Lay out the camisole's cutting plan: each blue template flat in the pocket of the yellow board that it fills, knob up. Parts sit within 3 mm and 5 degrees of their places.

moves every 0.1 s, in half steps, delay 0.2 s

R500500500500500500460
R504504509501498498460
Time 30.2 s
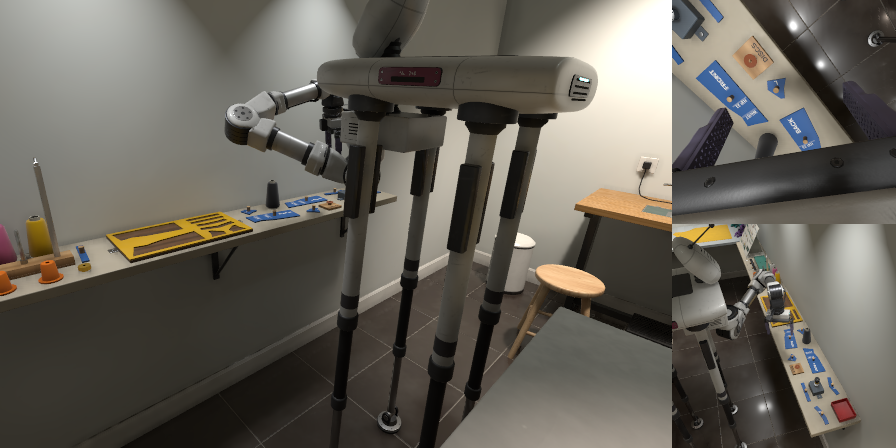C520 R499558582506599510529508405110e434529517

R513512523500498496460
R525524542500496491460
R537534562502492488460
R545542578504490484460
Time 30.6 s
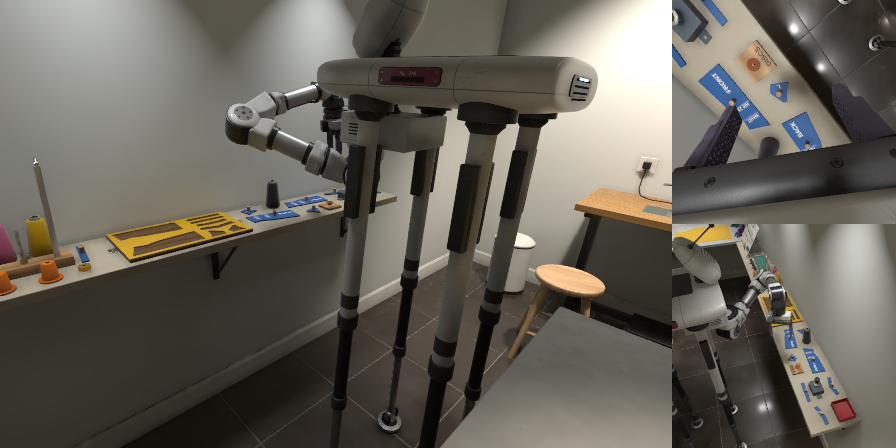C520 R500560585508599511531508405083e434529519

R550546585505488482471
R553548589506488480500
R553548589506488480500
R553548589507488481500
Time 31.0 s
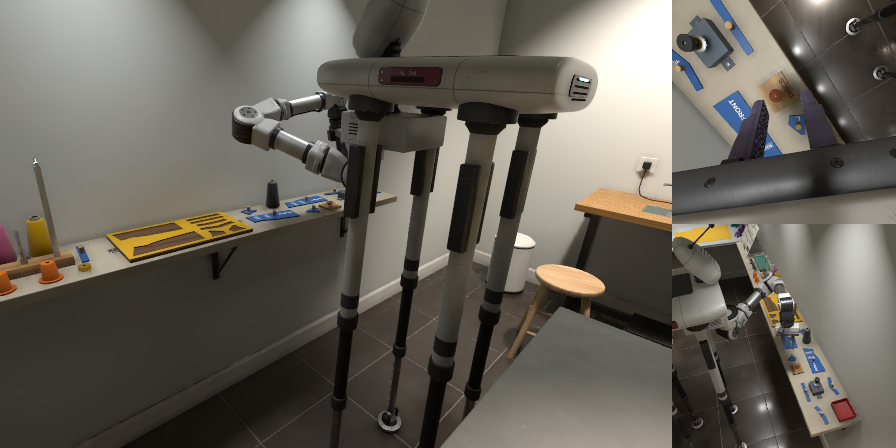C520 R510569601518598513538506408032e435531532

R553548589507488481500
R553548589507488481500
R553548589507488481500
R553548589509488482500
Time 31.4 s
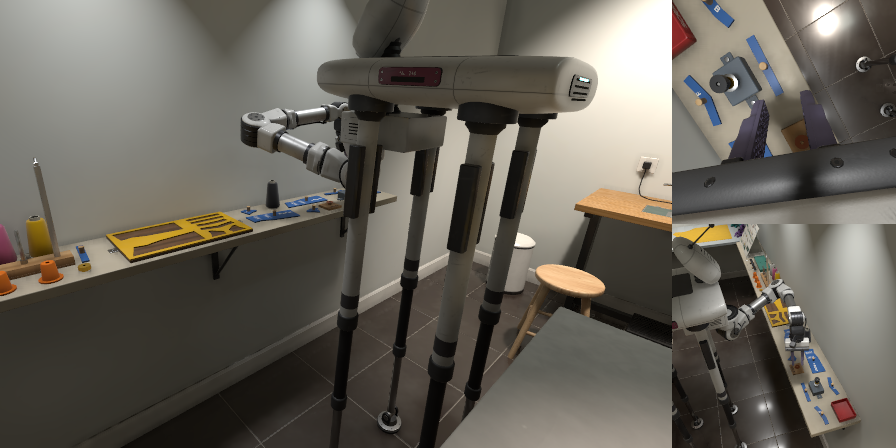C520 R521579620529594519547503412032e437536547

R552548590509486482500
R552548590509486482500
R551548588509488482500
R546544580508488484500
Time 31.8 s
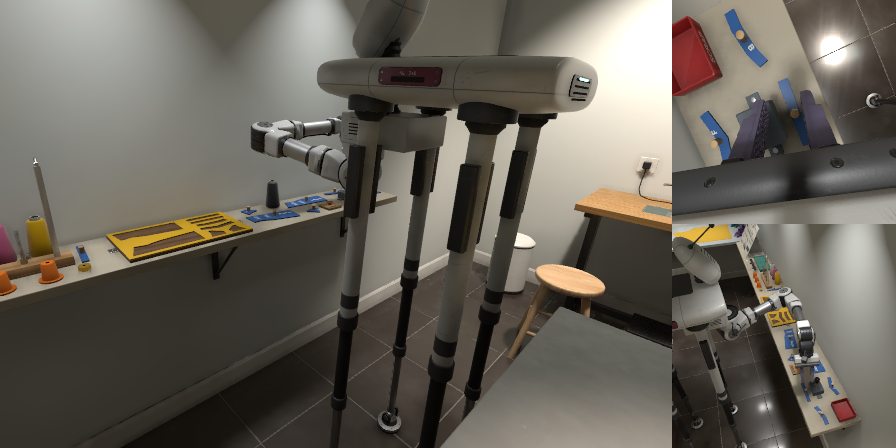C520 R531589638538589527555502416032e442543560

R540538570507490486500
R532528555507492490500
R524520537506494492500
R513512523
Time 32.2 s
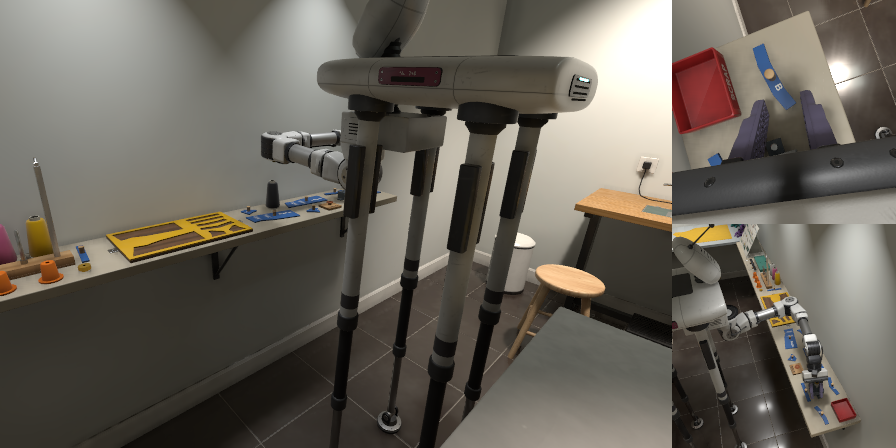C520 R540598654545583534561500420032e448552571

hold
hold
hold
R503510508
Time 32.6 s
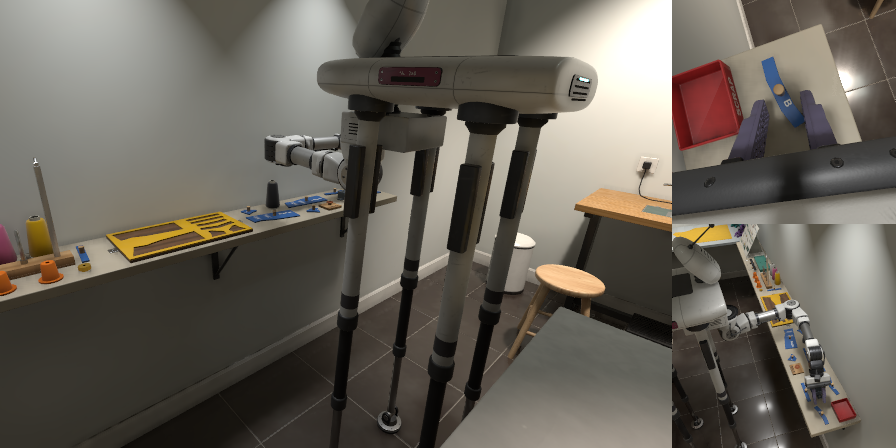C520 R543600658546581537562500422032e451555575

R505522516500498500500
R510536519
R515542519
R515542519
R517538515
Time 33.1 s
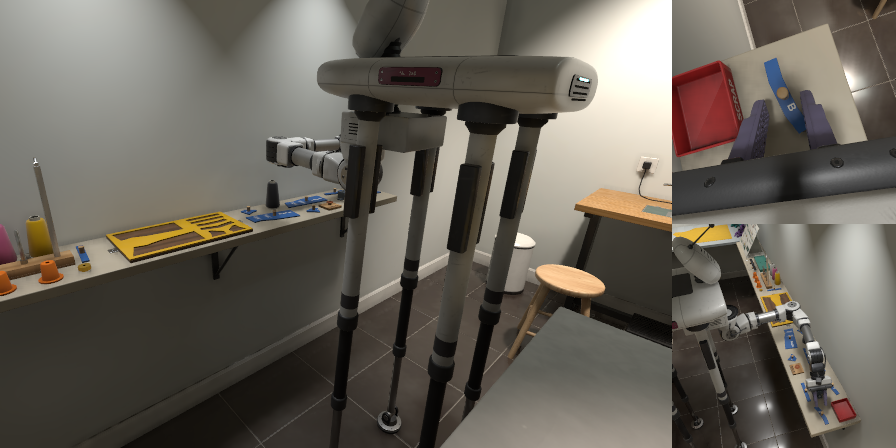C520 R544604660546581537563500422032e452556576

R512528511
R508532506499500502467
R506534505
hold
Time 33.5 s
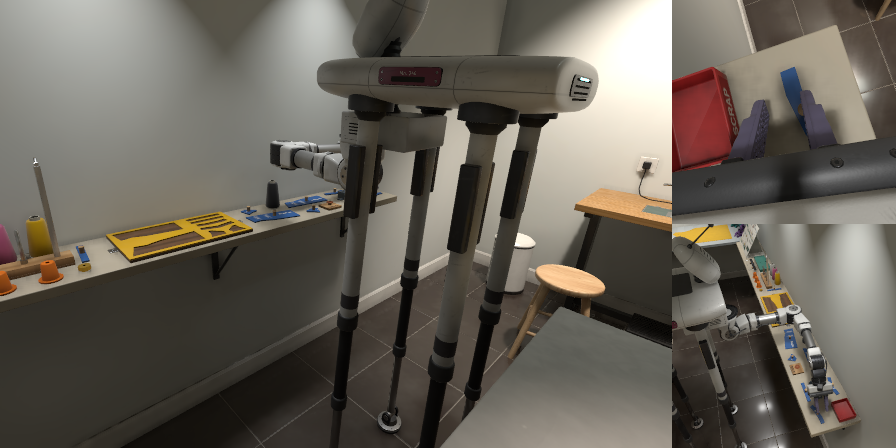C520 R546609663546580537563500422032e455560579

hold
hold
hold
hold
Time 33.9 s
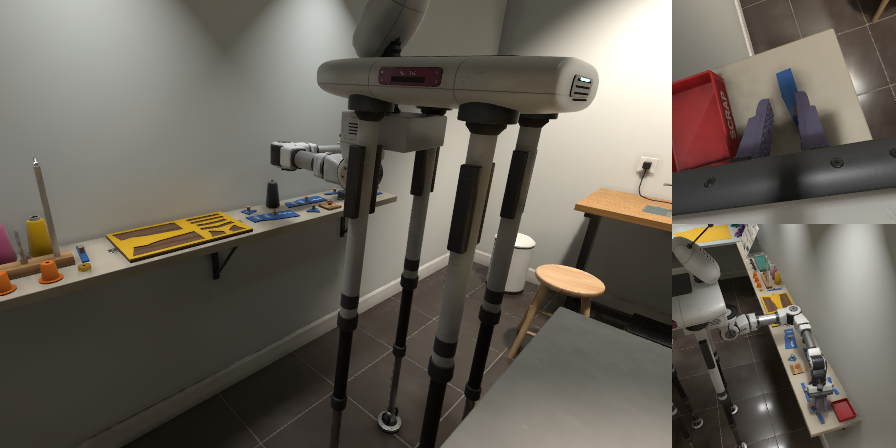C520 R548609663548580537562499422016e455560580

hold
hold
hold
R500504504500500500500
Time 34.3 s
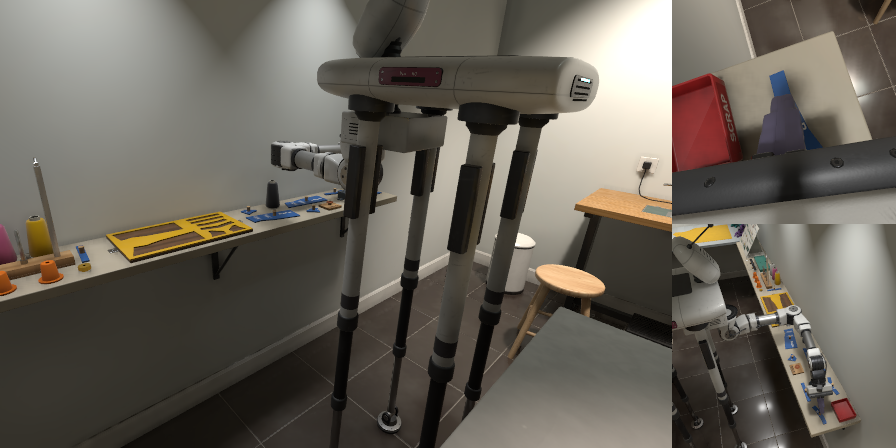C520 R548609663547580538562500422000e455560580

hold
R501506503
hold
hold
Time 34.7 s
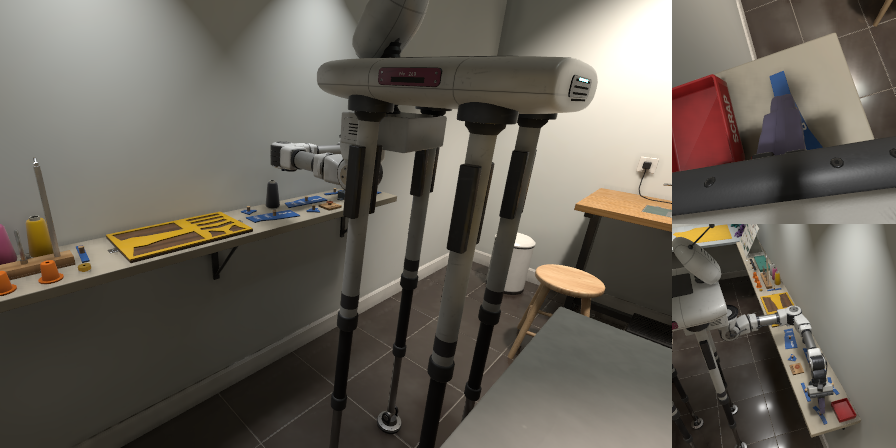C520 R548609664548579538562499422000e455560579

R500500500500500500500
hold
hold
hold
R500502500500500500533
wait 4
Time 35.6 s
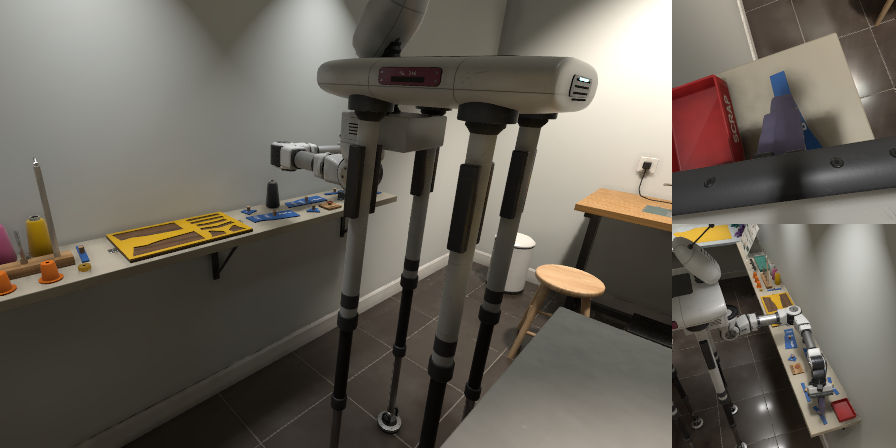C520 R548609664548579538563500422000e455560579

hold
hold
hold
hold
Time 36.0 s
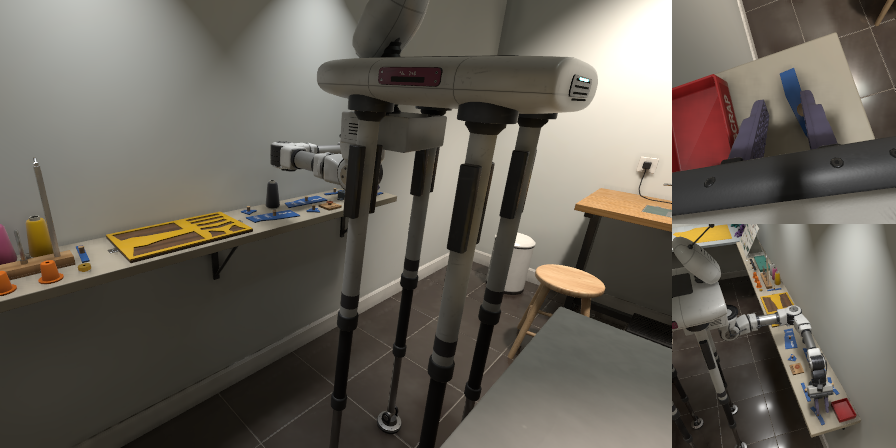C520 R548609664548579538563500422033e455560579

hold
R496504498495500504500
R492504494
R489484492498500504500
R486462488
R490454477
R491466466500502500500
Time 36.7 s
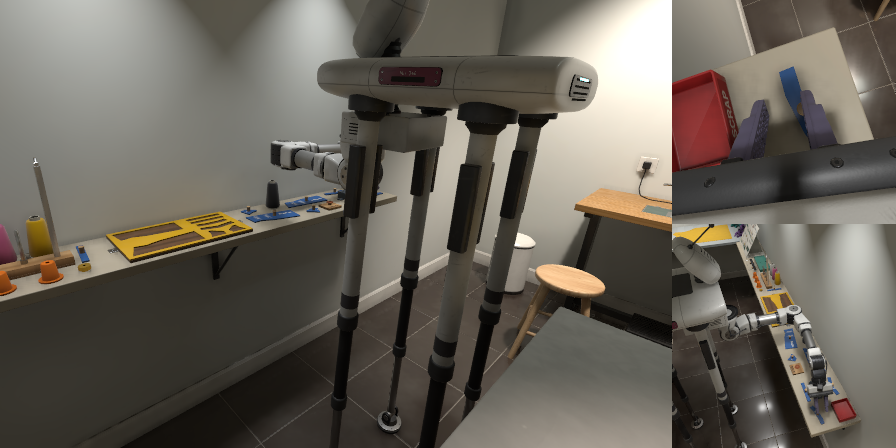C520 R547608663546581537563500422033e455559579

R493482467
R492492476
R498496487
hold
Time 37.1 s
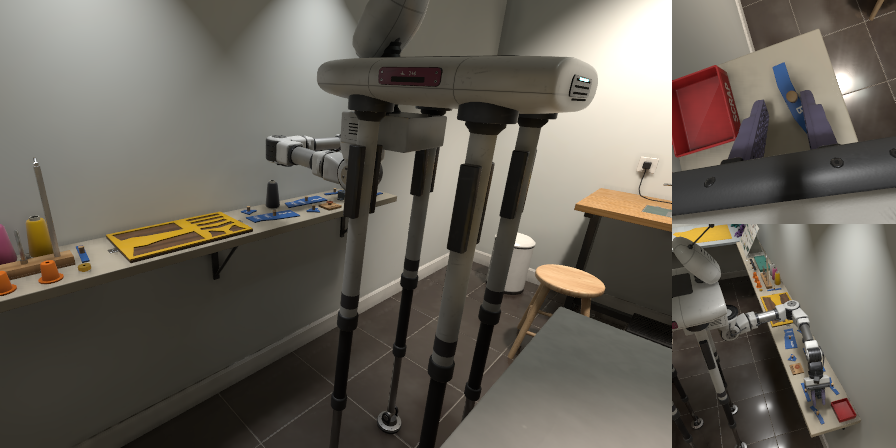C520 R545601657546581537562500422033e451555575

R500500500
hold
hold
hold
R504512502
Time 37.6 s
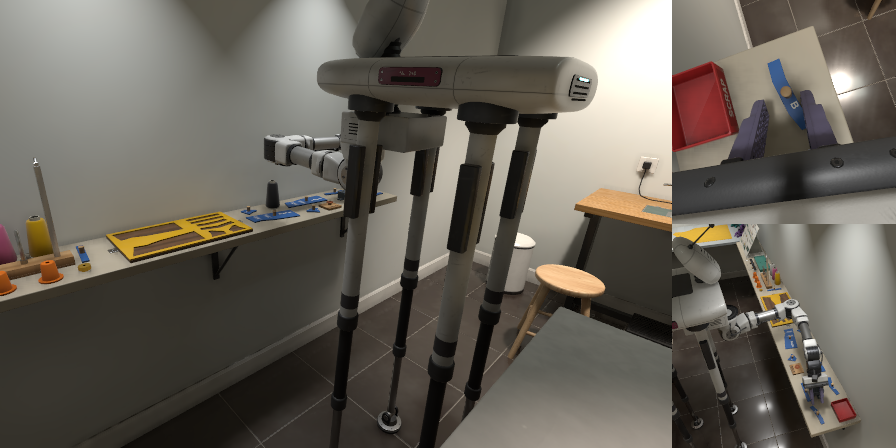C520 R544600655546581537562500421033e450554574

R507524504
R513538509
R518544514
R520542513
R515536510
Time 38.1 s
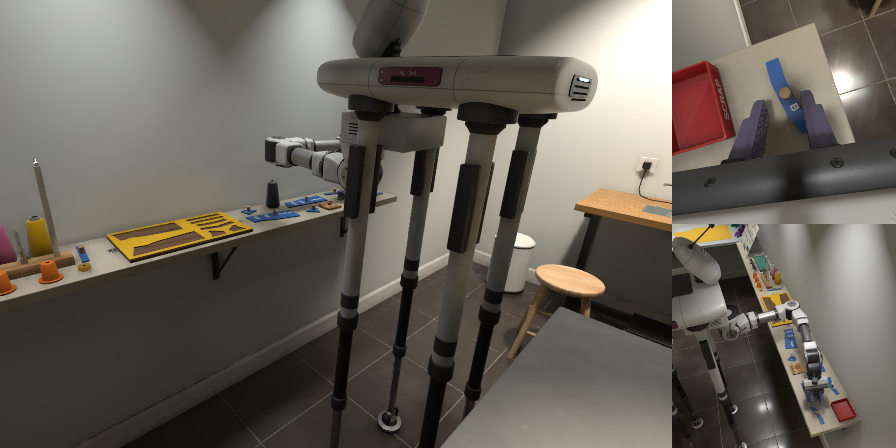C520 R546605656546581536562500422033e451556575

R511526508
R508518506
R504510505
hold
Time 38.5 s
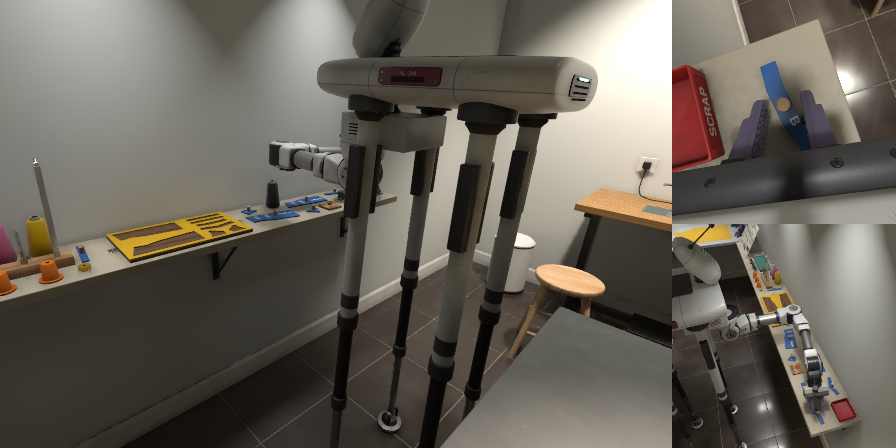C520 R549612659546581536562500421033e454560579

R500500500
R500500500500500500467
hold
R500500500
hold
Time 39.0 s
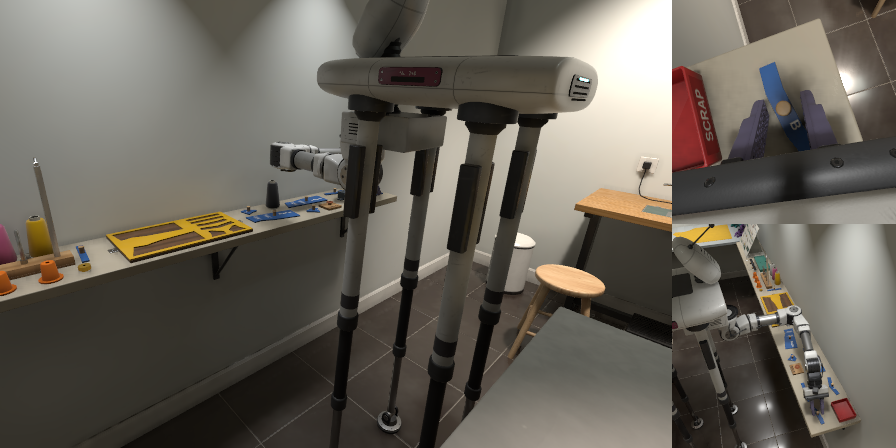C520 R549613659546581537562500421033e455561579

hold
hold
hold
hold
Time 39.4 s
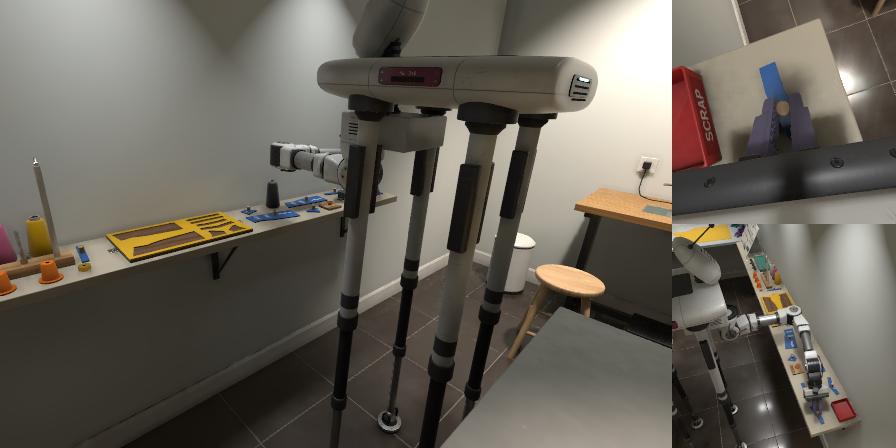C520 R550613659546581536562500421012e455561579

R500480500
R497462496
R486448479499496502500
R474446459498490504500
R457450435495482504500
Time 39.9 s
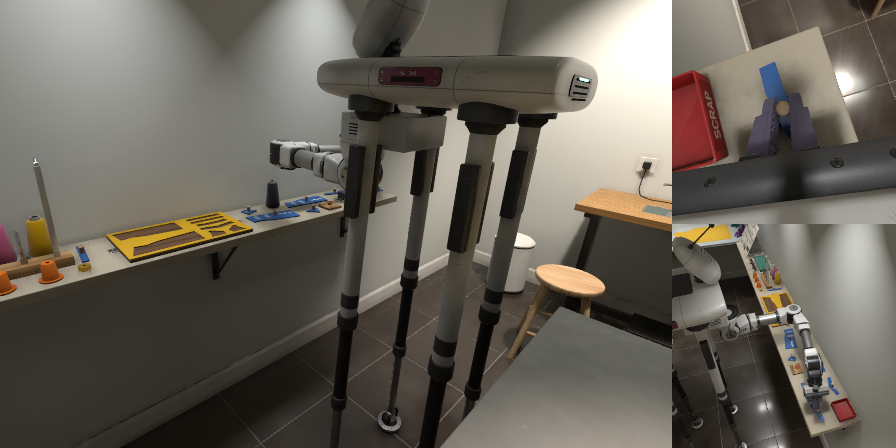C520 R549608659546581537562500422012e455559579

R446460418494478503500
R434468409493474505500
R430474409493470505500
R427478410493468505500
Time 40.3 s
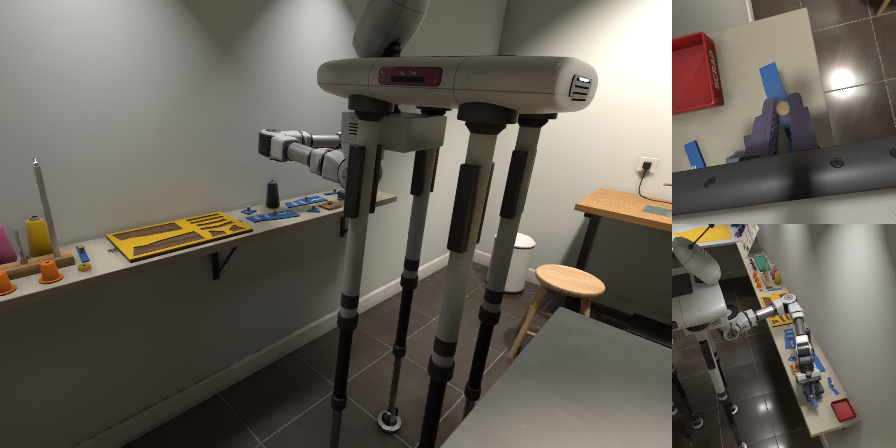C520 R540599645539583540572500431012e447549569

R422480412491466504500
R417482416491464504500
R415484422491462504500
R414486428492460503500
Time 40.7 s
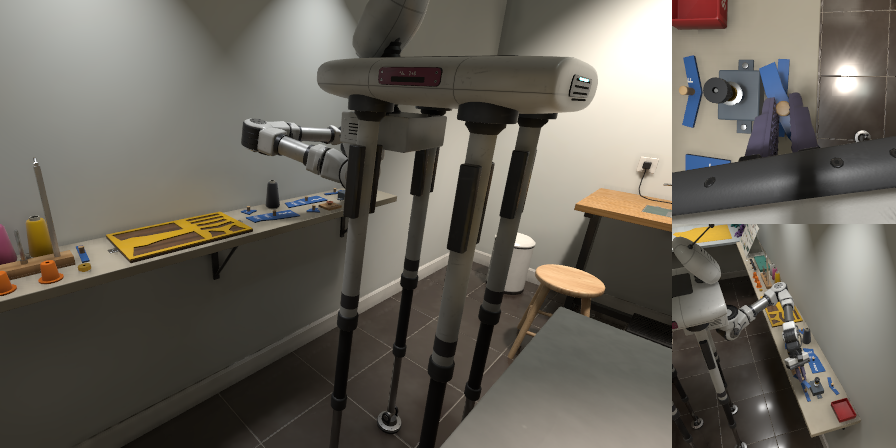C520 R524594626526586544586500450012e438540550

R413488434492460503500
R416488440492460503500
R417490448493460501500
R417490452493460501500
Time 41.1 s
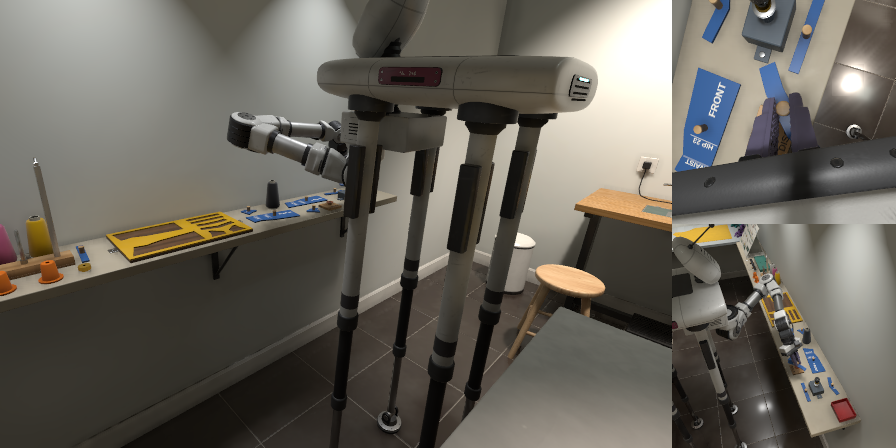C520 R506591611512589545597499476012e433535528

R418492455496460500500
R421494457496460500500
R423496458496460500500
R424496460497458501500
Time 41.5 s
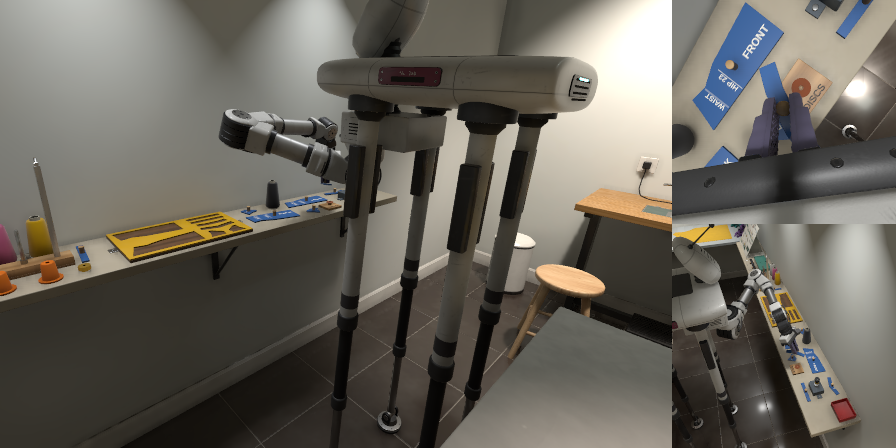C520 R490589601499590543600499504012e433532509

R426496461497458501500
R428498460500460500500
R431498459500460500500
R433500460500460500500
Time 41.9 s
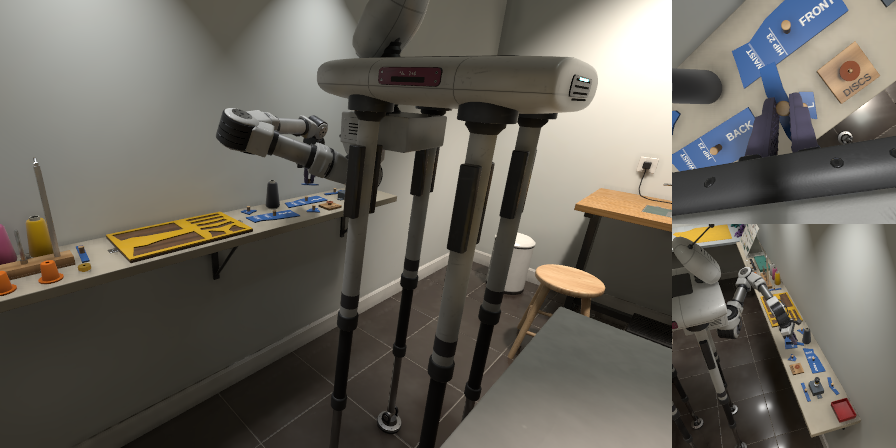C520 R474588593487591539594499533012e436530494

R433502460499460502500
R435504460501460503500
R435502460501460503500
R438504459502460501500
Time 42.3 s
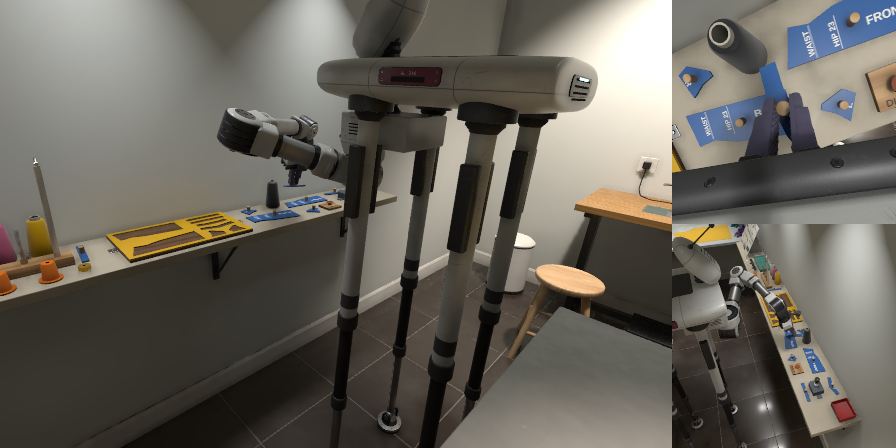C520 R460588584476591534581499559012e440530482

R438506459503460504500
R440508460503460504500
R440506460503460504500
R441506458502460505500e511508479
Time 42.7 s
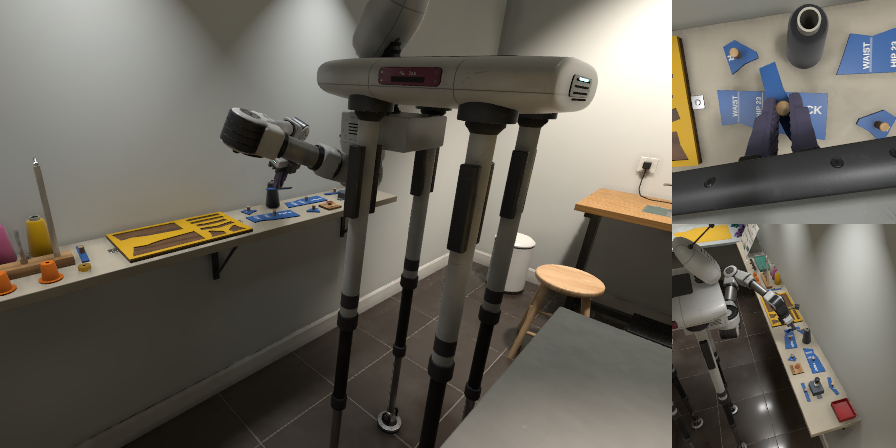C520 R447589576466590527561499579012e445529474

R440508455502460505500e501532480
R441510458502460505500e498532483
R440510455502460505500
R442510456501460507500
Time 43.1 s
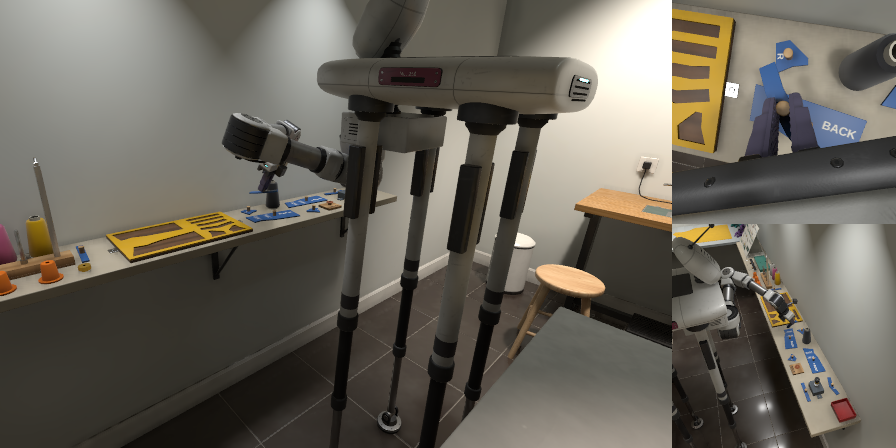C520 R434591567456588517536499593012e447531468

R442510456501460507500
R442512456499460506500
R442512456499460506500
R442512456499460506500
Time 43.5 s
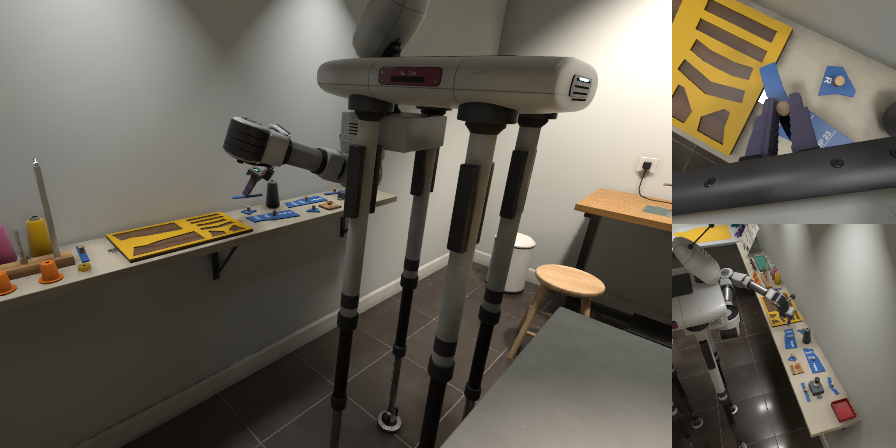C520 R422593558449586504508499600012e448533466

R443512454499460506500
R443516454498460508500
R443520457498462508500
R450526462497466505500
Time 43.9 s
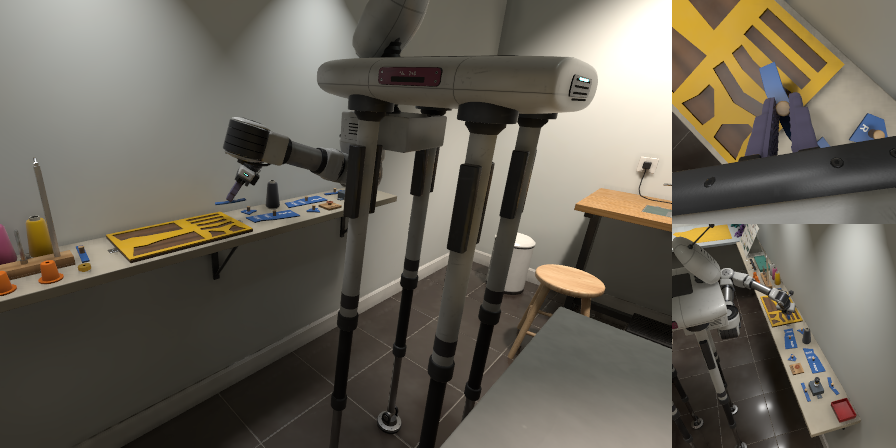C520 R410596548447584489479500598012e448533466

R458532469498470504500
R474536480498480504500
R488532489
R497520496499498502500
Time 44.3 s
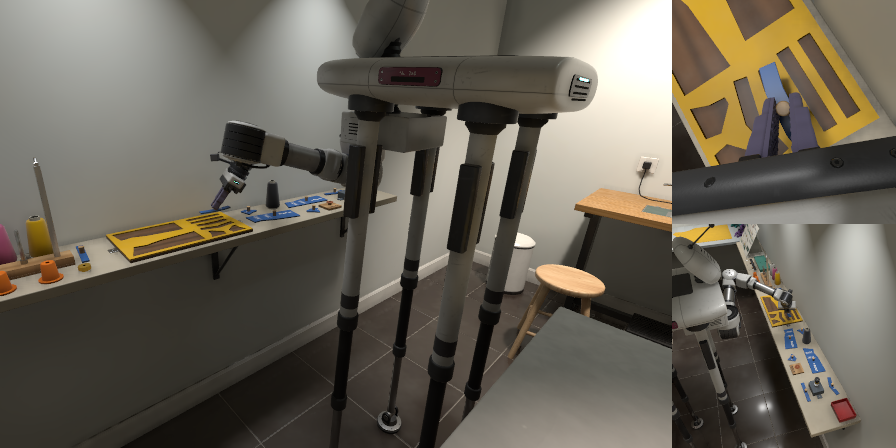C520 R400601541448582475456500590012e446535468

hold
hold
hold
R498504495
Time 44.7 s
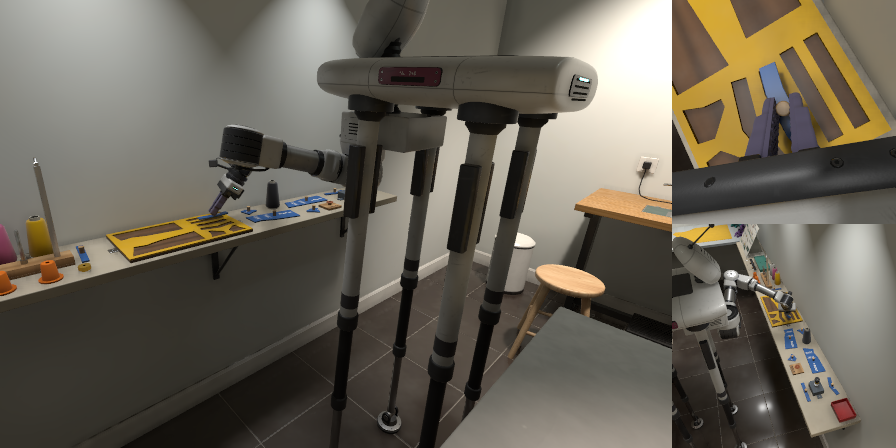C520 R399605540447581473455500589012e444537469

R496508491500498500500
R496514491
R497516496
R501516498
R500514500
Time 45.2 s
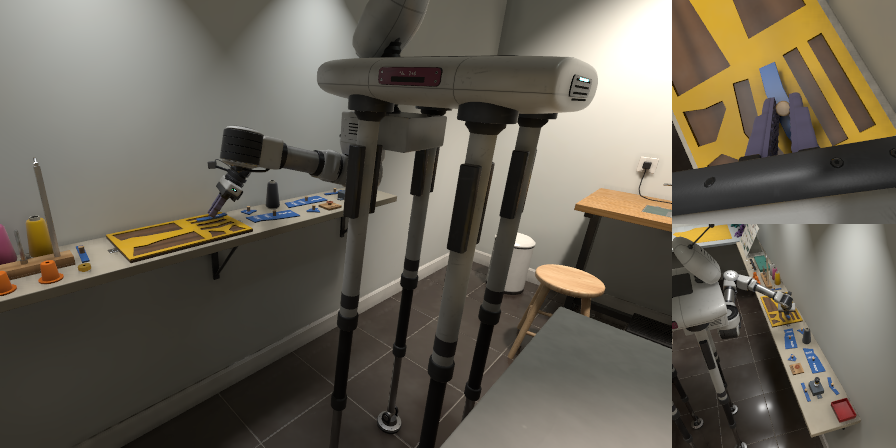C520 R399607538448581473454500589012e444538469

R500514500
R500512500
R500508500
hold
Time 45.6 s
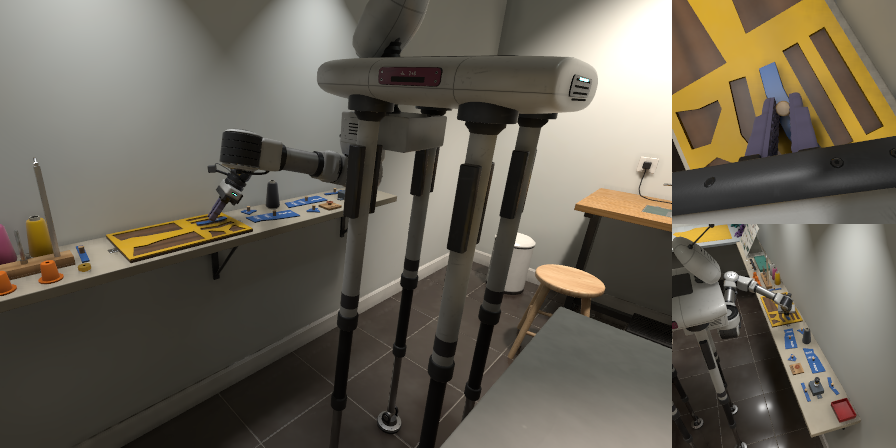C520 R399610538448581473454500589012e444539469

hold
hold
R500500500500500500513
hold
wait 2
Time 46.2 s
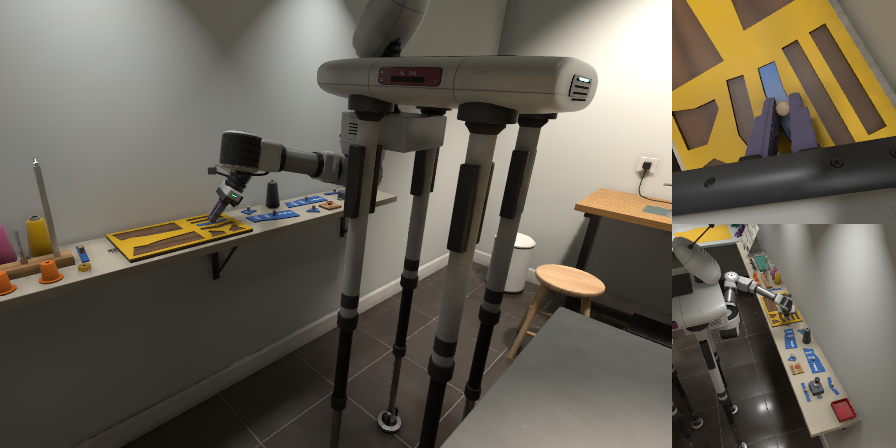C520 R399611538448581473454500589012e444540469

hold
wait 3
R504482502
R509464505
R523446512501502498500
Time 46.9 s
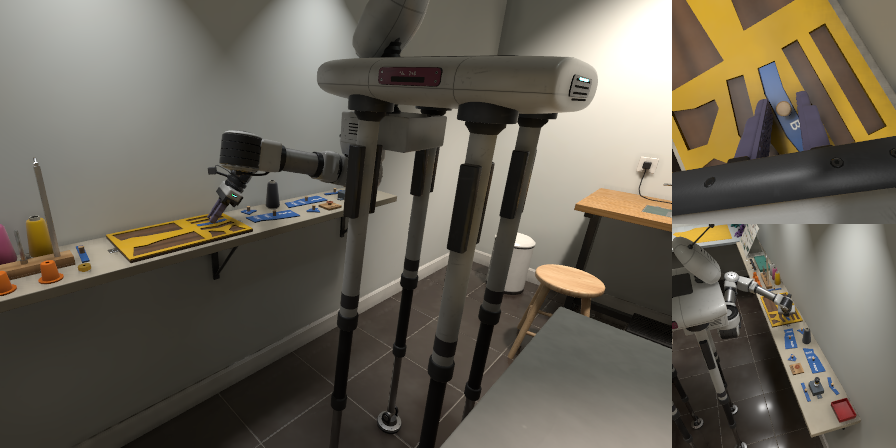C520 R399611538448581473454500589025e444540469

R540442523501506498508
R562448537501512498500
R581464549501516498500
R590480556500518496500
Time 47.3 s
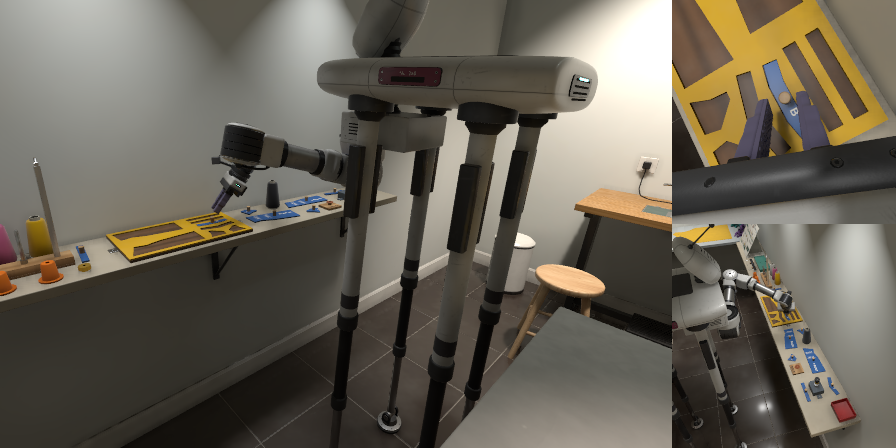C520 R403601541448581474455500590025e445535469

R594492558500518496500
R596498559500518496500
R597502557502518496500
R597506557503516495500
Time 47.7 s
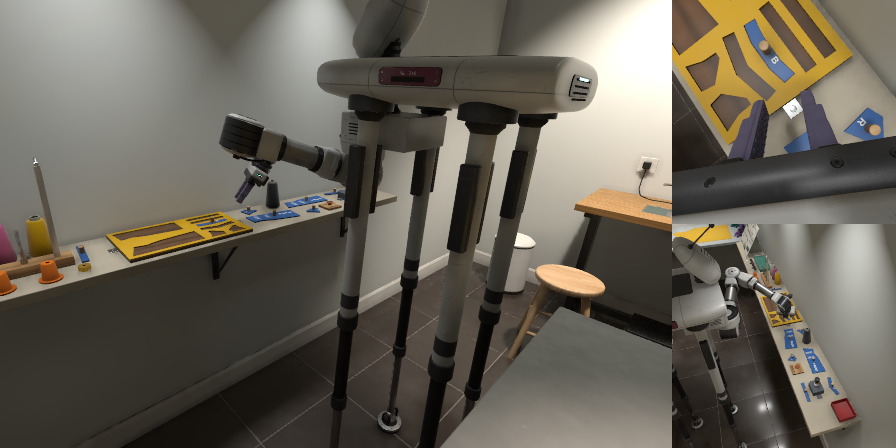C520 R421596552446582481467500594033e443531475

R593510555500514496500
R582514550499510497500
R567518540
R549516528501502498500
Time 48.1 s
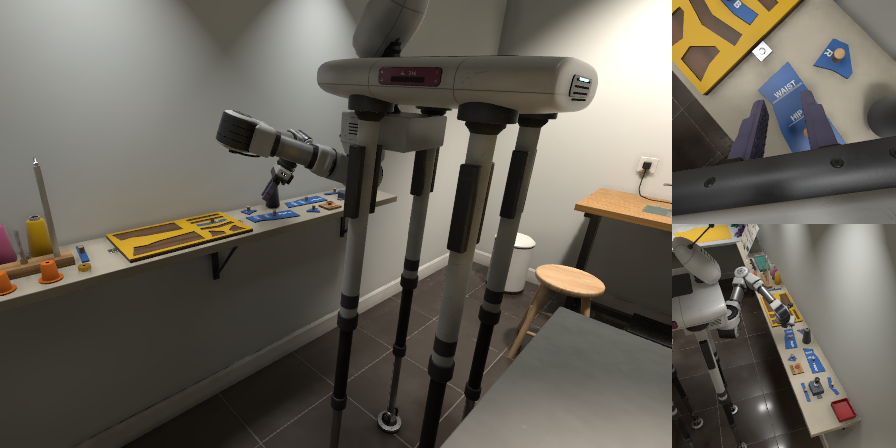C520 R441597564447584488478500598033e437530490

R532512517
R516508508
hold
hold
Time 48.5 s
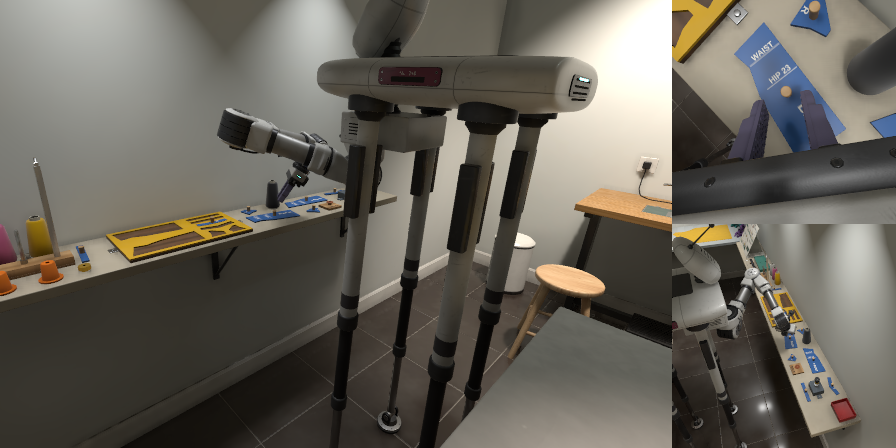C520 R452600570447584490481500598033e434531504

hold
R495510497
R489522494
R483534493
R479540493
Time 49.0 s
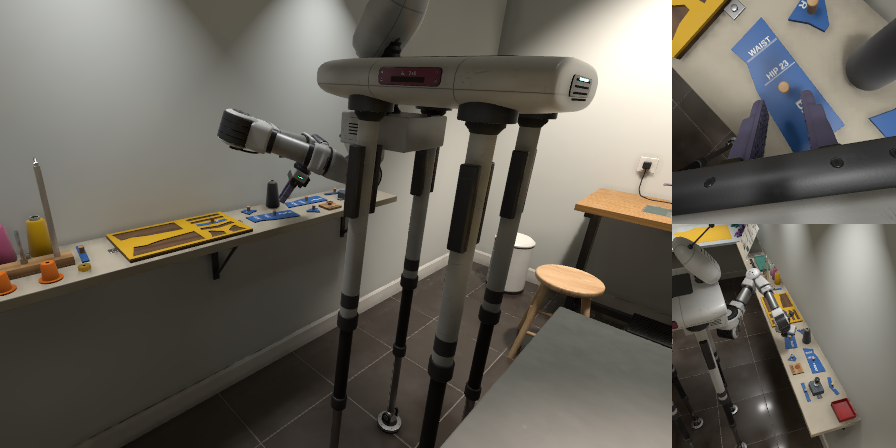C520 R452601570447584490481500598033e434531504

R477540492
R480536494
R486526497
R491518500
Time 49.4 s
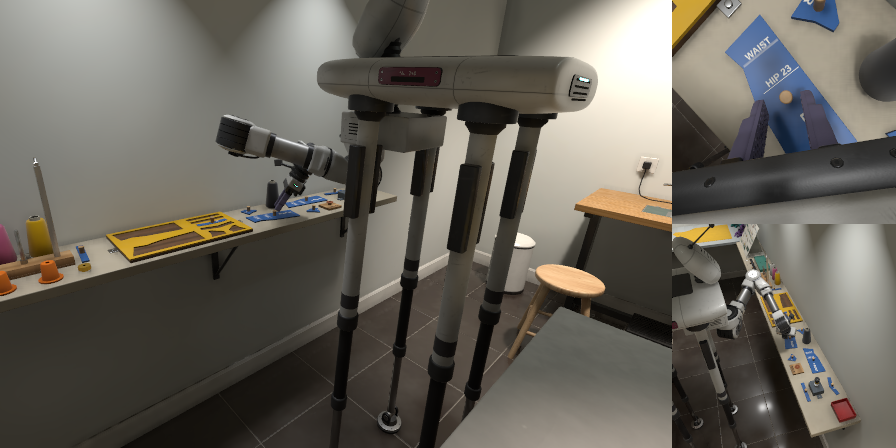C520 R448608569447584490481500598033e433535502

R496508500
hold
hold
R500500500500500500467
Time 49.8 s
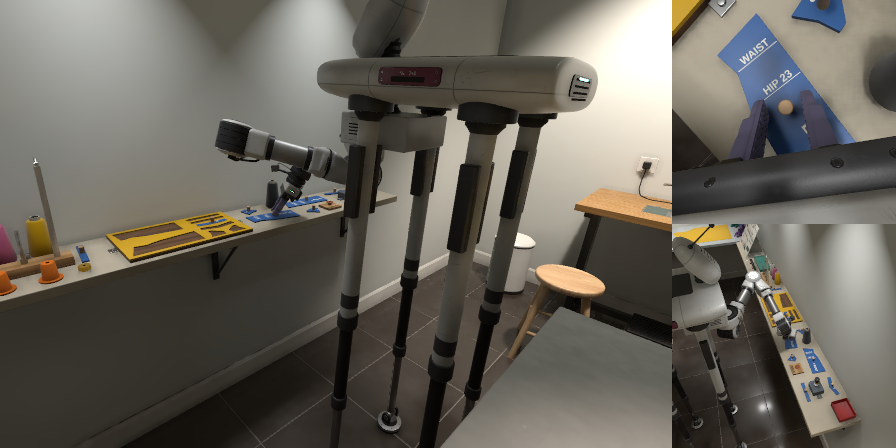C520 R446613568447584490481500598033e432537501

hold
hold
hold
hold
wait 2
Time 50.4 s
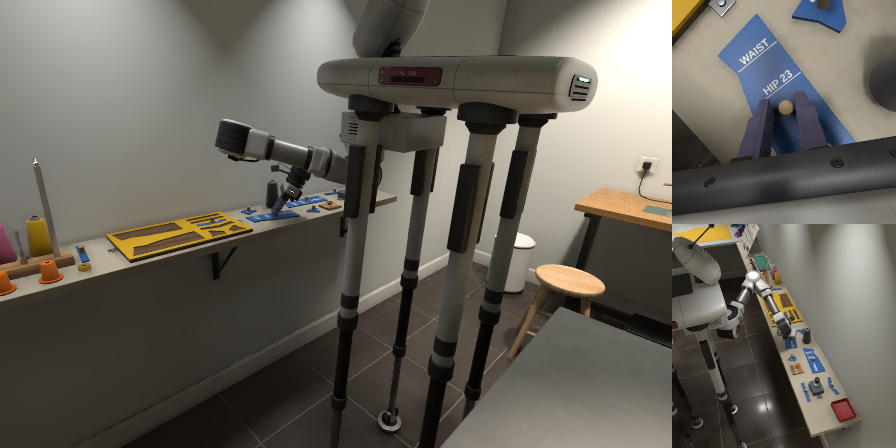C520 R446613568447584490481500598015e432537501

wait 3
R500482500
R498462499
R485440490
R470432480
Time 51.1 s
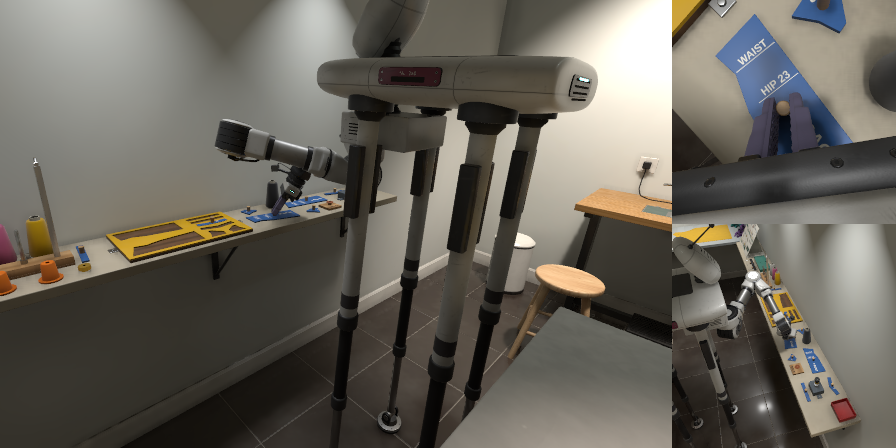C520 R446612568447584490481500598012e433536501

R444436464500498500500
R423448453500496500500
R410464444500496500500
R407474440499496502500
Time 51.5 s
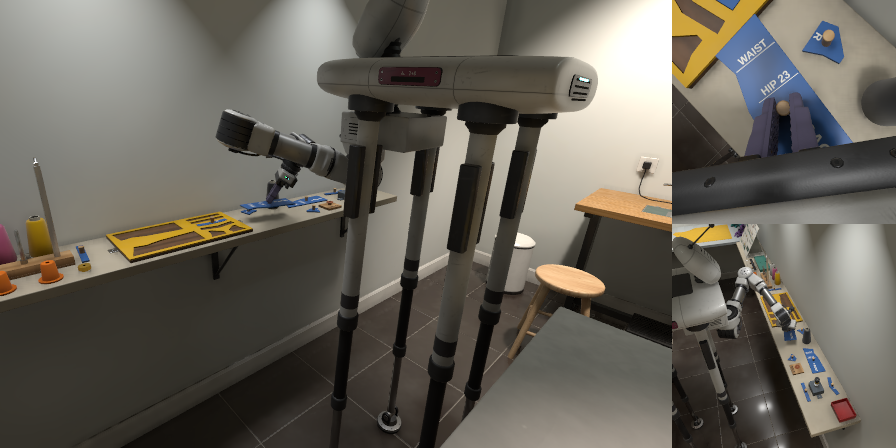C520 R440599564447584490480500598012e437530489

R405484439499496502500
R404488441499496502500
R405492439500496500500
R405496439502494501500
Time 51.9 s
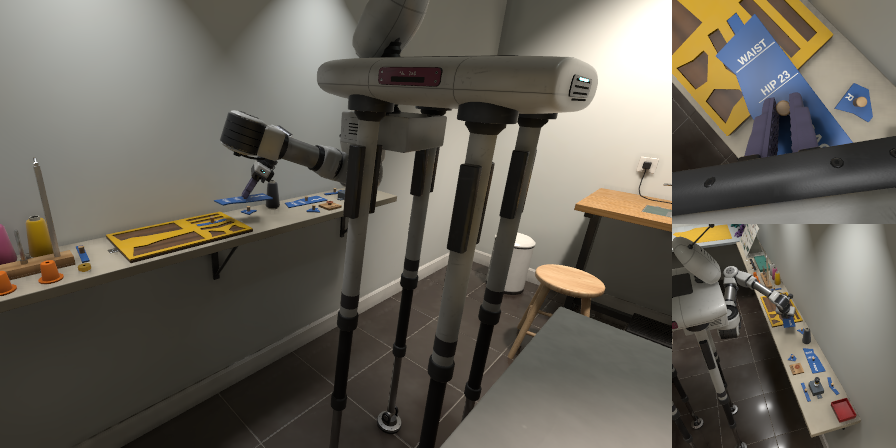C520 R421593552448585488477500597012e446530471

R405498439
R405500439499496502500
R405502439499496502500
R404506441499496502500
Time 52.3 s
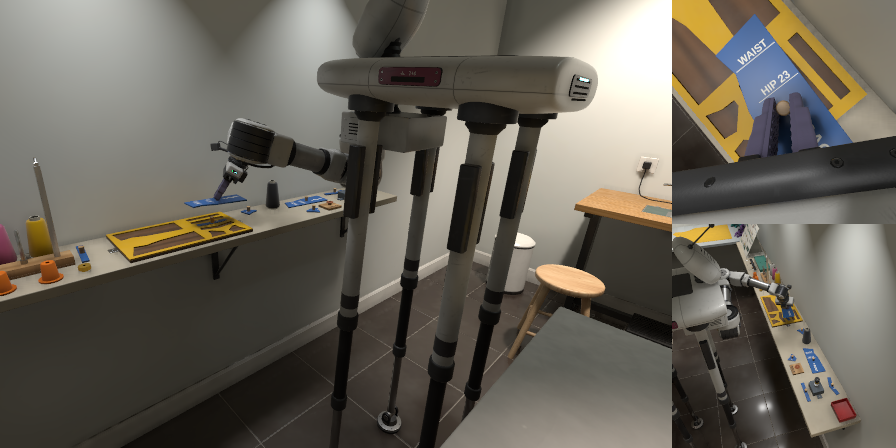C520 R401592540449585487474500597012e452533461

R404510441500496500500
R405514444500494500500
R407522445
R411530449501496503500
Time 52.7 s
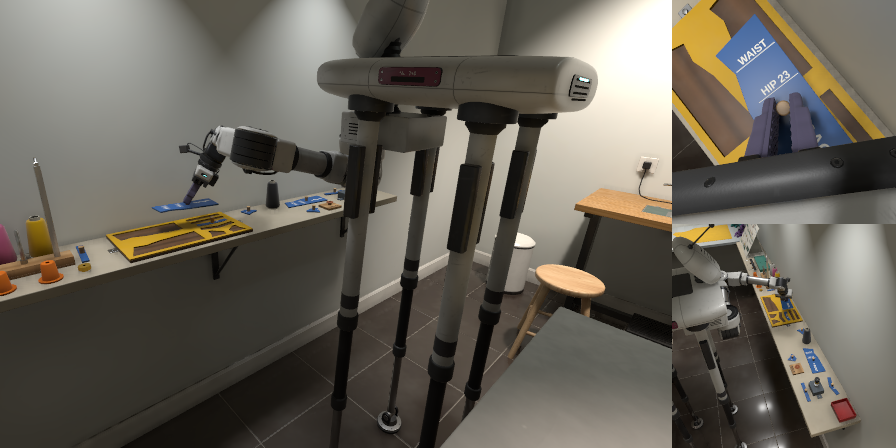C520 R381593527449585485472500596012e453537457

R427542458501496503500
R448550470499496502500
R470546484
R488536496
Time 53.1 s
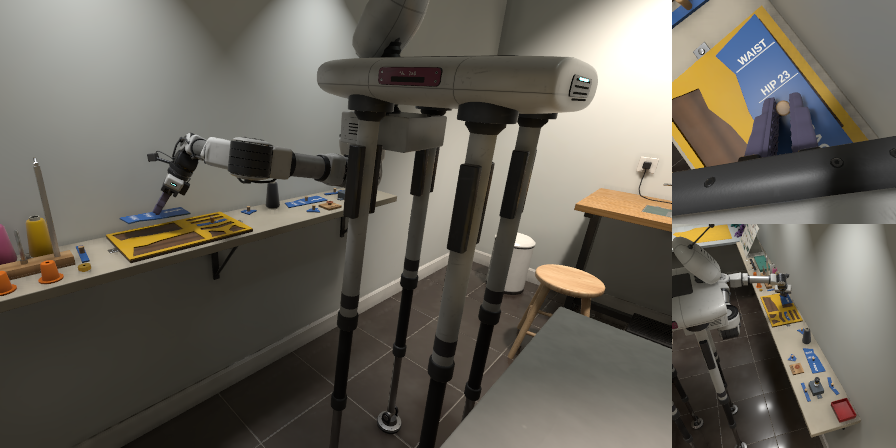C520 R364599516449585483468500595012e451543458

R496518503
hold
hold
R502500501
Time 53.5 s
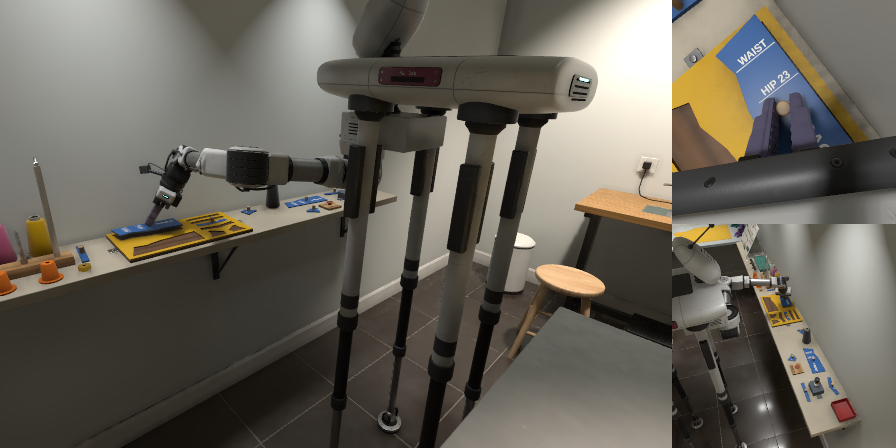C520 R359607514449584482467500595012e449547459

R502502501
R499506502
R498510504
R499512502
R500514500
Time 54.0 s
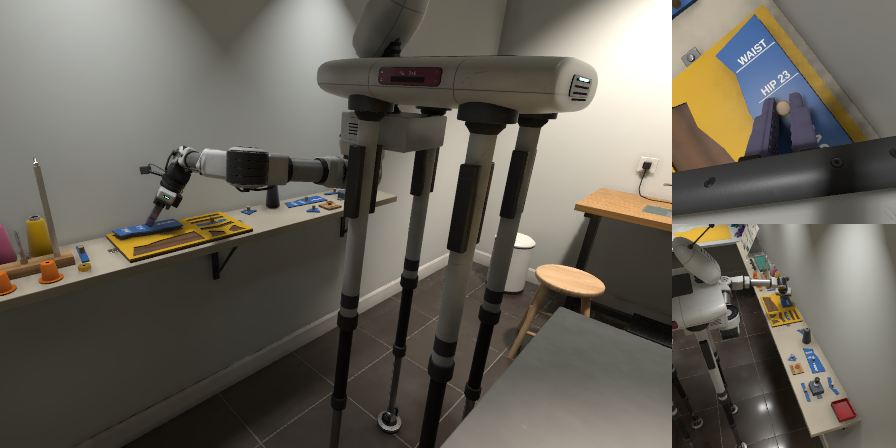C520 R359607514449584482467500595012e449547459

R500512500
R500512500
hold
hold
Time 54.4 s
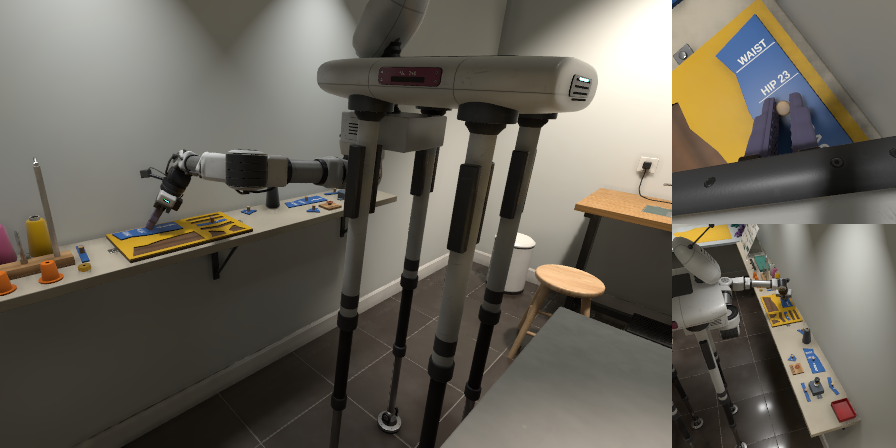C520 R359610514449584482467500595012e449549459

R500504500501500498512
hold
hold
hold
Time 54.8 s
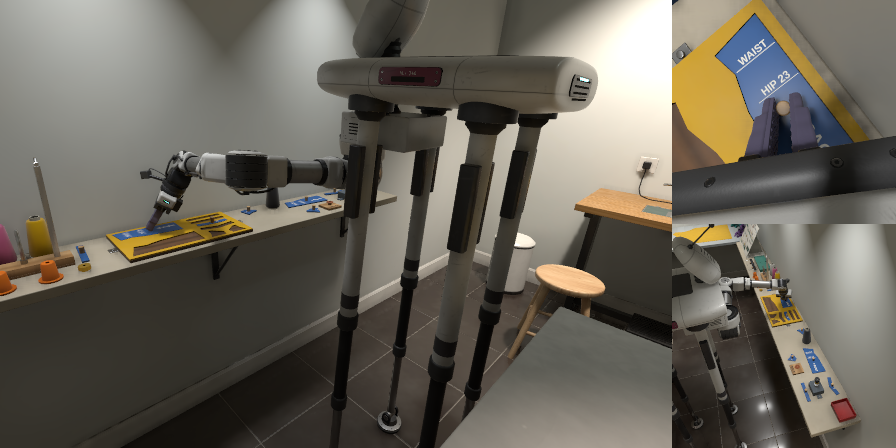C520 R359611514449584482467500595012e449549459

hold
hold
R504482502
R511464506
R527450517499502502500
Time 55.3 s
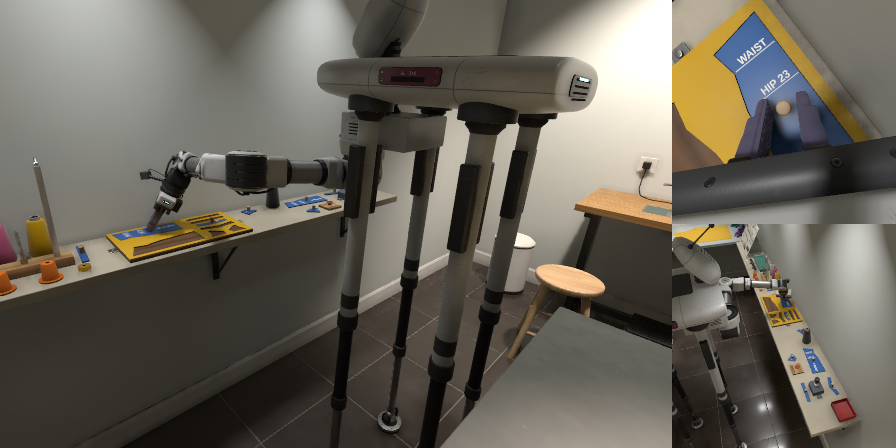C520 R359611514450585482467500595024e449549459

R547450531500504500508
R569458549500506500500
R582468559500508500500
R588480564500510500500
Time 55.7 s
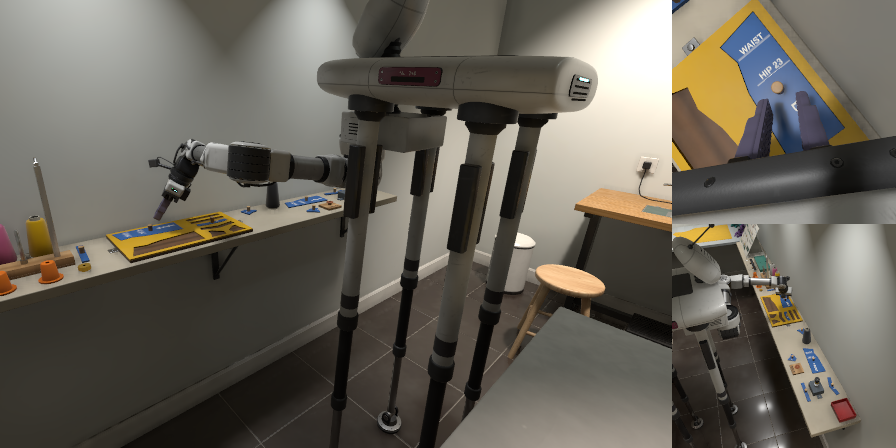C520 R366601519449584483469500595024e450544458

R590486565500510500500
R591490568500510500500
R591492568501510498500
R591494568501510498500
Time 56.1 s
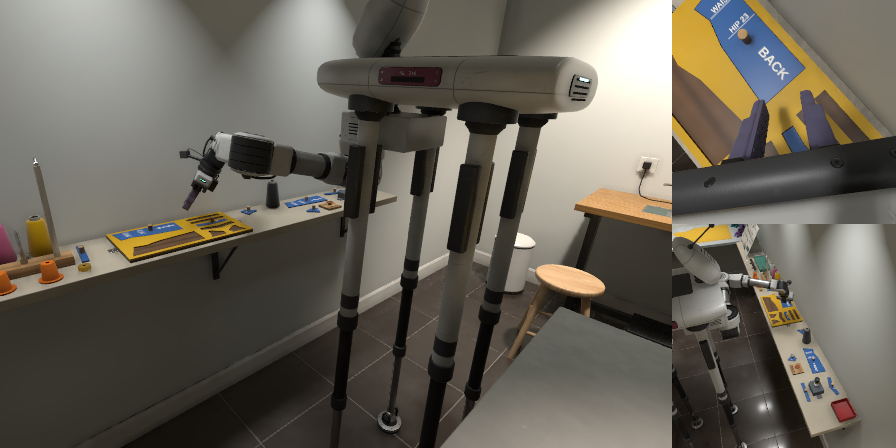C520 R385597532447584487476500597032e452539458

R591496568501508498500
R591498568500508500500
R591498568500510500500
R591498568498510499500
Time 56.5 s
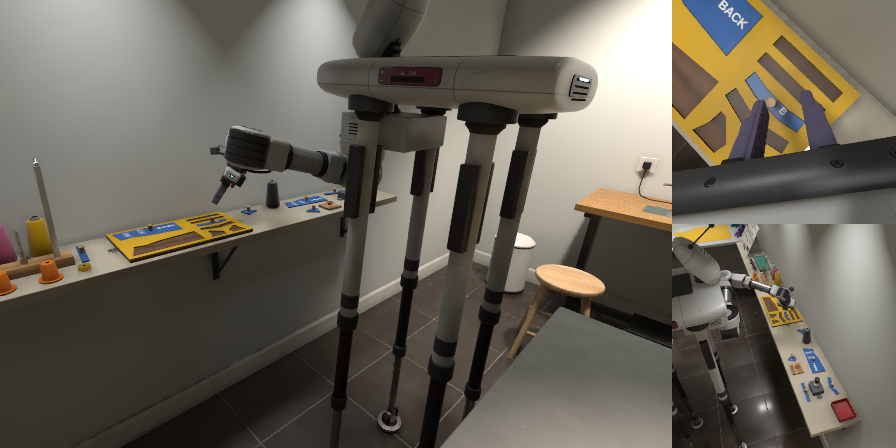C520 R404596546447584491482500598032e449537462

R591498568499510497500
R589498571501510498500e467482573
R587500570501510498500
R586502572500510500500
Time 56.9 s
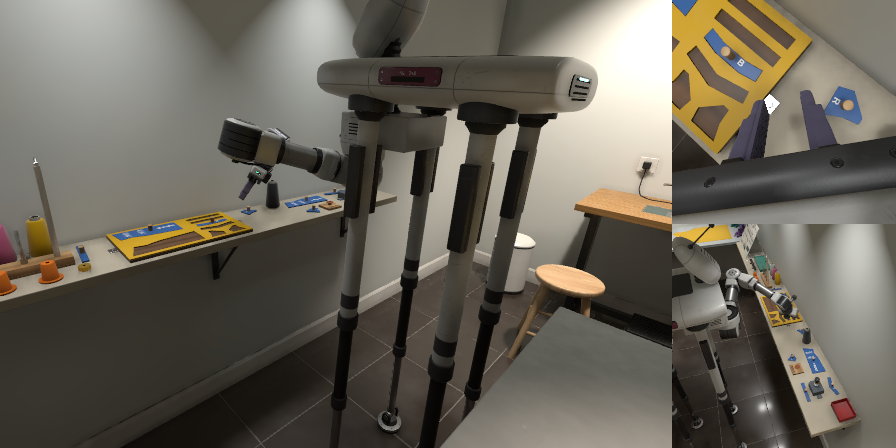C520 R422595561446584494489500599032e443534474

R586502574500510500500
R585502576500508500500
R582504577499508497500
R580504580499508497500
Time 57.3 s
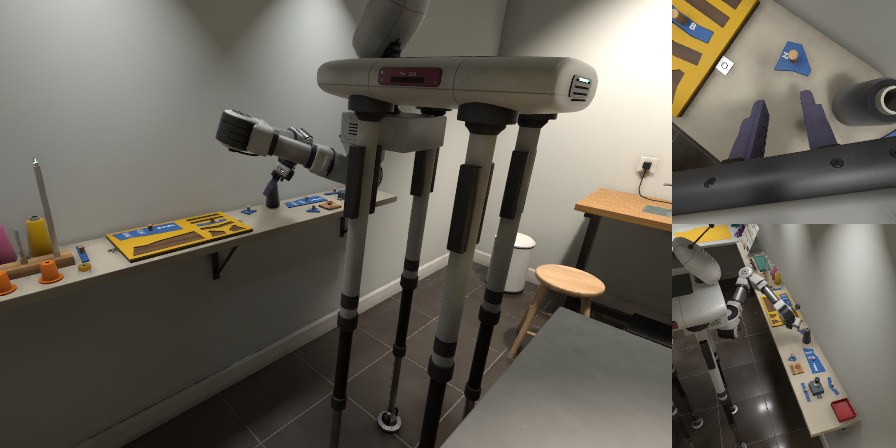C520 R440595576446584498496500600032e436531493

R579504582500508500500
R576506583500510500500
R573508585500510500500
R569510588501508498500
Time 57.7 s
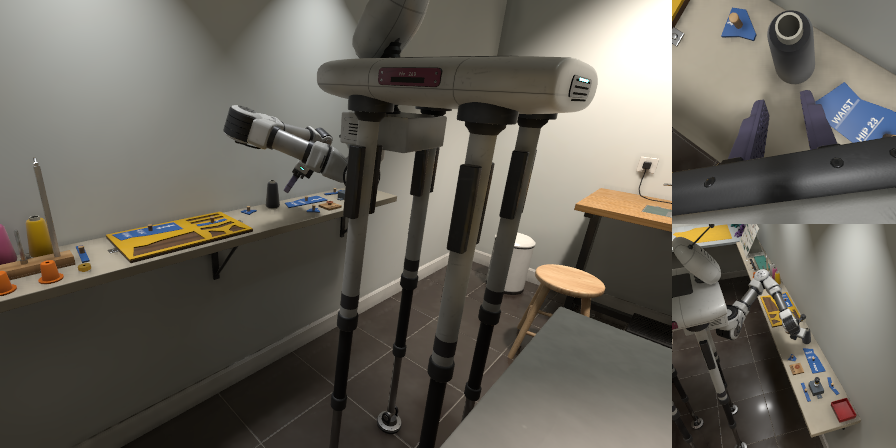C520 R457596593446584501502500600032e434530520

R567512587501508498500
R559514578
R550512564500506500500
R537510546
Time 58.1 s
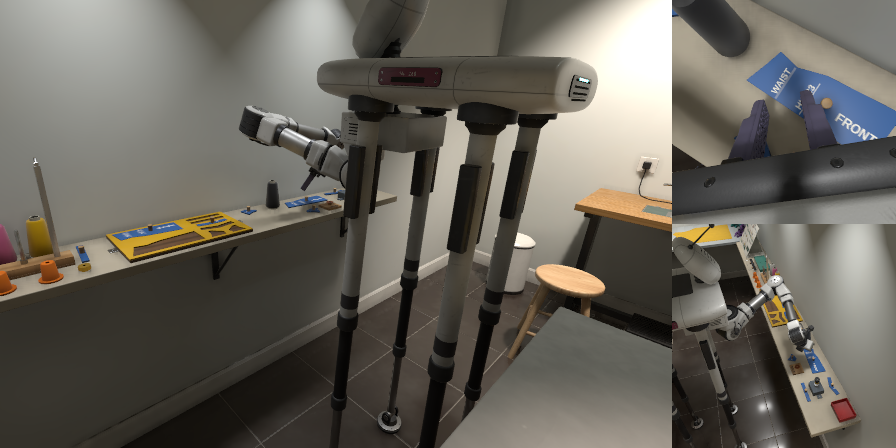C520 R471598611446584504508500600032e438531545

R527506530500504500500
R513504514
R504502505
hold
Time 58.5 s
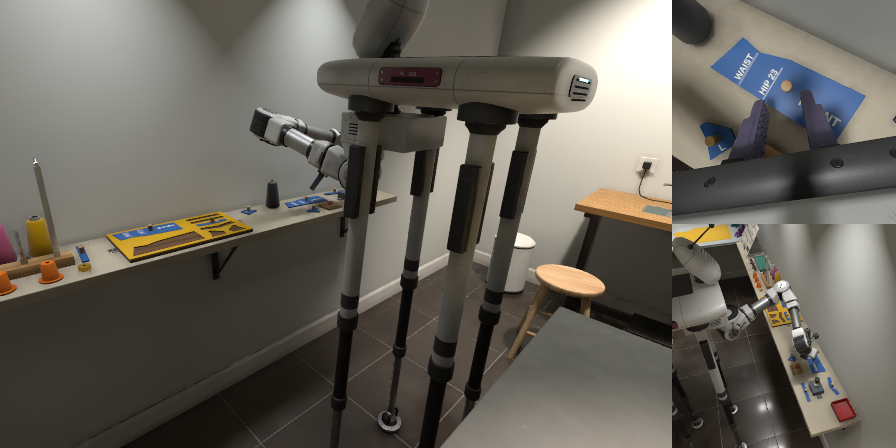C520 R478600619446584505511501599032e444532558

hold
R494510499
R485520499
R478532500e487524491
R475540500
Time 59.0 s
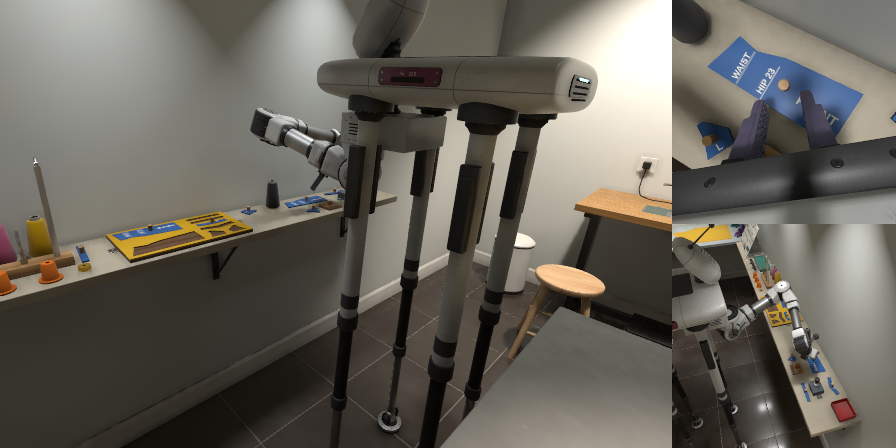C520 R478601620446584505511500599032e444533558

R477542501
R481536501
R486524502
R490516502
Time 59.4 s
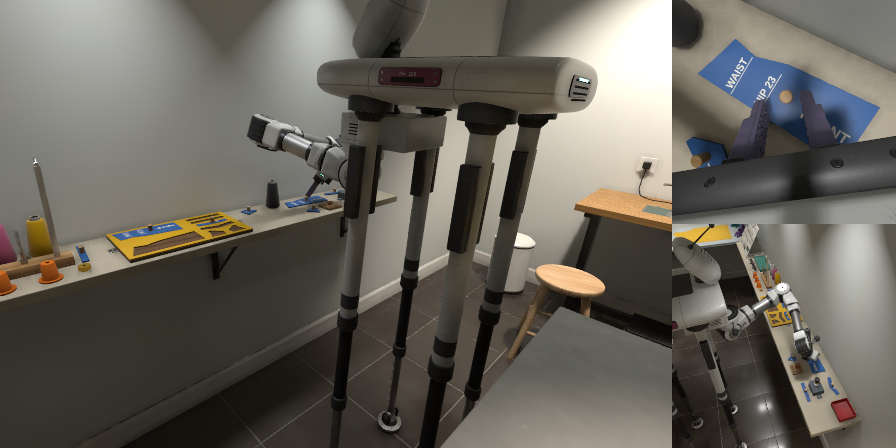C520 R473609620446584505511501599032e442538557

R496510500
R498504499
hold
R500498500501500498467
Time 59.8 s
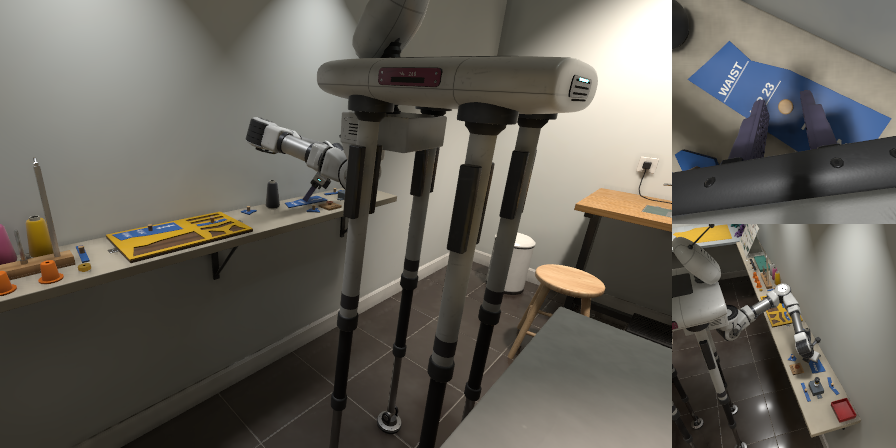C520 R471613620446584505511501599032e441540556

hold
R500500500500500500500
hold
hold
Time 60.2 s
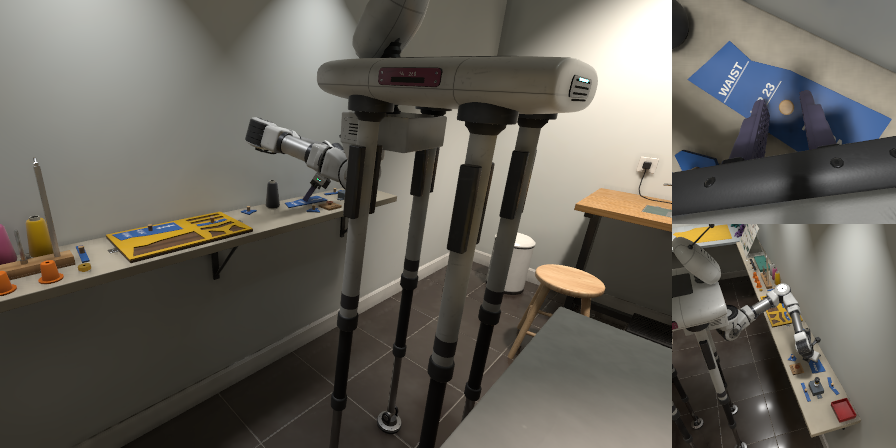C520 R471612620447585506511500599025e440540556

hold
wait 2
R500482500
R499462497
R499440479500494500500
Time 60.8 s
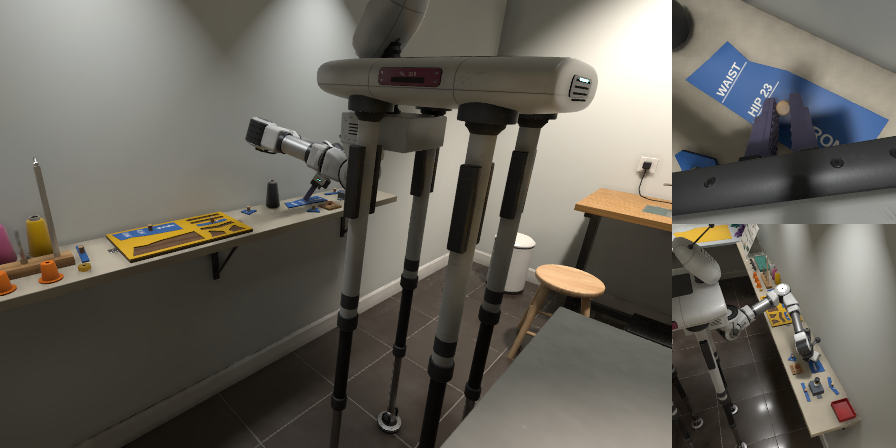C520 R471612620447584506511500599013e441540556

R498432456500486500500
R491438426500480500500
R483450403500476500500
R470464394500478500500
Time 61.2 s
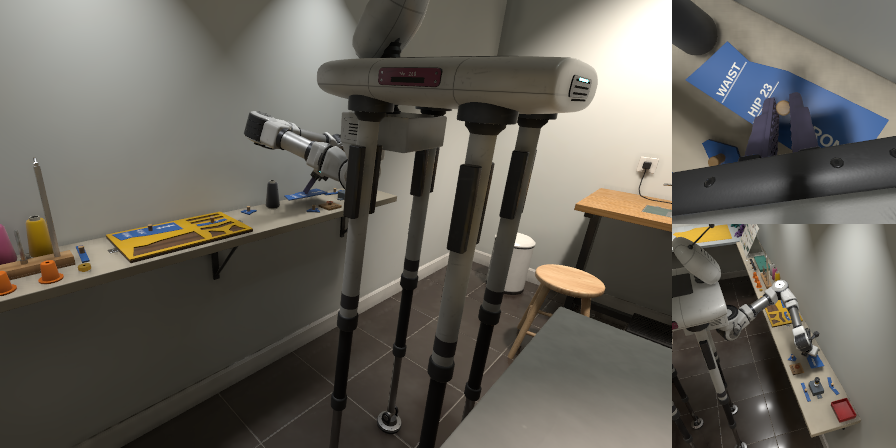C520 R471602615447585504506500600013e440534551

R459474393498482499500
R448484396498486499500
R440488399498490499500
R434492402
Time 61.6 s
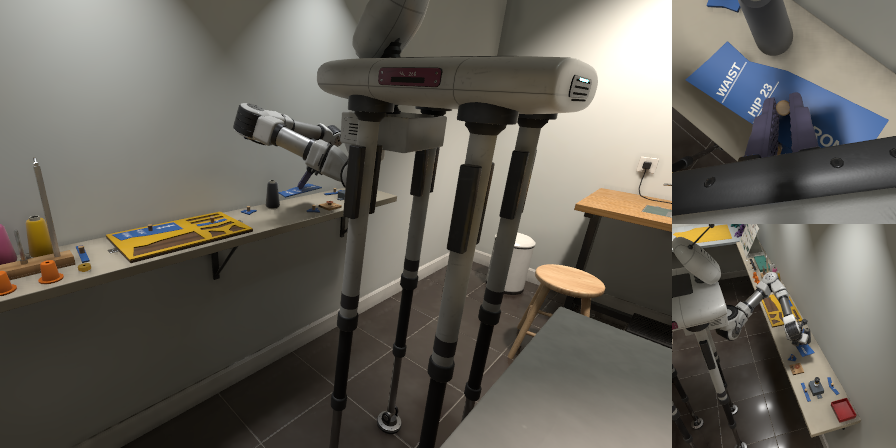C520 R466594595447585496492499600013e436528533

R432494406500496500500e506514354
R427496410e517520355
R424498413e530522356
R423498415e542522359
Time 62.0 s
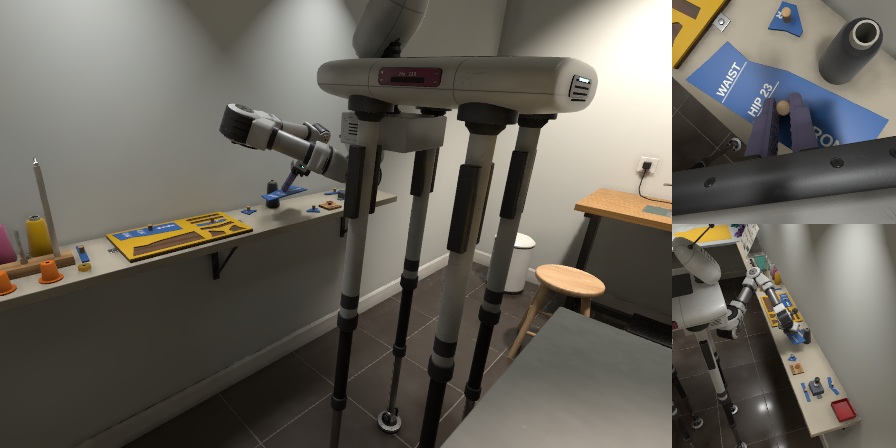C520 R453592574448585493487500599013e435529504

R423500415499502502500
R419500417
R419502417499502502500
R419502417500502500500
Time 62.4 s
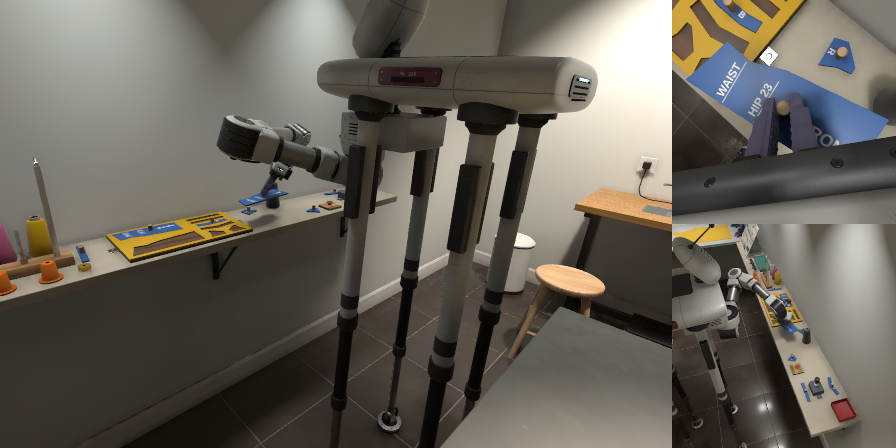C520 R437591556448585493487500599013e442534474

R419504417500504500500
R419504417
R422506416499504502500
R425508416499504502500
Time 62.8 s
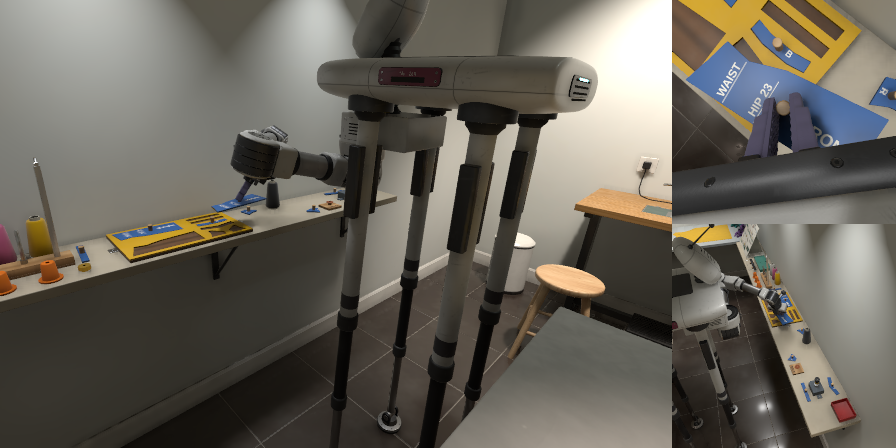C520 R420592539448585494489500599013e456540453

R423508415501506503500
R425510414501506503500
R428514413499508502500
R431520412499508502500
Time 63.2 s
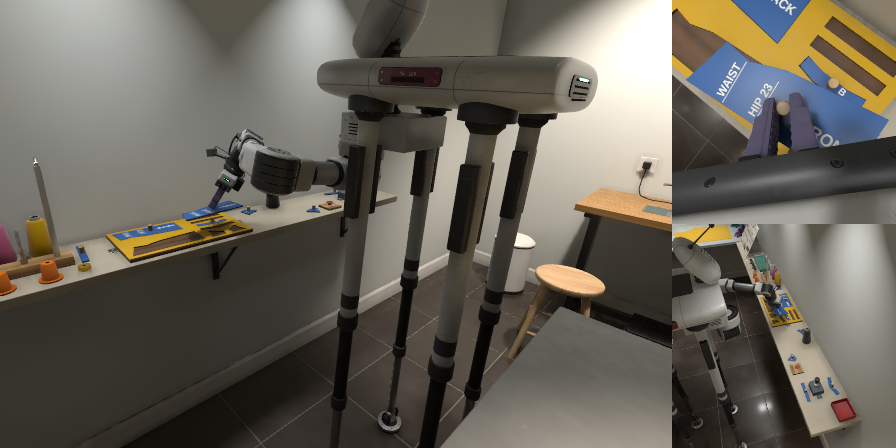C520 R404594521448585496493500600013e469546441

R434526414499510502500
R447536425501510503500
R461540441501508503500
R477540466
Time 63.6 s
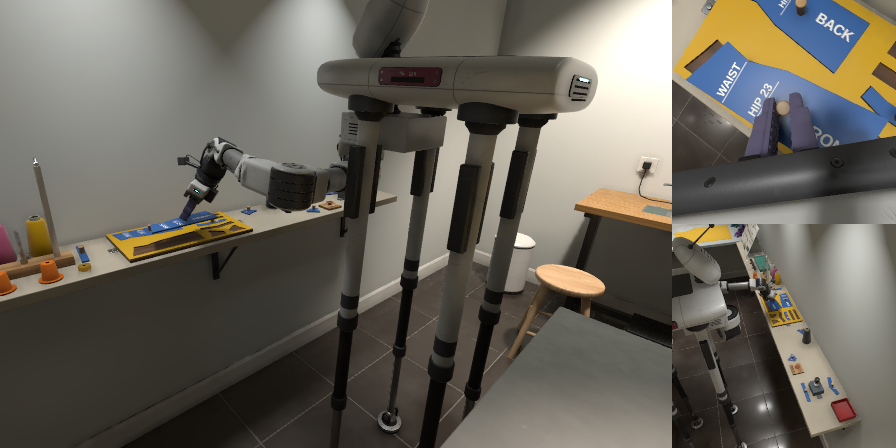C520 R389598503447585499499500600013e478552435

R490532486499502502500
R497520496500502500500
hold
hold
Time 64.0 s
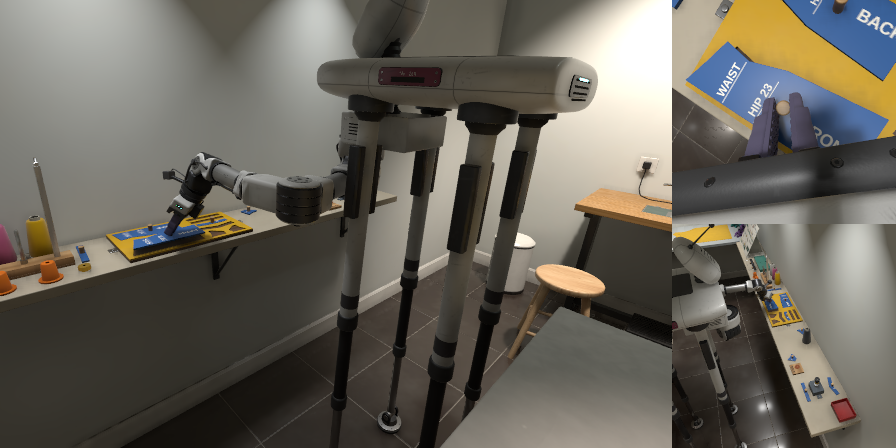C520 R383606495446584502503500600013e481558433

hold
R499502502
R496506503
R496508503
R499510502
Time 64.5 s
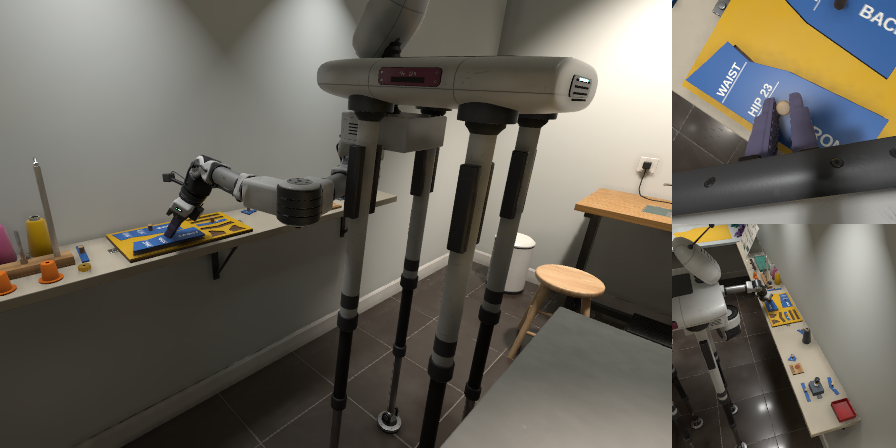C520 R383607495446584502503500600013e481559433

R500510500
R500510500
R500508500
R502508501
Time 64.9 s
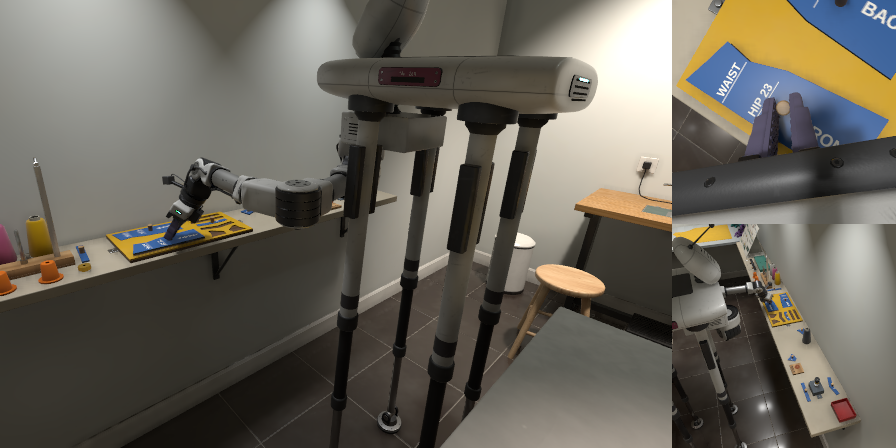C520 R383609495446584502503500600013e481560433

hold
R500502500
hold
hold
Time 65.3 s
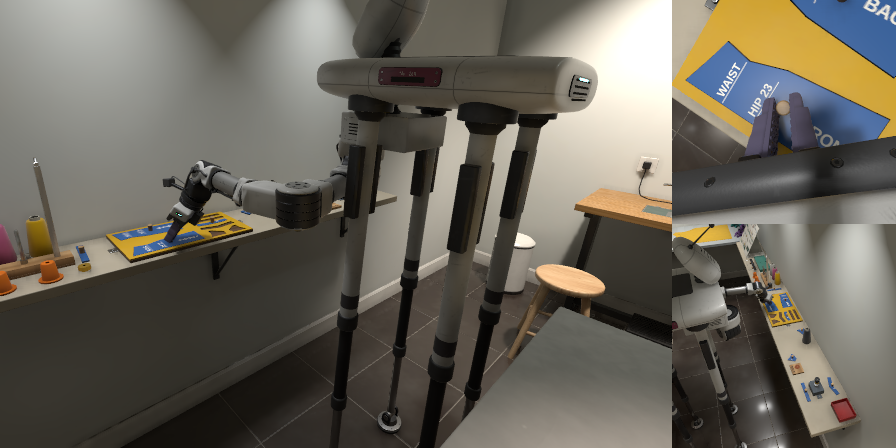C520 R383611495446584502503500600013e481561433

R500502500500500500512
hold
hold
hold
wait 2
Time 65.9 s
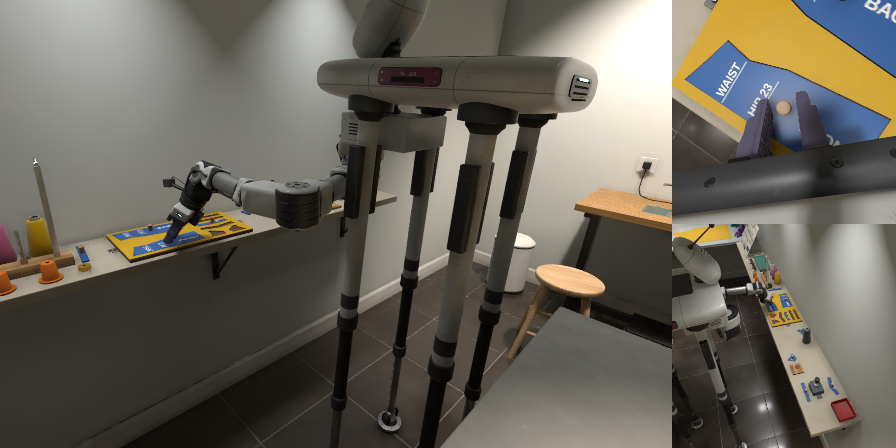C520 R383611495446584502503500600025e481561433

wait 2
R502482501
R504464500500498500500
R499450497500494500500
R485448494500486500508
R459456492499478502500
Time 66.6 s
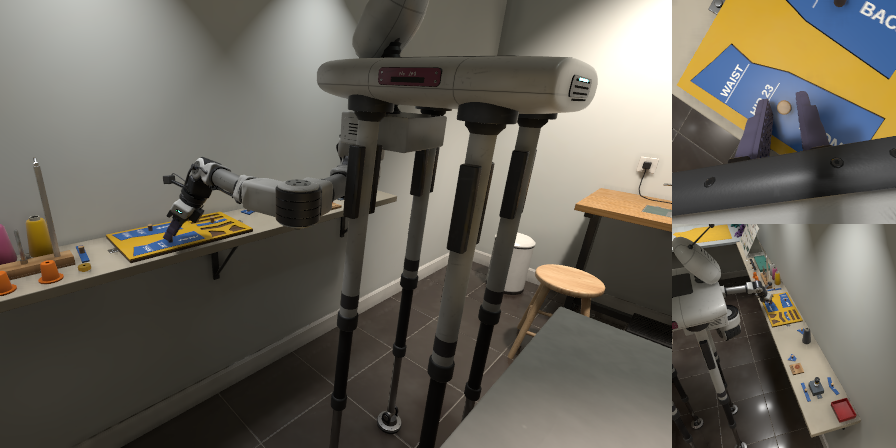C520 R383608495446584502503500600025e481559433

R438470488499470502500
R424480481500464504500
R418488475500462504500
R415494469499462506500
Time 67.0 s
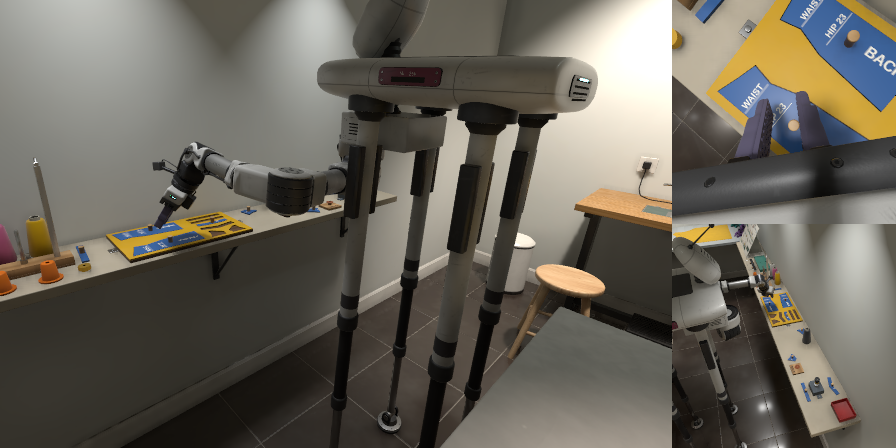C520 R376599493446584493488500599025e474553437

R411498467497462505500
R410502464497460505500
R414506466496462507500
R424512469496466507500
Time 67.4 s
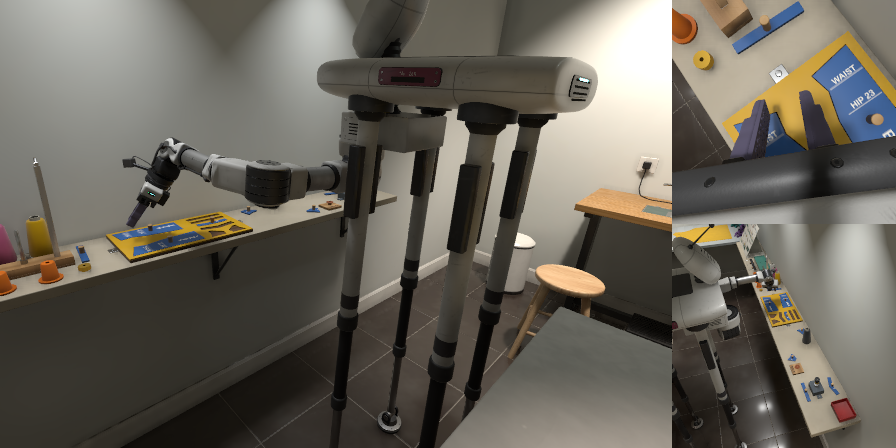C520 R358597487447582479462500593033e461552446

R436516476495472504500
R453514482496480503500
R468512488499486502500
R484508492
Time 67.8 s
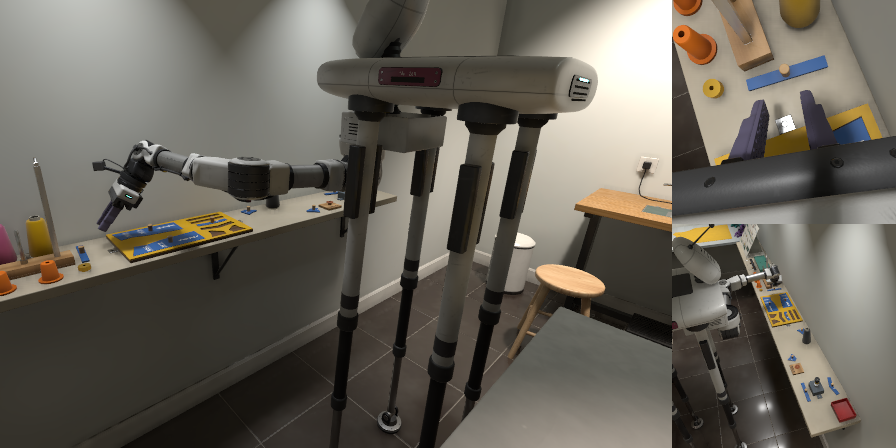C520 R343599481451580464441500580033e449553458

R495504497499498502500
hold
hold
R495510493
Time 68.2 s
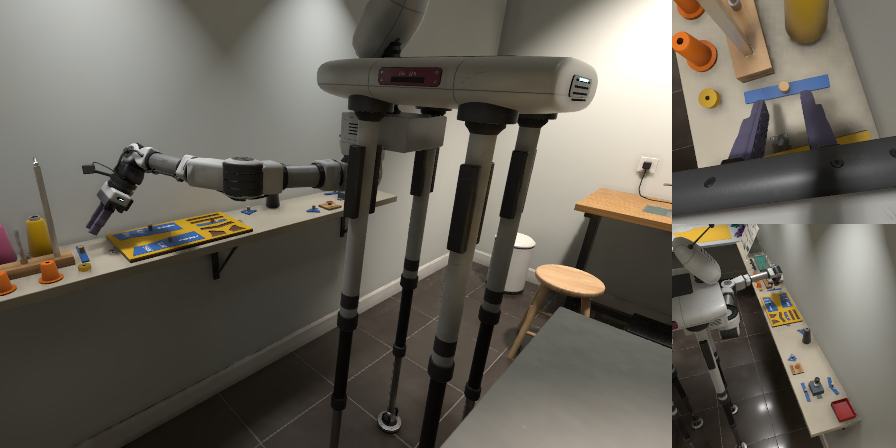C520 R338600480453579461436500577033e446554462

R490520486
R482534482
R480540483
R481540484
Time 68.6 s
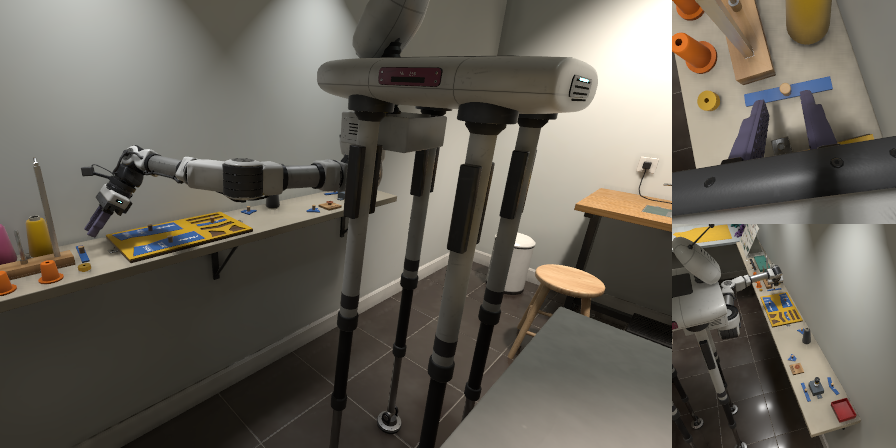C520 R337602478453579460436500576033e446555462

R485536485
R488526489
R492516494
R497508496
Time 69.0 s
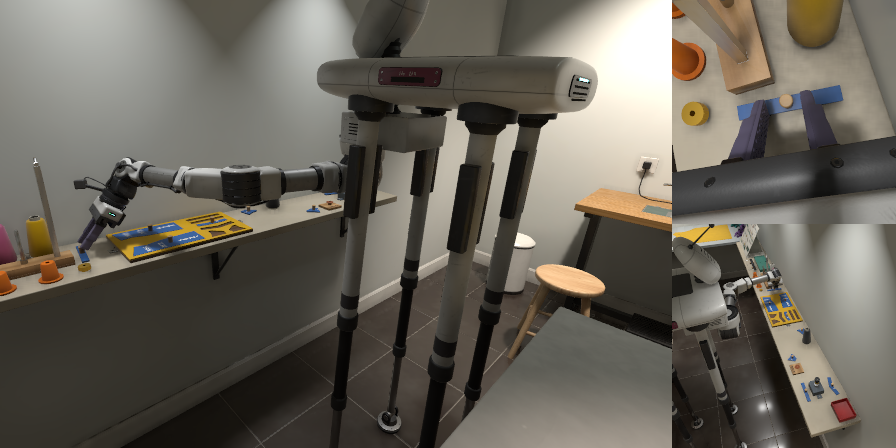C520 R333610475453579461436500577033e444560464

hold
hold
R499500502500500500467
hold
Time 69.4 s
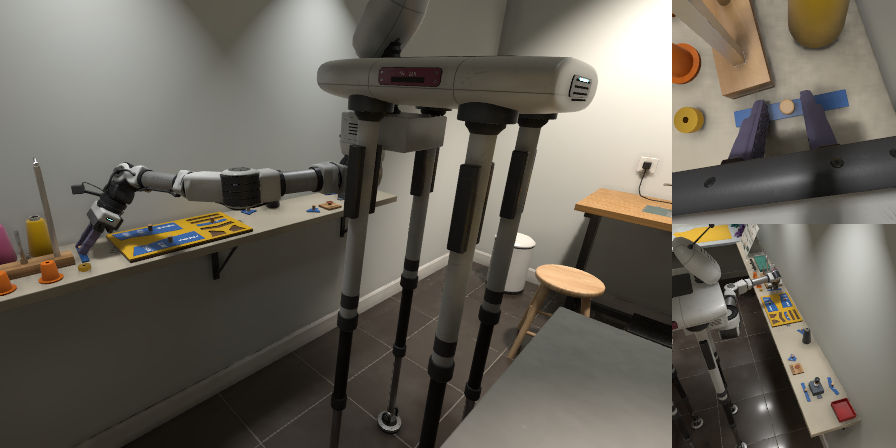C520 R332612474453579460436500577033e444561465

hold
hold
hold
hold
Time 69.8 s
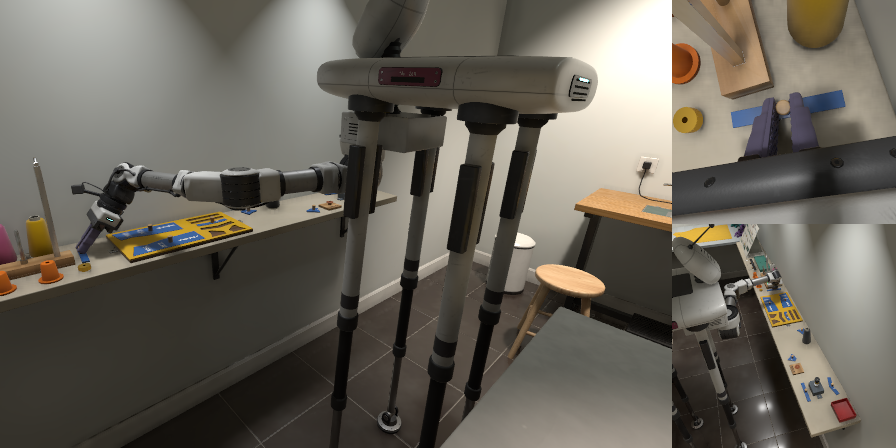C520 R332612474453579460436500577012e444561465

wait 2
R500482500
R502464501
R509448509500506500500
R516444522500512500500
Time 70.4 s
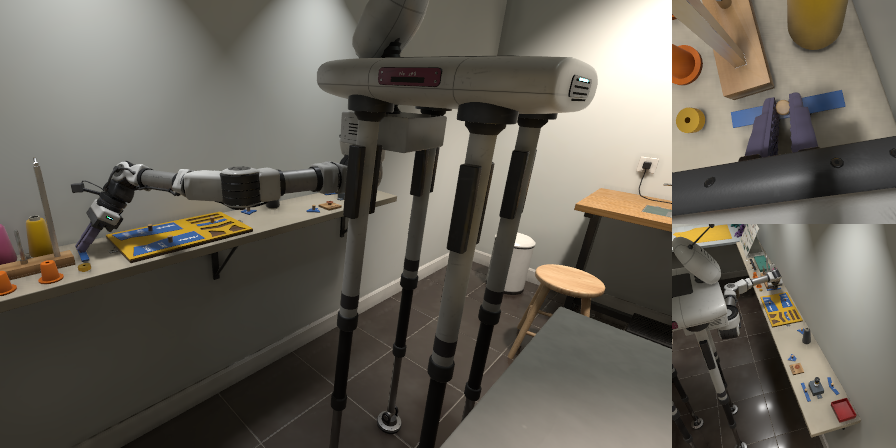C520 R332610474453579461436500577012e444560465

R529450540500522500500
R539464554500530500500
R545478562500536500500
R547486565500538500500
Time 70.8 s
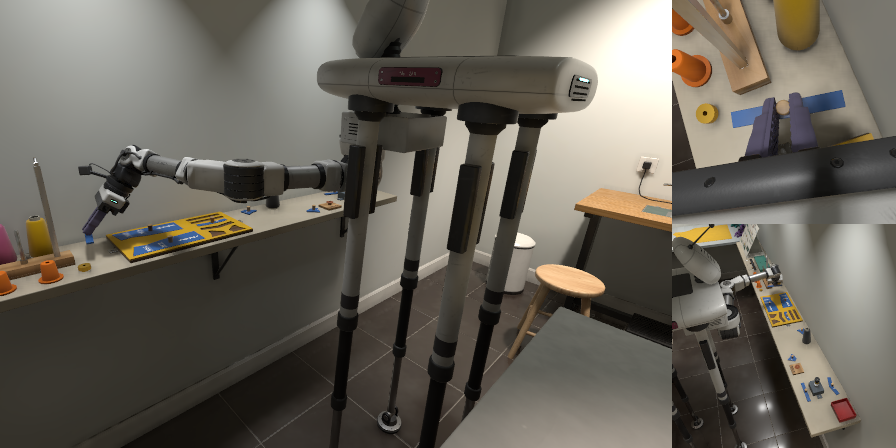C520 R337600480448579466445500583012e447555461

R548492568501538498500
R550494569501538498500
R548496568500540500500
R549496566500538500500
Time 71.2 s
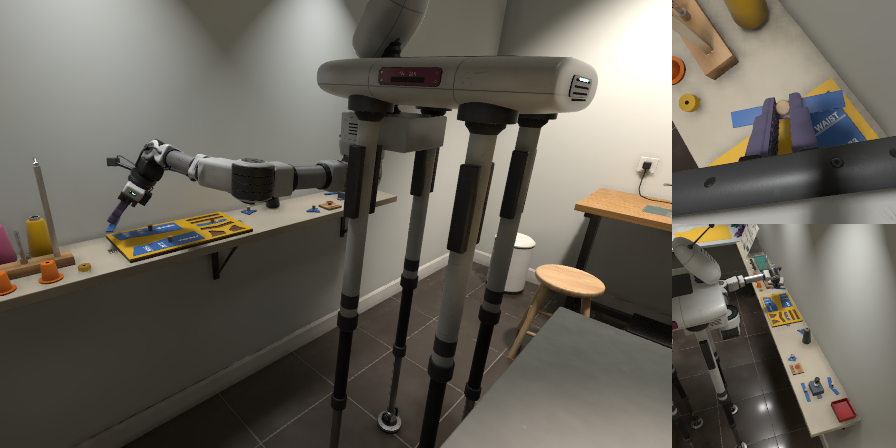C520 R347597493441579481469500595012e453553453

R548496568500538500500
R550498569500538500500
R550500569500538500500e516500486
R550502569501538498500e512498490
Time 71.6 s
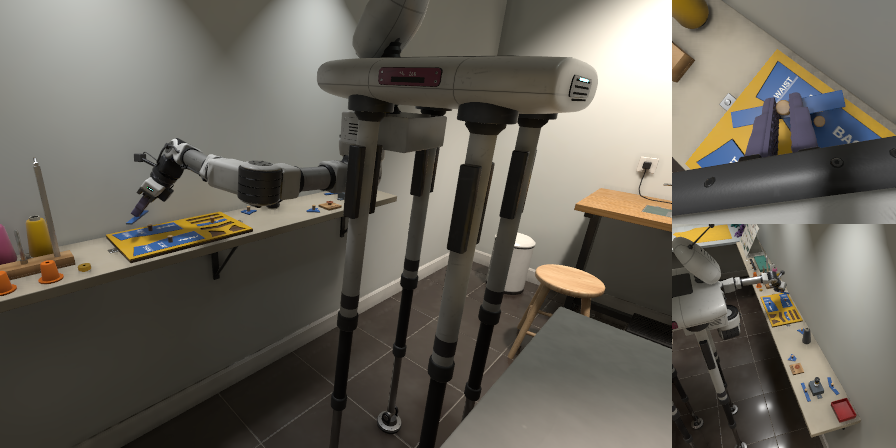C520 R357596508438579497496501600012e458553449

R550502569501538498500
R550502569502538501500
R550504569500538500500
R550504569500538500500
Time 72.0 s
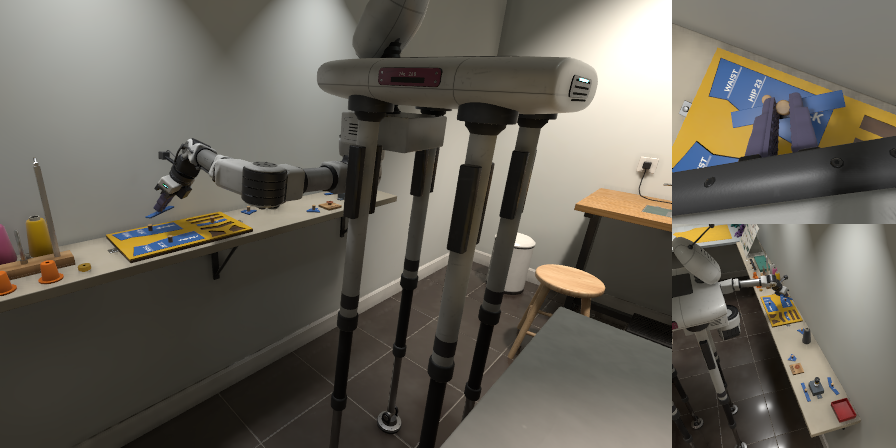C520 R367596522440579514523500597012e461553446

R549506571500538500500
R550508569501538498500
R550512569501538498500
R547516565500536500500
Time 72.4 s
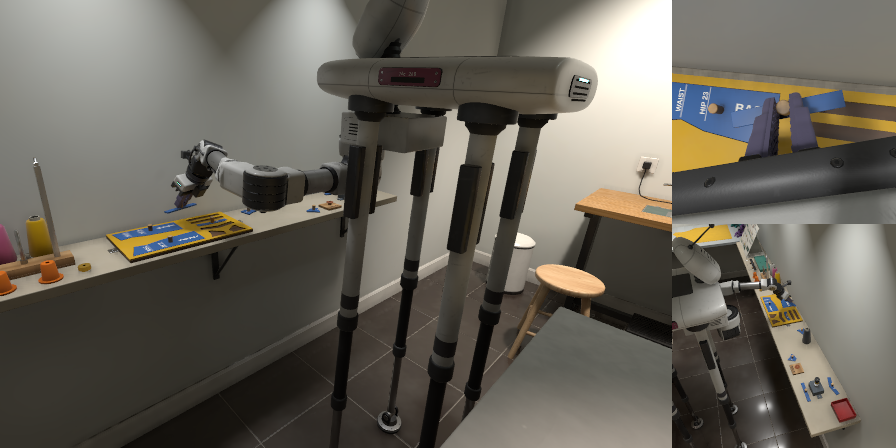C520 R377598536446579530549501587012e461555446

R539530554500530500500
R531538541500524500500
R518540525500514500500
R508532511502506501500
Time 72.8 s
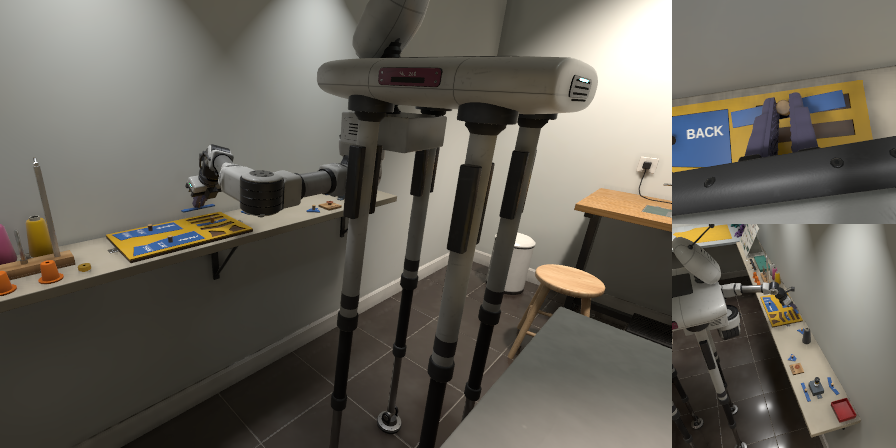C520 R386602549455579541568500573012e459559447

R501518503
hold
R500500500
hold
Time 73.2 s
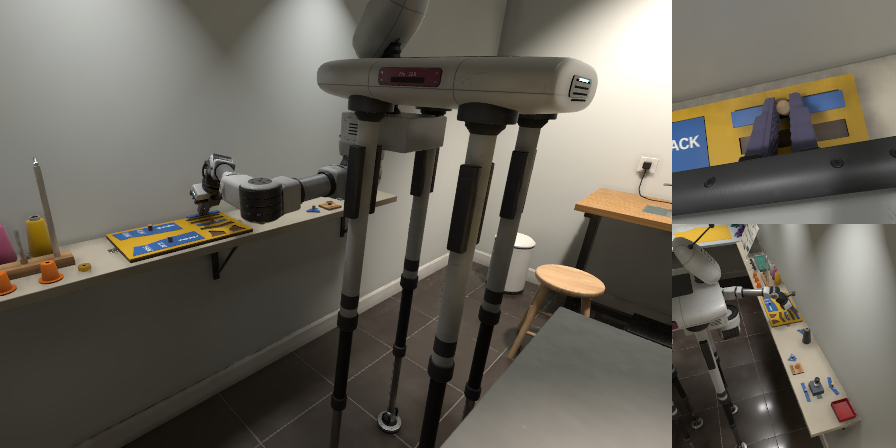C520 R388608551456579544571500570012e459563448

hold
R497502501
R496506503
R496508503
R499510502
R500510500
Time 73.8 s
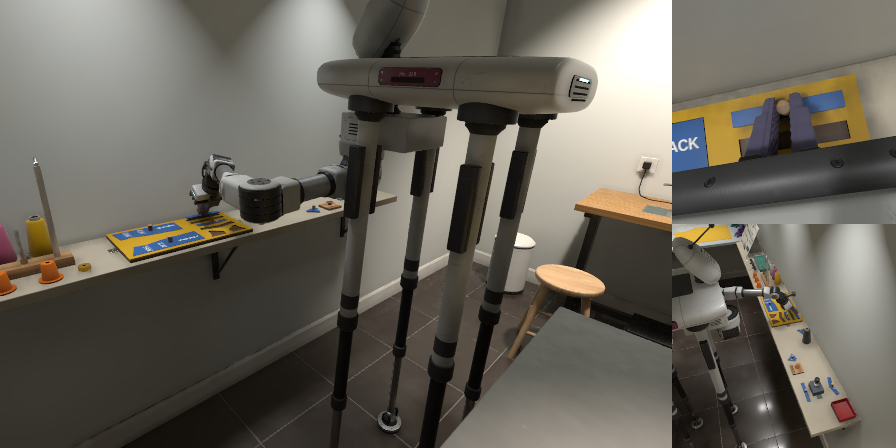C520 R388609551457579544571500570012e458563448

R500510500
R500508500
R500506500
R500504500
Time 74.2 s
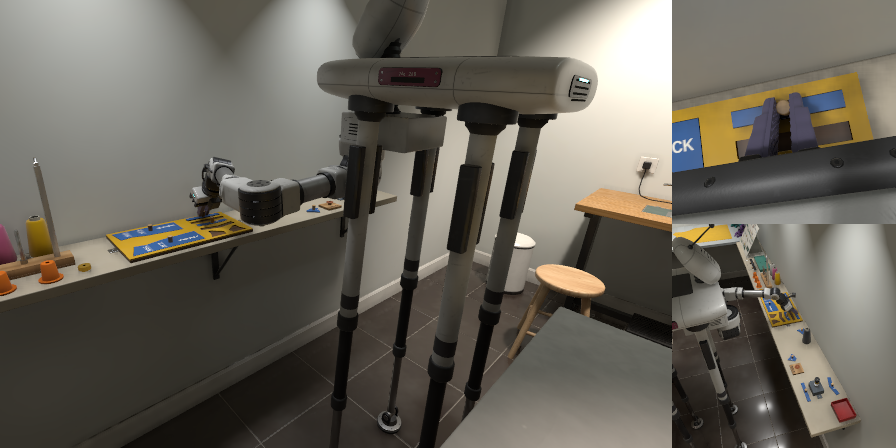C520 R388611552457579544571500570012e458564448

hold
hold
R500502500498500499513
hold
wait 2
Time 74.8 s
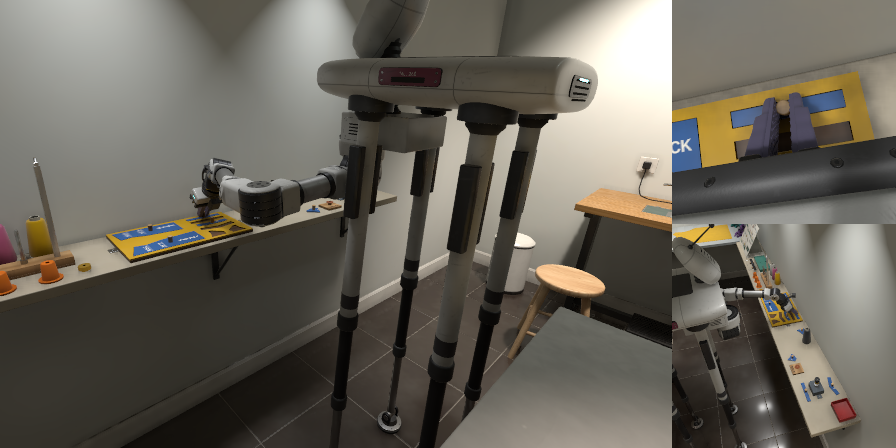C520 R388611552457579544571500570012e458565448

hold
hold
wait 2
R502482496
R508464497
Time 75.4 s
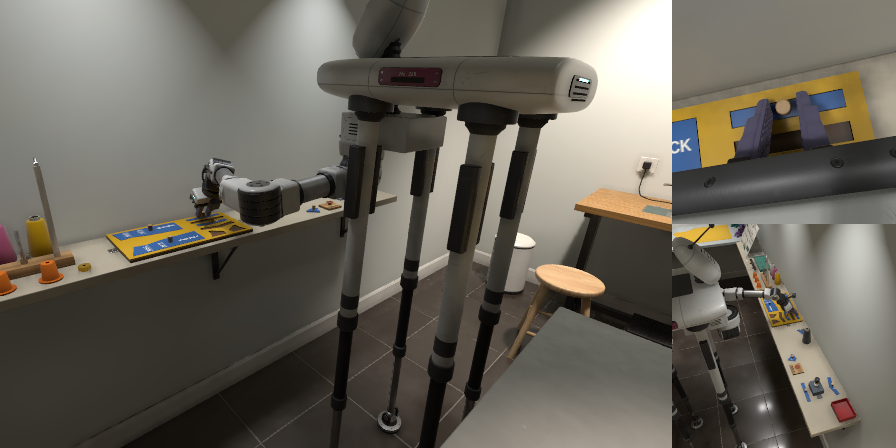C520 R388611552457579544571500570025e458565448

R522446509500502500500
R540440528499506497508
R556440549497510496500
R565448566496512498500
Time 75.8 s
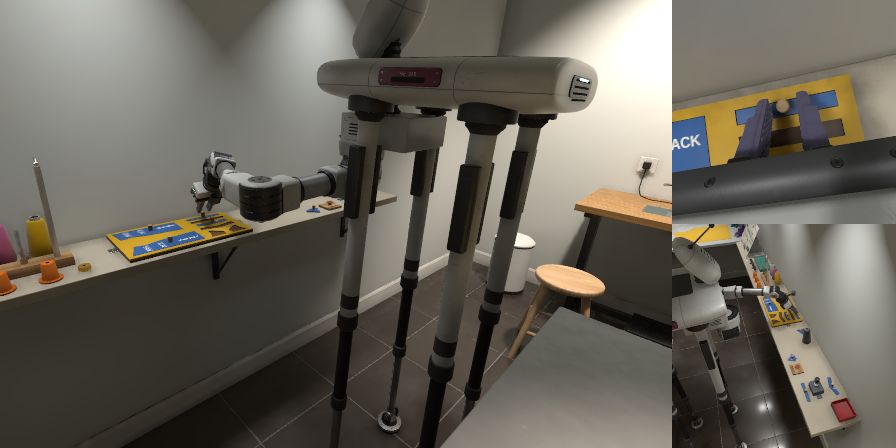C520 R390605552457579544571500570025e459561448

R571456575496512498500
R575462577496512495500
R576466578496512495500
R578470579497514496500
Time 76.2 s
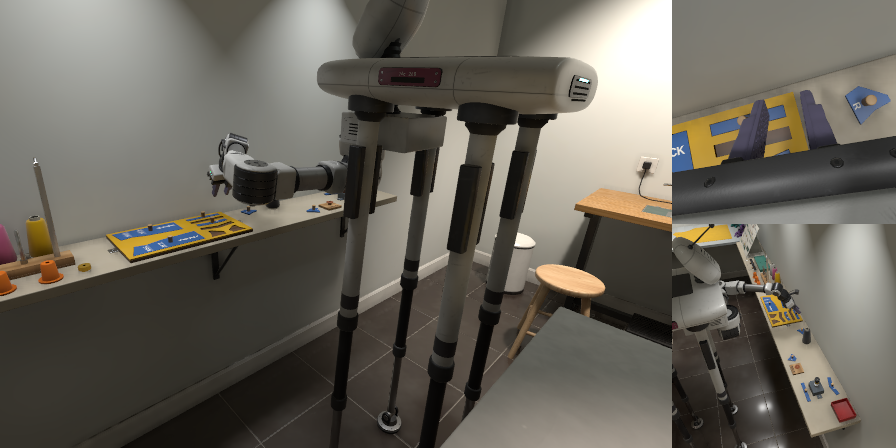C520 R402594564462580545576500564033e454553453

R578474579497514496500
R578478579496512495500
R581482578495512497500
R584488577495514497500
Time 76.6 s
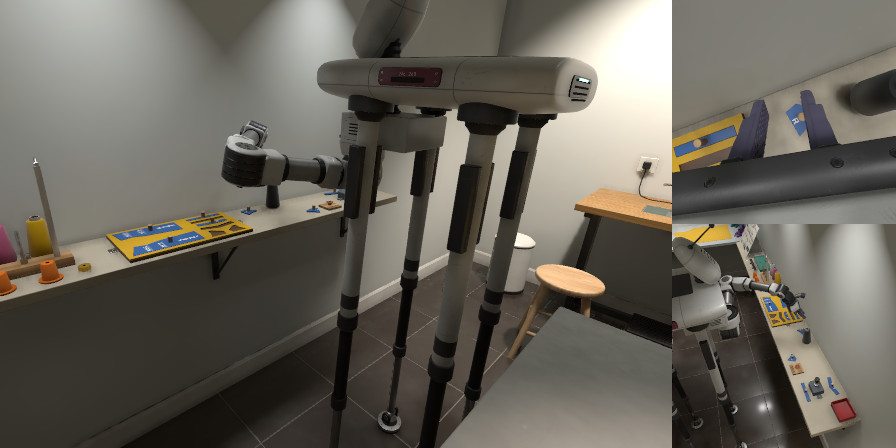C520 R418587581468583546582500557033e445546464

R584494577495514497500
R584498577496514495500
R585502576495514497500
R585506576495514497500
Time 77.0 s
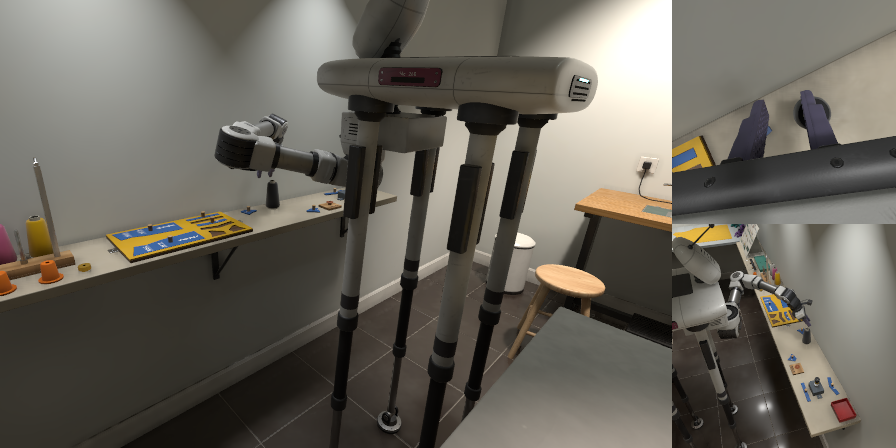C520 R435584597474585545587500550033e438539482

R586512574495512497500
R586516574495512497500
R586518574495512497500
R586520574493512496500
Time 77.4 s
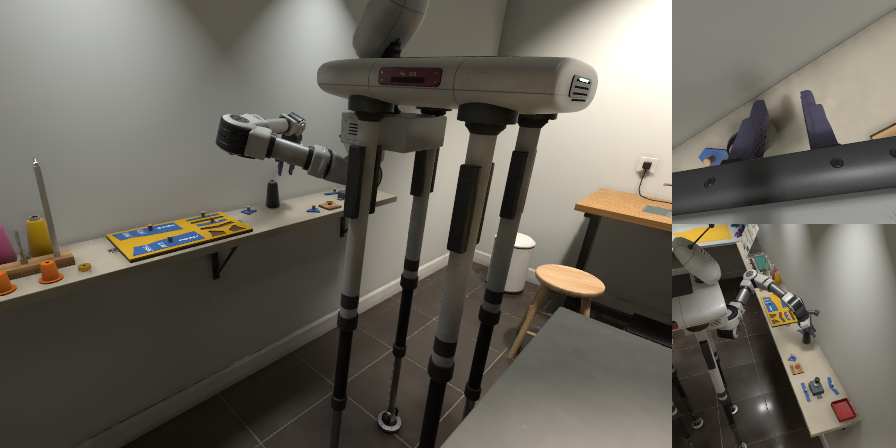C520 R453586613480587544591500541033e433534503

R585522571493512496500
R586522569495512497500
R586524569495512497500
R586526569493512496500
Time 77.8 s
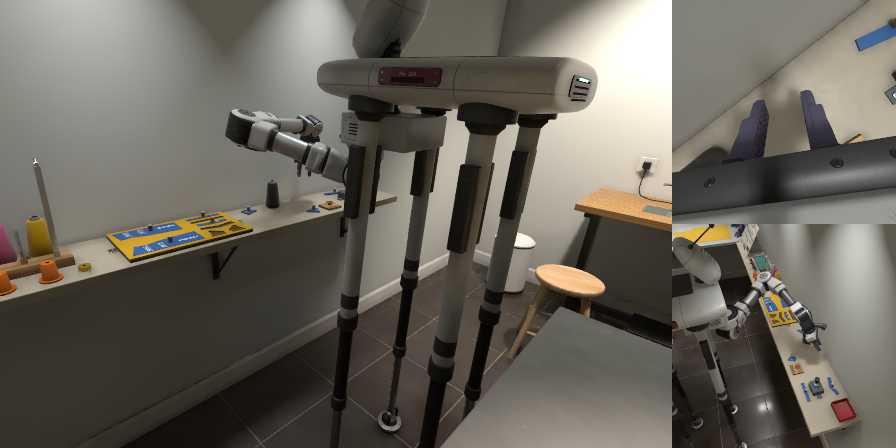C520 R471590628485590541594500533033e433532527

R584530569492512498500
R581532565494512499500
R574530557495510497500
R563526548495508497500
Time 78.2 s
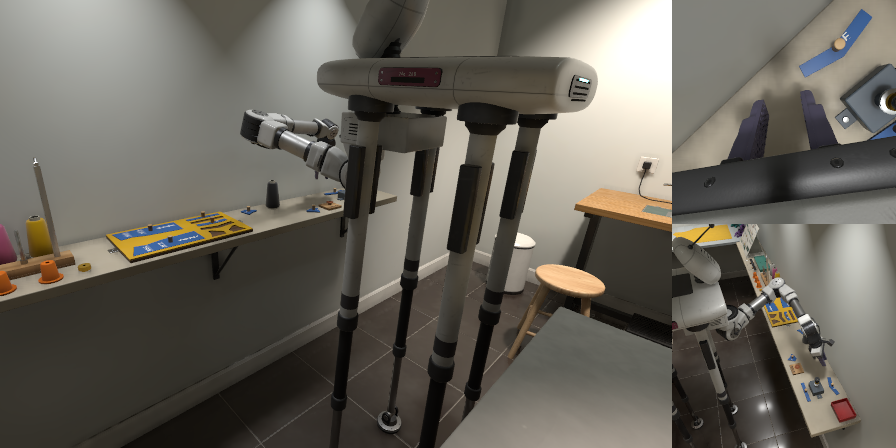C520 R488595643490592537597500525033e439534550

R544518537496506498500
R530510525500504500500
R514506512500502500500
R504502505
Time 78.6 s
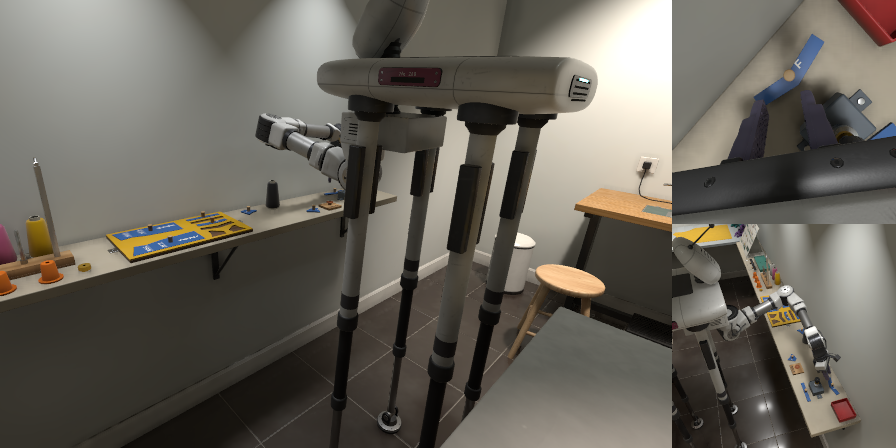C520 R501601653493594534598500519033e447537566

hold
hold
R497516505
R494532512
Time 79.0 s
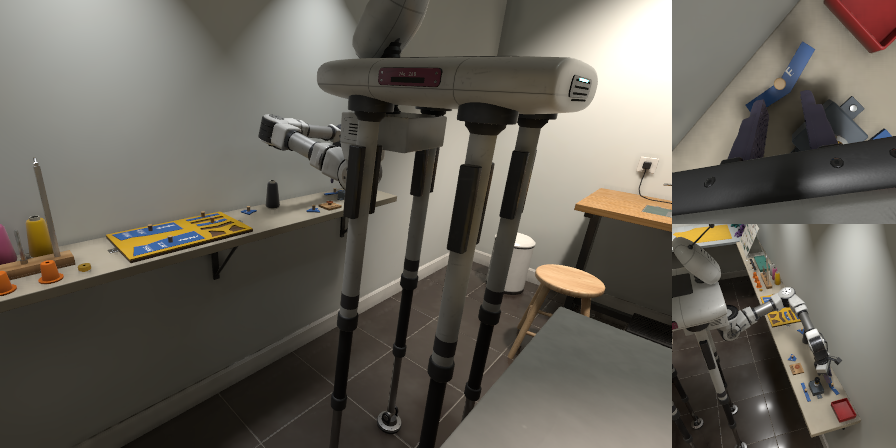C520 R503601655494594534598500518033e448538568

R490546520
R492548520
R496542516
R498528512
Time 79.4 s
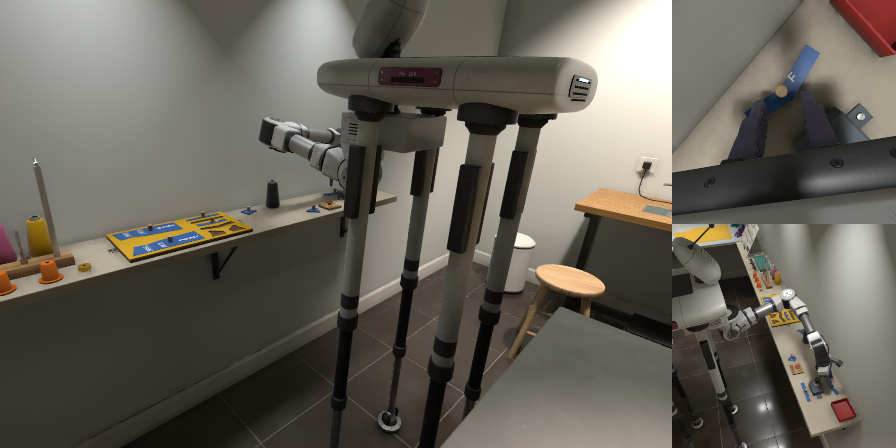C520 R502607657494594534598500519033e449541569

R499514506
hold
hold
R500500500500500500467
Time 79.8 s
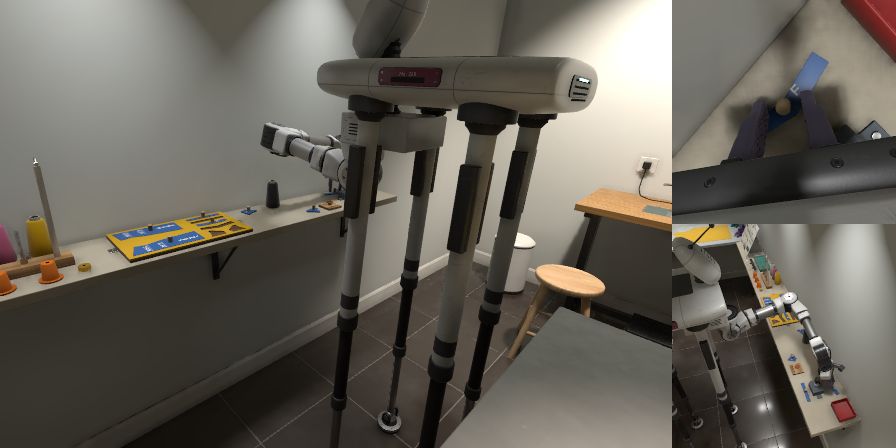C520 R501613660494594534598500518033e449545571

hold
hold
hold
hold
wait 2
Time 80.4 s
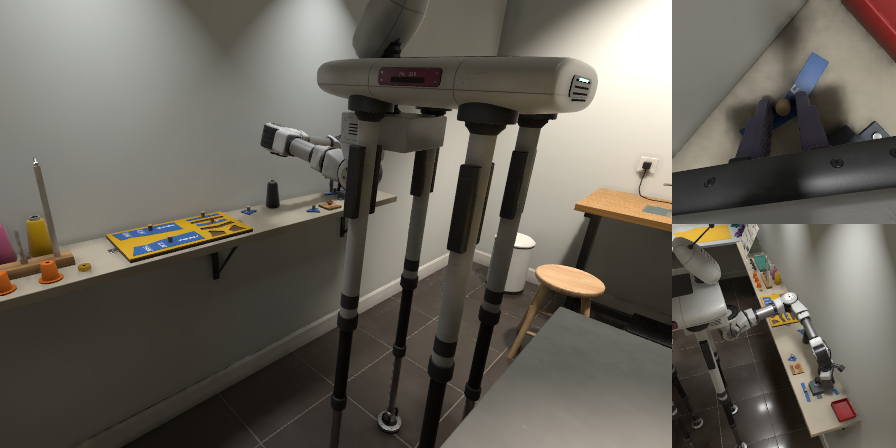C520 R501613660494594534598500518017e449545571

hold
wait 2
R500480500
R497460496
R489446483500498500500
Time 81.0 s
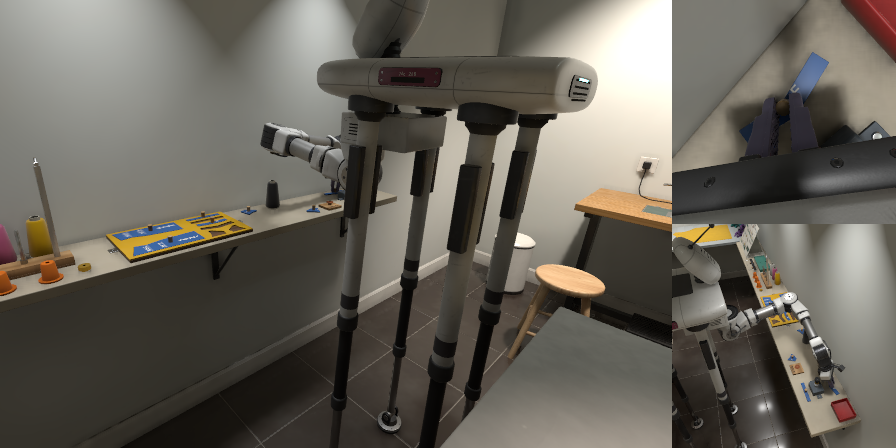C520 R501613660494594534598500518012e449545571

R476446463
R462452435500498500500
R446466413500496500500
R440478403500496500500
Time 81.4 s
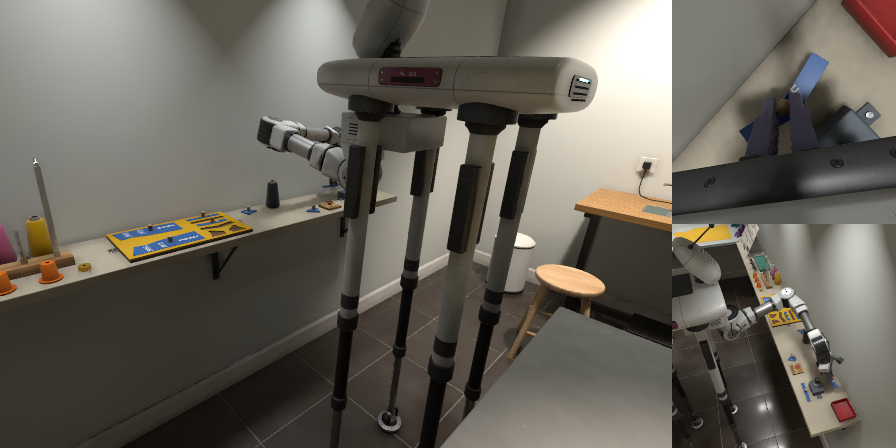C520 R498603655493594534598500519012e447539567

R439484401500496500500
R437488400498496499500
R437492400498496499500
R436494401
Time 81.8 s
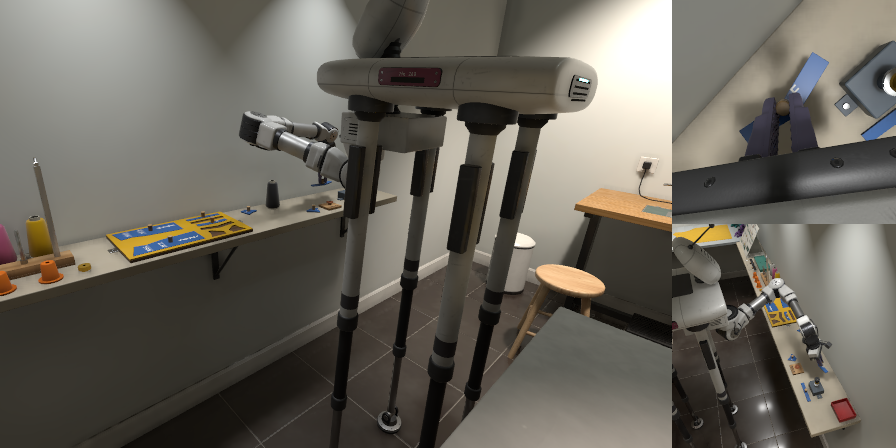C520 R486598635492593535597500522012e438535546

R436496401499496502500
R435498400
R434498402
R433498404498498499500
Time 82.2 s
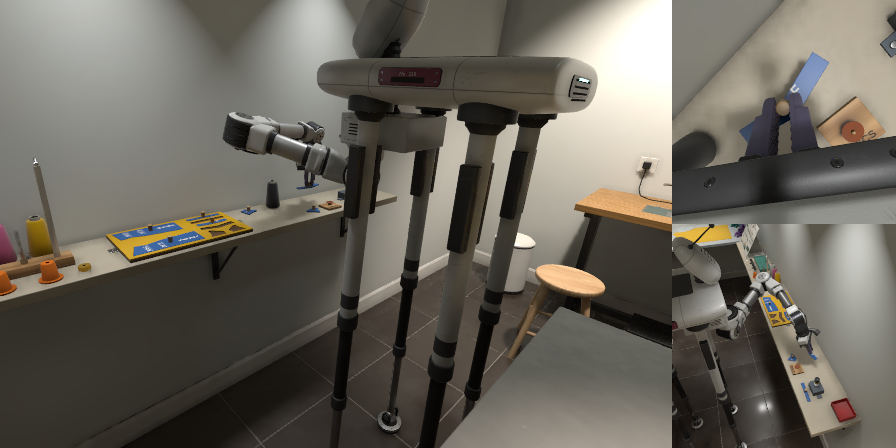C520 R473596614491594534597500525012e432534520

R432500406
R430500405
R429500407
R428502408500502500500
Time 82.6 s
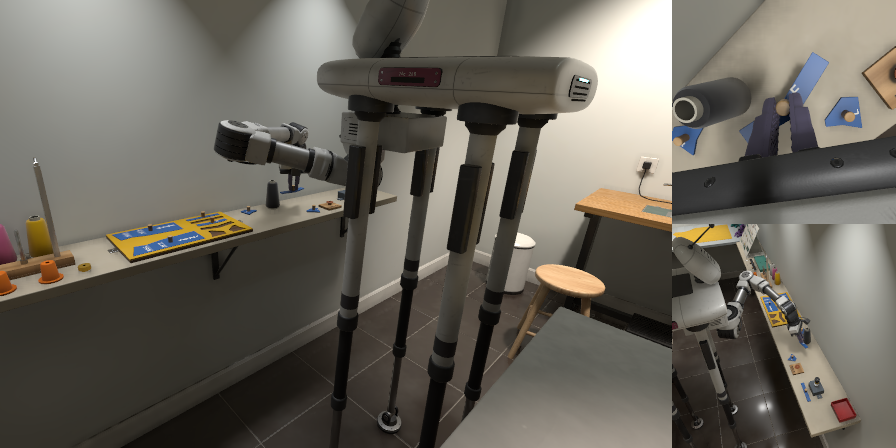C520 R459596594491594534597500526012e434537493

R426504409
R424504408499502502500
R425502411499502502500
R425504411
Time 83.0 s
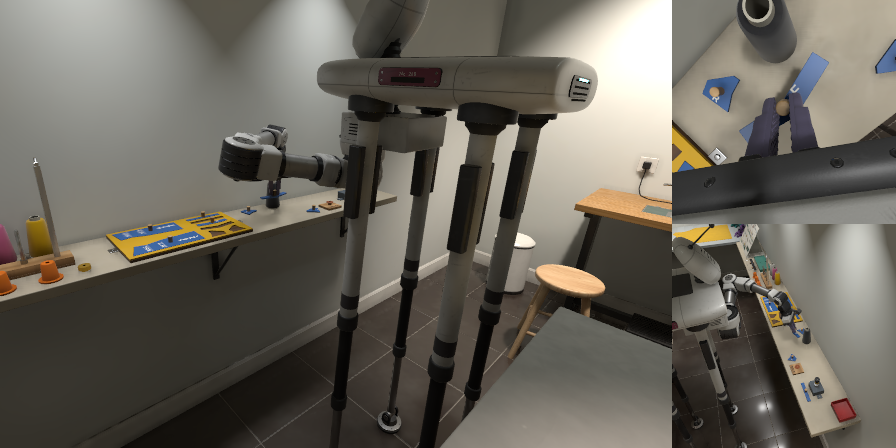C520 R444597575492594534597499525012e444544467

R422506412500504500500
R422508412
R424510413497504501500
R425514411497504501500
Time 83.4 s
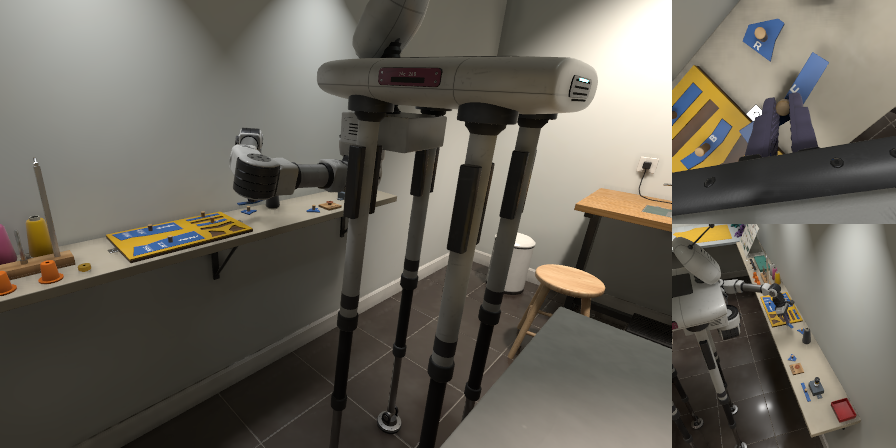C520 R428597556493593535598499522012e456550451

R426518416499504502500
R437528426
R449536442500502500500
R468538465
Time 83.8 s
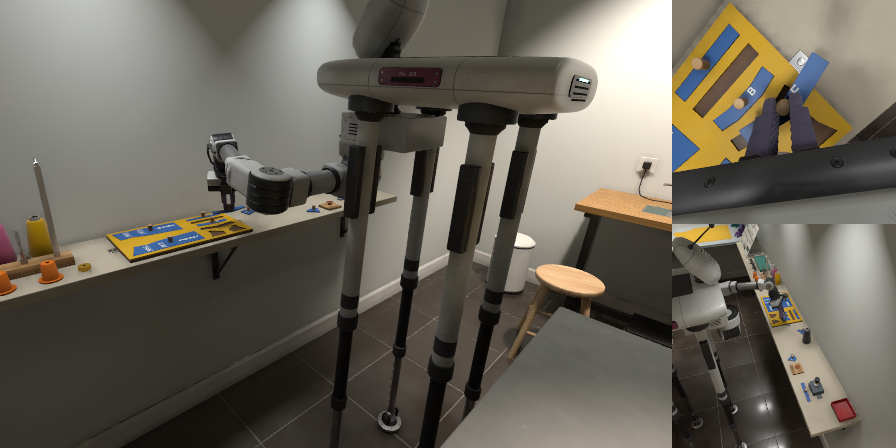C520 R413601538493594535598500519012e464556443

R485532485
R496520495499500502500
hold
hold
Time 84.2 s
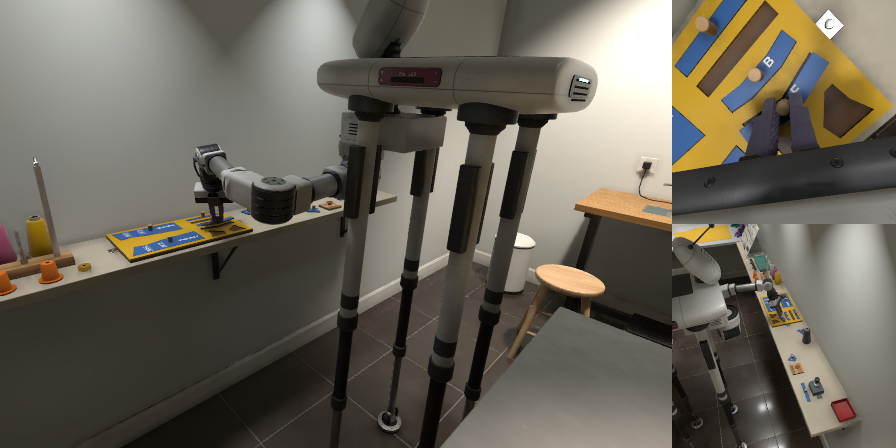C520 R407608532494594535598500518012e466561442

hold
R499502502
R498506504500502500500
R498510504
R500512504
R501510503
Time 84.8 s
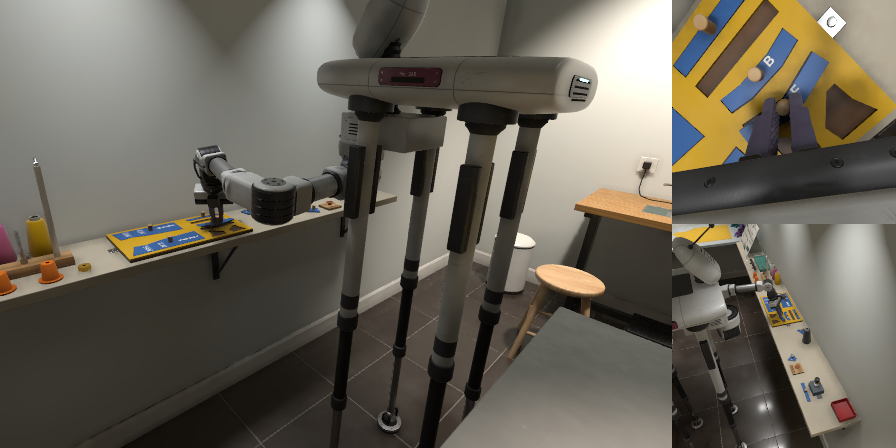C520 R407609532494594534598500518012e466561442

R500508500
R500508500
R500508500
R500506500
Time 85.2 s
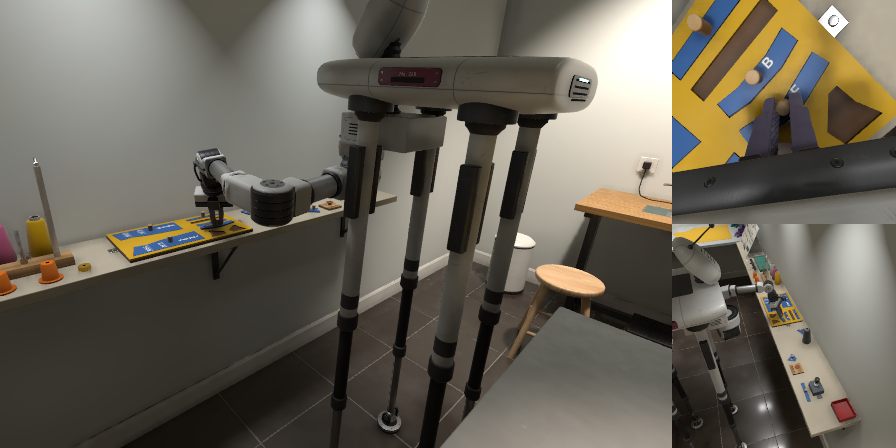C520 R407611532494594534598500517012e466562442

hold
hold
R500500500
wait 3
R500500500500500500513
hold
hold
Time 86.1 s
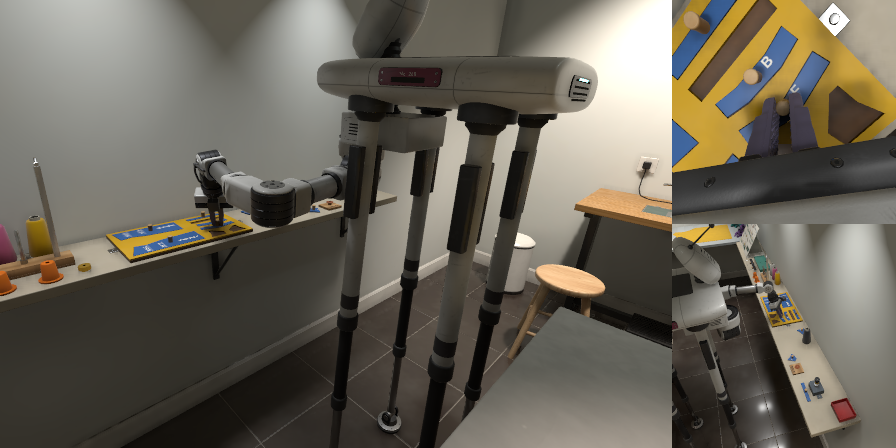C520 R407612532494594534598500517012e466563442

hold
hold
hold
R502484496
R505468496
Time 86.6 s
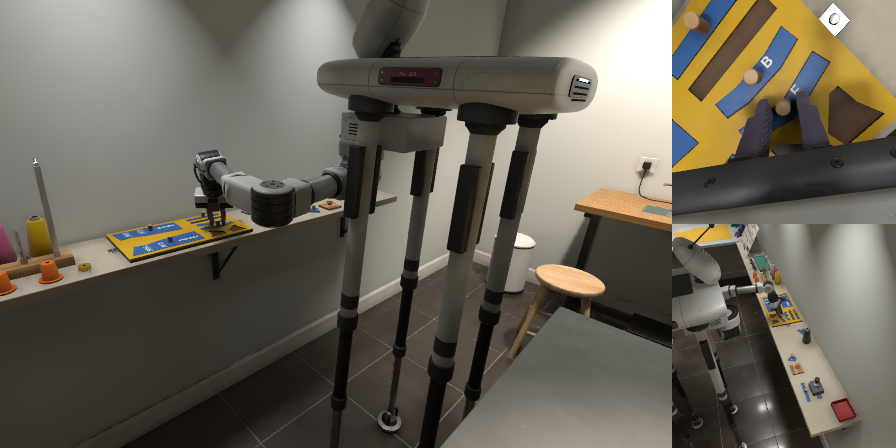C520 R407612532494594534598500517025e466563442

R517454507
R532452526500498500508
R553458550500494500500
R568468569503492499500
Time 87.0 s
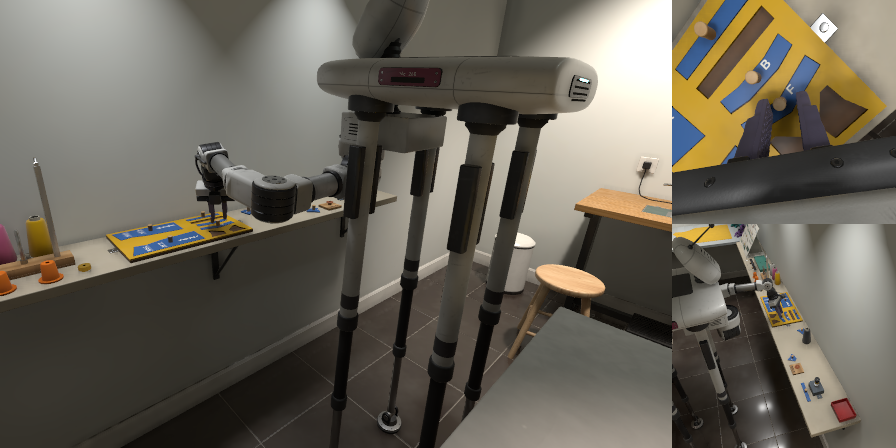C520 R409605533494594535598500518025e467560441

R576476580503492499500
R577480581503494499500
R578484584502494501500
R579488582503492499500
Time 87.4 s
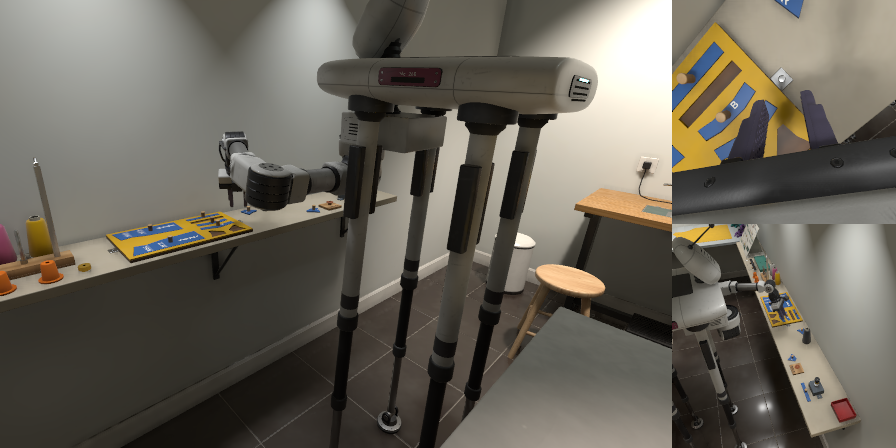C520 R423598547492593535597500523033e464554444

R579492582503492499500
R579492582503492499500
R581494583503492499500
R582494581503492499500
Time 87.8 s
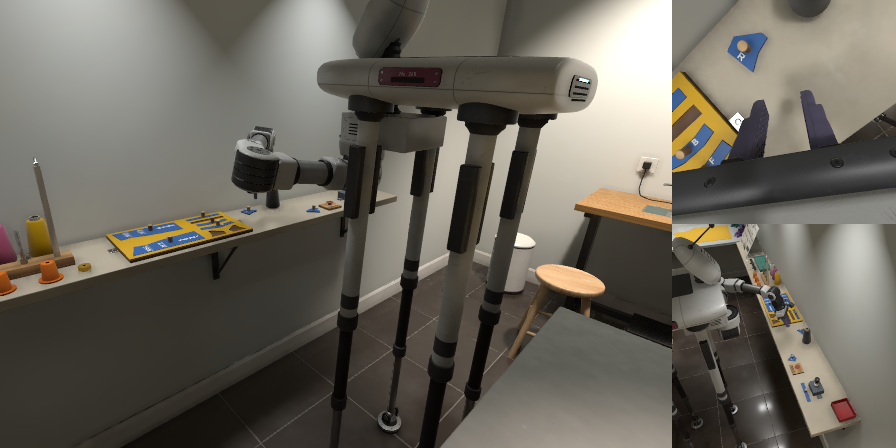C520 R439596564489593535596500528033e455547453

R583496579504492500500
R584496577504492500500
R585498576504492500500e453466615
R586498574504492500500e461466626
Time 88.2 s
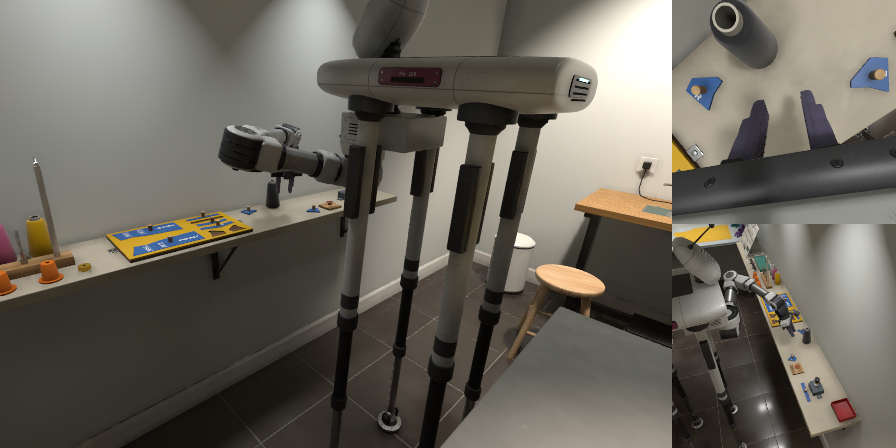C520 R456595581487592537594500534033e444538470

R589500571504490500500e470464635
R591502568505490503500e473486646
R595502565507490504500e479504653
R596504562508490502500e496498654
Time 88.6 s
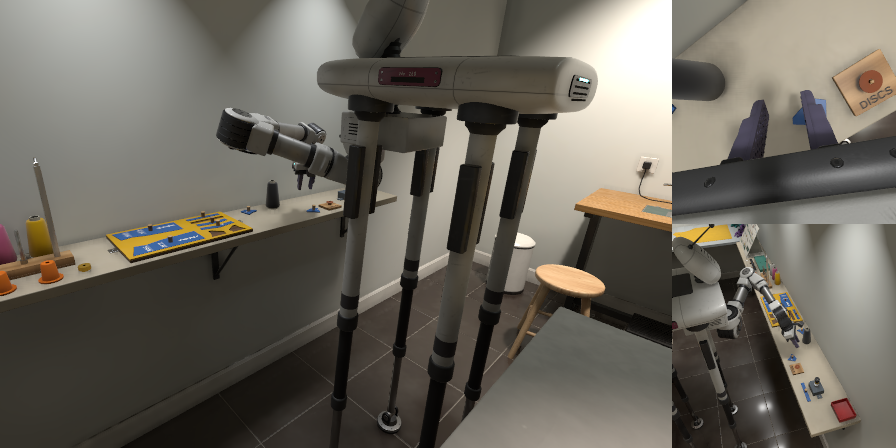C520 R474594597483591538591500540033e435530496

R597504557508490502500e511502657
R597506555507490504500e523514663
R601508553507488504500e541508664
R602510551507488504500e562492654
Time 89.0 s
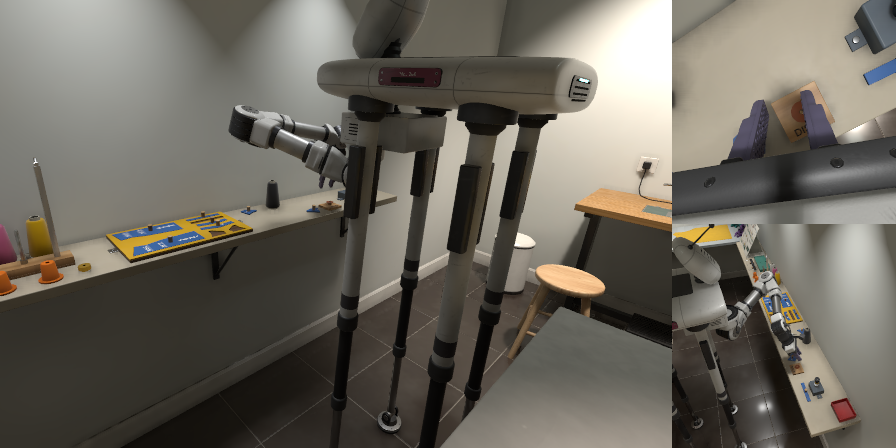C520 R494595609478588541588500547033e434530529

R602510546509490505500
R599512543509490505500
R591514538507490504500
R575514533505492503500
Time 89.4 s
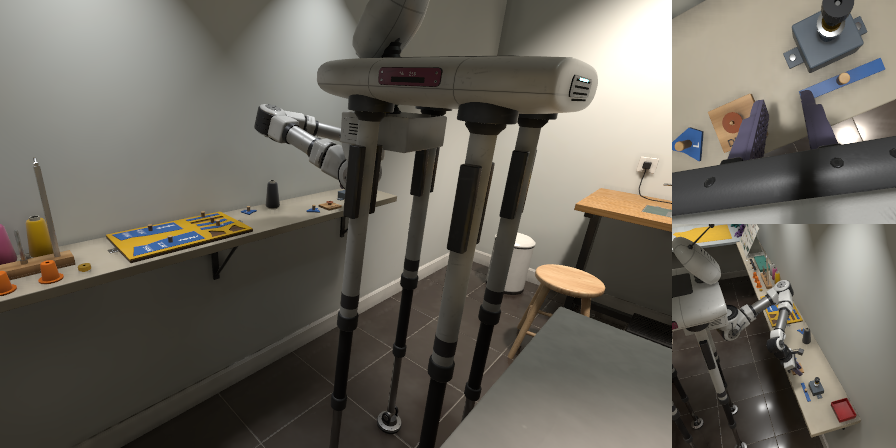C520 R515597620471585544584500554033e447530561

R554510526505494503500
R535506518
R517504511
R505502503500500500500
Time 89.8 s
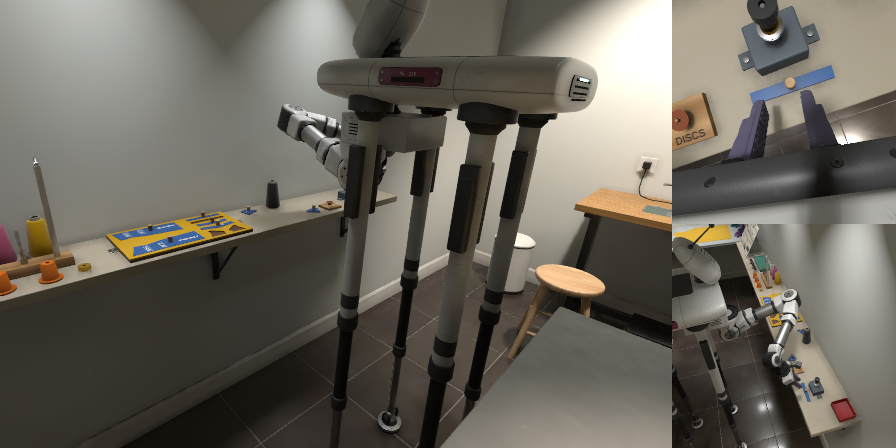C520 R529600626466582546581500559033e463530580

hold
hold
R495508506
R487520511
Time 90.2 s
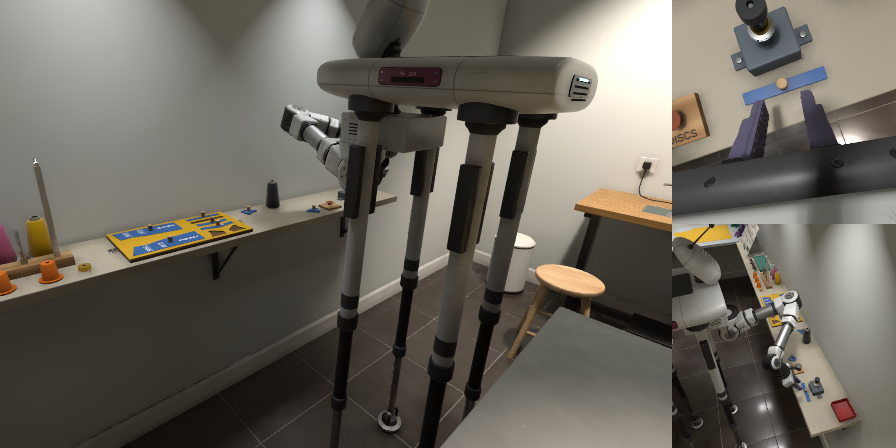C520 R531600627466582546581500559033e465530582

R482534518
R480542521
R483542520
R486536518
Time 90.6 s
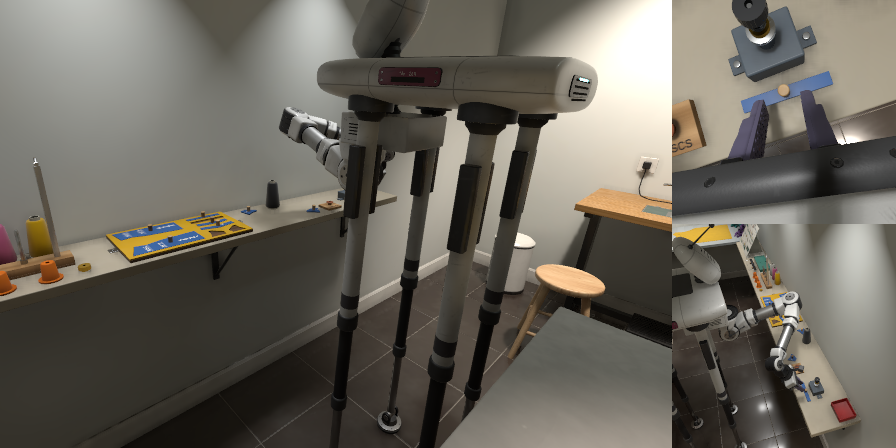C520 R528605630466582546581500559033e464532582

R491526513
R495518509
R498510504
hold
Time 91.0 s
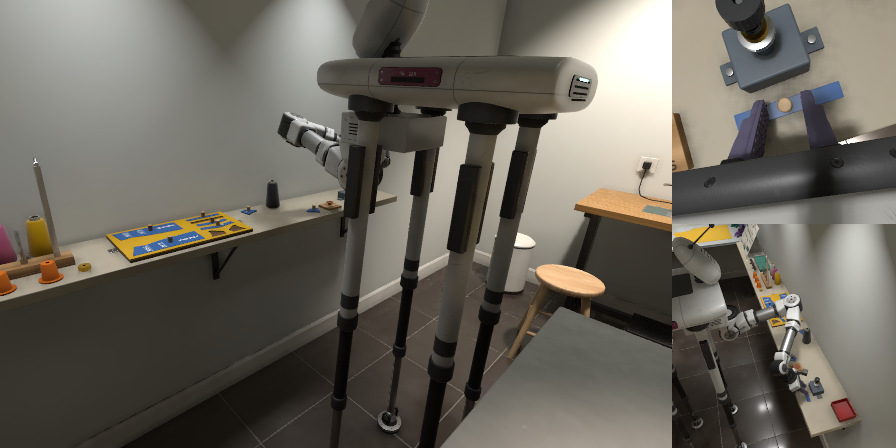C520 R525612633466582546581500559033e463537582

hold
R500498500500500500467
hold
R500500500
hold
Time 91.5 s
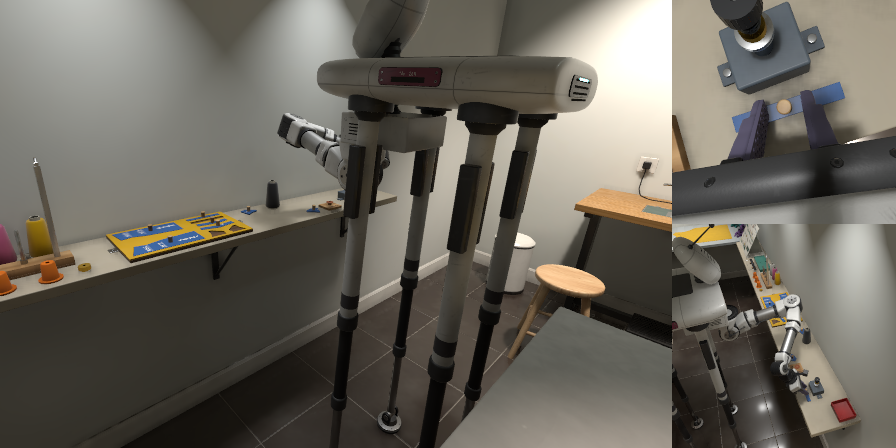C520 R525613633466582546581500559033e463537583

hold
hold
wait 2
R500482500
R496462498
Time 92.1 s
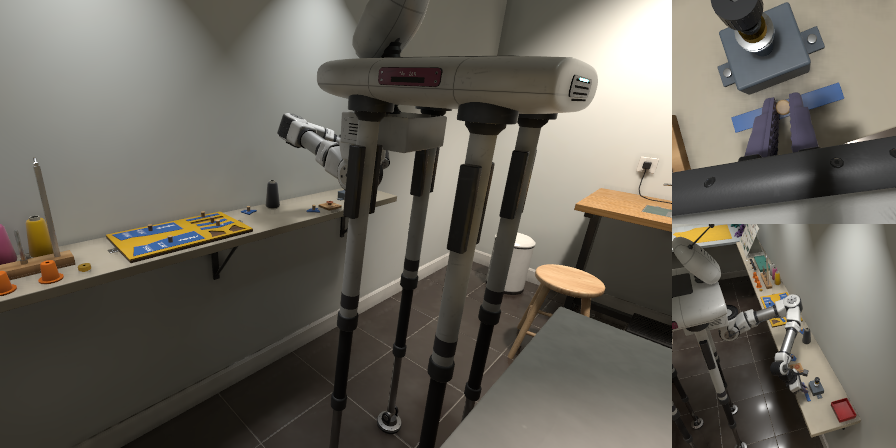C520 R525613633466582546581500559012e463537583

R480446490500502500500
R462442478498504499500
R436450462496504498500e429500425
R415462451496506498500e412516400
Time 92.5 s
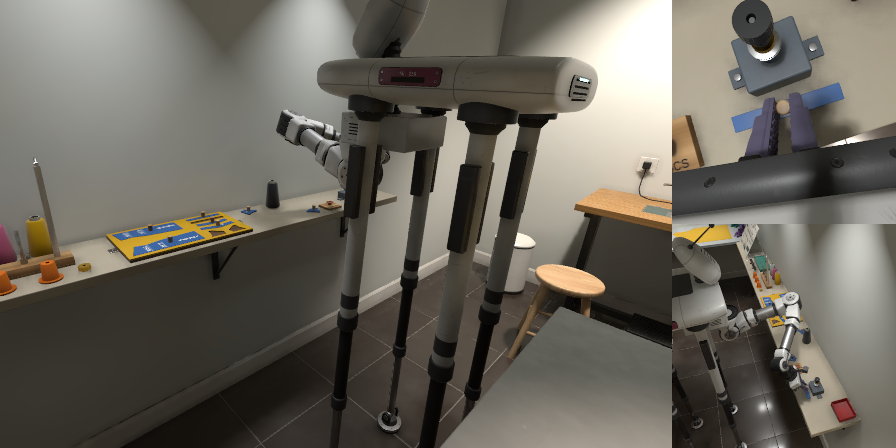C520 R524606633467582546581500558012e461534579

R402474446497506496500
R398480445498506499500
R401486444496504498500
R401488444496504498500
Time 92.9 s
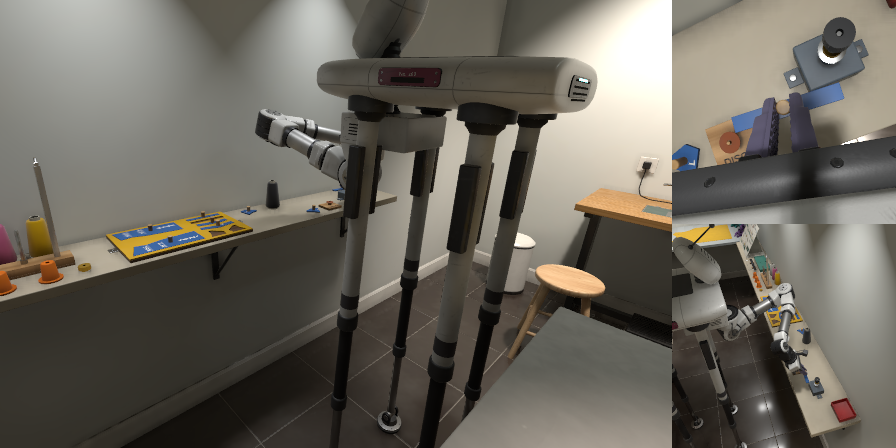C520 R508597623470584546584500555012e444534560

R398490445496504498500
R397492442
R400494441498502499500
R401496439
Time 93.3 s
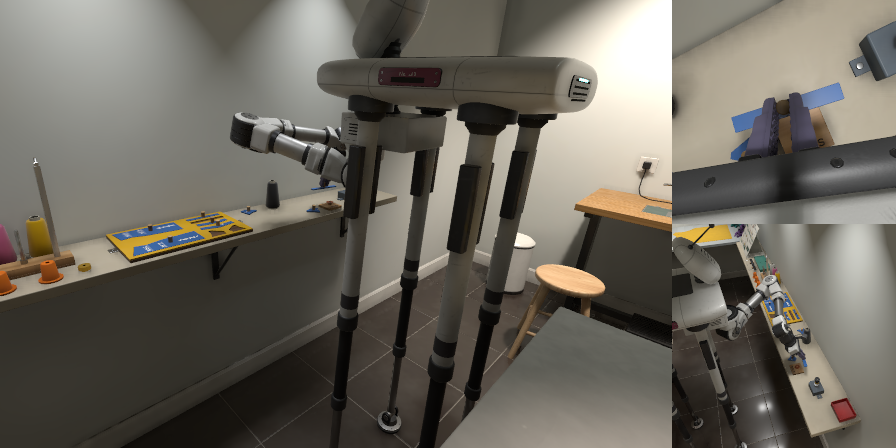C520 R487595612473585545586500552012e433536529

R401496439
R403498436499500502500
R404498434
R405500430
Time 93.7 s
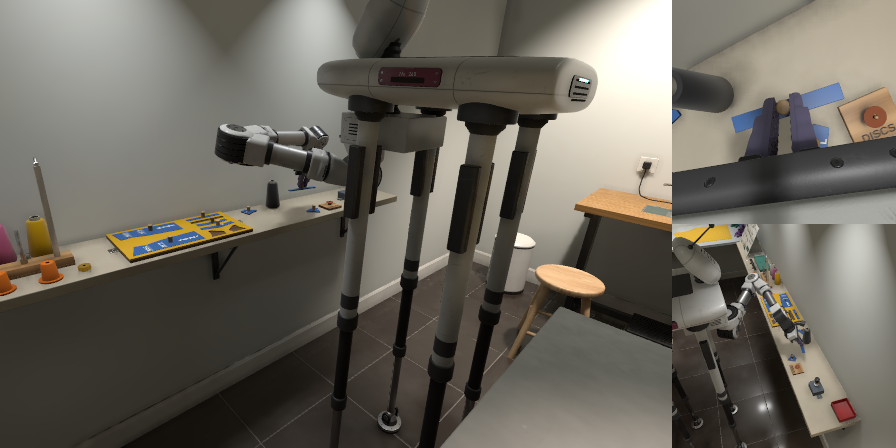C520 R466594599475586544586499551012e432541497

R406502429502498501500
R408504430
R408506430501496503500
R406506429503494504500
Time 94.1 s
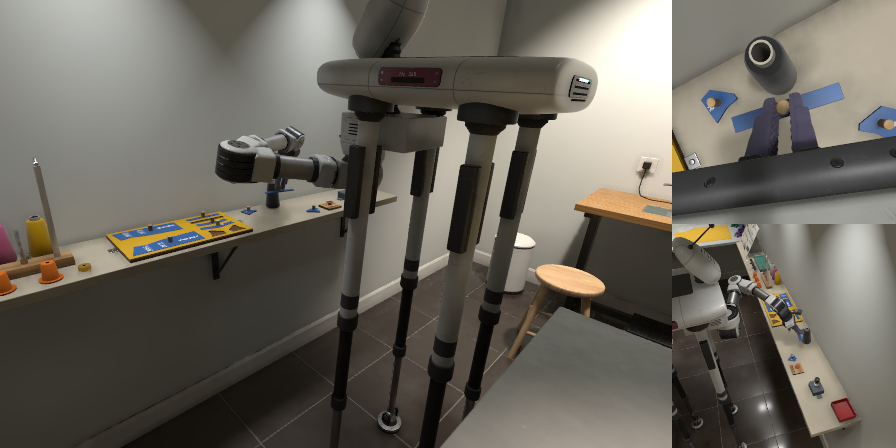C520 R446594584474586545586500551012e441548471

R406506429504494502500
R405508430504494502500
R405510432501492503500
R405514432501492503500
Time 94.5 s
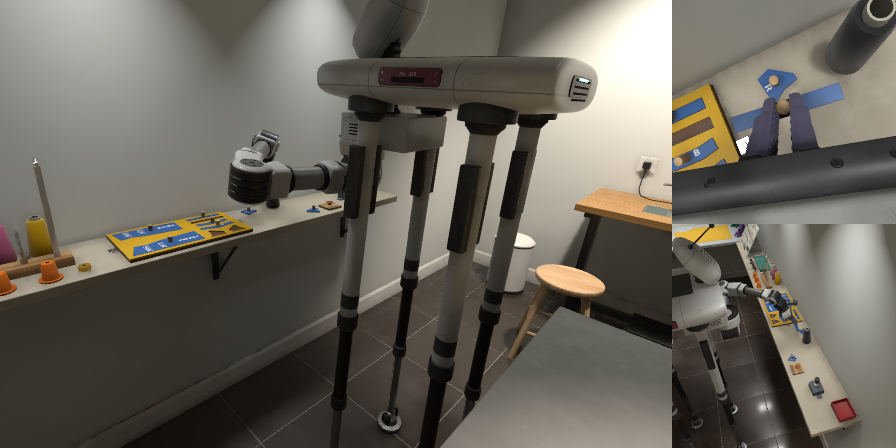C520 R427595569472584546584499553012e453555454

R405516432503492504500
R408522434503492504500
R420530445503492504500
R438538459502494501500
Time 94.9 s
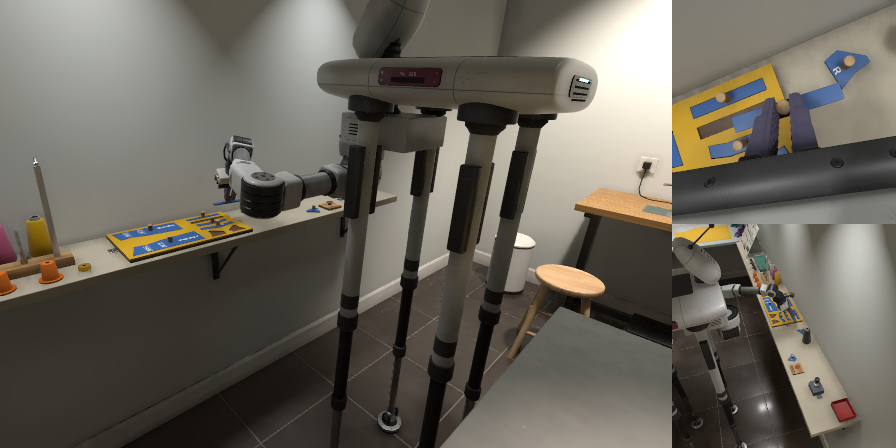C520 R407598555468583546582500558012e460561446

R462538473502496501500
R481532488
R495520497
hold
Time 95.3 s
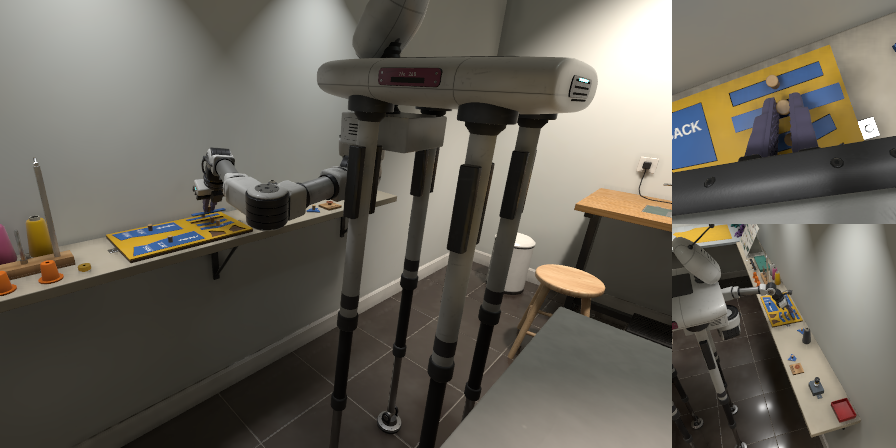C520 R394605546466582545579499561012e463566444

hold
hold
R500504500
R497510501
R497512501
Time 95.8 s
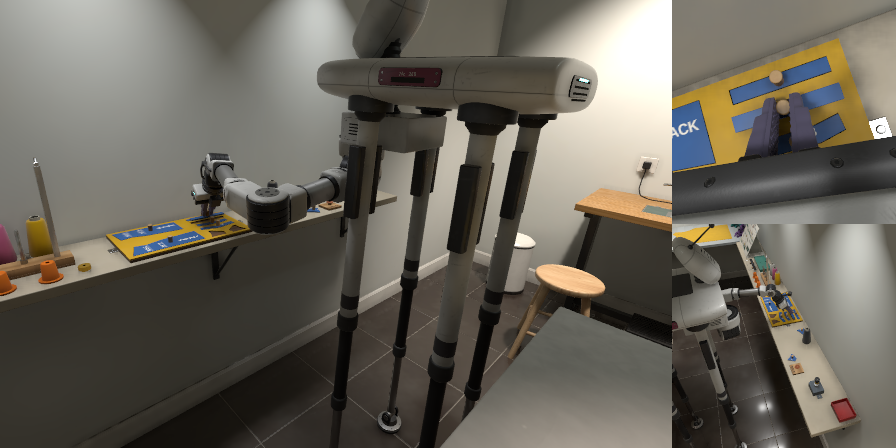C520 R394608546465582545579500561012e463568444

R499514502
R500512500
R500510500
R500506500
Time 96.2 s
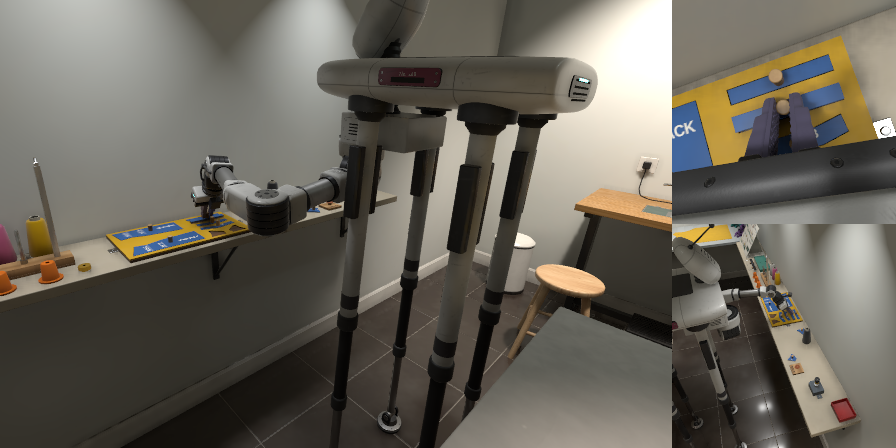C520 R393610546465582545579500561012e463569445

hold
hold
R500502500500500500512
hold
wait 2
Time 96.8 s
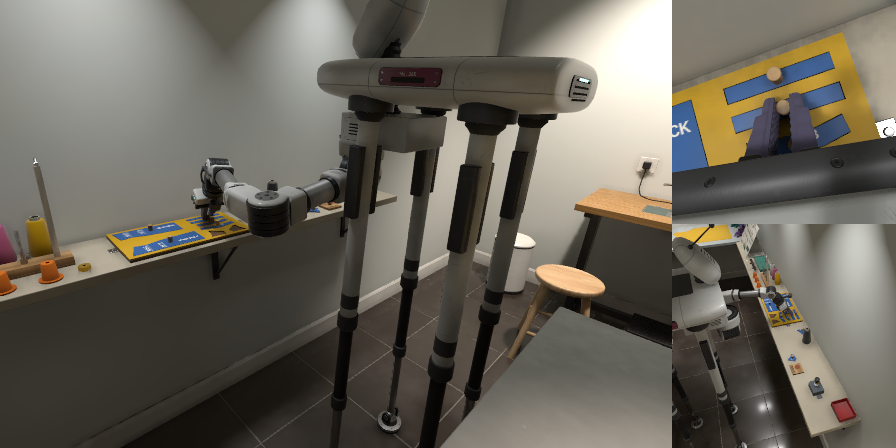C520 R393611546465582546579500561012e463570445

hold
hold
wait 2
R502482496
R507466495498498499500
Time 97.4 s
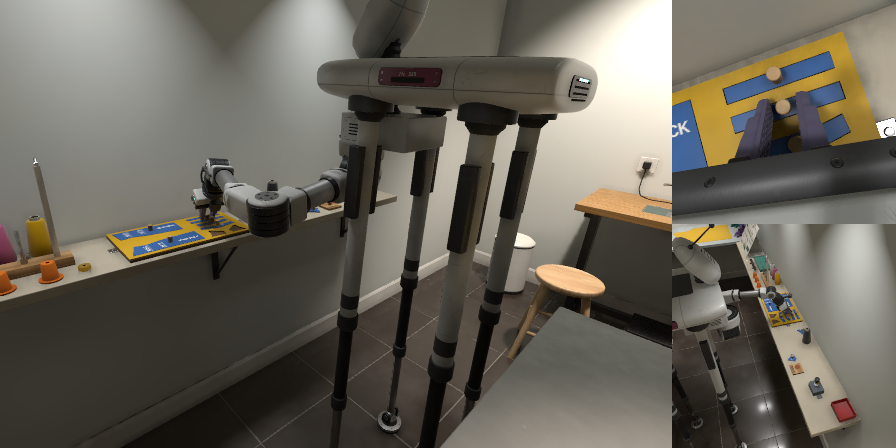C520 R393611546465582546579500561024e463570445

R522452500498494499500
R539450511498490499508
R559454526496484498500
R576466540496478495500
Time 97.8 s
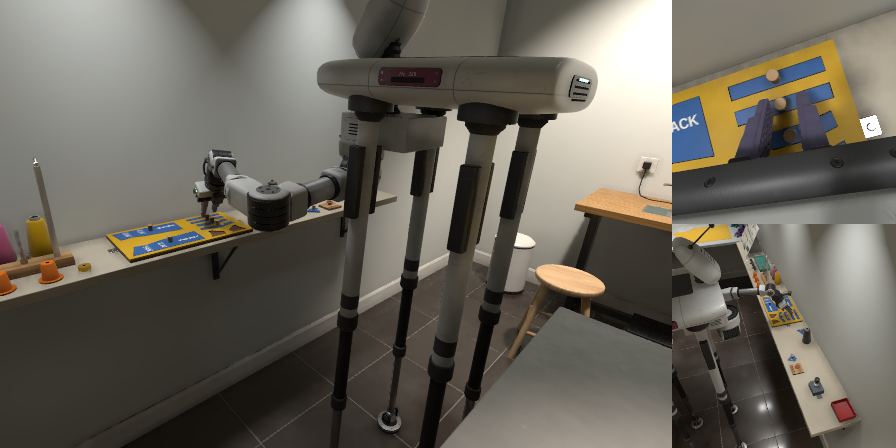C520 R396604546464582544577500563024e464566444

R589478551495474493500
R590486552495472493500
R592490553495472493500
R592494553495472493500
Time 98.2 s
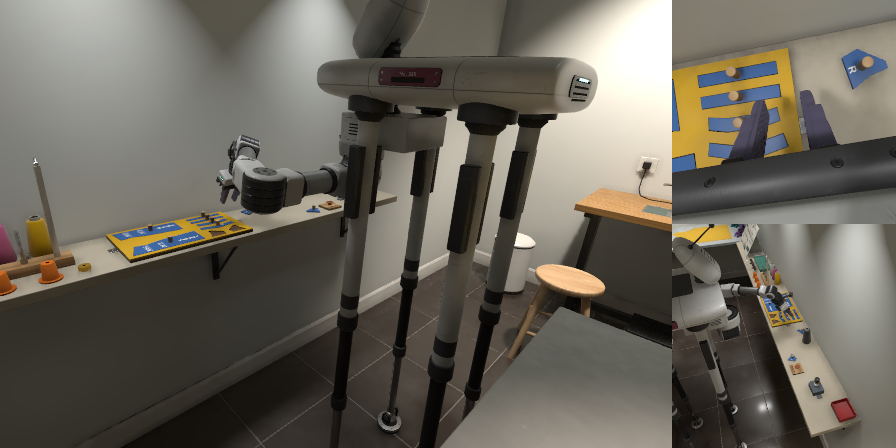C520 R412597554460585535566500575032e460557446

R591496554495472493500
R591498554496474491500
R592498553496474491500
R593500551497476492500
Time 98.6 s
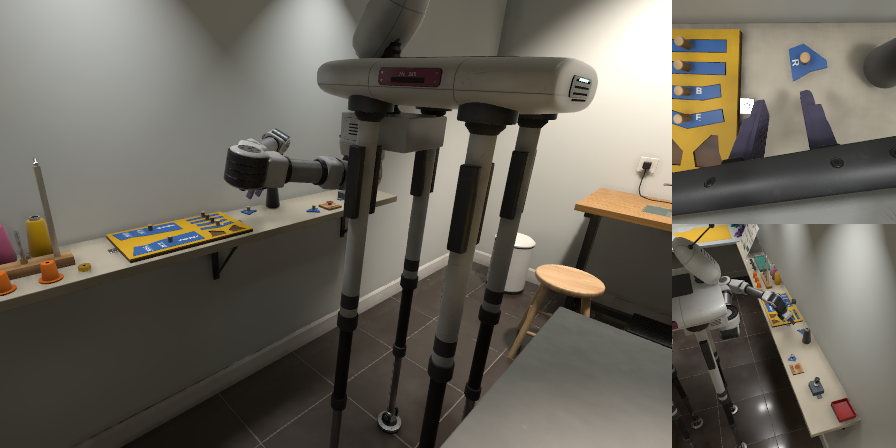C520 R431596565458588523550501587032e449547460

R596502550497478492500
R596504550497480492500
R598504546497482492500
R599506543497484492500
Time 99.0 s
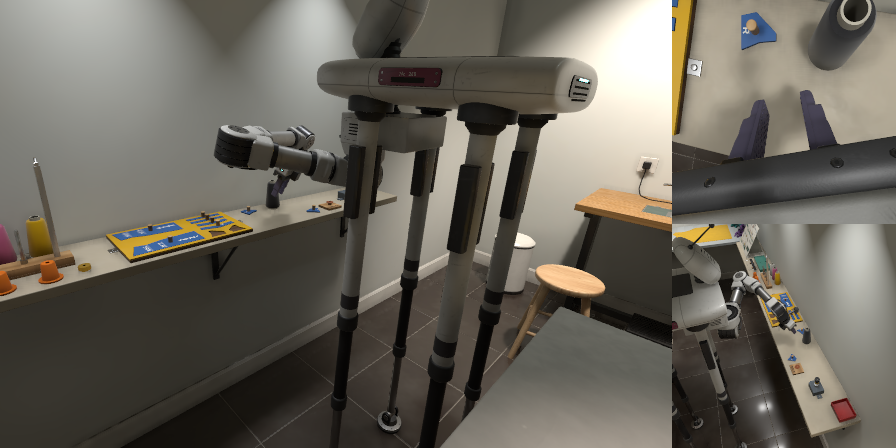C520 R451596576459590515535500594032e437539483

R601508539497488492500
R600512534499490493500
R589514528498494495500
R574514523500496496500
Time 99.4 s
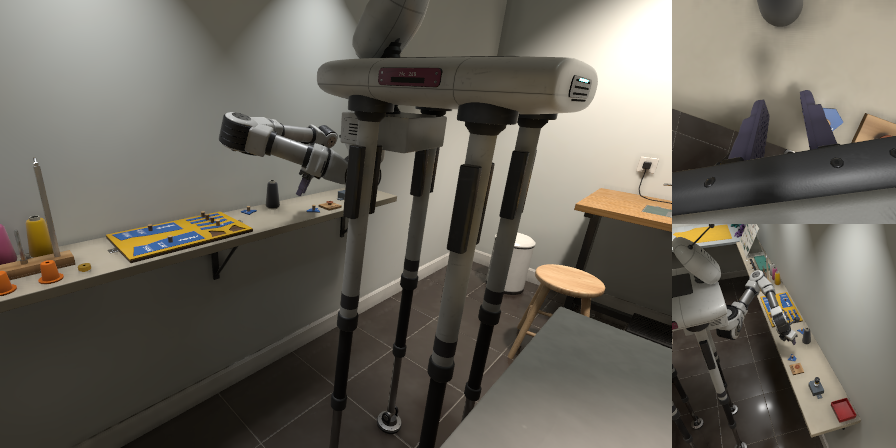C520 R472597585462592509525500597032e432534511

R553512516500496496500
R535508511
R517504507
R505502503500498500500
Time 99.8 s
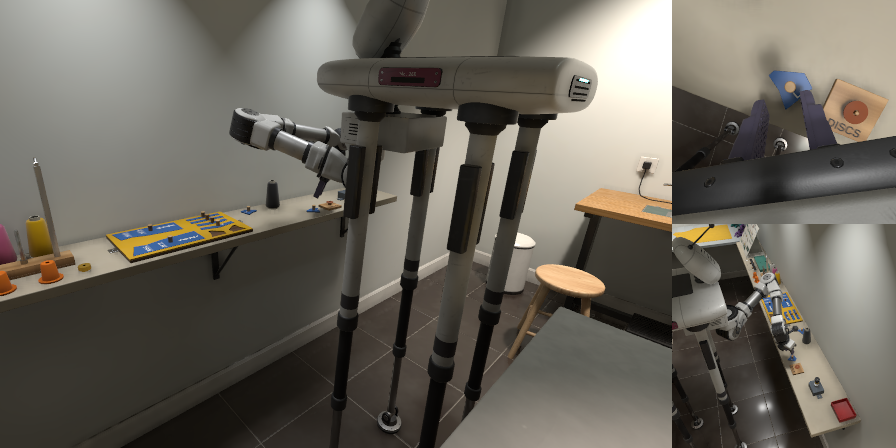C520 R485600589464593508521500598032e434532531

R500500500
hold
R500502500
R495510502
R490522502
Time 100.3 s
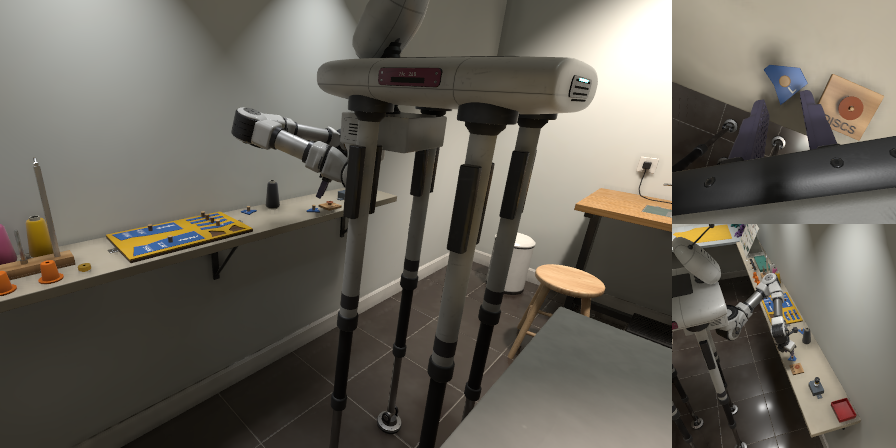C520 R487600590464593507520500598032e435532534

R485536503
R481544506
R481542506
R485536503
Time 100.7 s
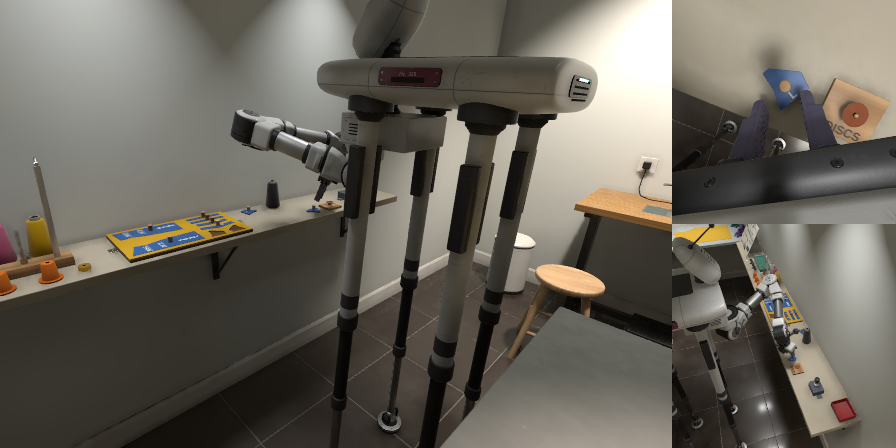C520 R485604590464593507520500598032e434534534

R487526502
R492518503
hold
R500504500
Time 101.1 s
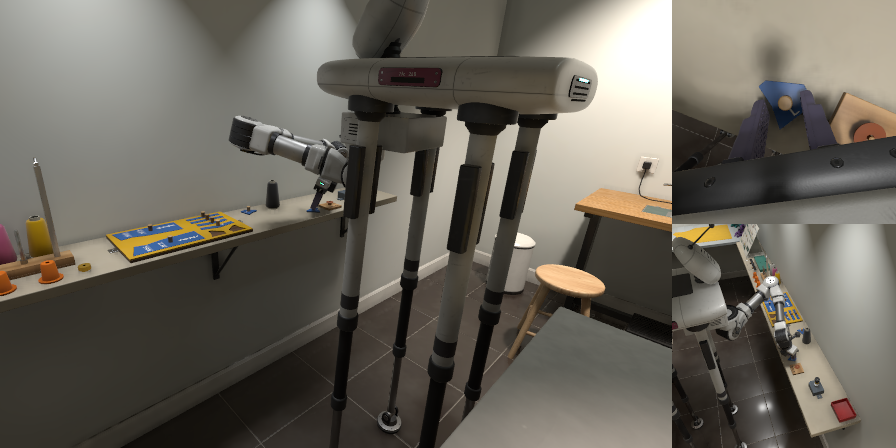C520 R481612591464593507520500598032e433538533

R500500500
R500500500500500500467
hold
hold
hold
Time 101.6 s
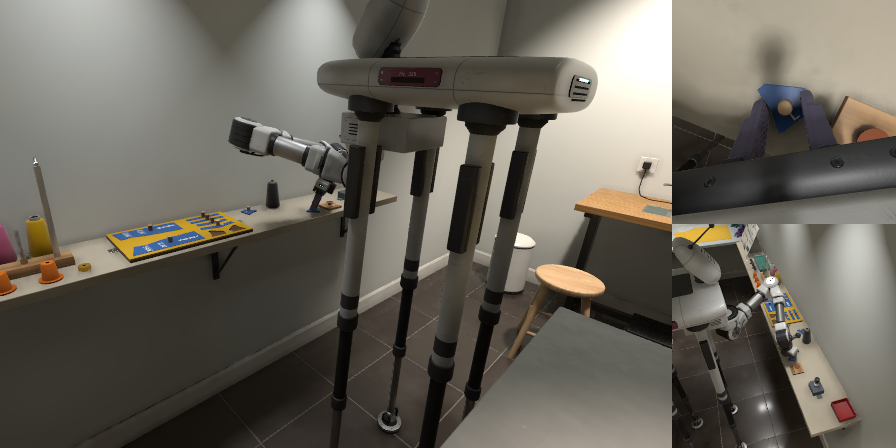C520 R481613591464593507520500598032e433538533

hold
hold
hold
hold
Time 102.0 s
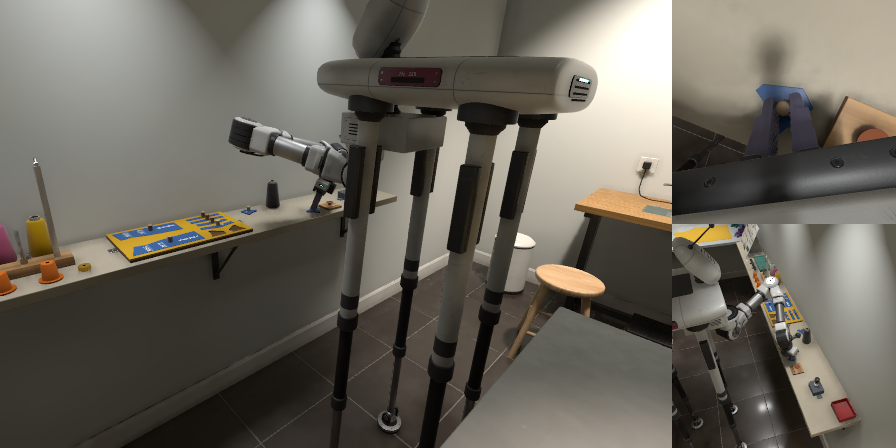C520 R481613591464593507520500598012e433538533

R500482500
R496462498500502500500
R485444490501504498500e500482457
R468438479499508497500e496484426
R444444464498514495500e494496382
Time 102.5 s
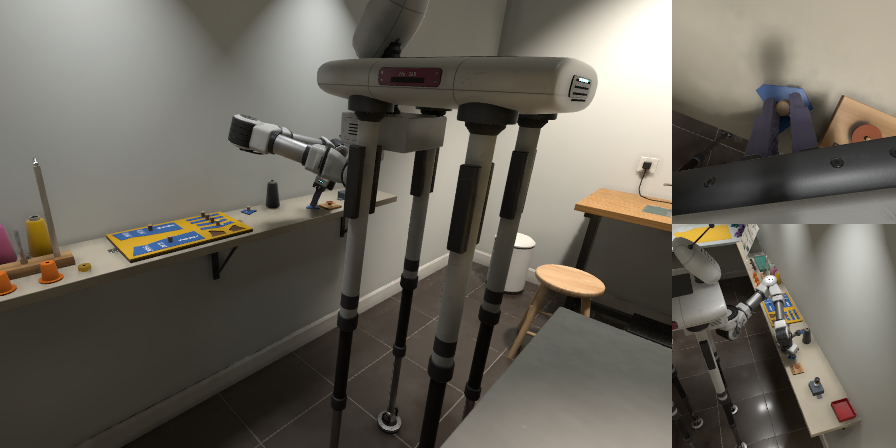C520 R480608591465593508521500598012e433536531

R423458449498520495500
R412472439497526496500
R411480433499528497500
R413488430498530499500
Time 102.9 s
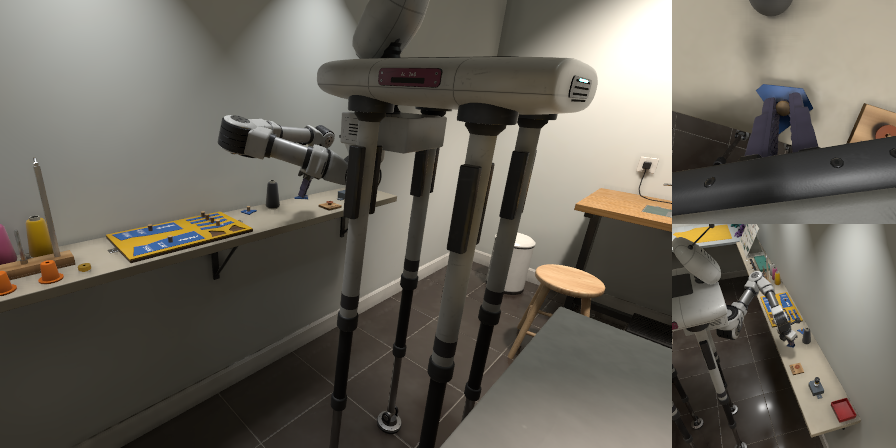C520 R468598582469595511532500595012e432536509

R416492427498532499500
R418496423499534502500
R419498422499536502500
R423502419499536502500
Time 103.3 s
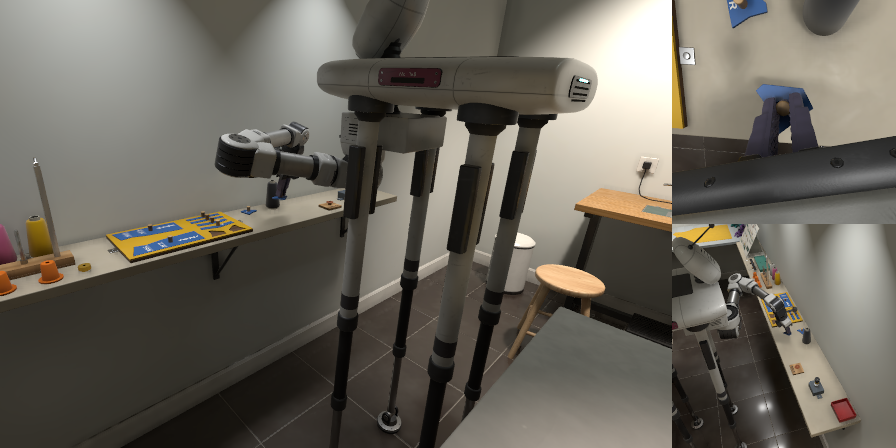C520 R450595567474595516552500585012e439544475

R425504418501538503500
R426506416501538503500
R427506415501538503500e574556437
R430508414501536503500e568552447
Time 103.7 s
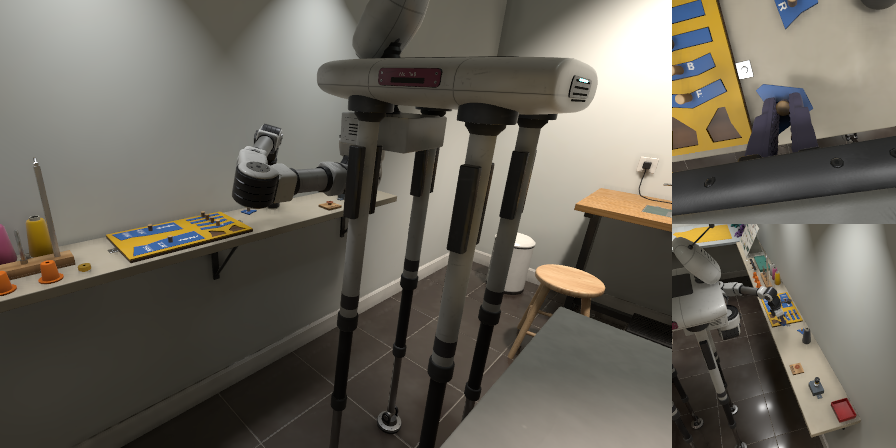C520 R434596550478595523573500569012e455555451

R434512411503536504500e561550462
R436516410503534504500e555544468
R441518410504532502500
R452530423502526501500
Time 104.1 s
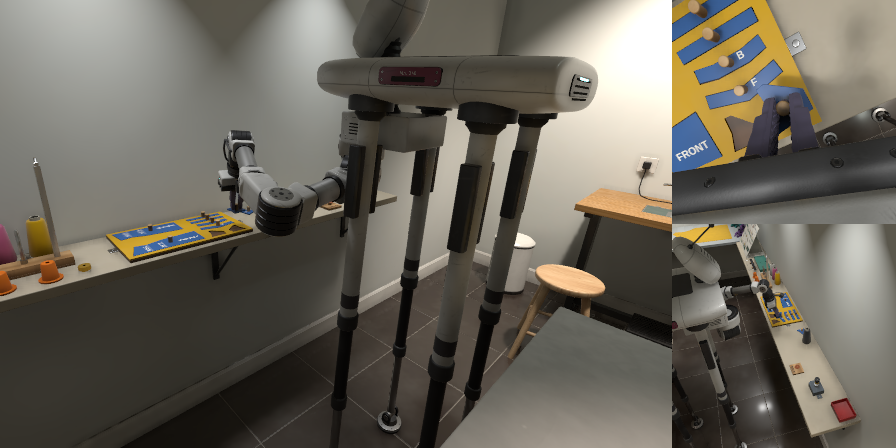C520 R420598532484594530588500547012e469566440

R466542439501520503500
R480542465501512503500
R492534485
R499518497
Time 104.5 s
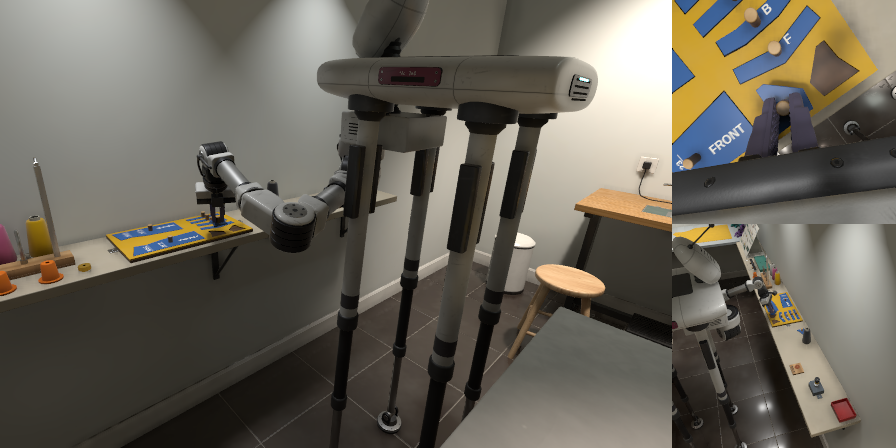C520 R411605517489593534595500532012e478574436

R500506500
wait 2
R499502502500502500500
R500506504
R500510504
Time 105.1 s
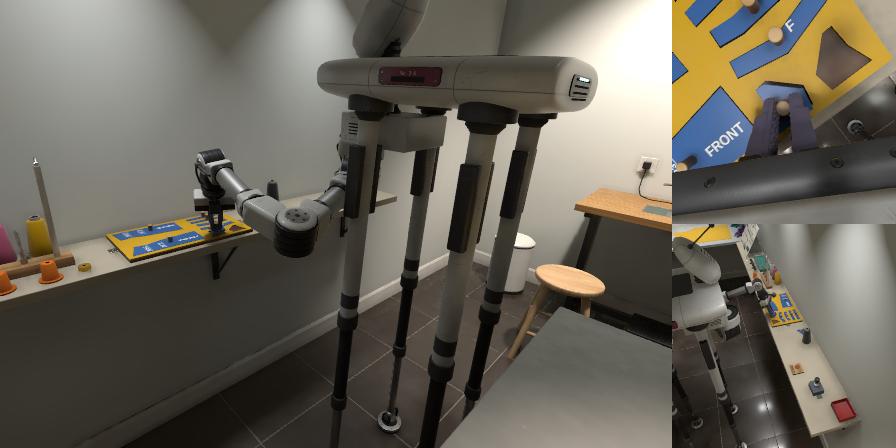C520 R411608517489593535595500531012e479577436

R501510503
R500510500
R500510500
R500510500
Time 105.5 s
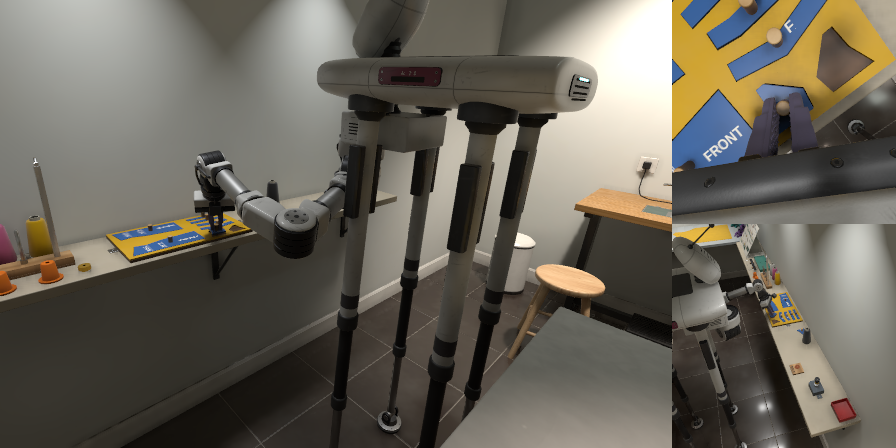C520 R411610517489593535595500530012e479577436

R500508500
R500506500
hold
hold
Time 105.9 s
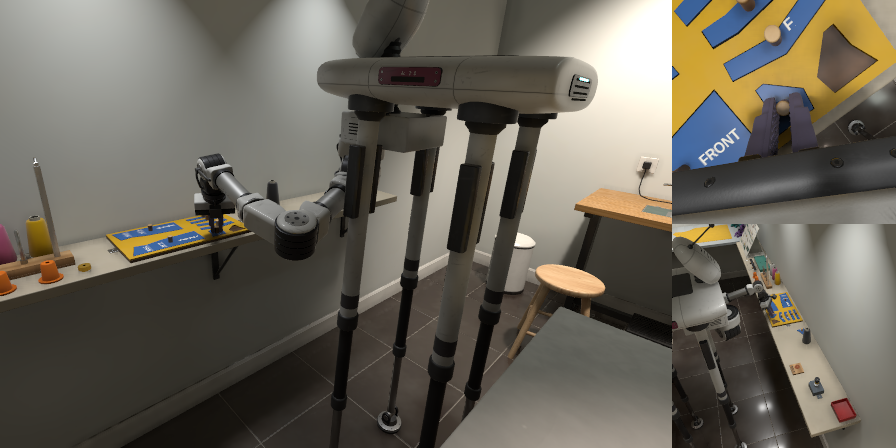C520 R411612517489593535595500530012e479578436

R500500500
hold
hold
hold
R500500500500500500512
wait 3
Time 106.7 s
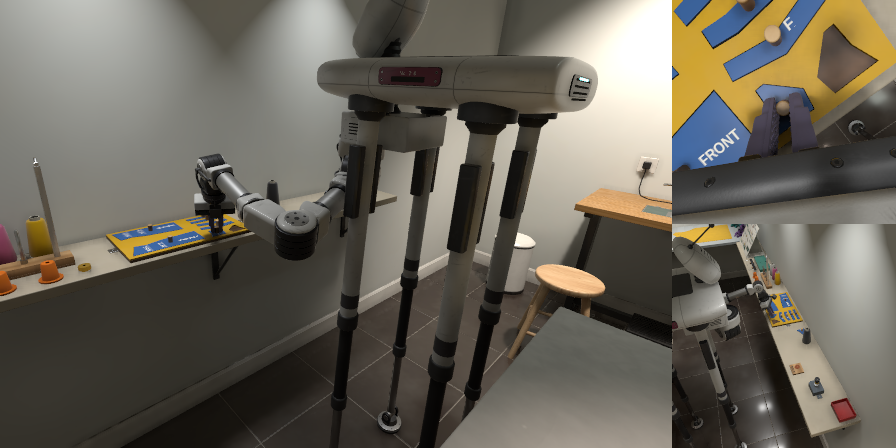C520 R411612517489593535595500530012e479578436

hold
hold
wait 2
R502484496
R503466495
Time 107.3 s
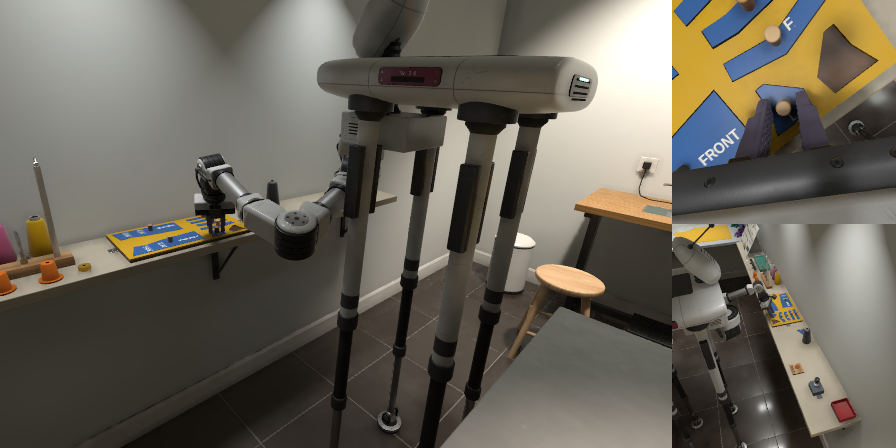C520 R411612517489593535595500530024e479578436

R503452504
R504446522502500501508
R510452555504496502500
R513462583506492501500
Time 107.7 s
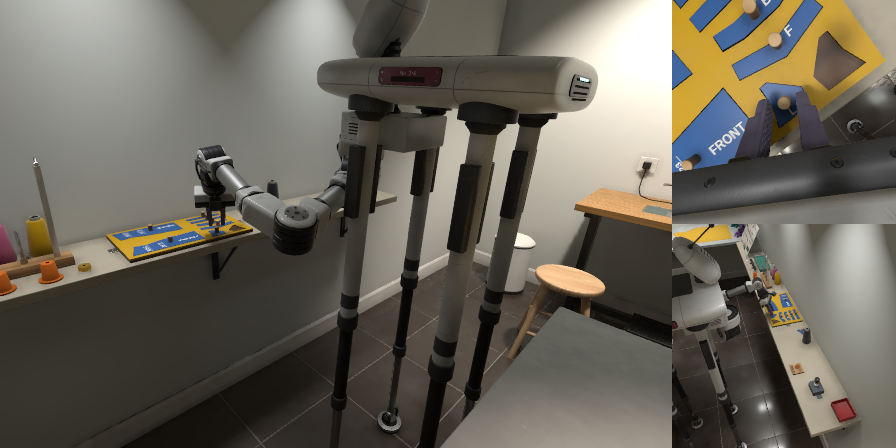C520 R411604518489593535595500530024e479575436

R519476602510490503500
R522486609512486504500
R529494610512484504500
R529498608512484504500
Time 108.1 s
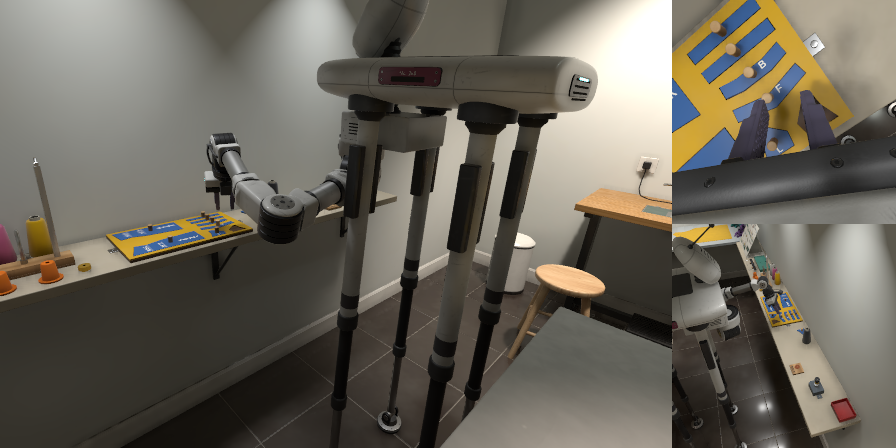C520 R414597535485591538593500536032e470571440

R530502606512484506500
R530506603512484506500e446508548
R528510594511484506500
R523514577510488503500
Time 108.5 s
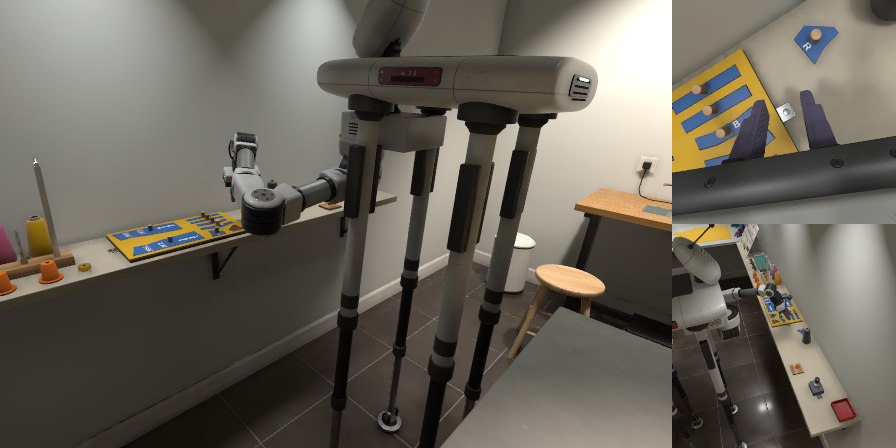C520 R420597557477587543588500547032e459570448

R514512555507492504500
R508512536504494502500
R504506518
hold
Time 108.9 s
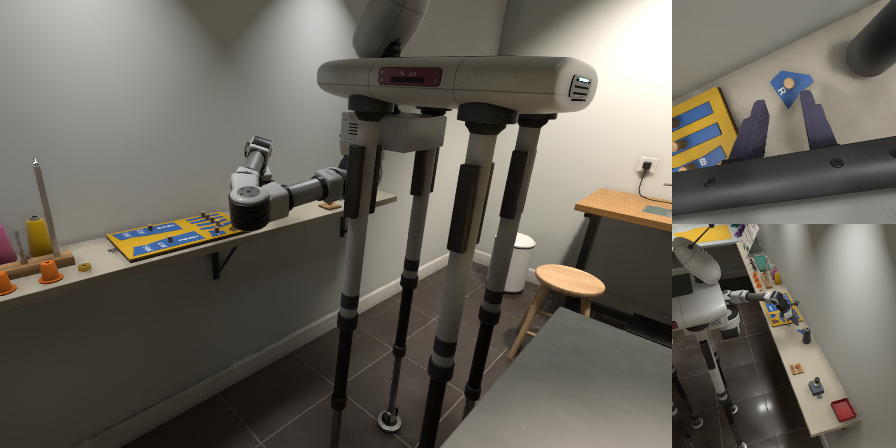C520 R424600572471584546584500554032e450571458

hold
hold
R499512502
R495524506
R492538511
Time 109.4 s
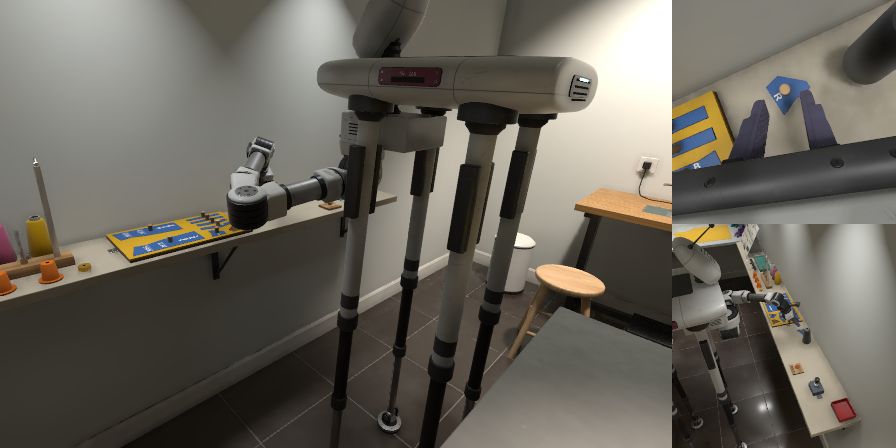C520 R424600573470584546584500555032e449571459

R489542517502500501500
R488542519
R489536517
R492526511
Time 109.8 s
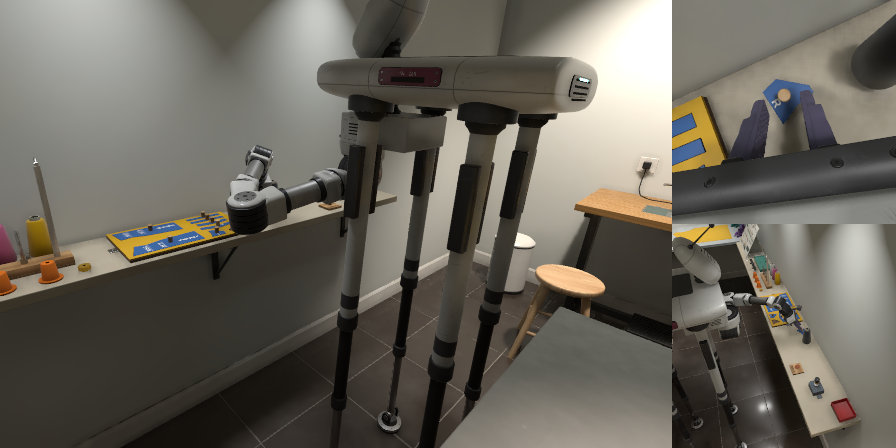C520 R423608576470584546584500555032e448575461

R495516506
R498508504
hold
hold
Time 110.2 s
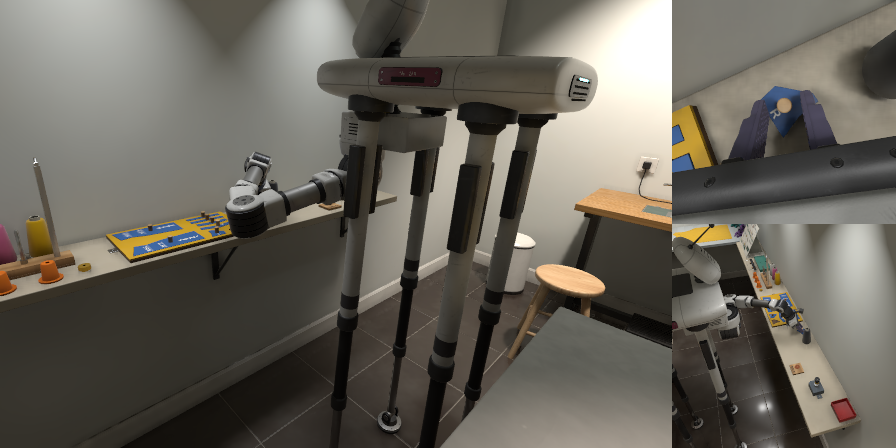C520 R421613578470584546584500555032e447578463

R500500500500500500467
hold
hold
hold
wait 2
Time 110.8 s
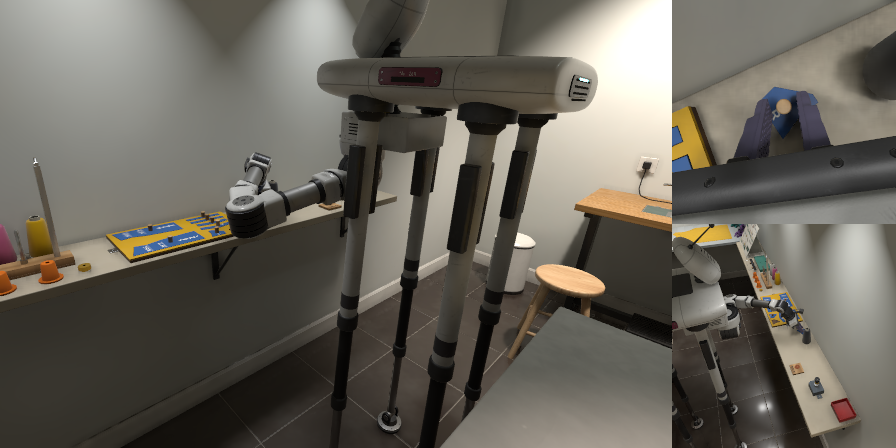C520 R421613578470584546584500555019e447578463

hold
hold
R500482500
R501464498
R500446491500494500500
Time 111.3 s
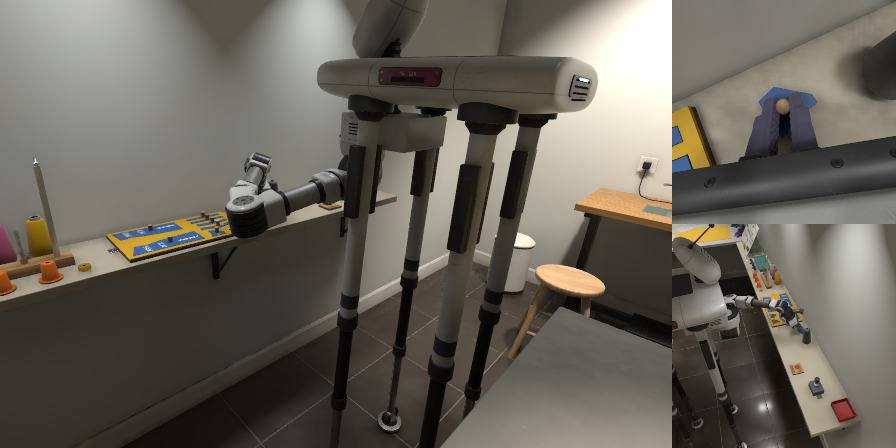C520 R421613578470584546584500555012e447578463

R499440484500488500500
R500450470500478500500
R498464461500470500500
R498478452500464500500
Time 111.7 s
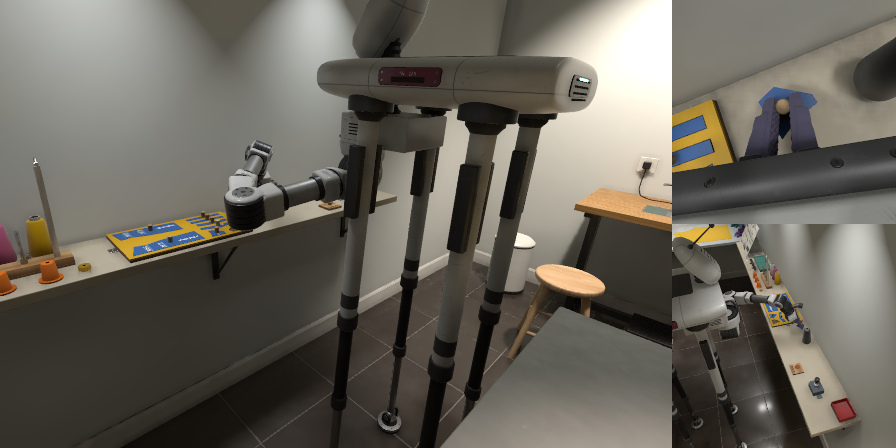C520 R421602576467583544580500559012e446573463

R499486450498462499500
R500490448498462499500
R498494447500460500500
R498496447500460500500
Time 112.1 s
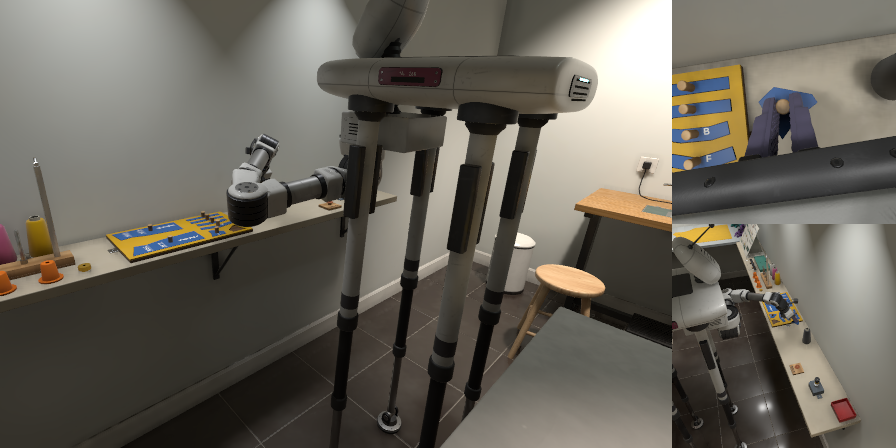C520 R421598566457584534563500578012e449569459

R500498448498462499500
R500500448498462499500
R500500448500462500500
R501502446501460498500
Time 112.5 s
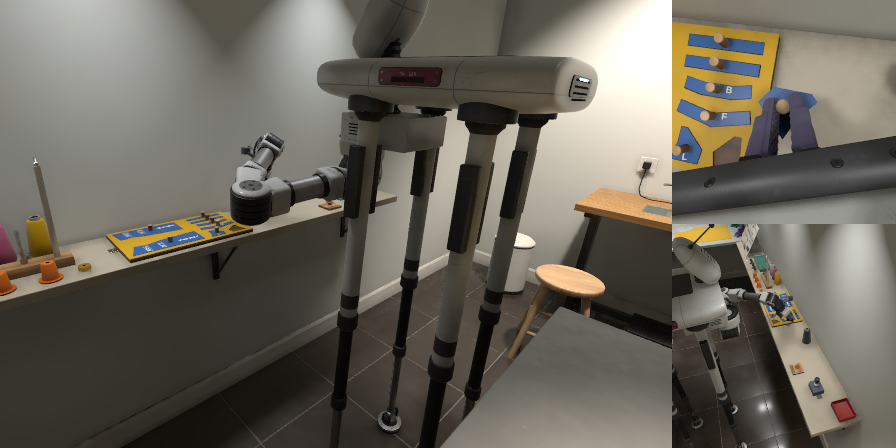C520 R421597555450584521539500592012e451567455

R500504448501460498500
R501504451498462499500e508474489
R501506451498462499500e510450485
R503506452500462500500e514438487
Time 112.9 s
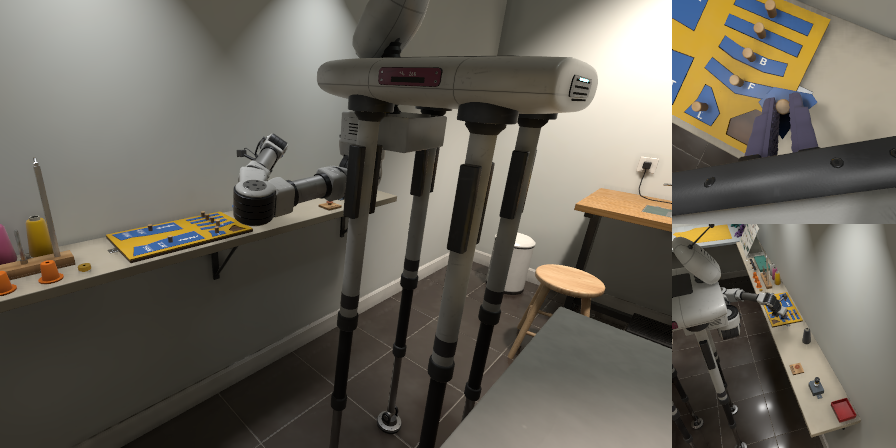C520 R421597544446584507511499599012e454566452

R503510454500462500500e512442490
R504510457500462500500e509444496
R504516462498464499500e503450504
R505526469498470499500e499468506
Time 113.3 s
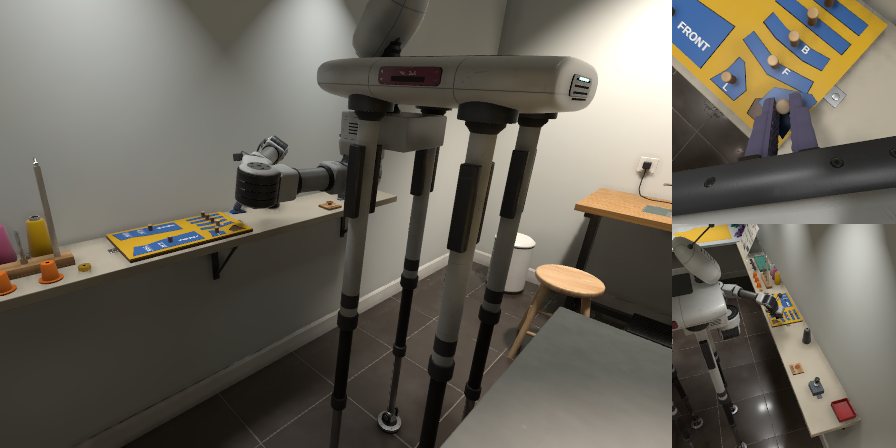C520 R421599534446584491484500599012e457555450

R503536477500476500500e498482504
R502536488500484500500e496478507
R501530494e496482507
R501518498
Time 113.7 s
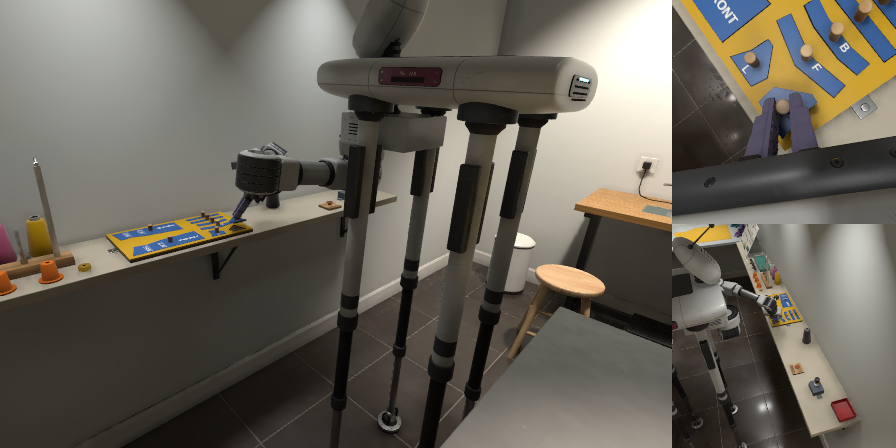C520 R422604528449584480464500593012e457548450

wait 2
R500500500
R500502500
R498506499500498500500
R497508501
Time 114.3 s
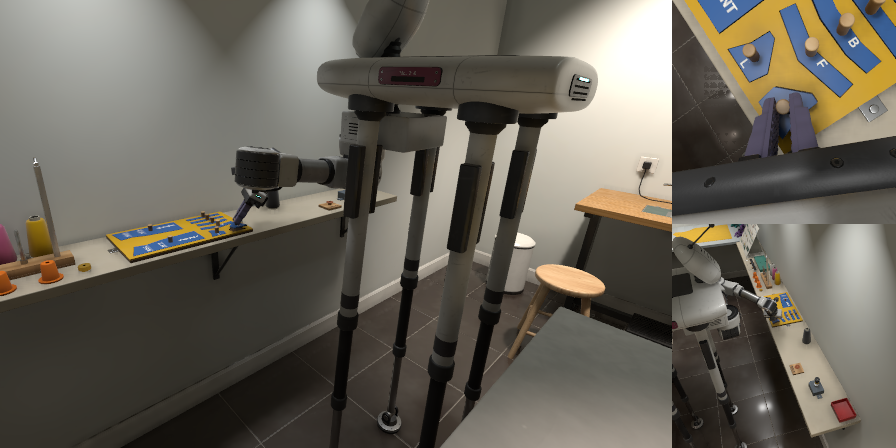C520 R422608528449584479463500593012e456546451

R497510501
R499512502
R500512500
R500510500
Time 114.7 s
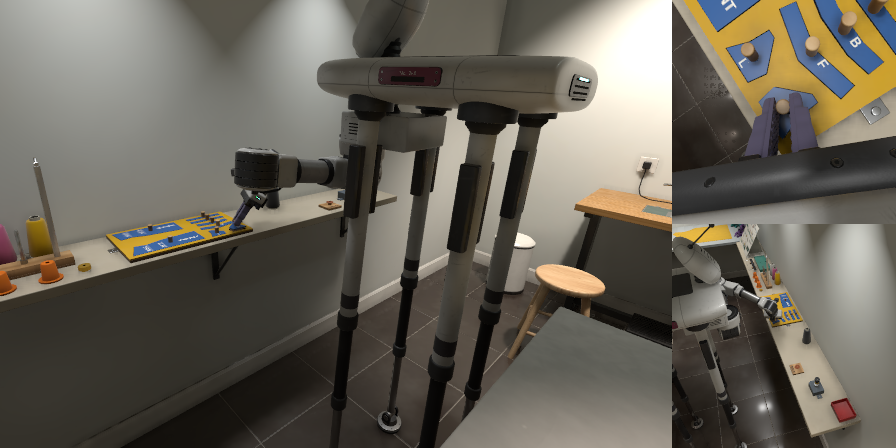C520 R422609528449584479462500592012e456547452

hold
hold
R500502500501500498513
hold
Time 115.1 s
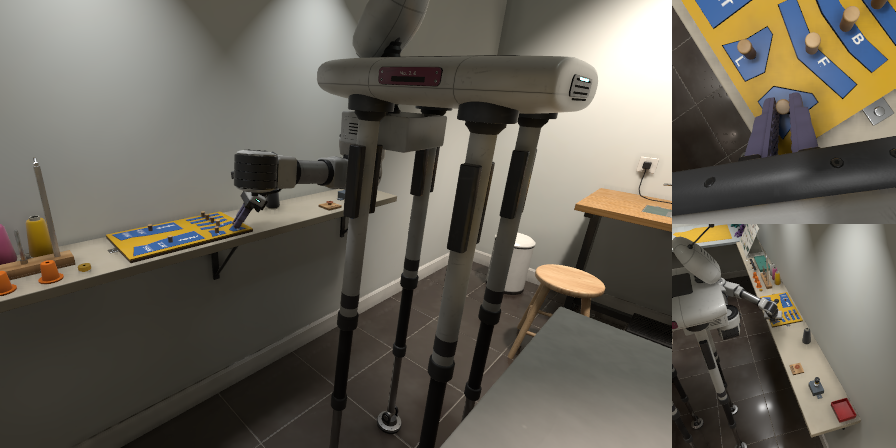C520 R422611528449583479462500592012e455547452

hold
hold
hold
hold
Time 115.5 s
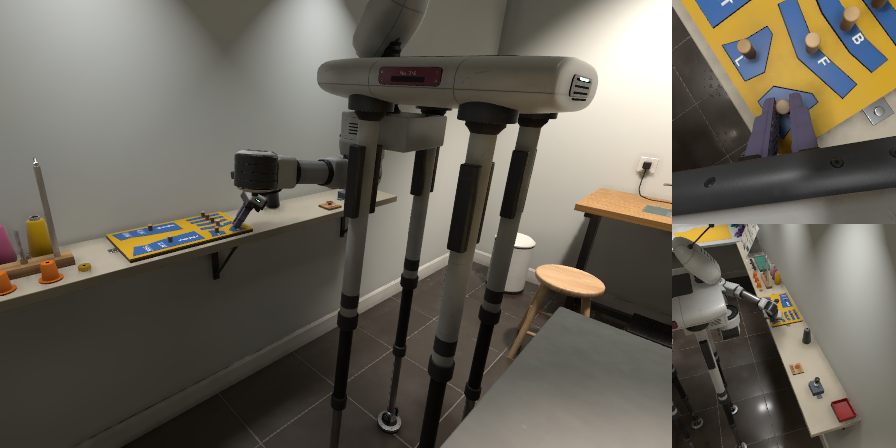C520 R422611528450584479462500592016e456548452

hold
hold
R504482502
R505464503
R504452500500506500500
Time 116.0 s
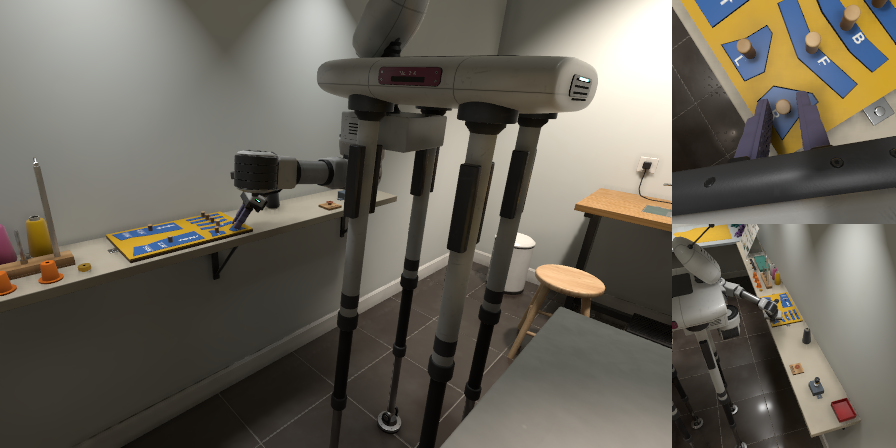C520 R422611528450584479462500592025e456548452

R496448498500514500508
R489450492500524500500
R480452487500530500500
R480448483500536500500
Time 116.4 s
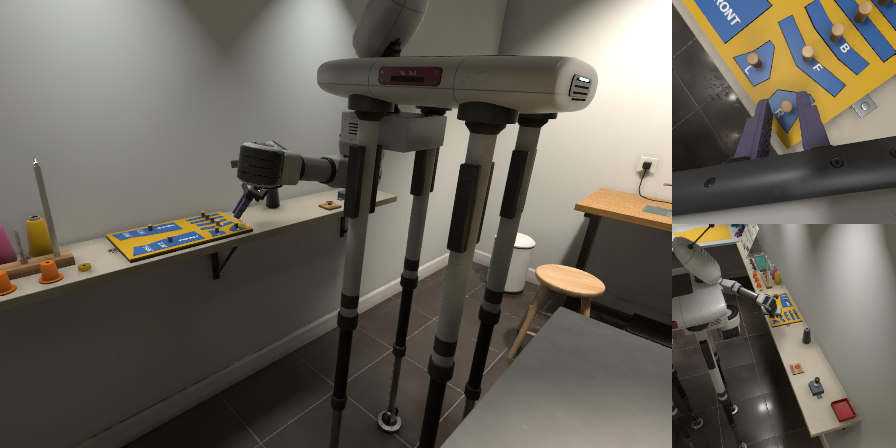C520 R422601528448584483468500595025e458543450

R482440479500536500500
R487440477499534502500
R490448481501528503500
R493462487501520503500
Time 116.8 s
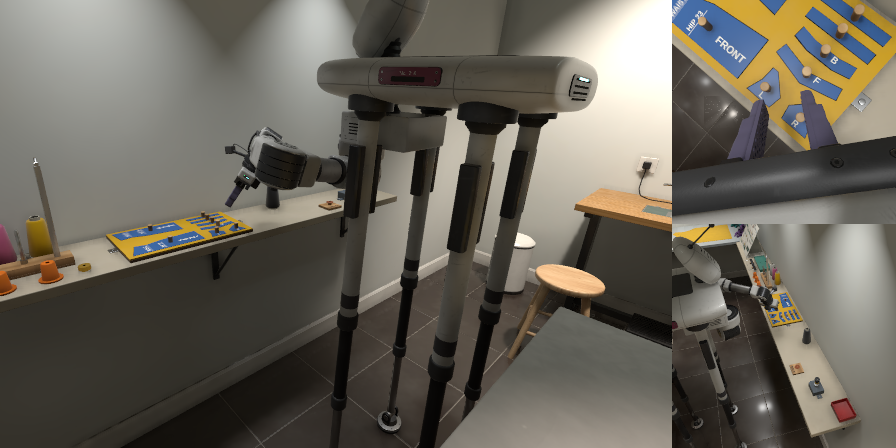C520 R418589524446584496492500600033e471541441

R496474491500514500500
R496488495
R498496499500502500500
hold
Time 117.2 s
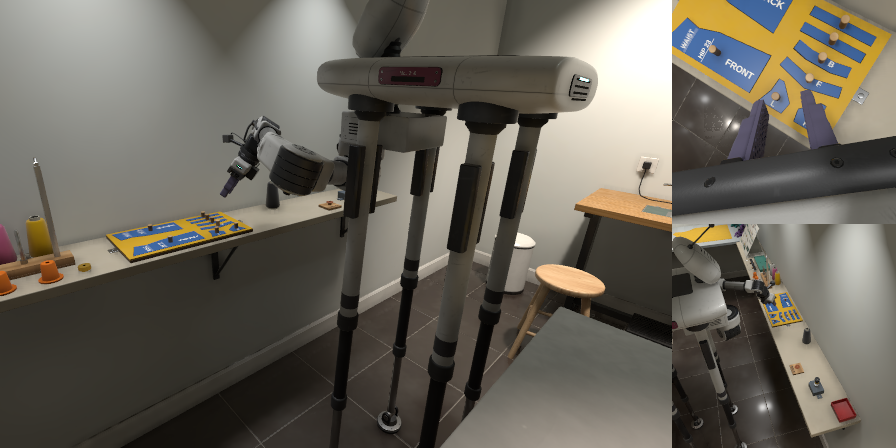C520 R417582522445584503506500600033e479542436

hold
hold
hold
hold
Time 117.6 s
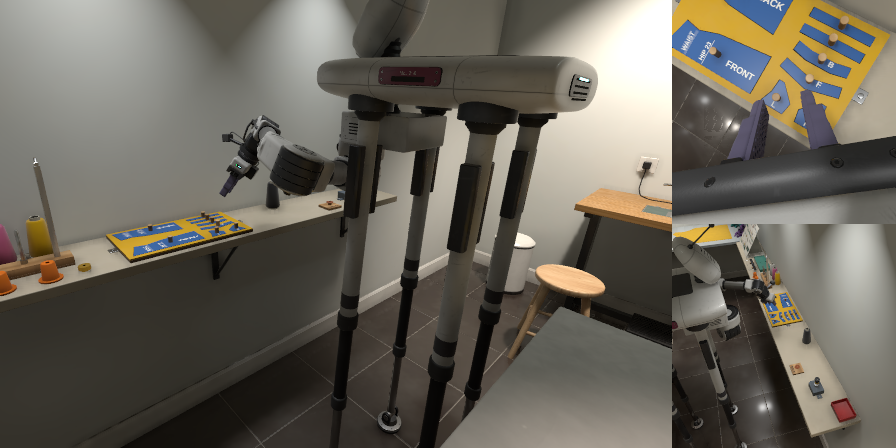C520 R417582522445584503506500600033e480542436

hold
hold
hold
hold
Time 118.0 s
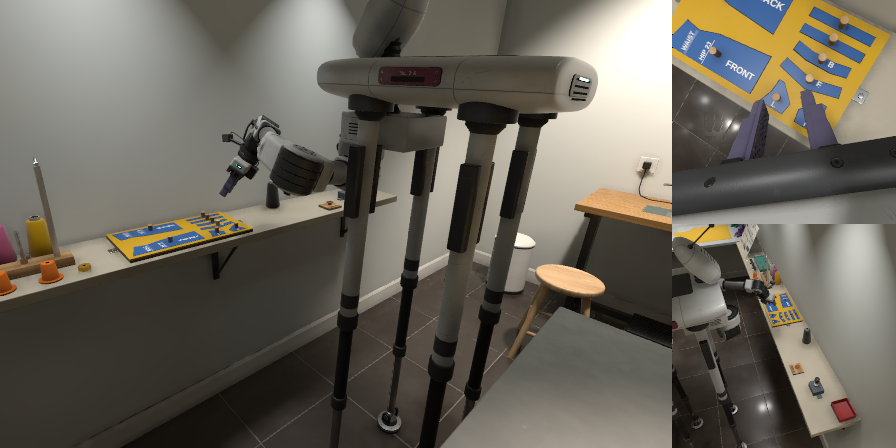C520 R417582522445584503506500600033e480542436

hold
hold
hold
hold
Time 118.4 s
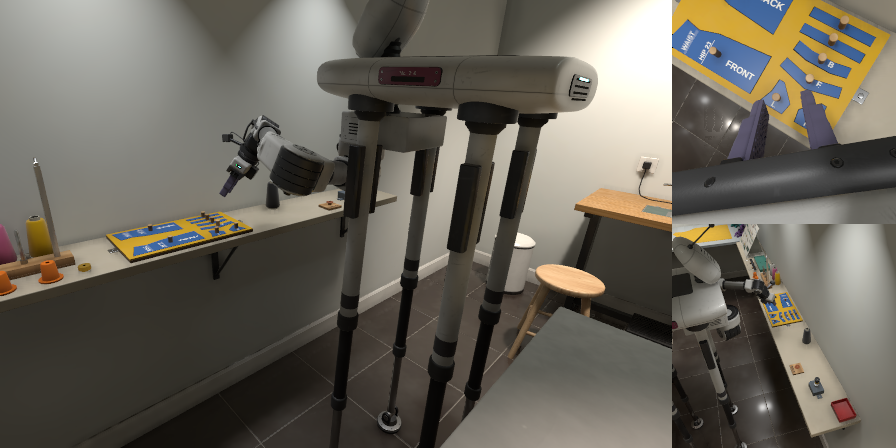C520 R417582522445584503506500600033e480542436

done
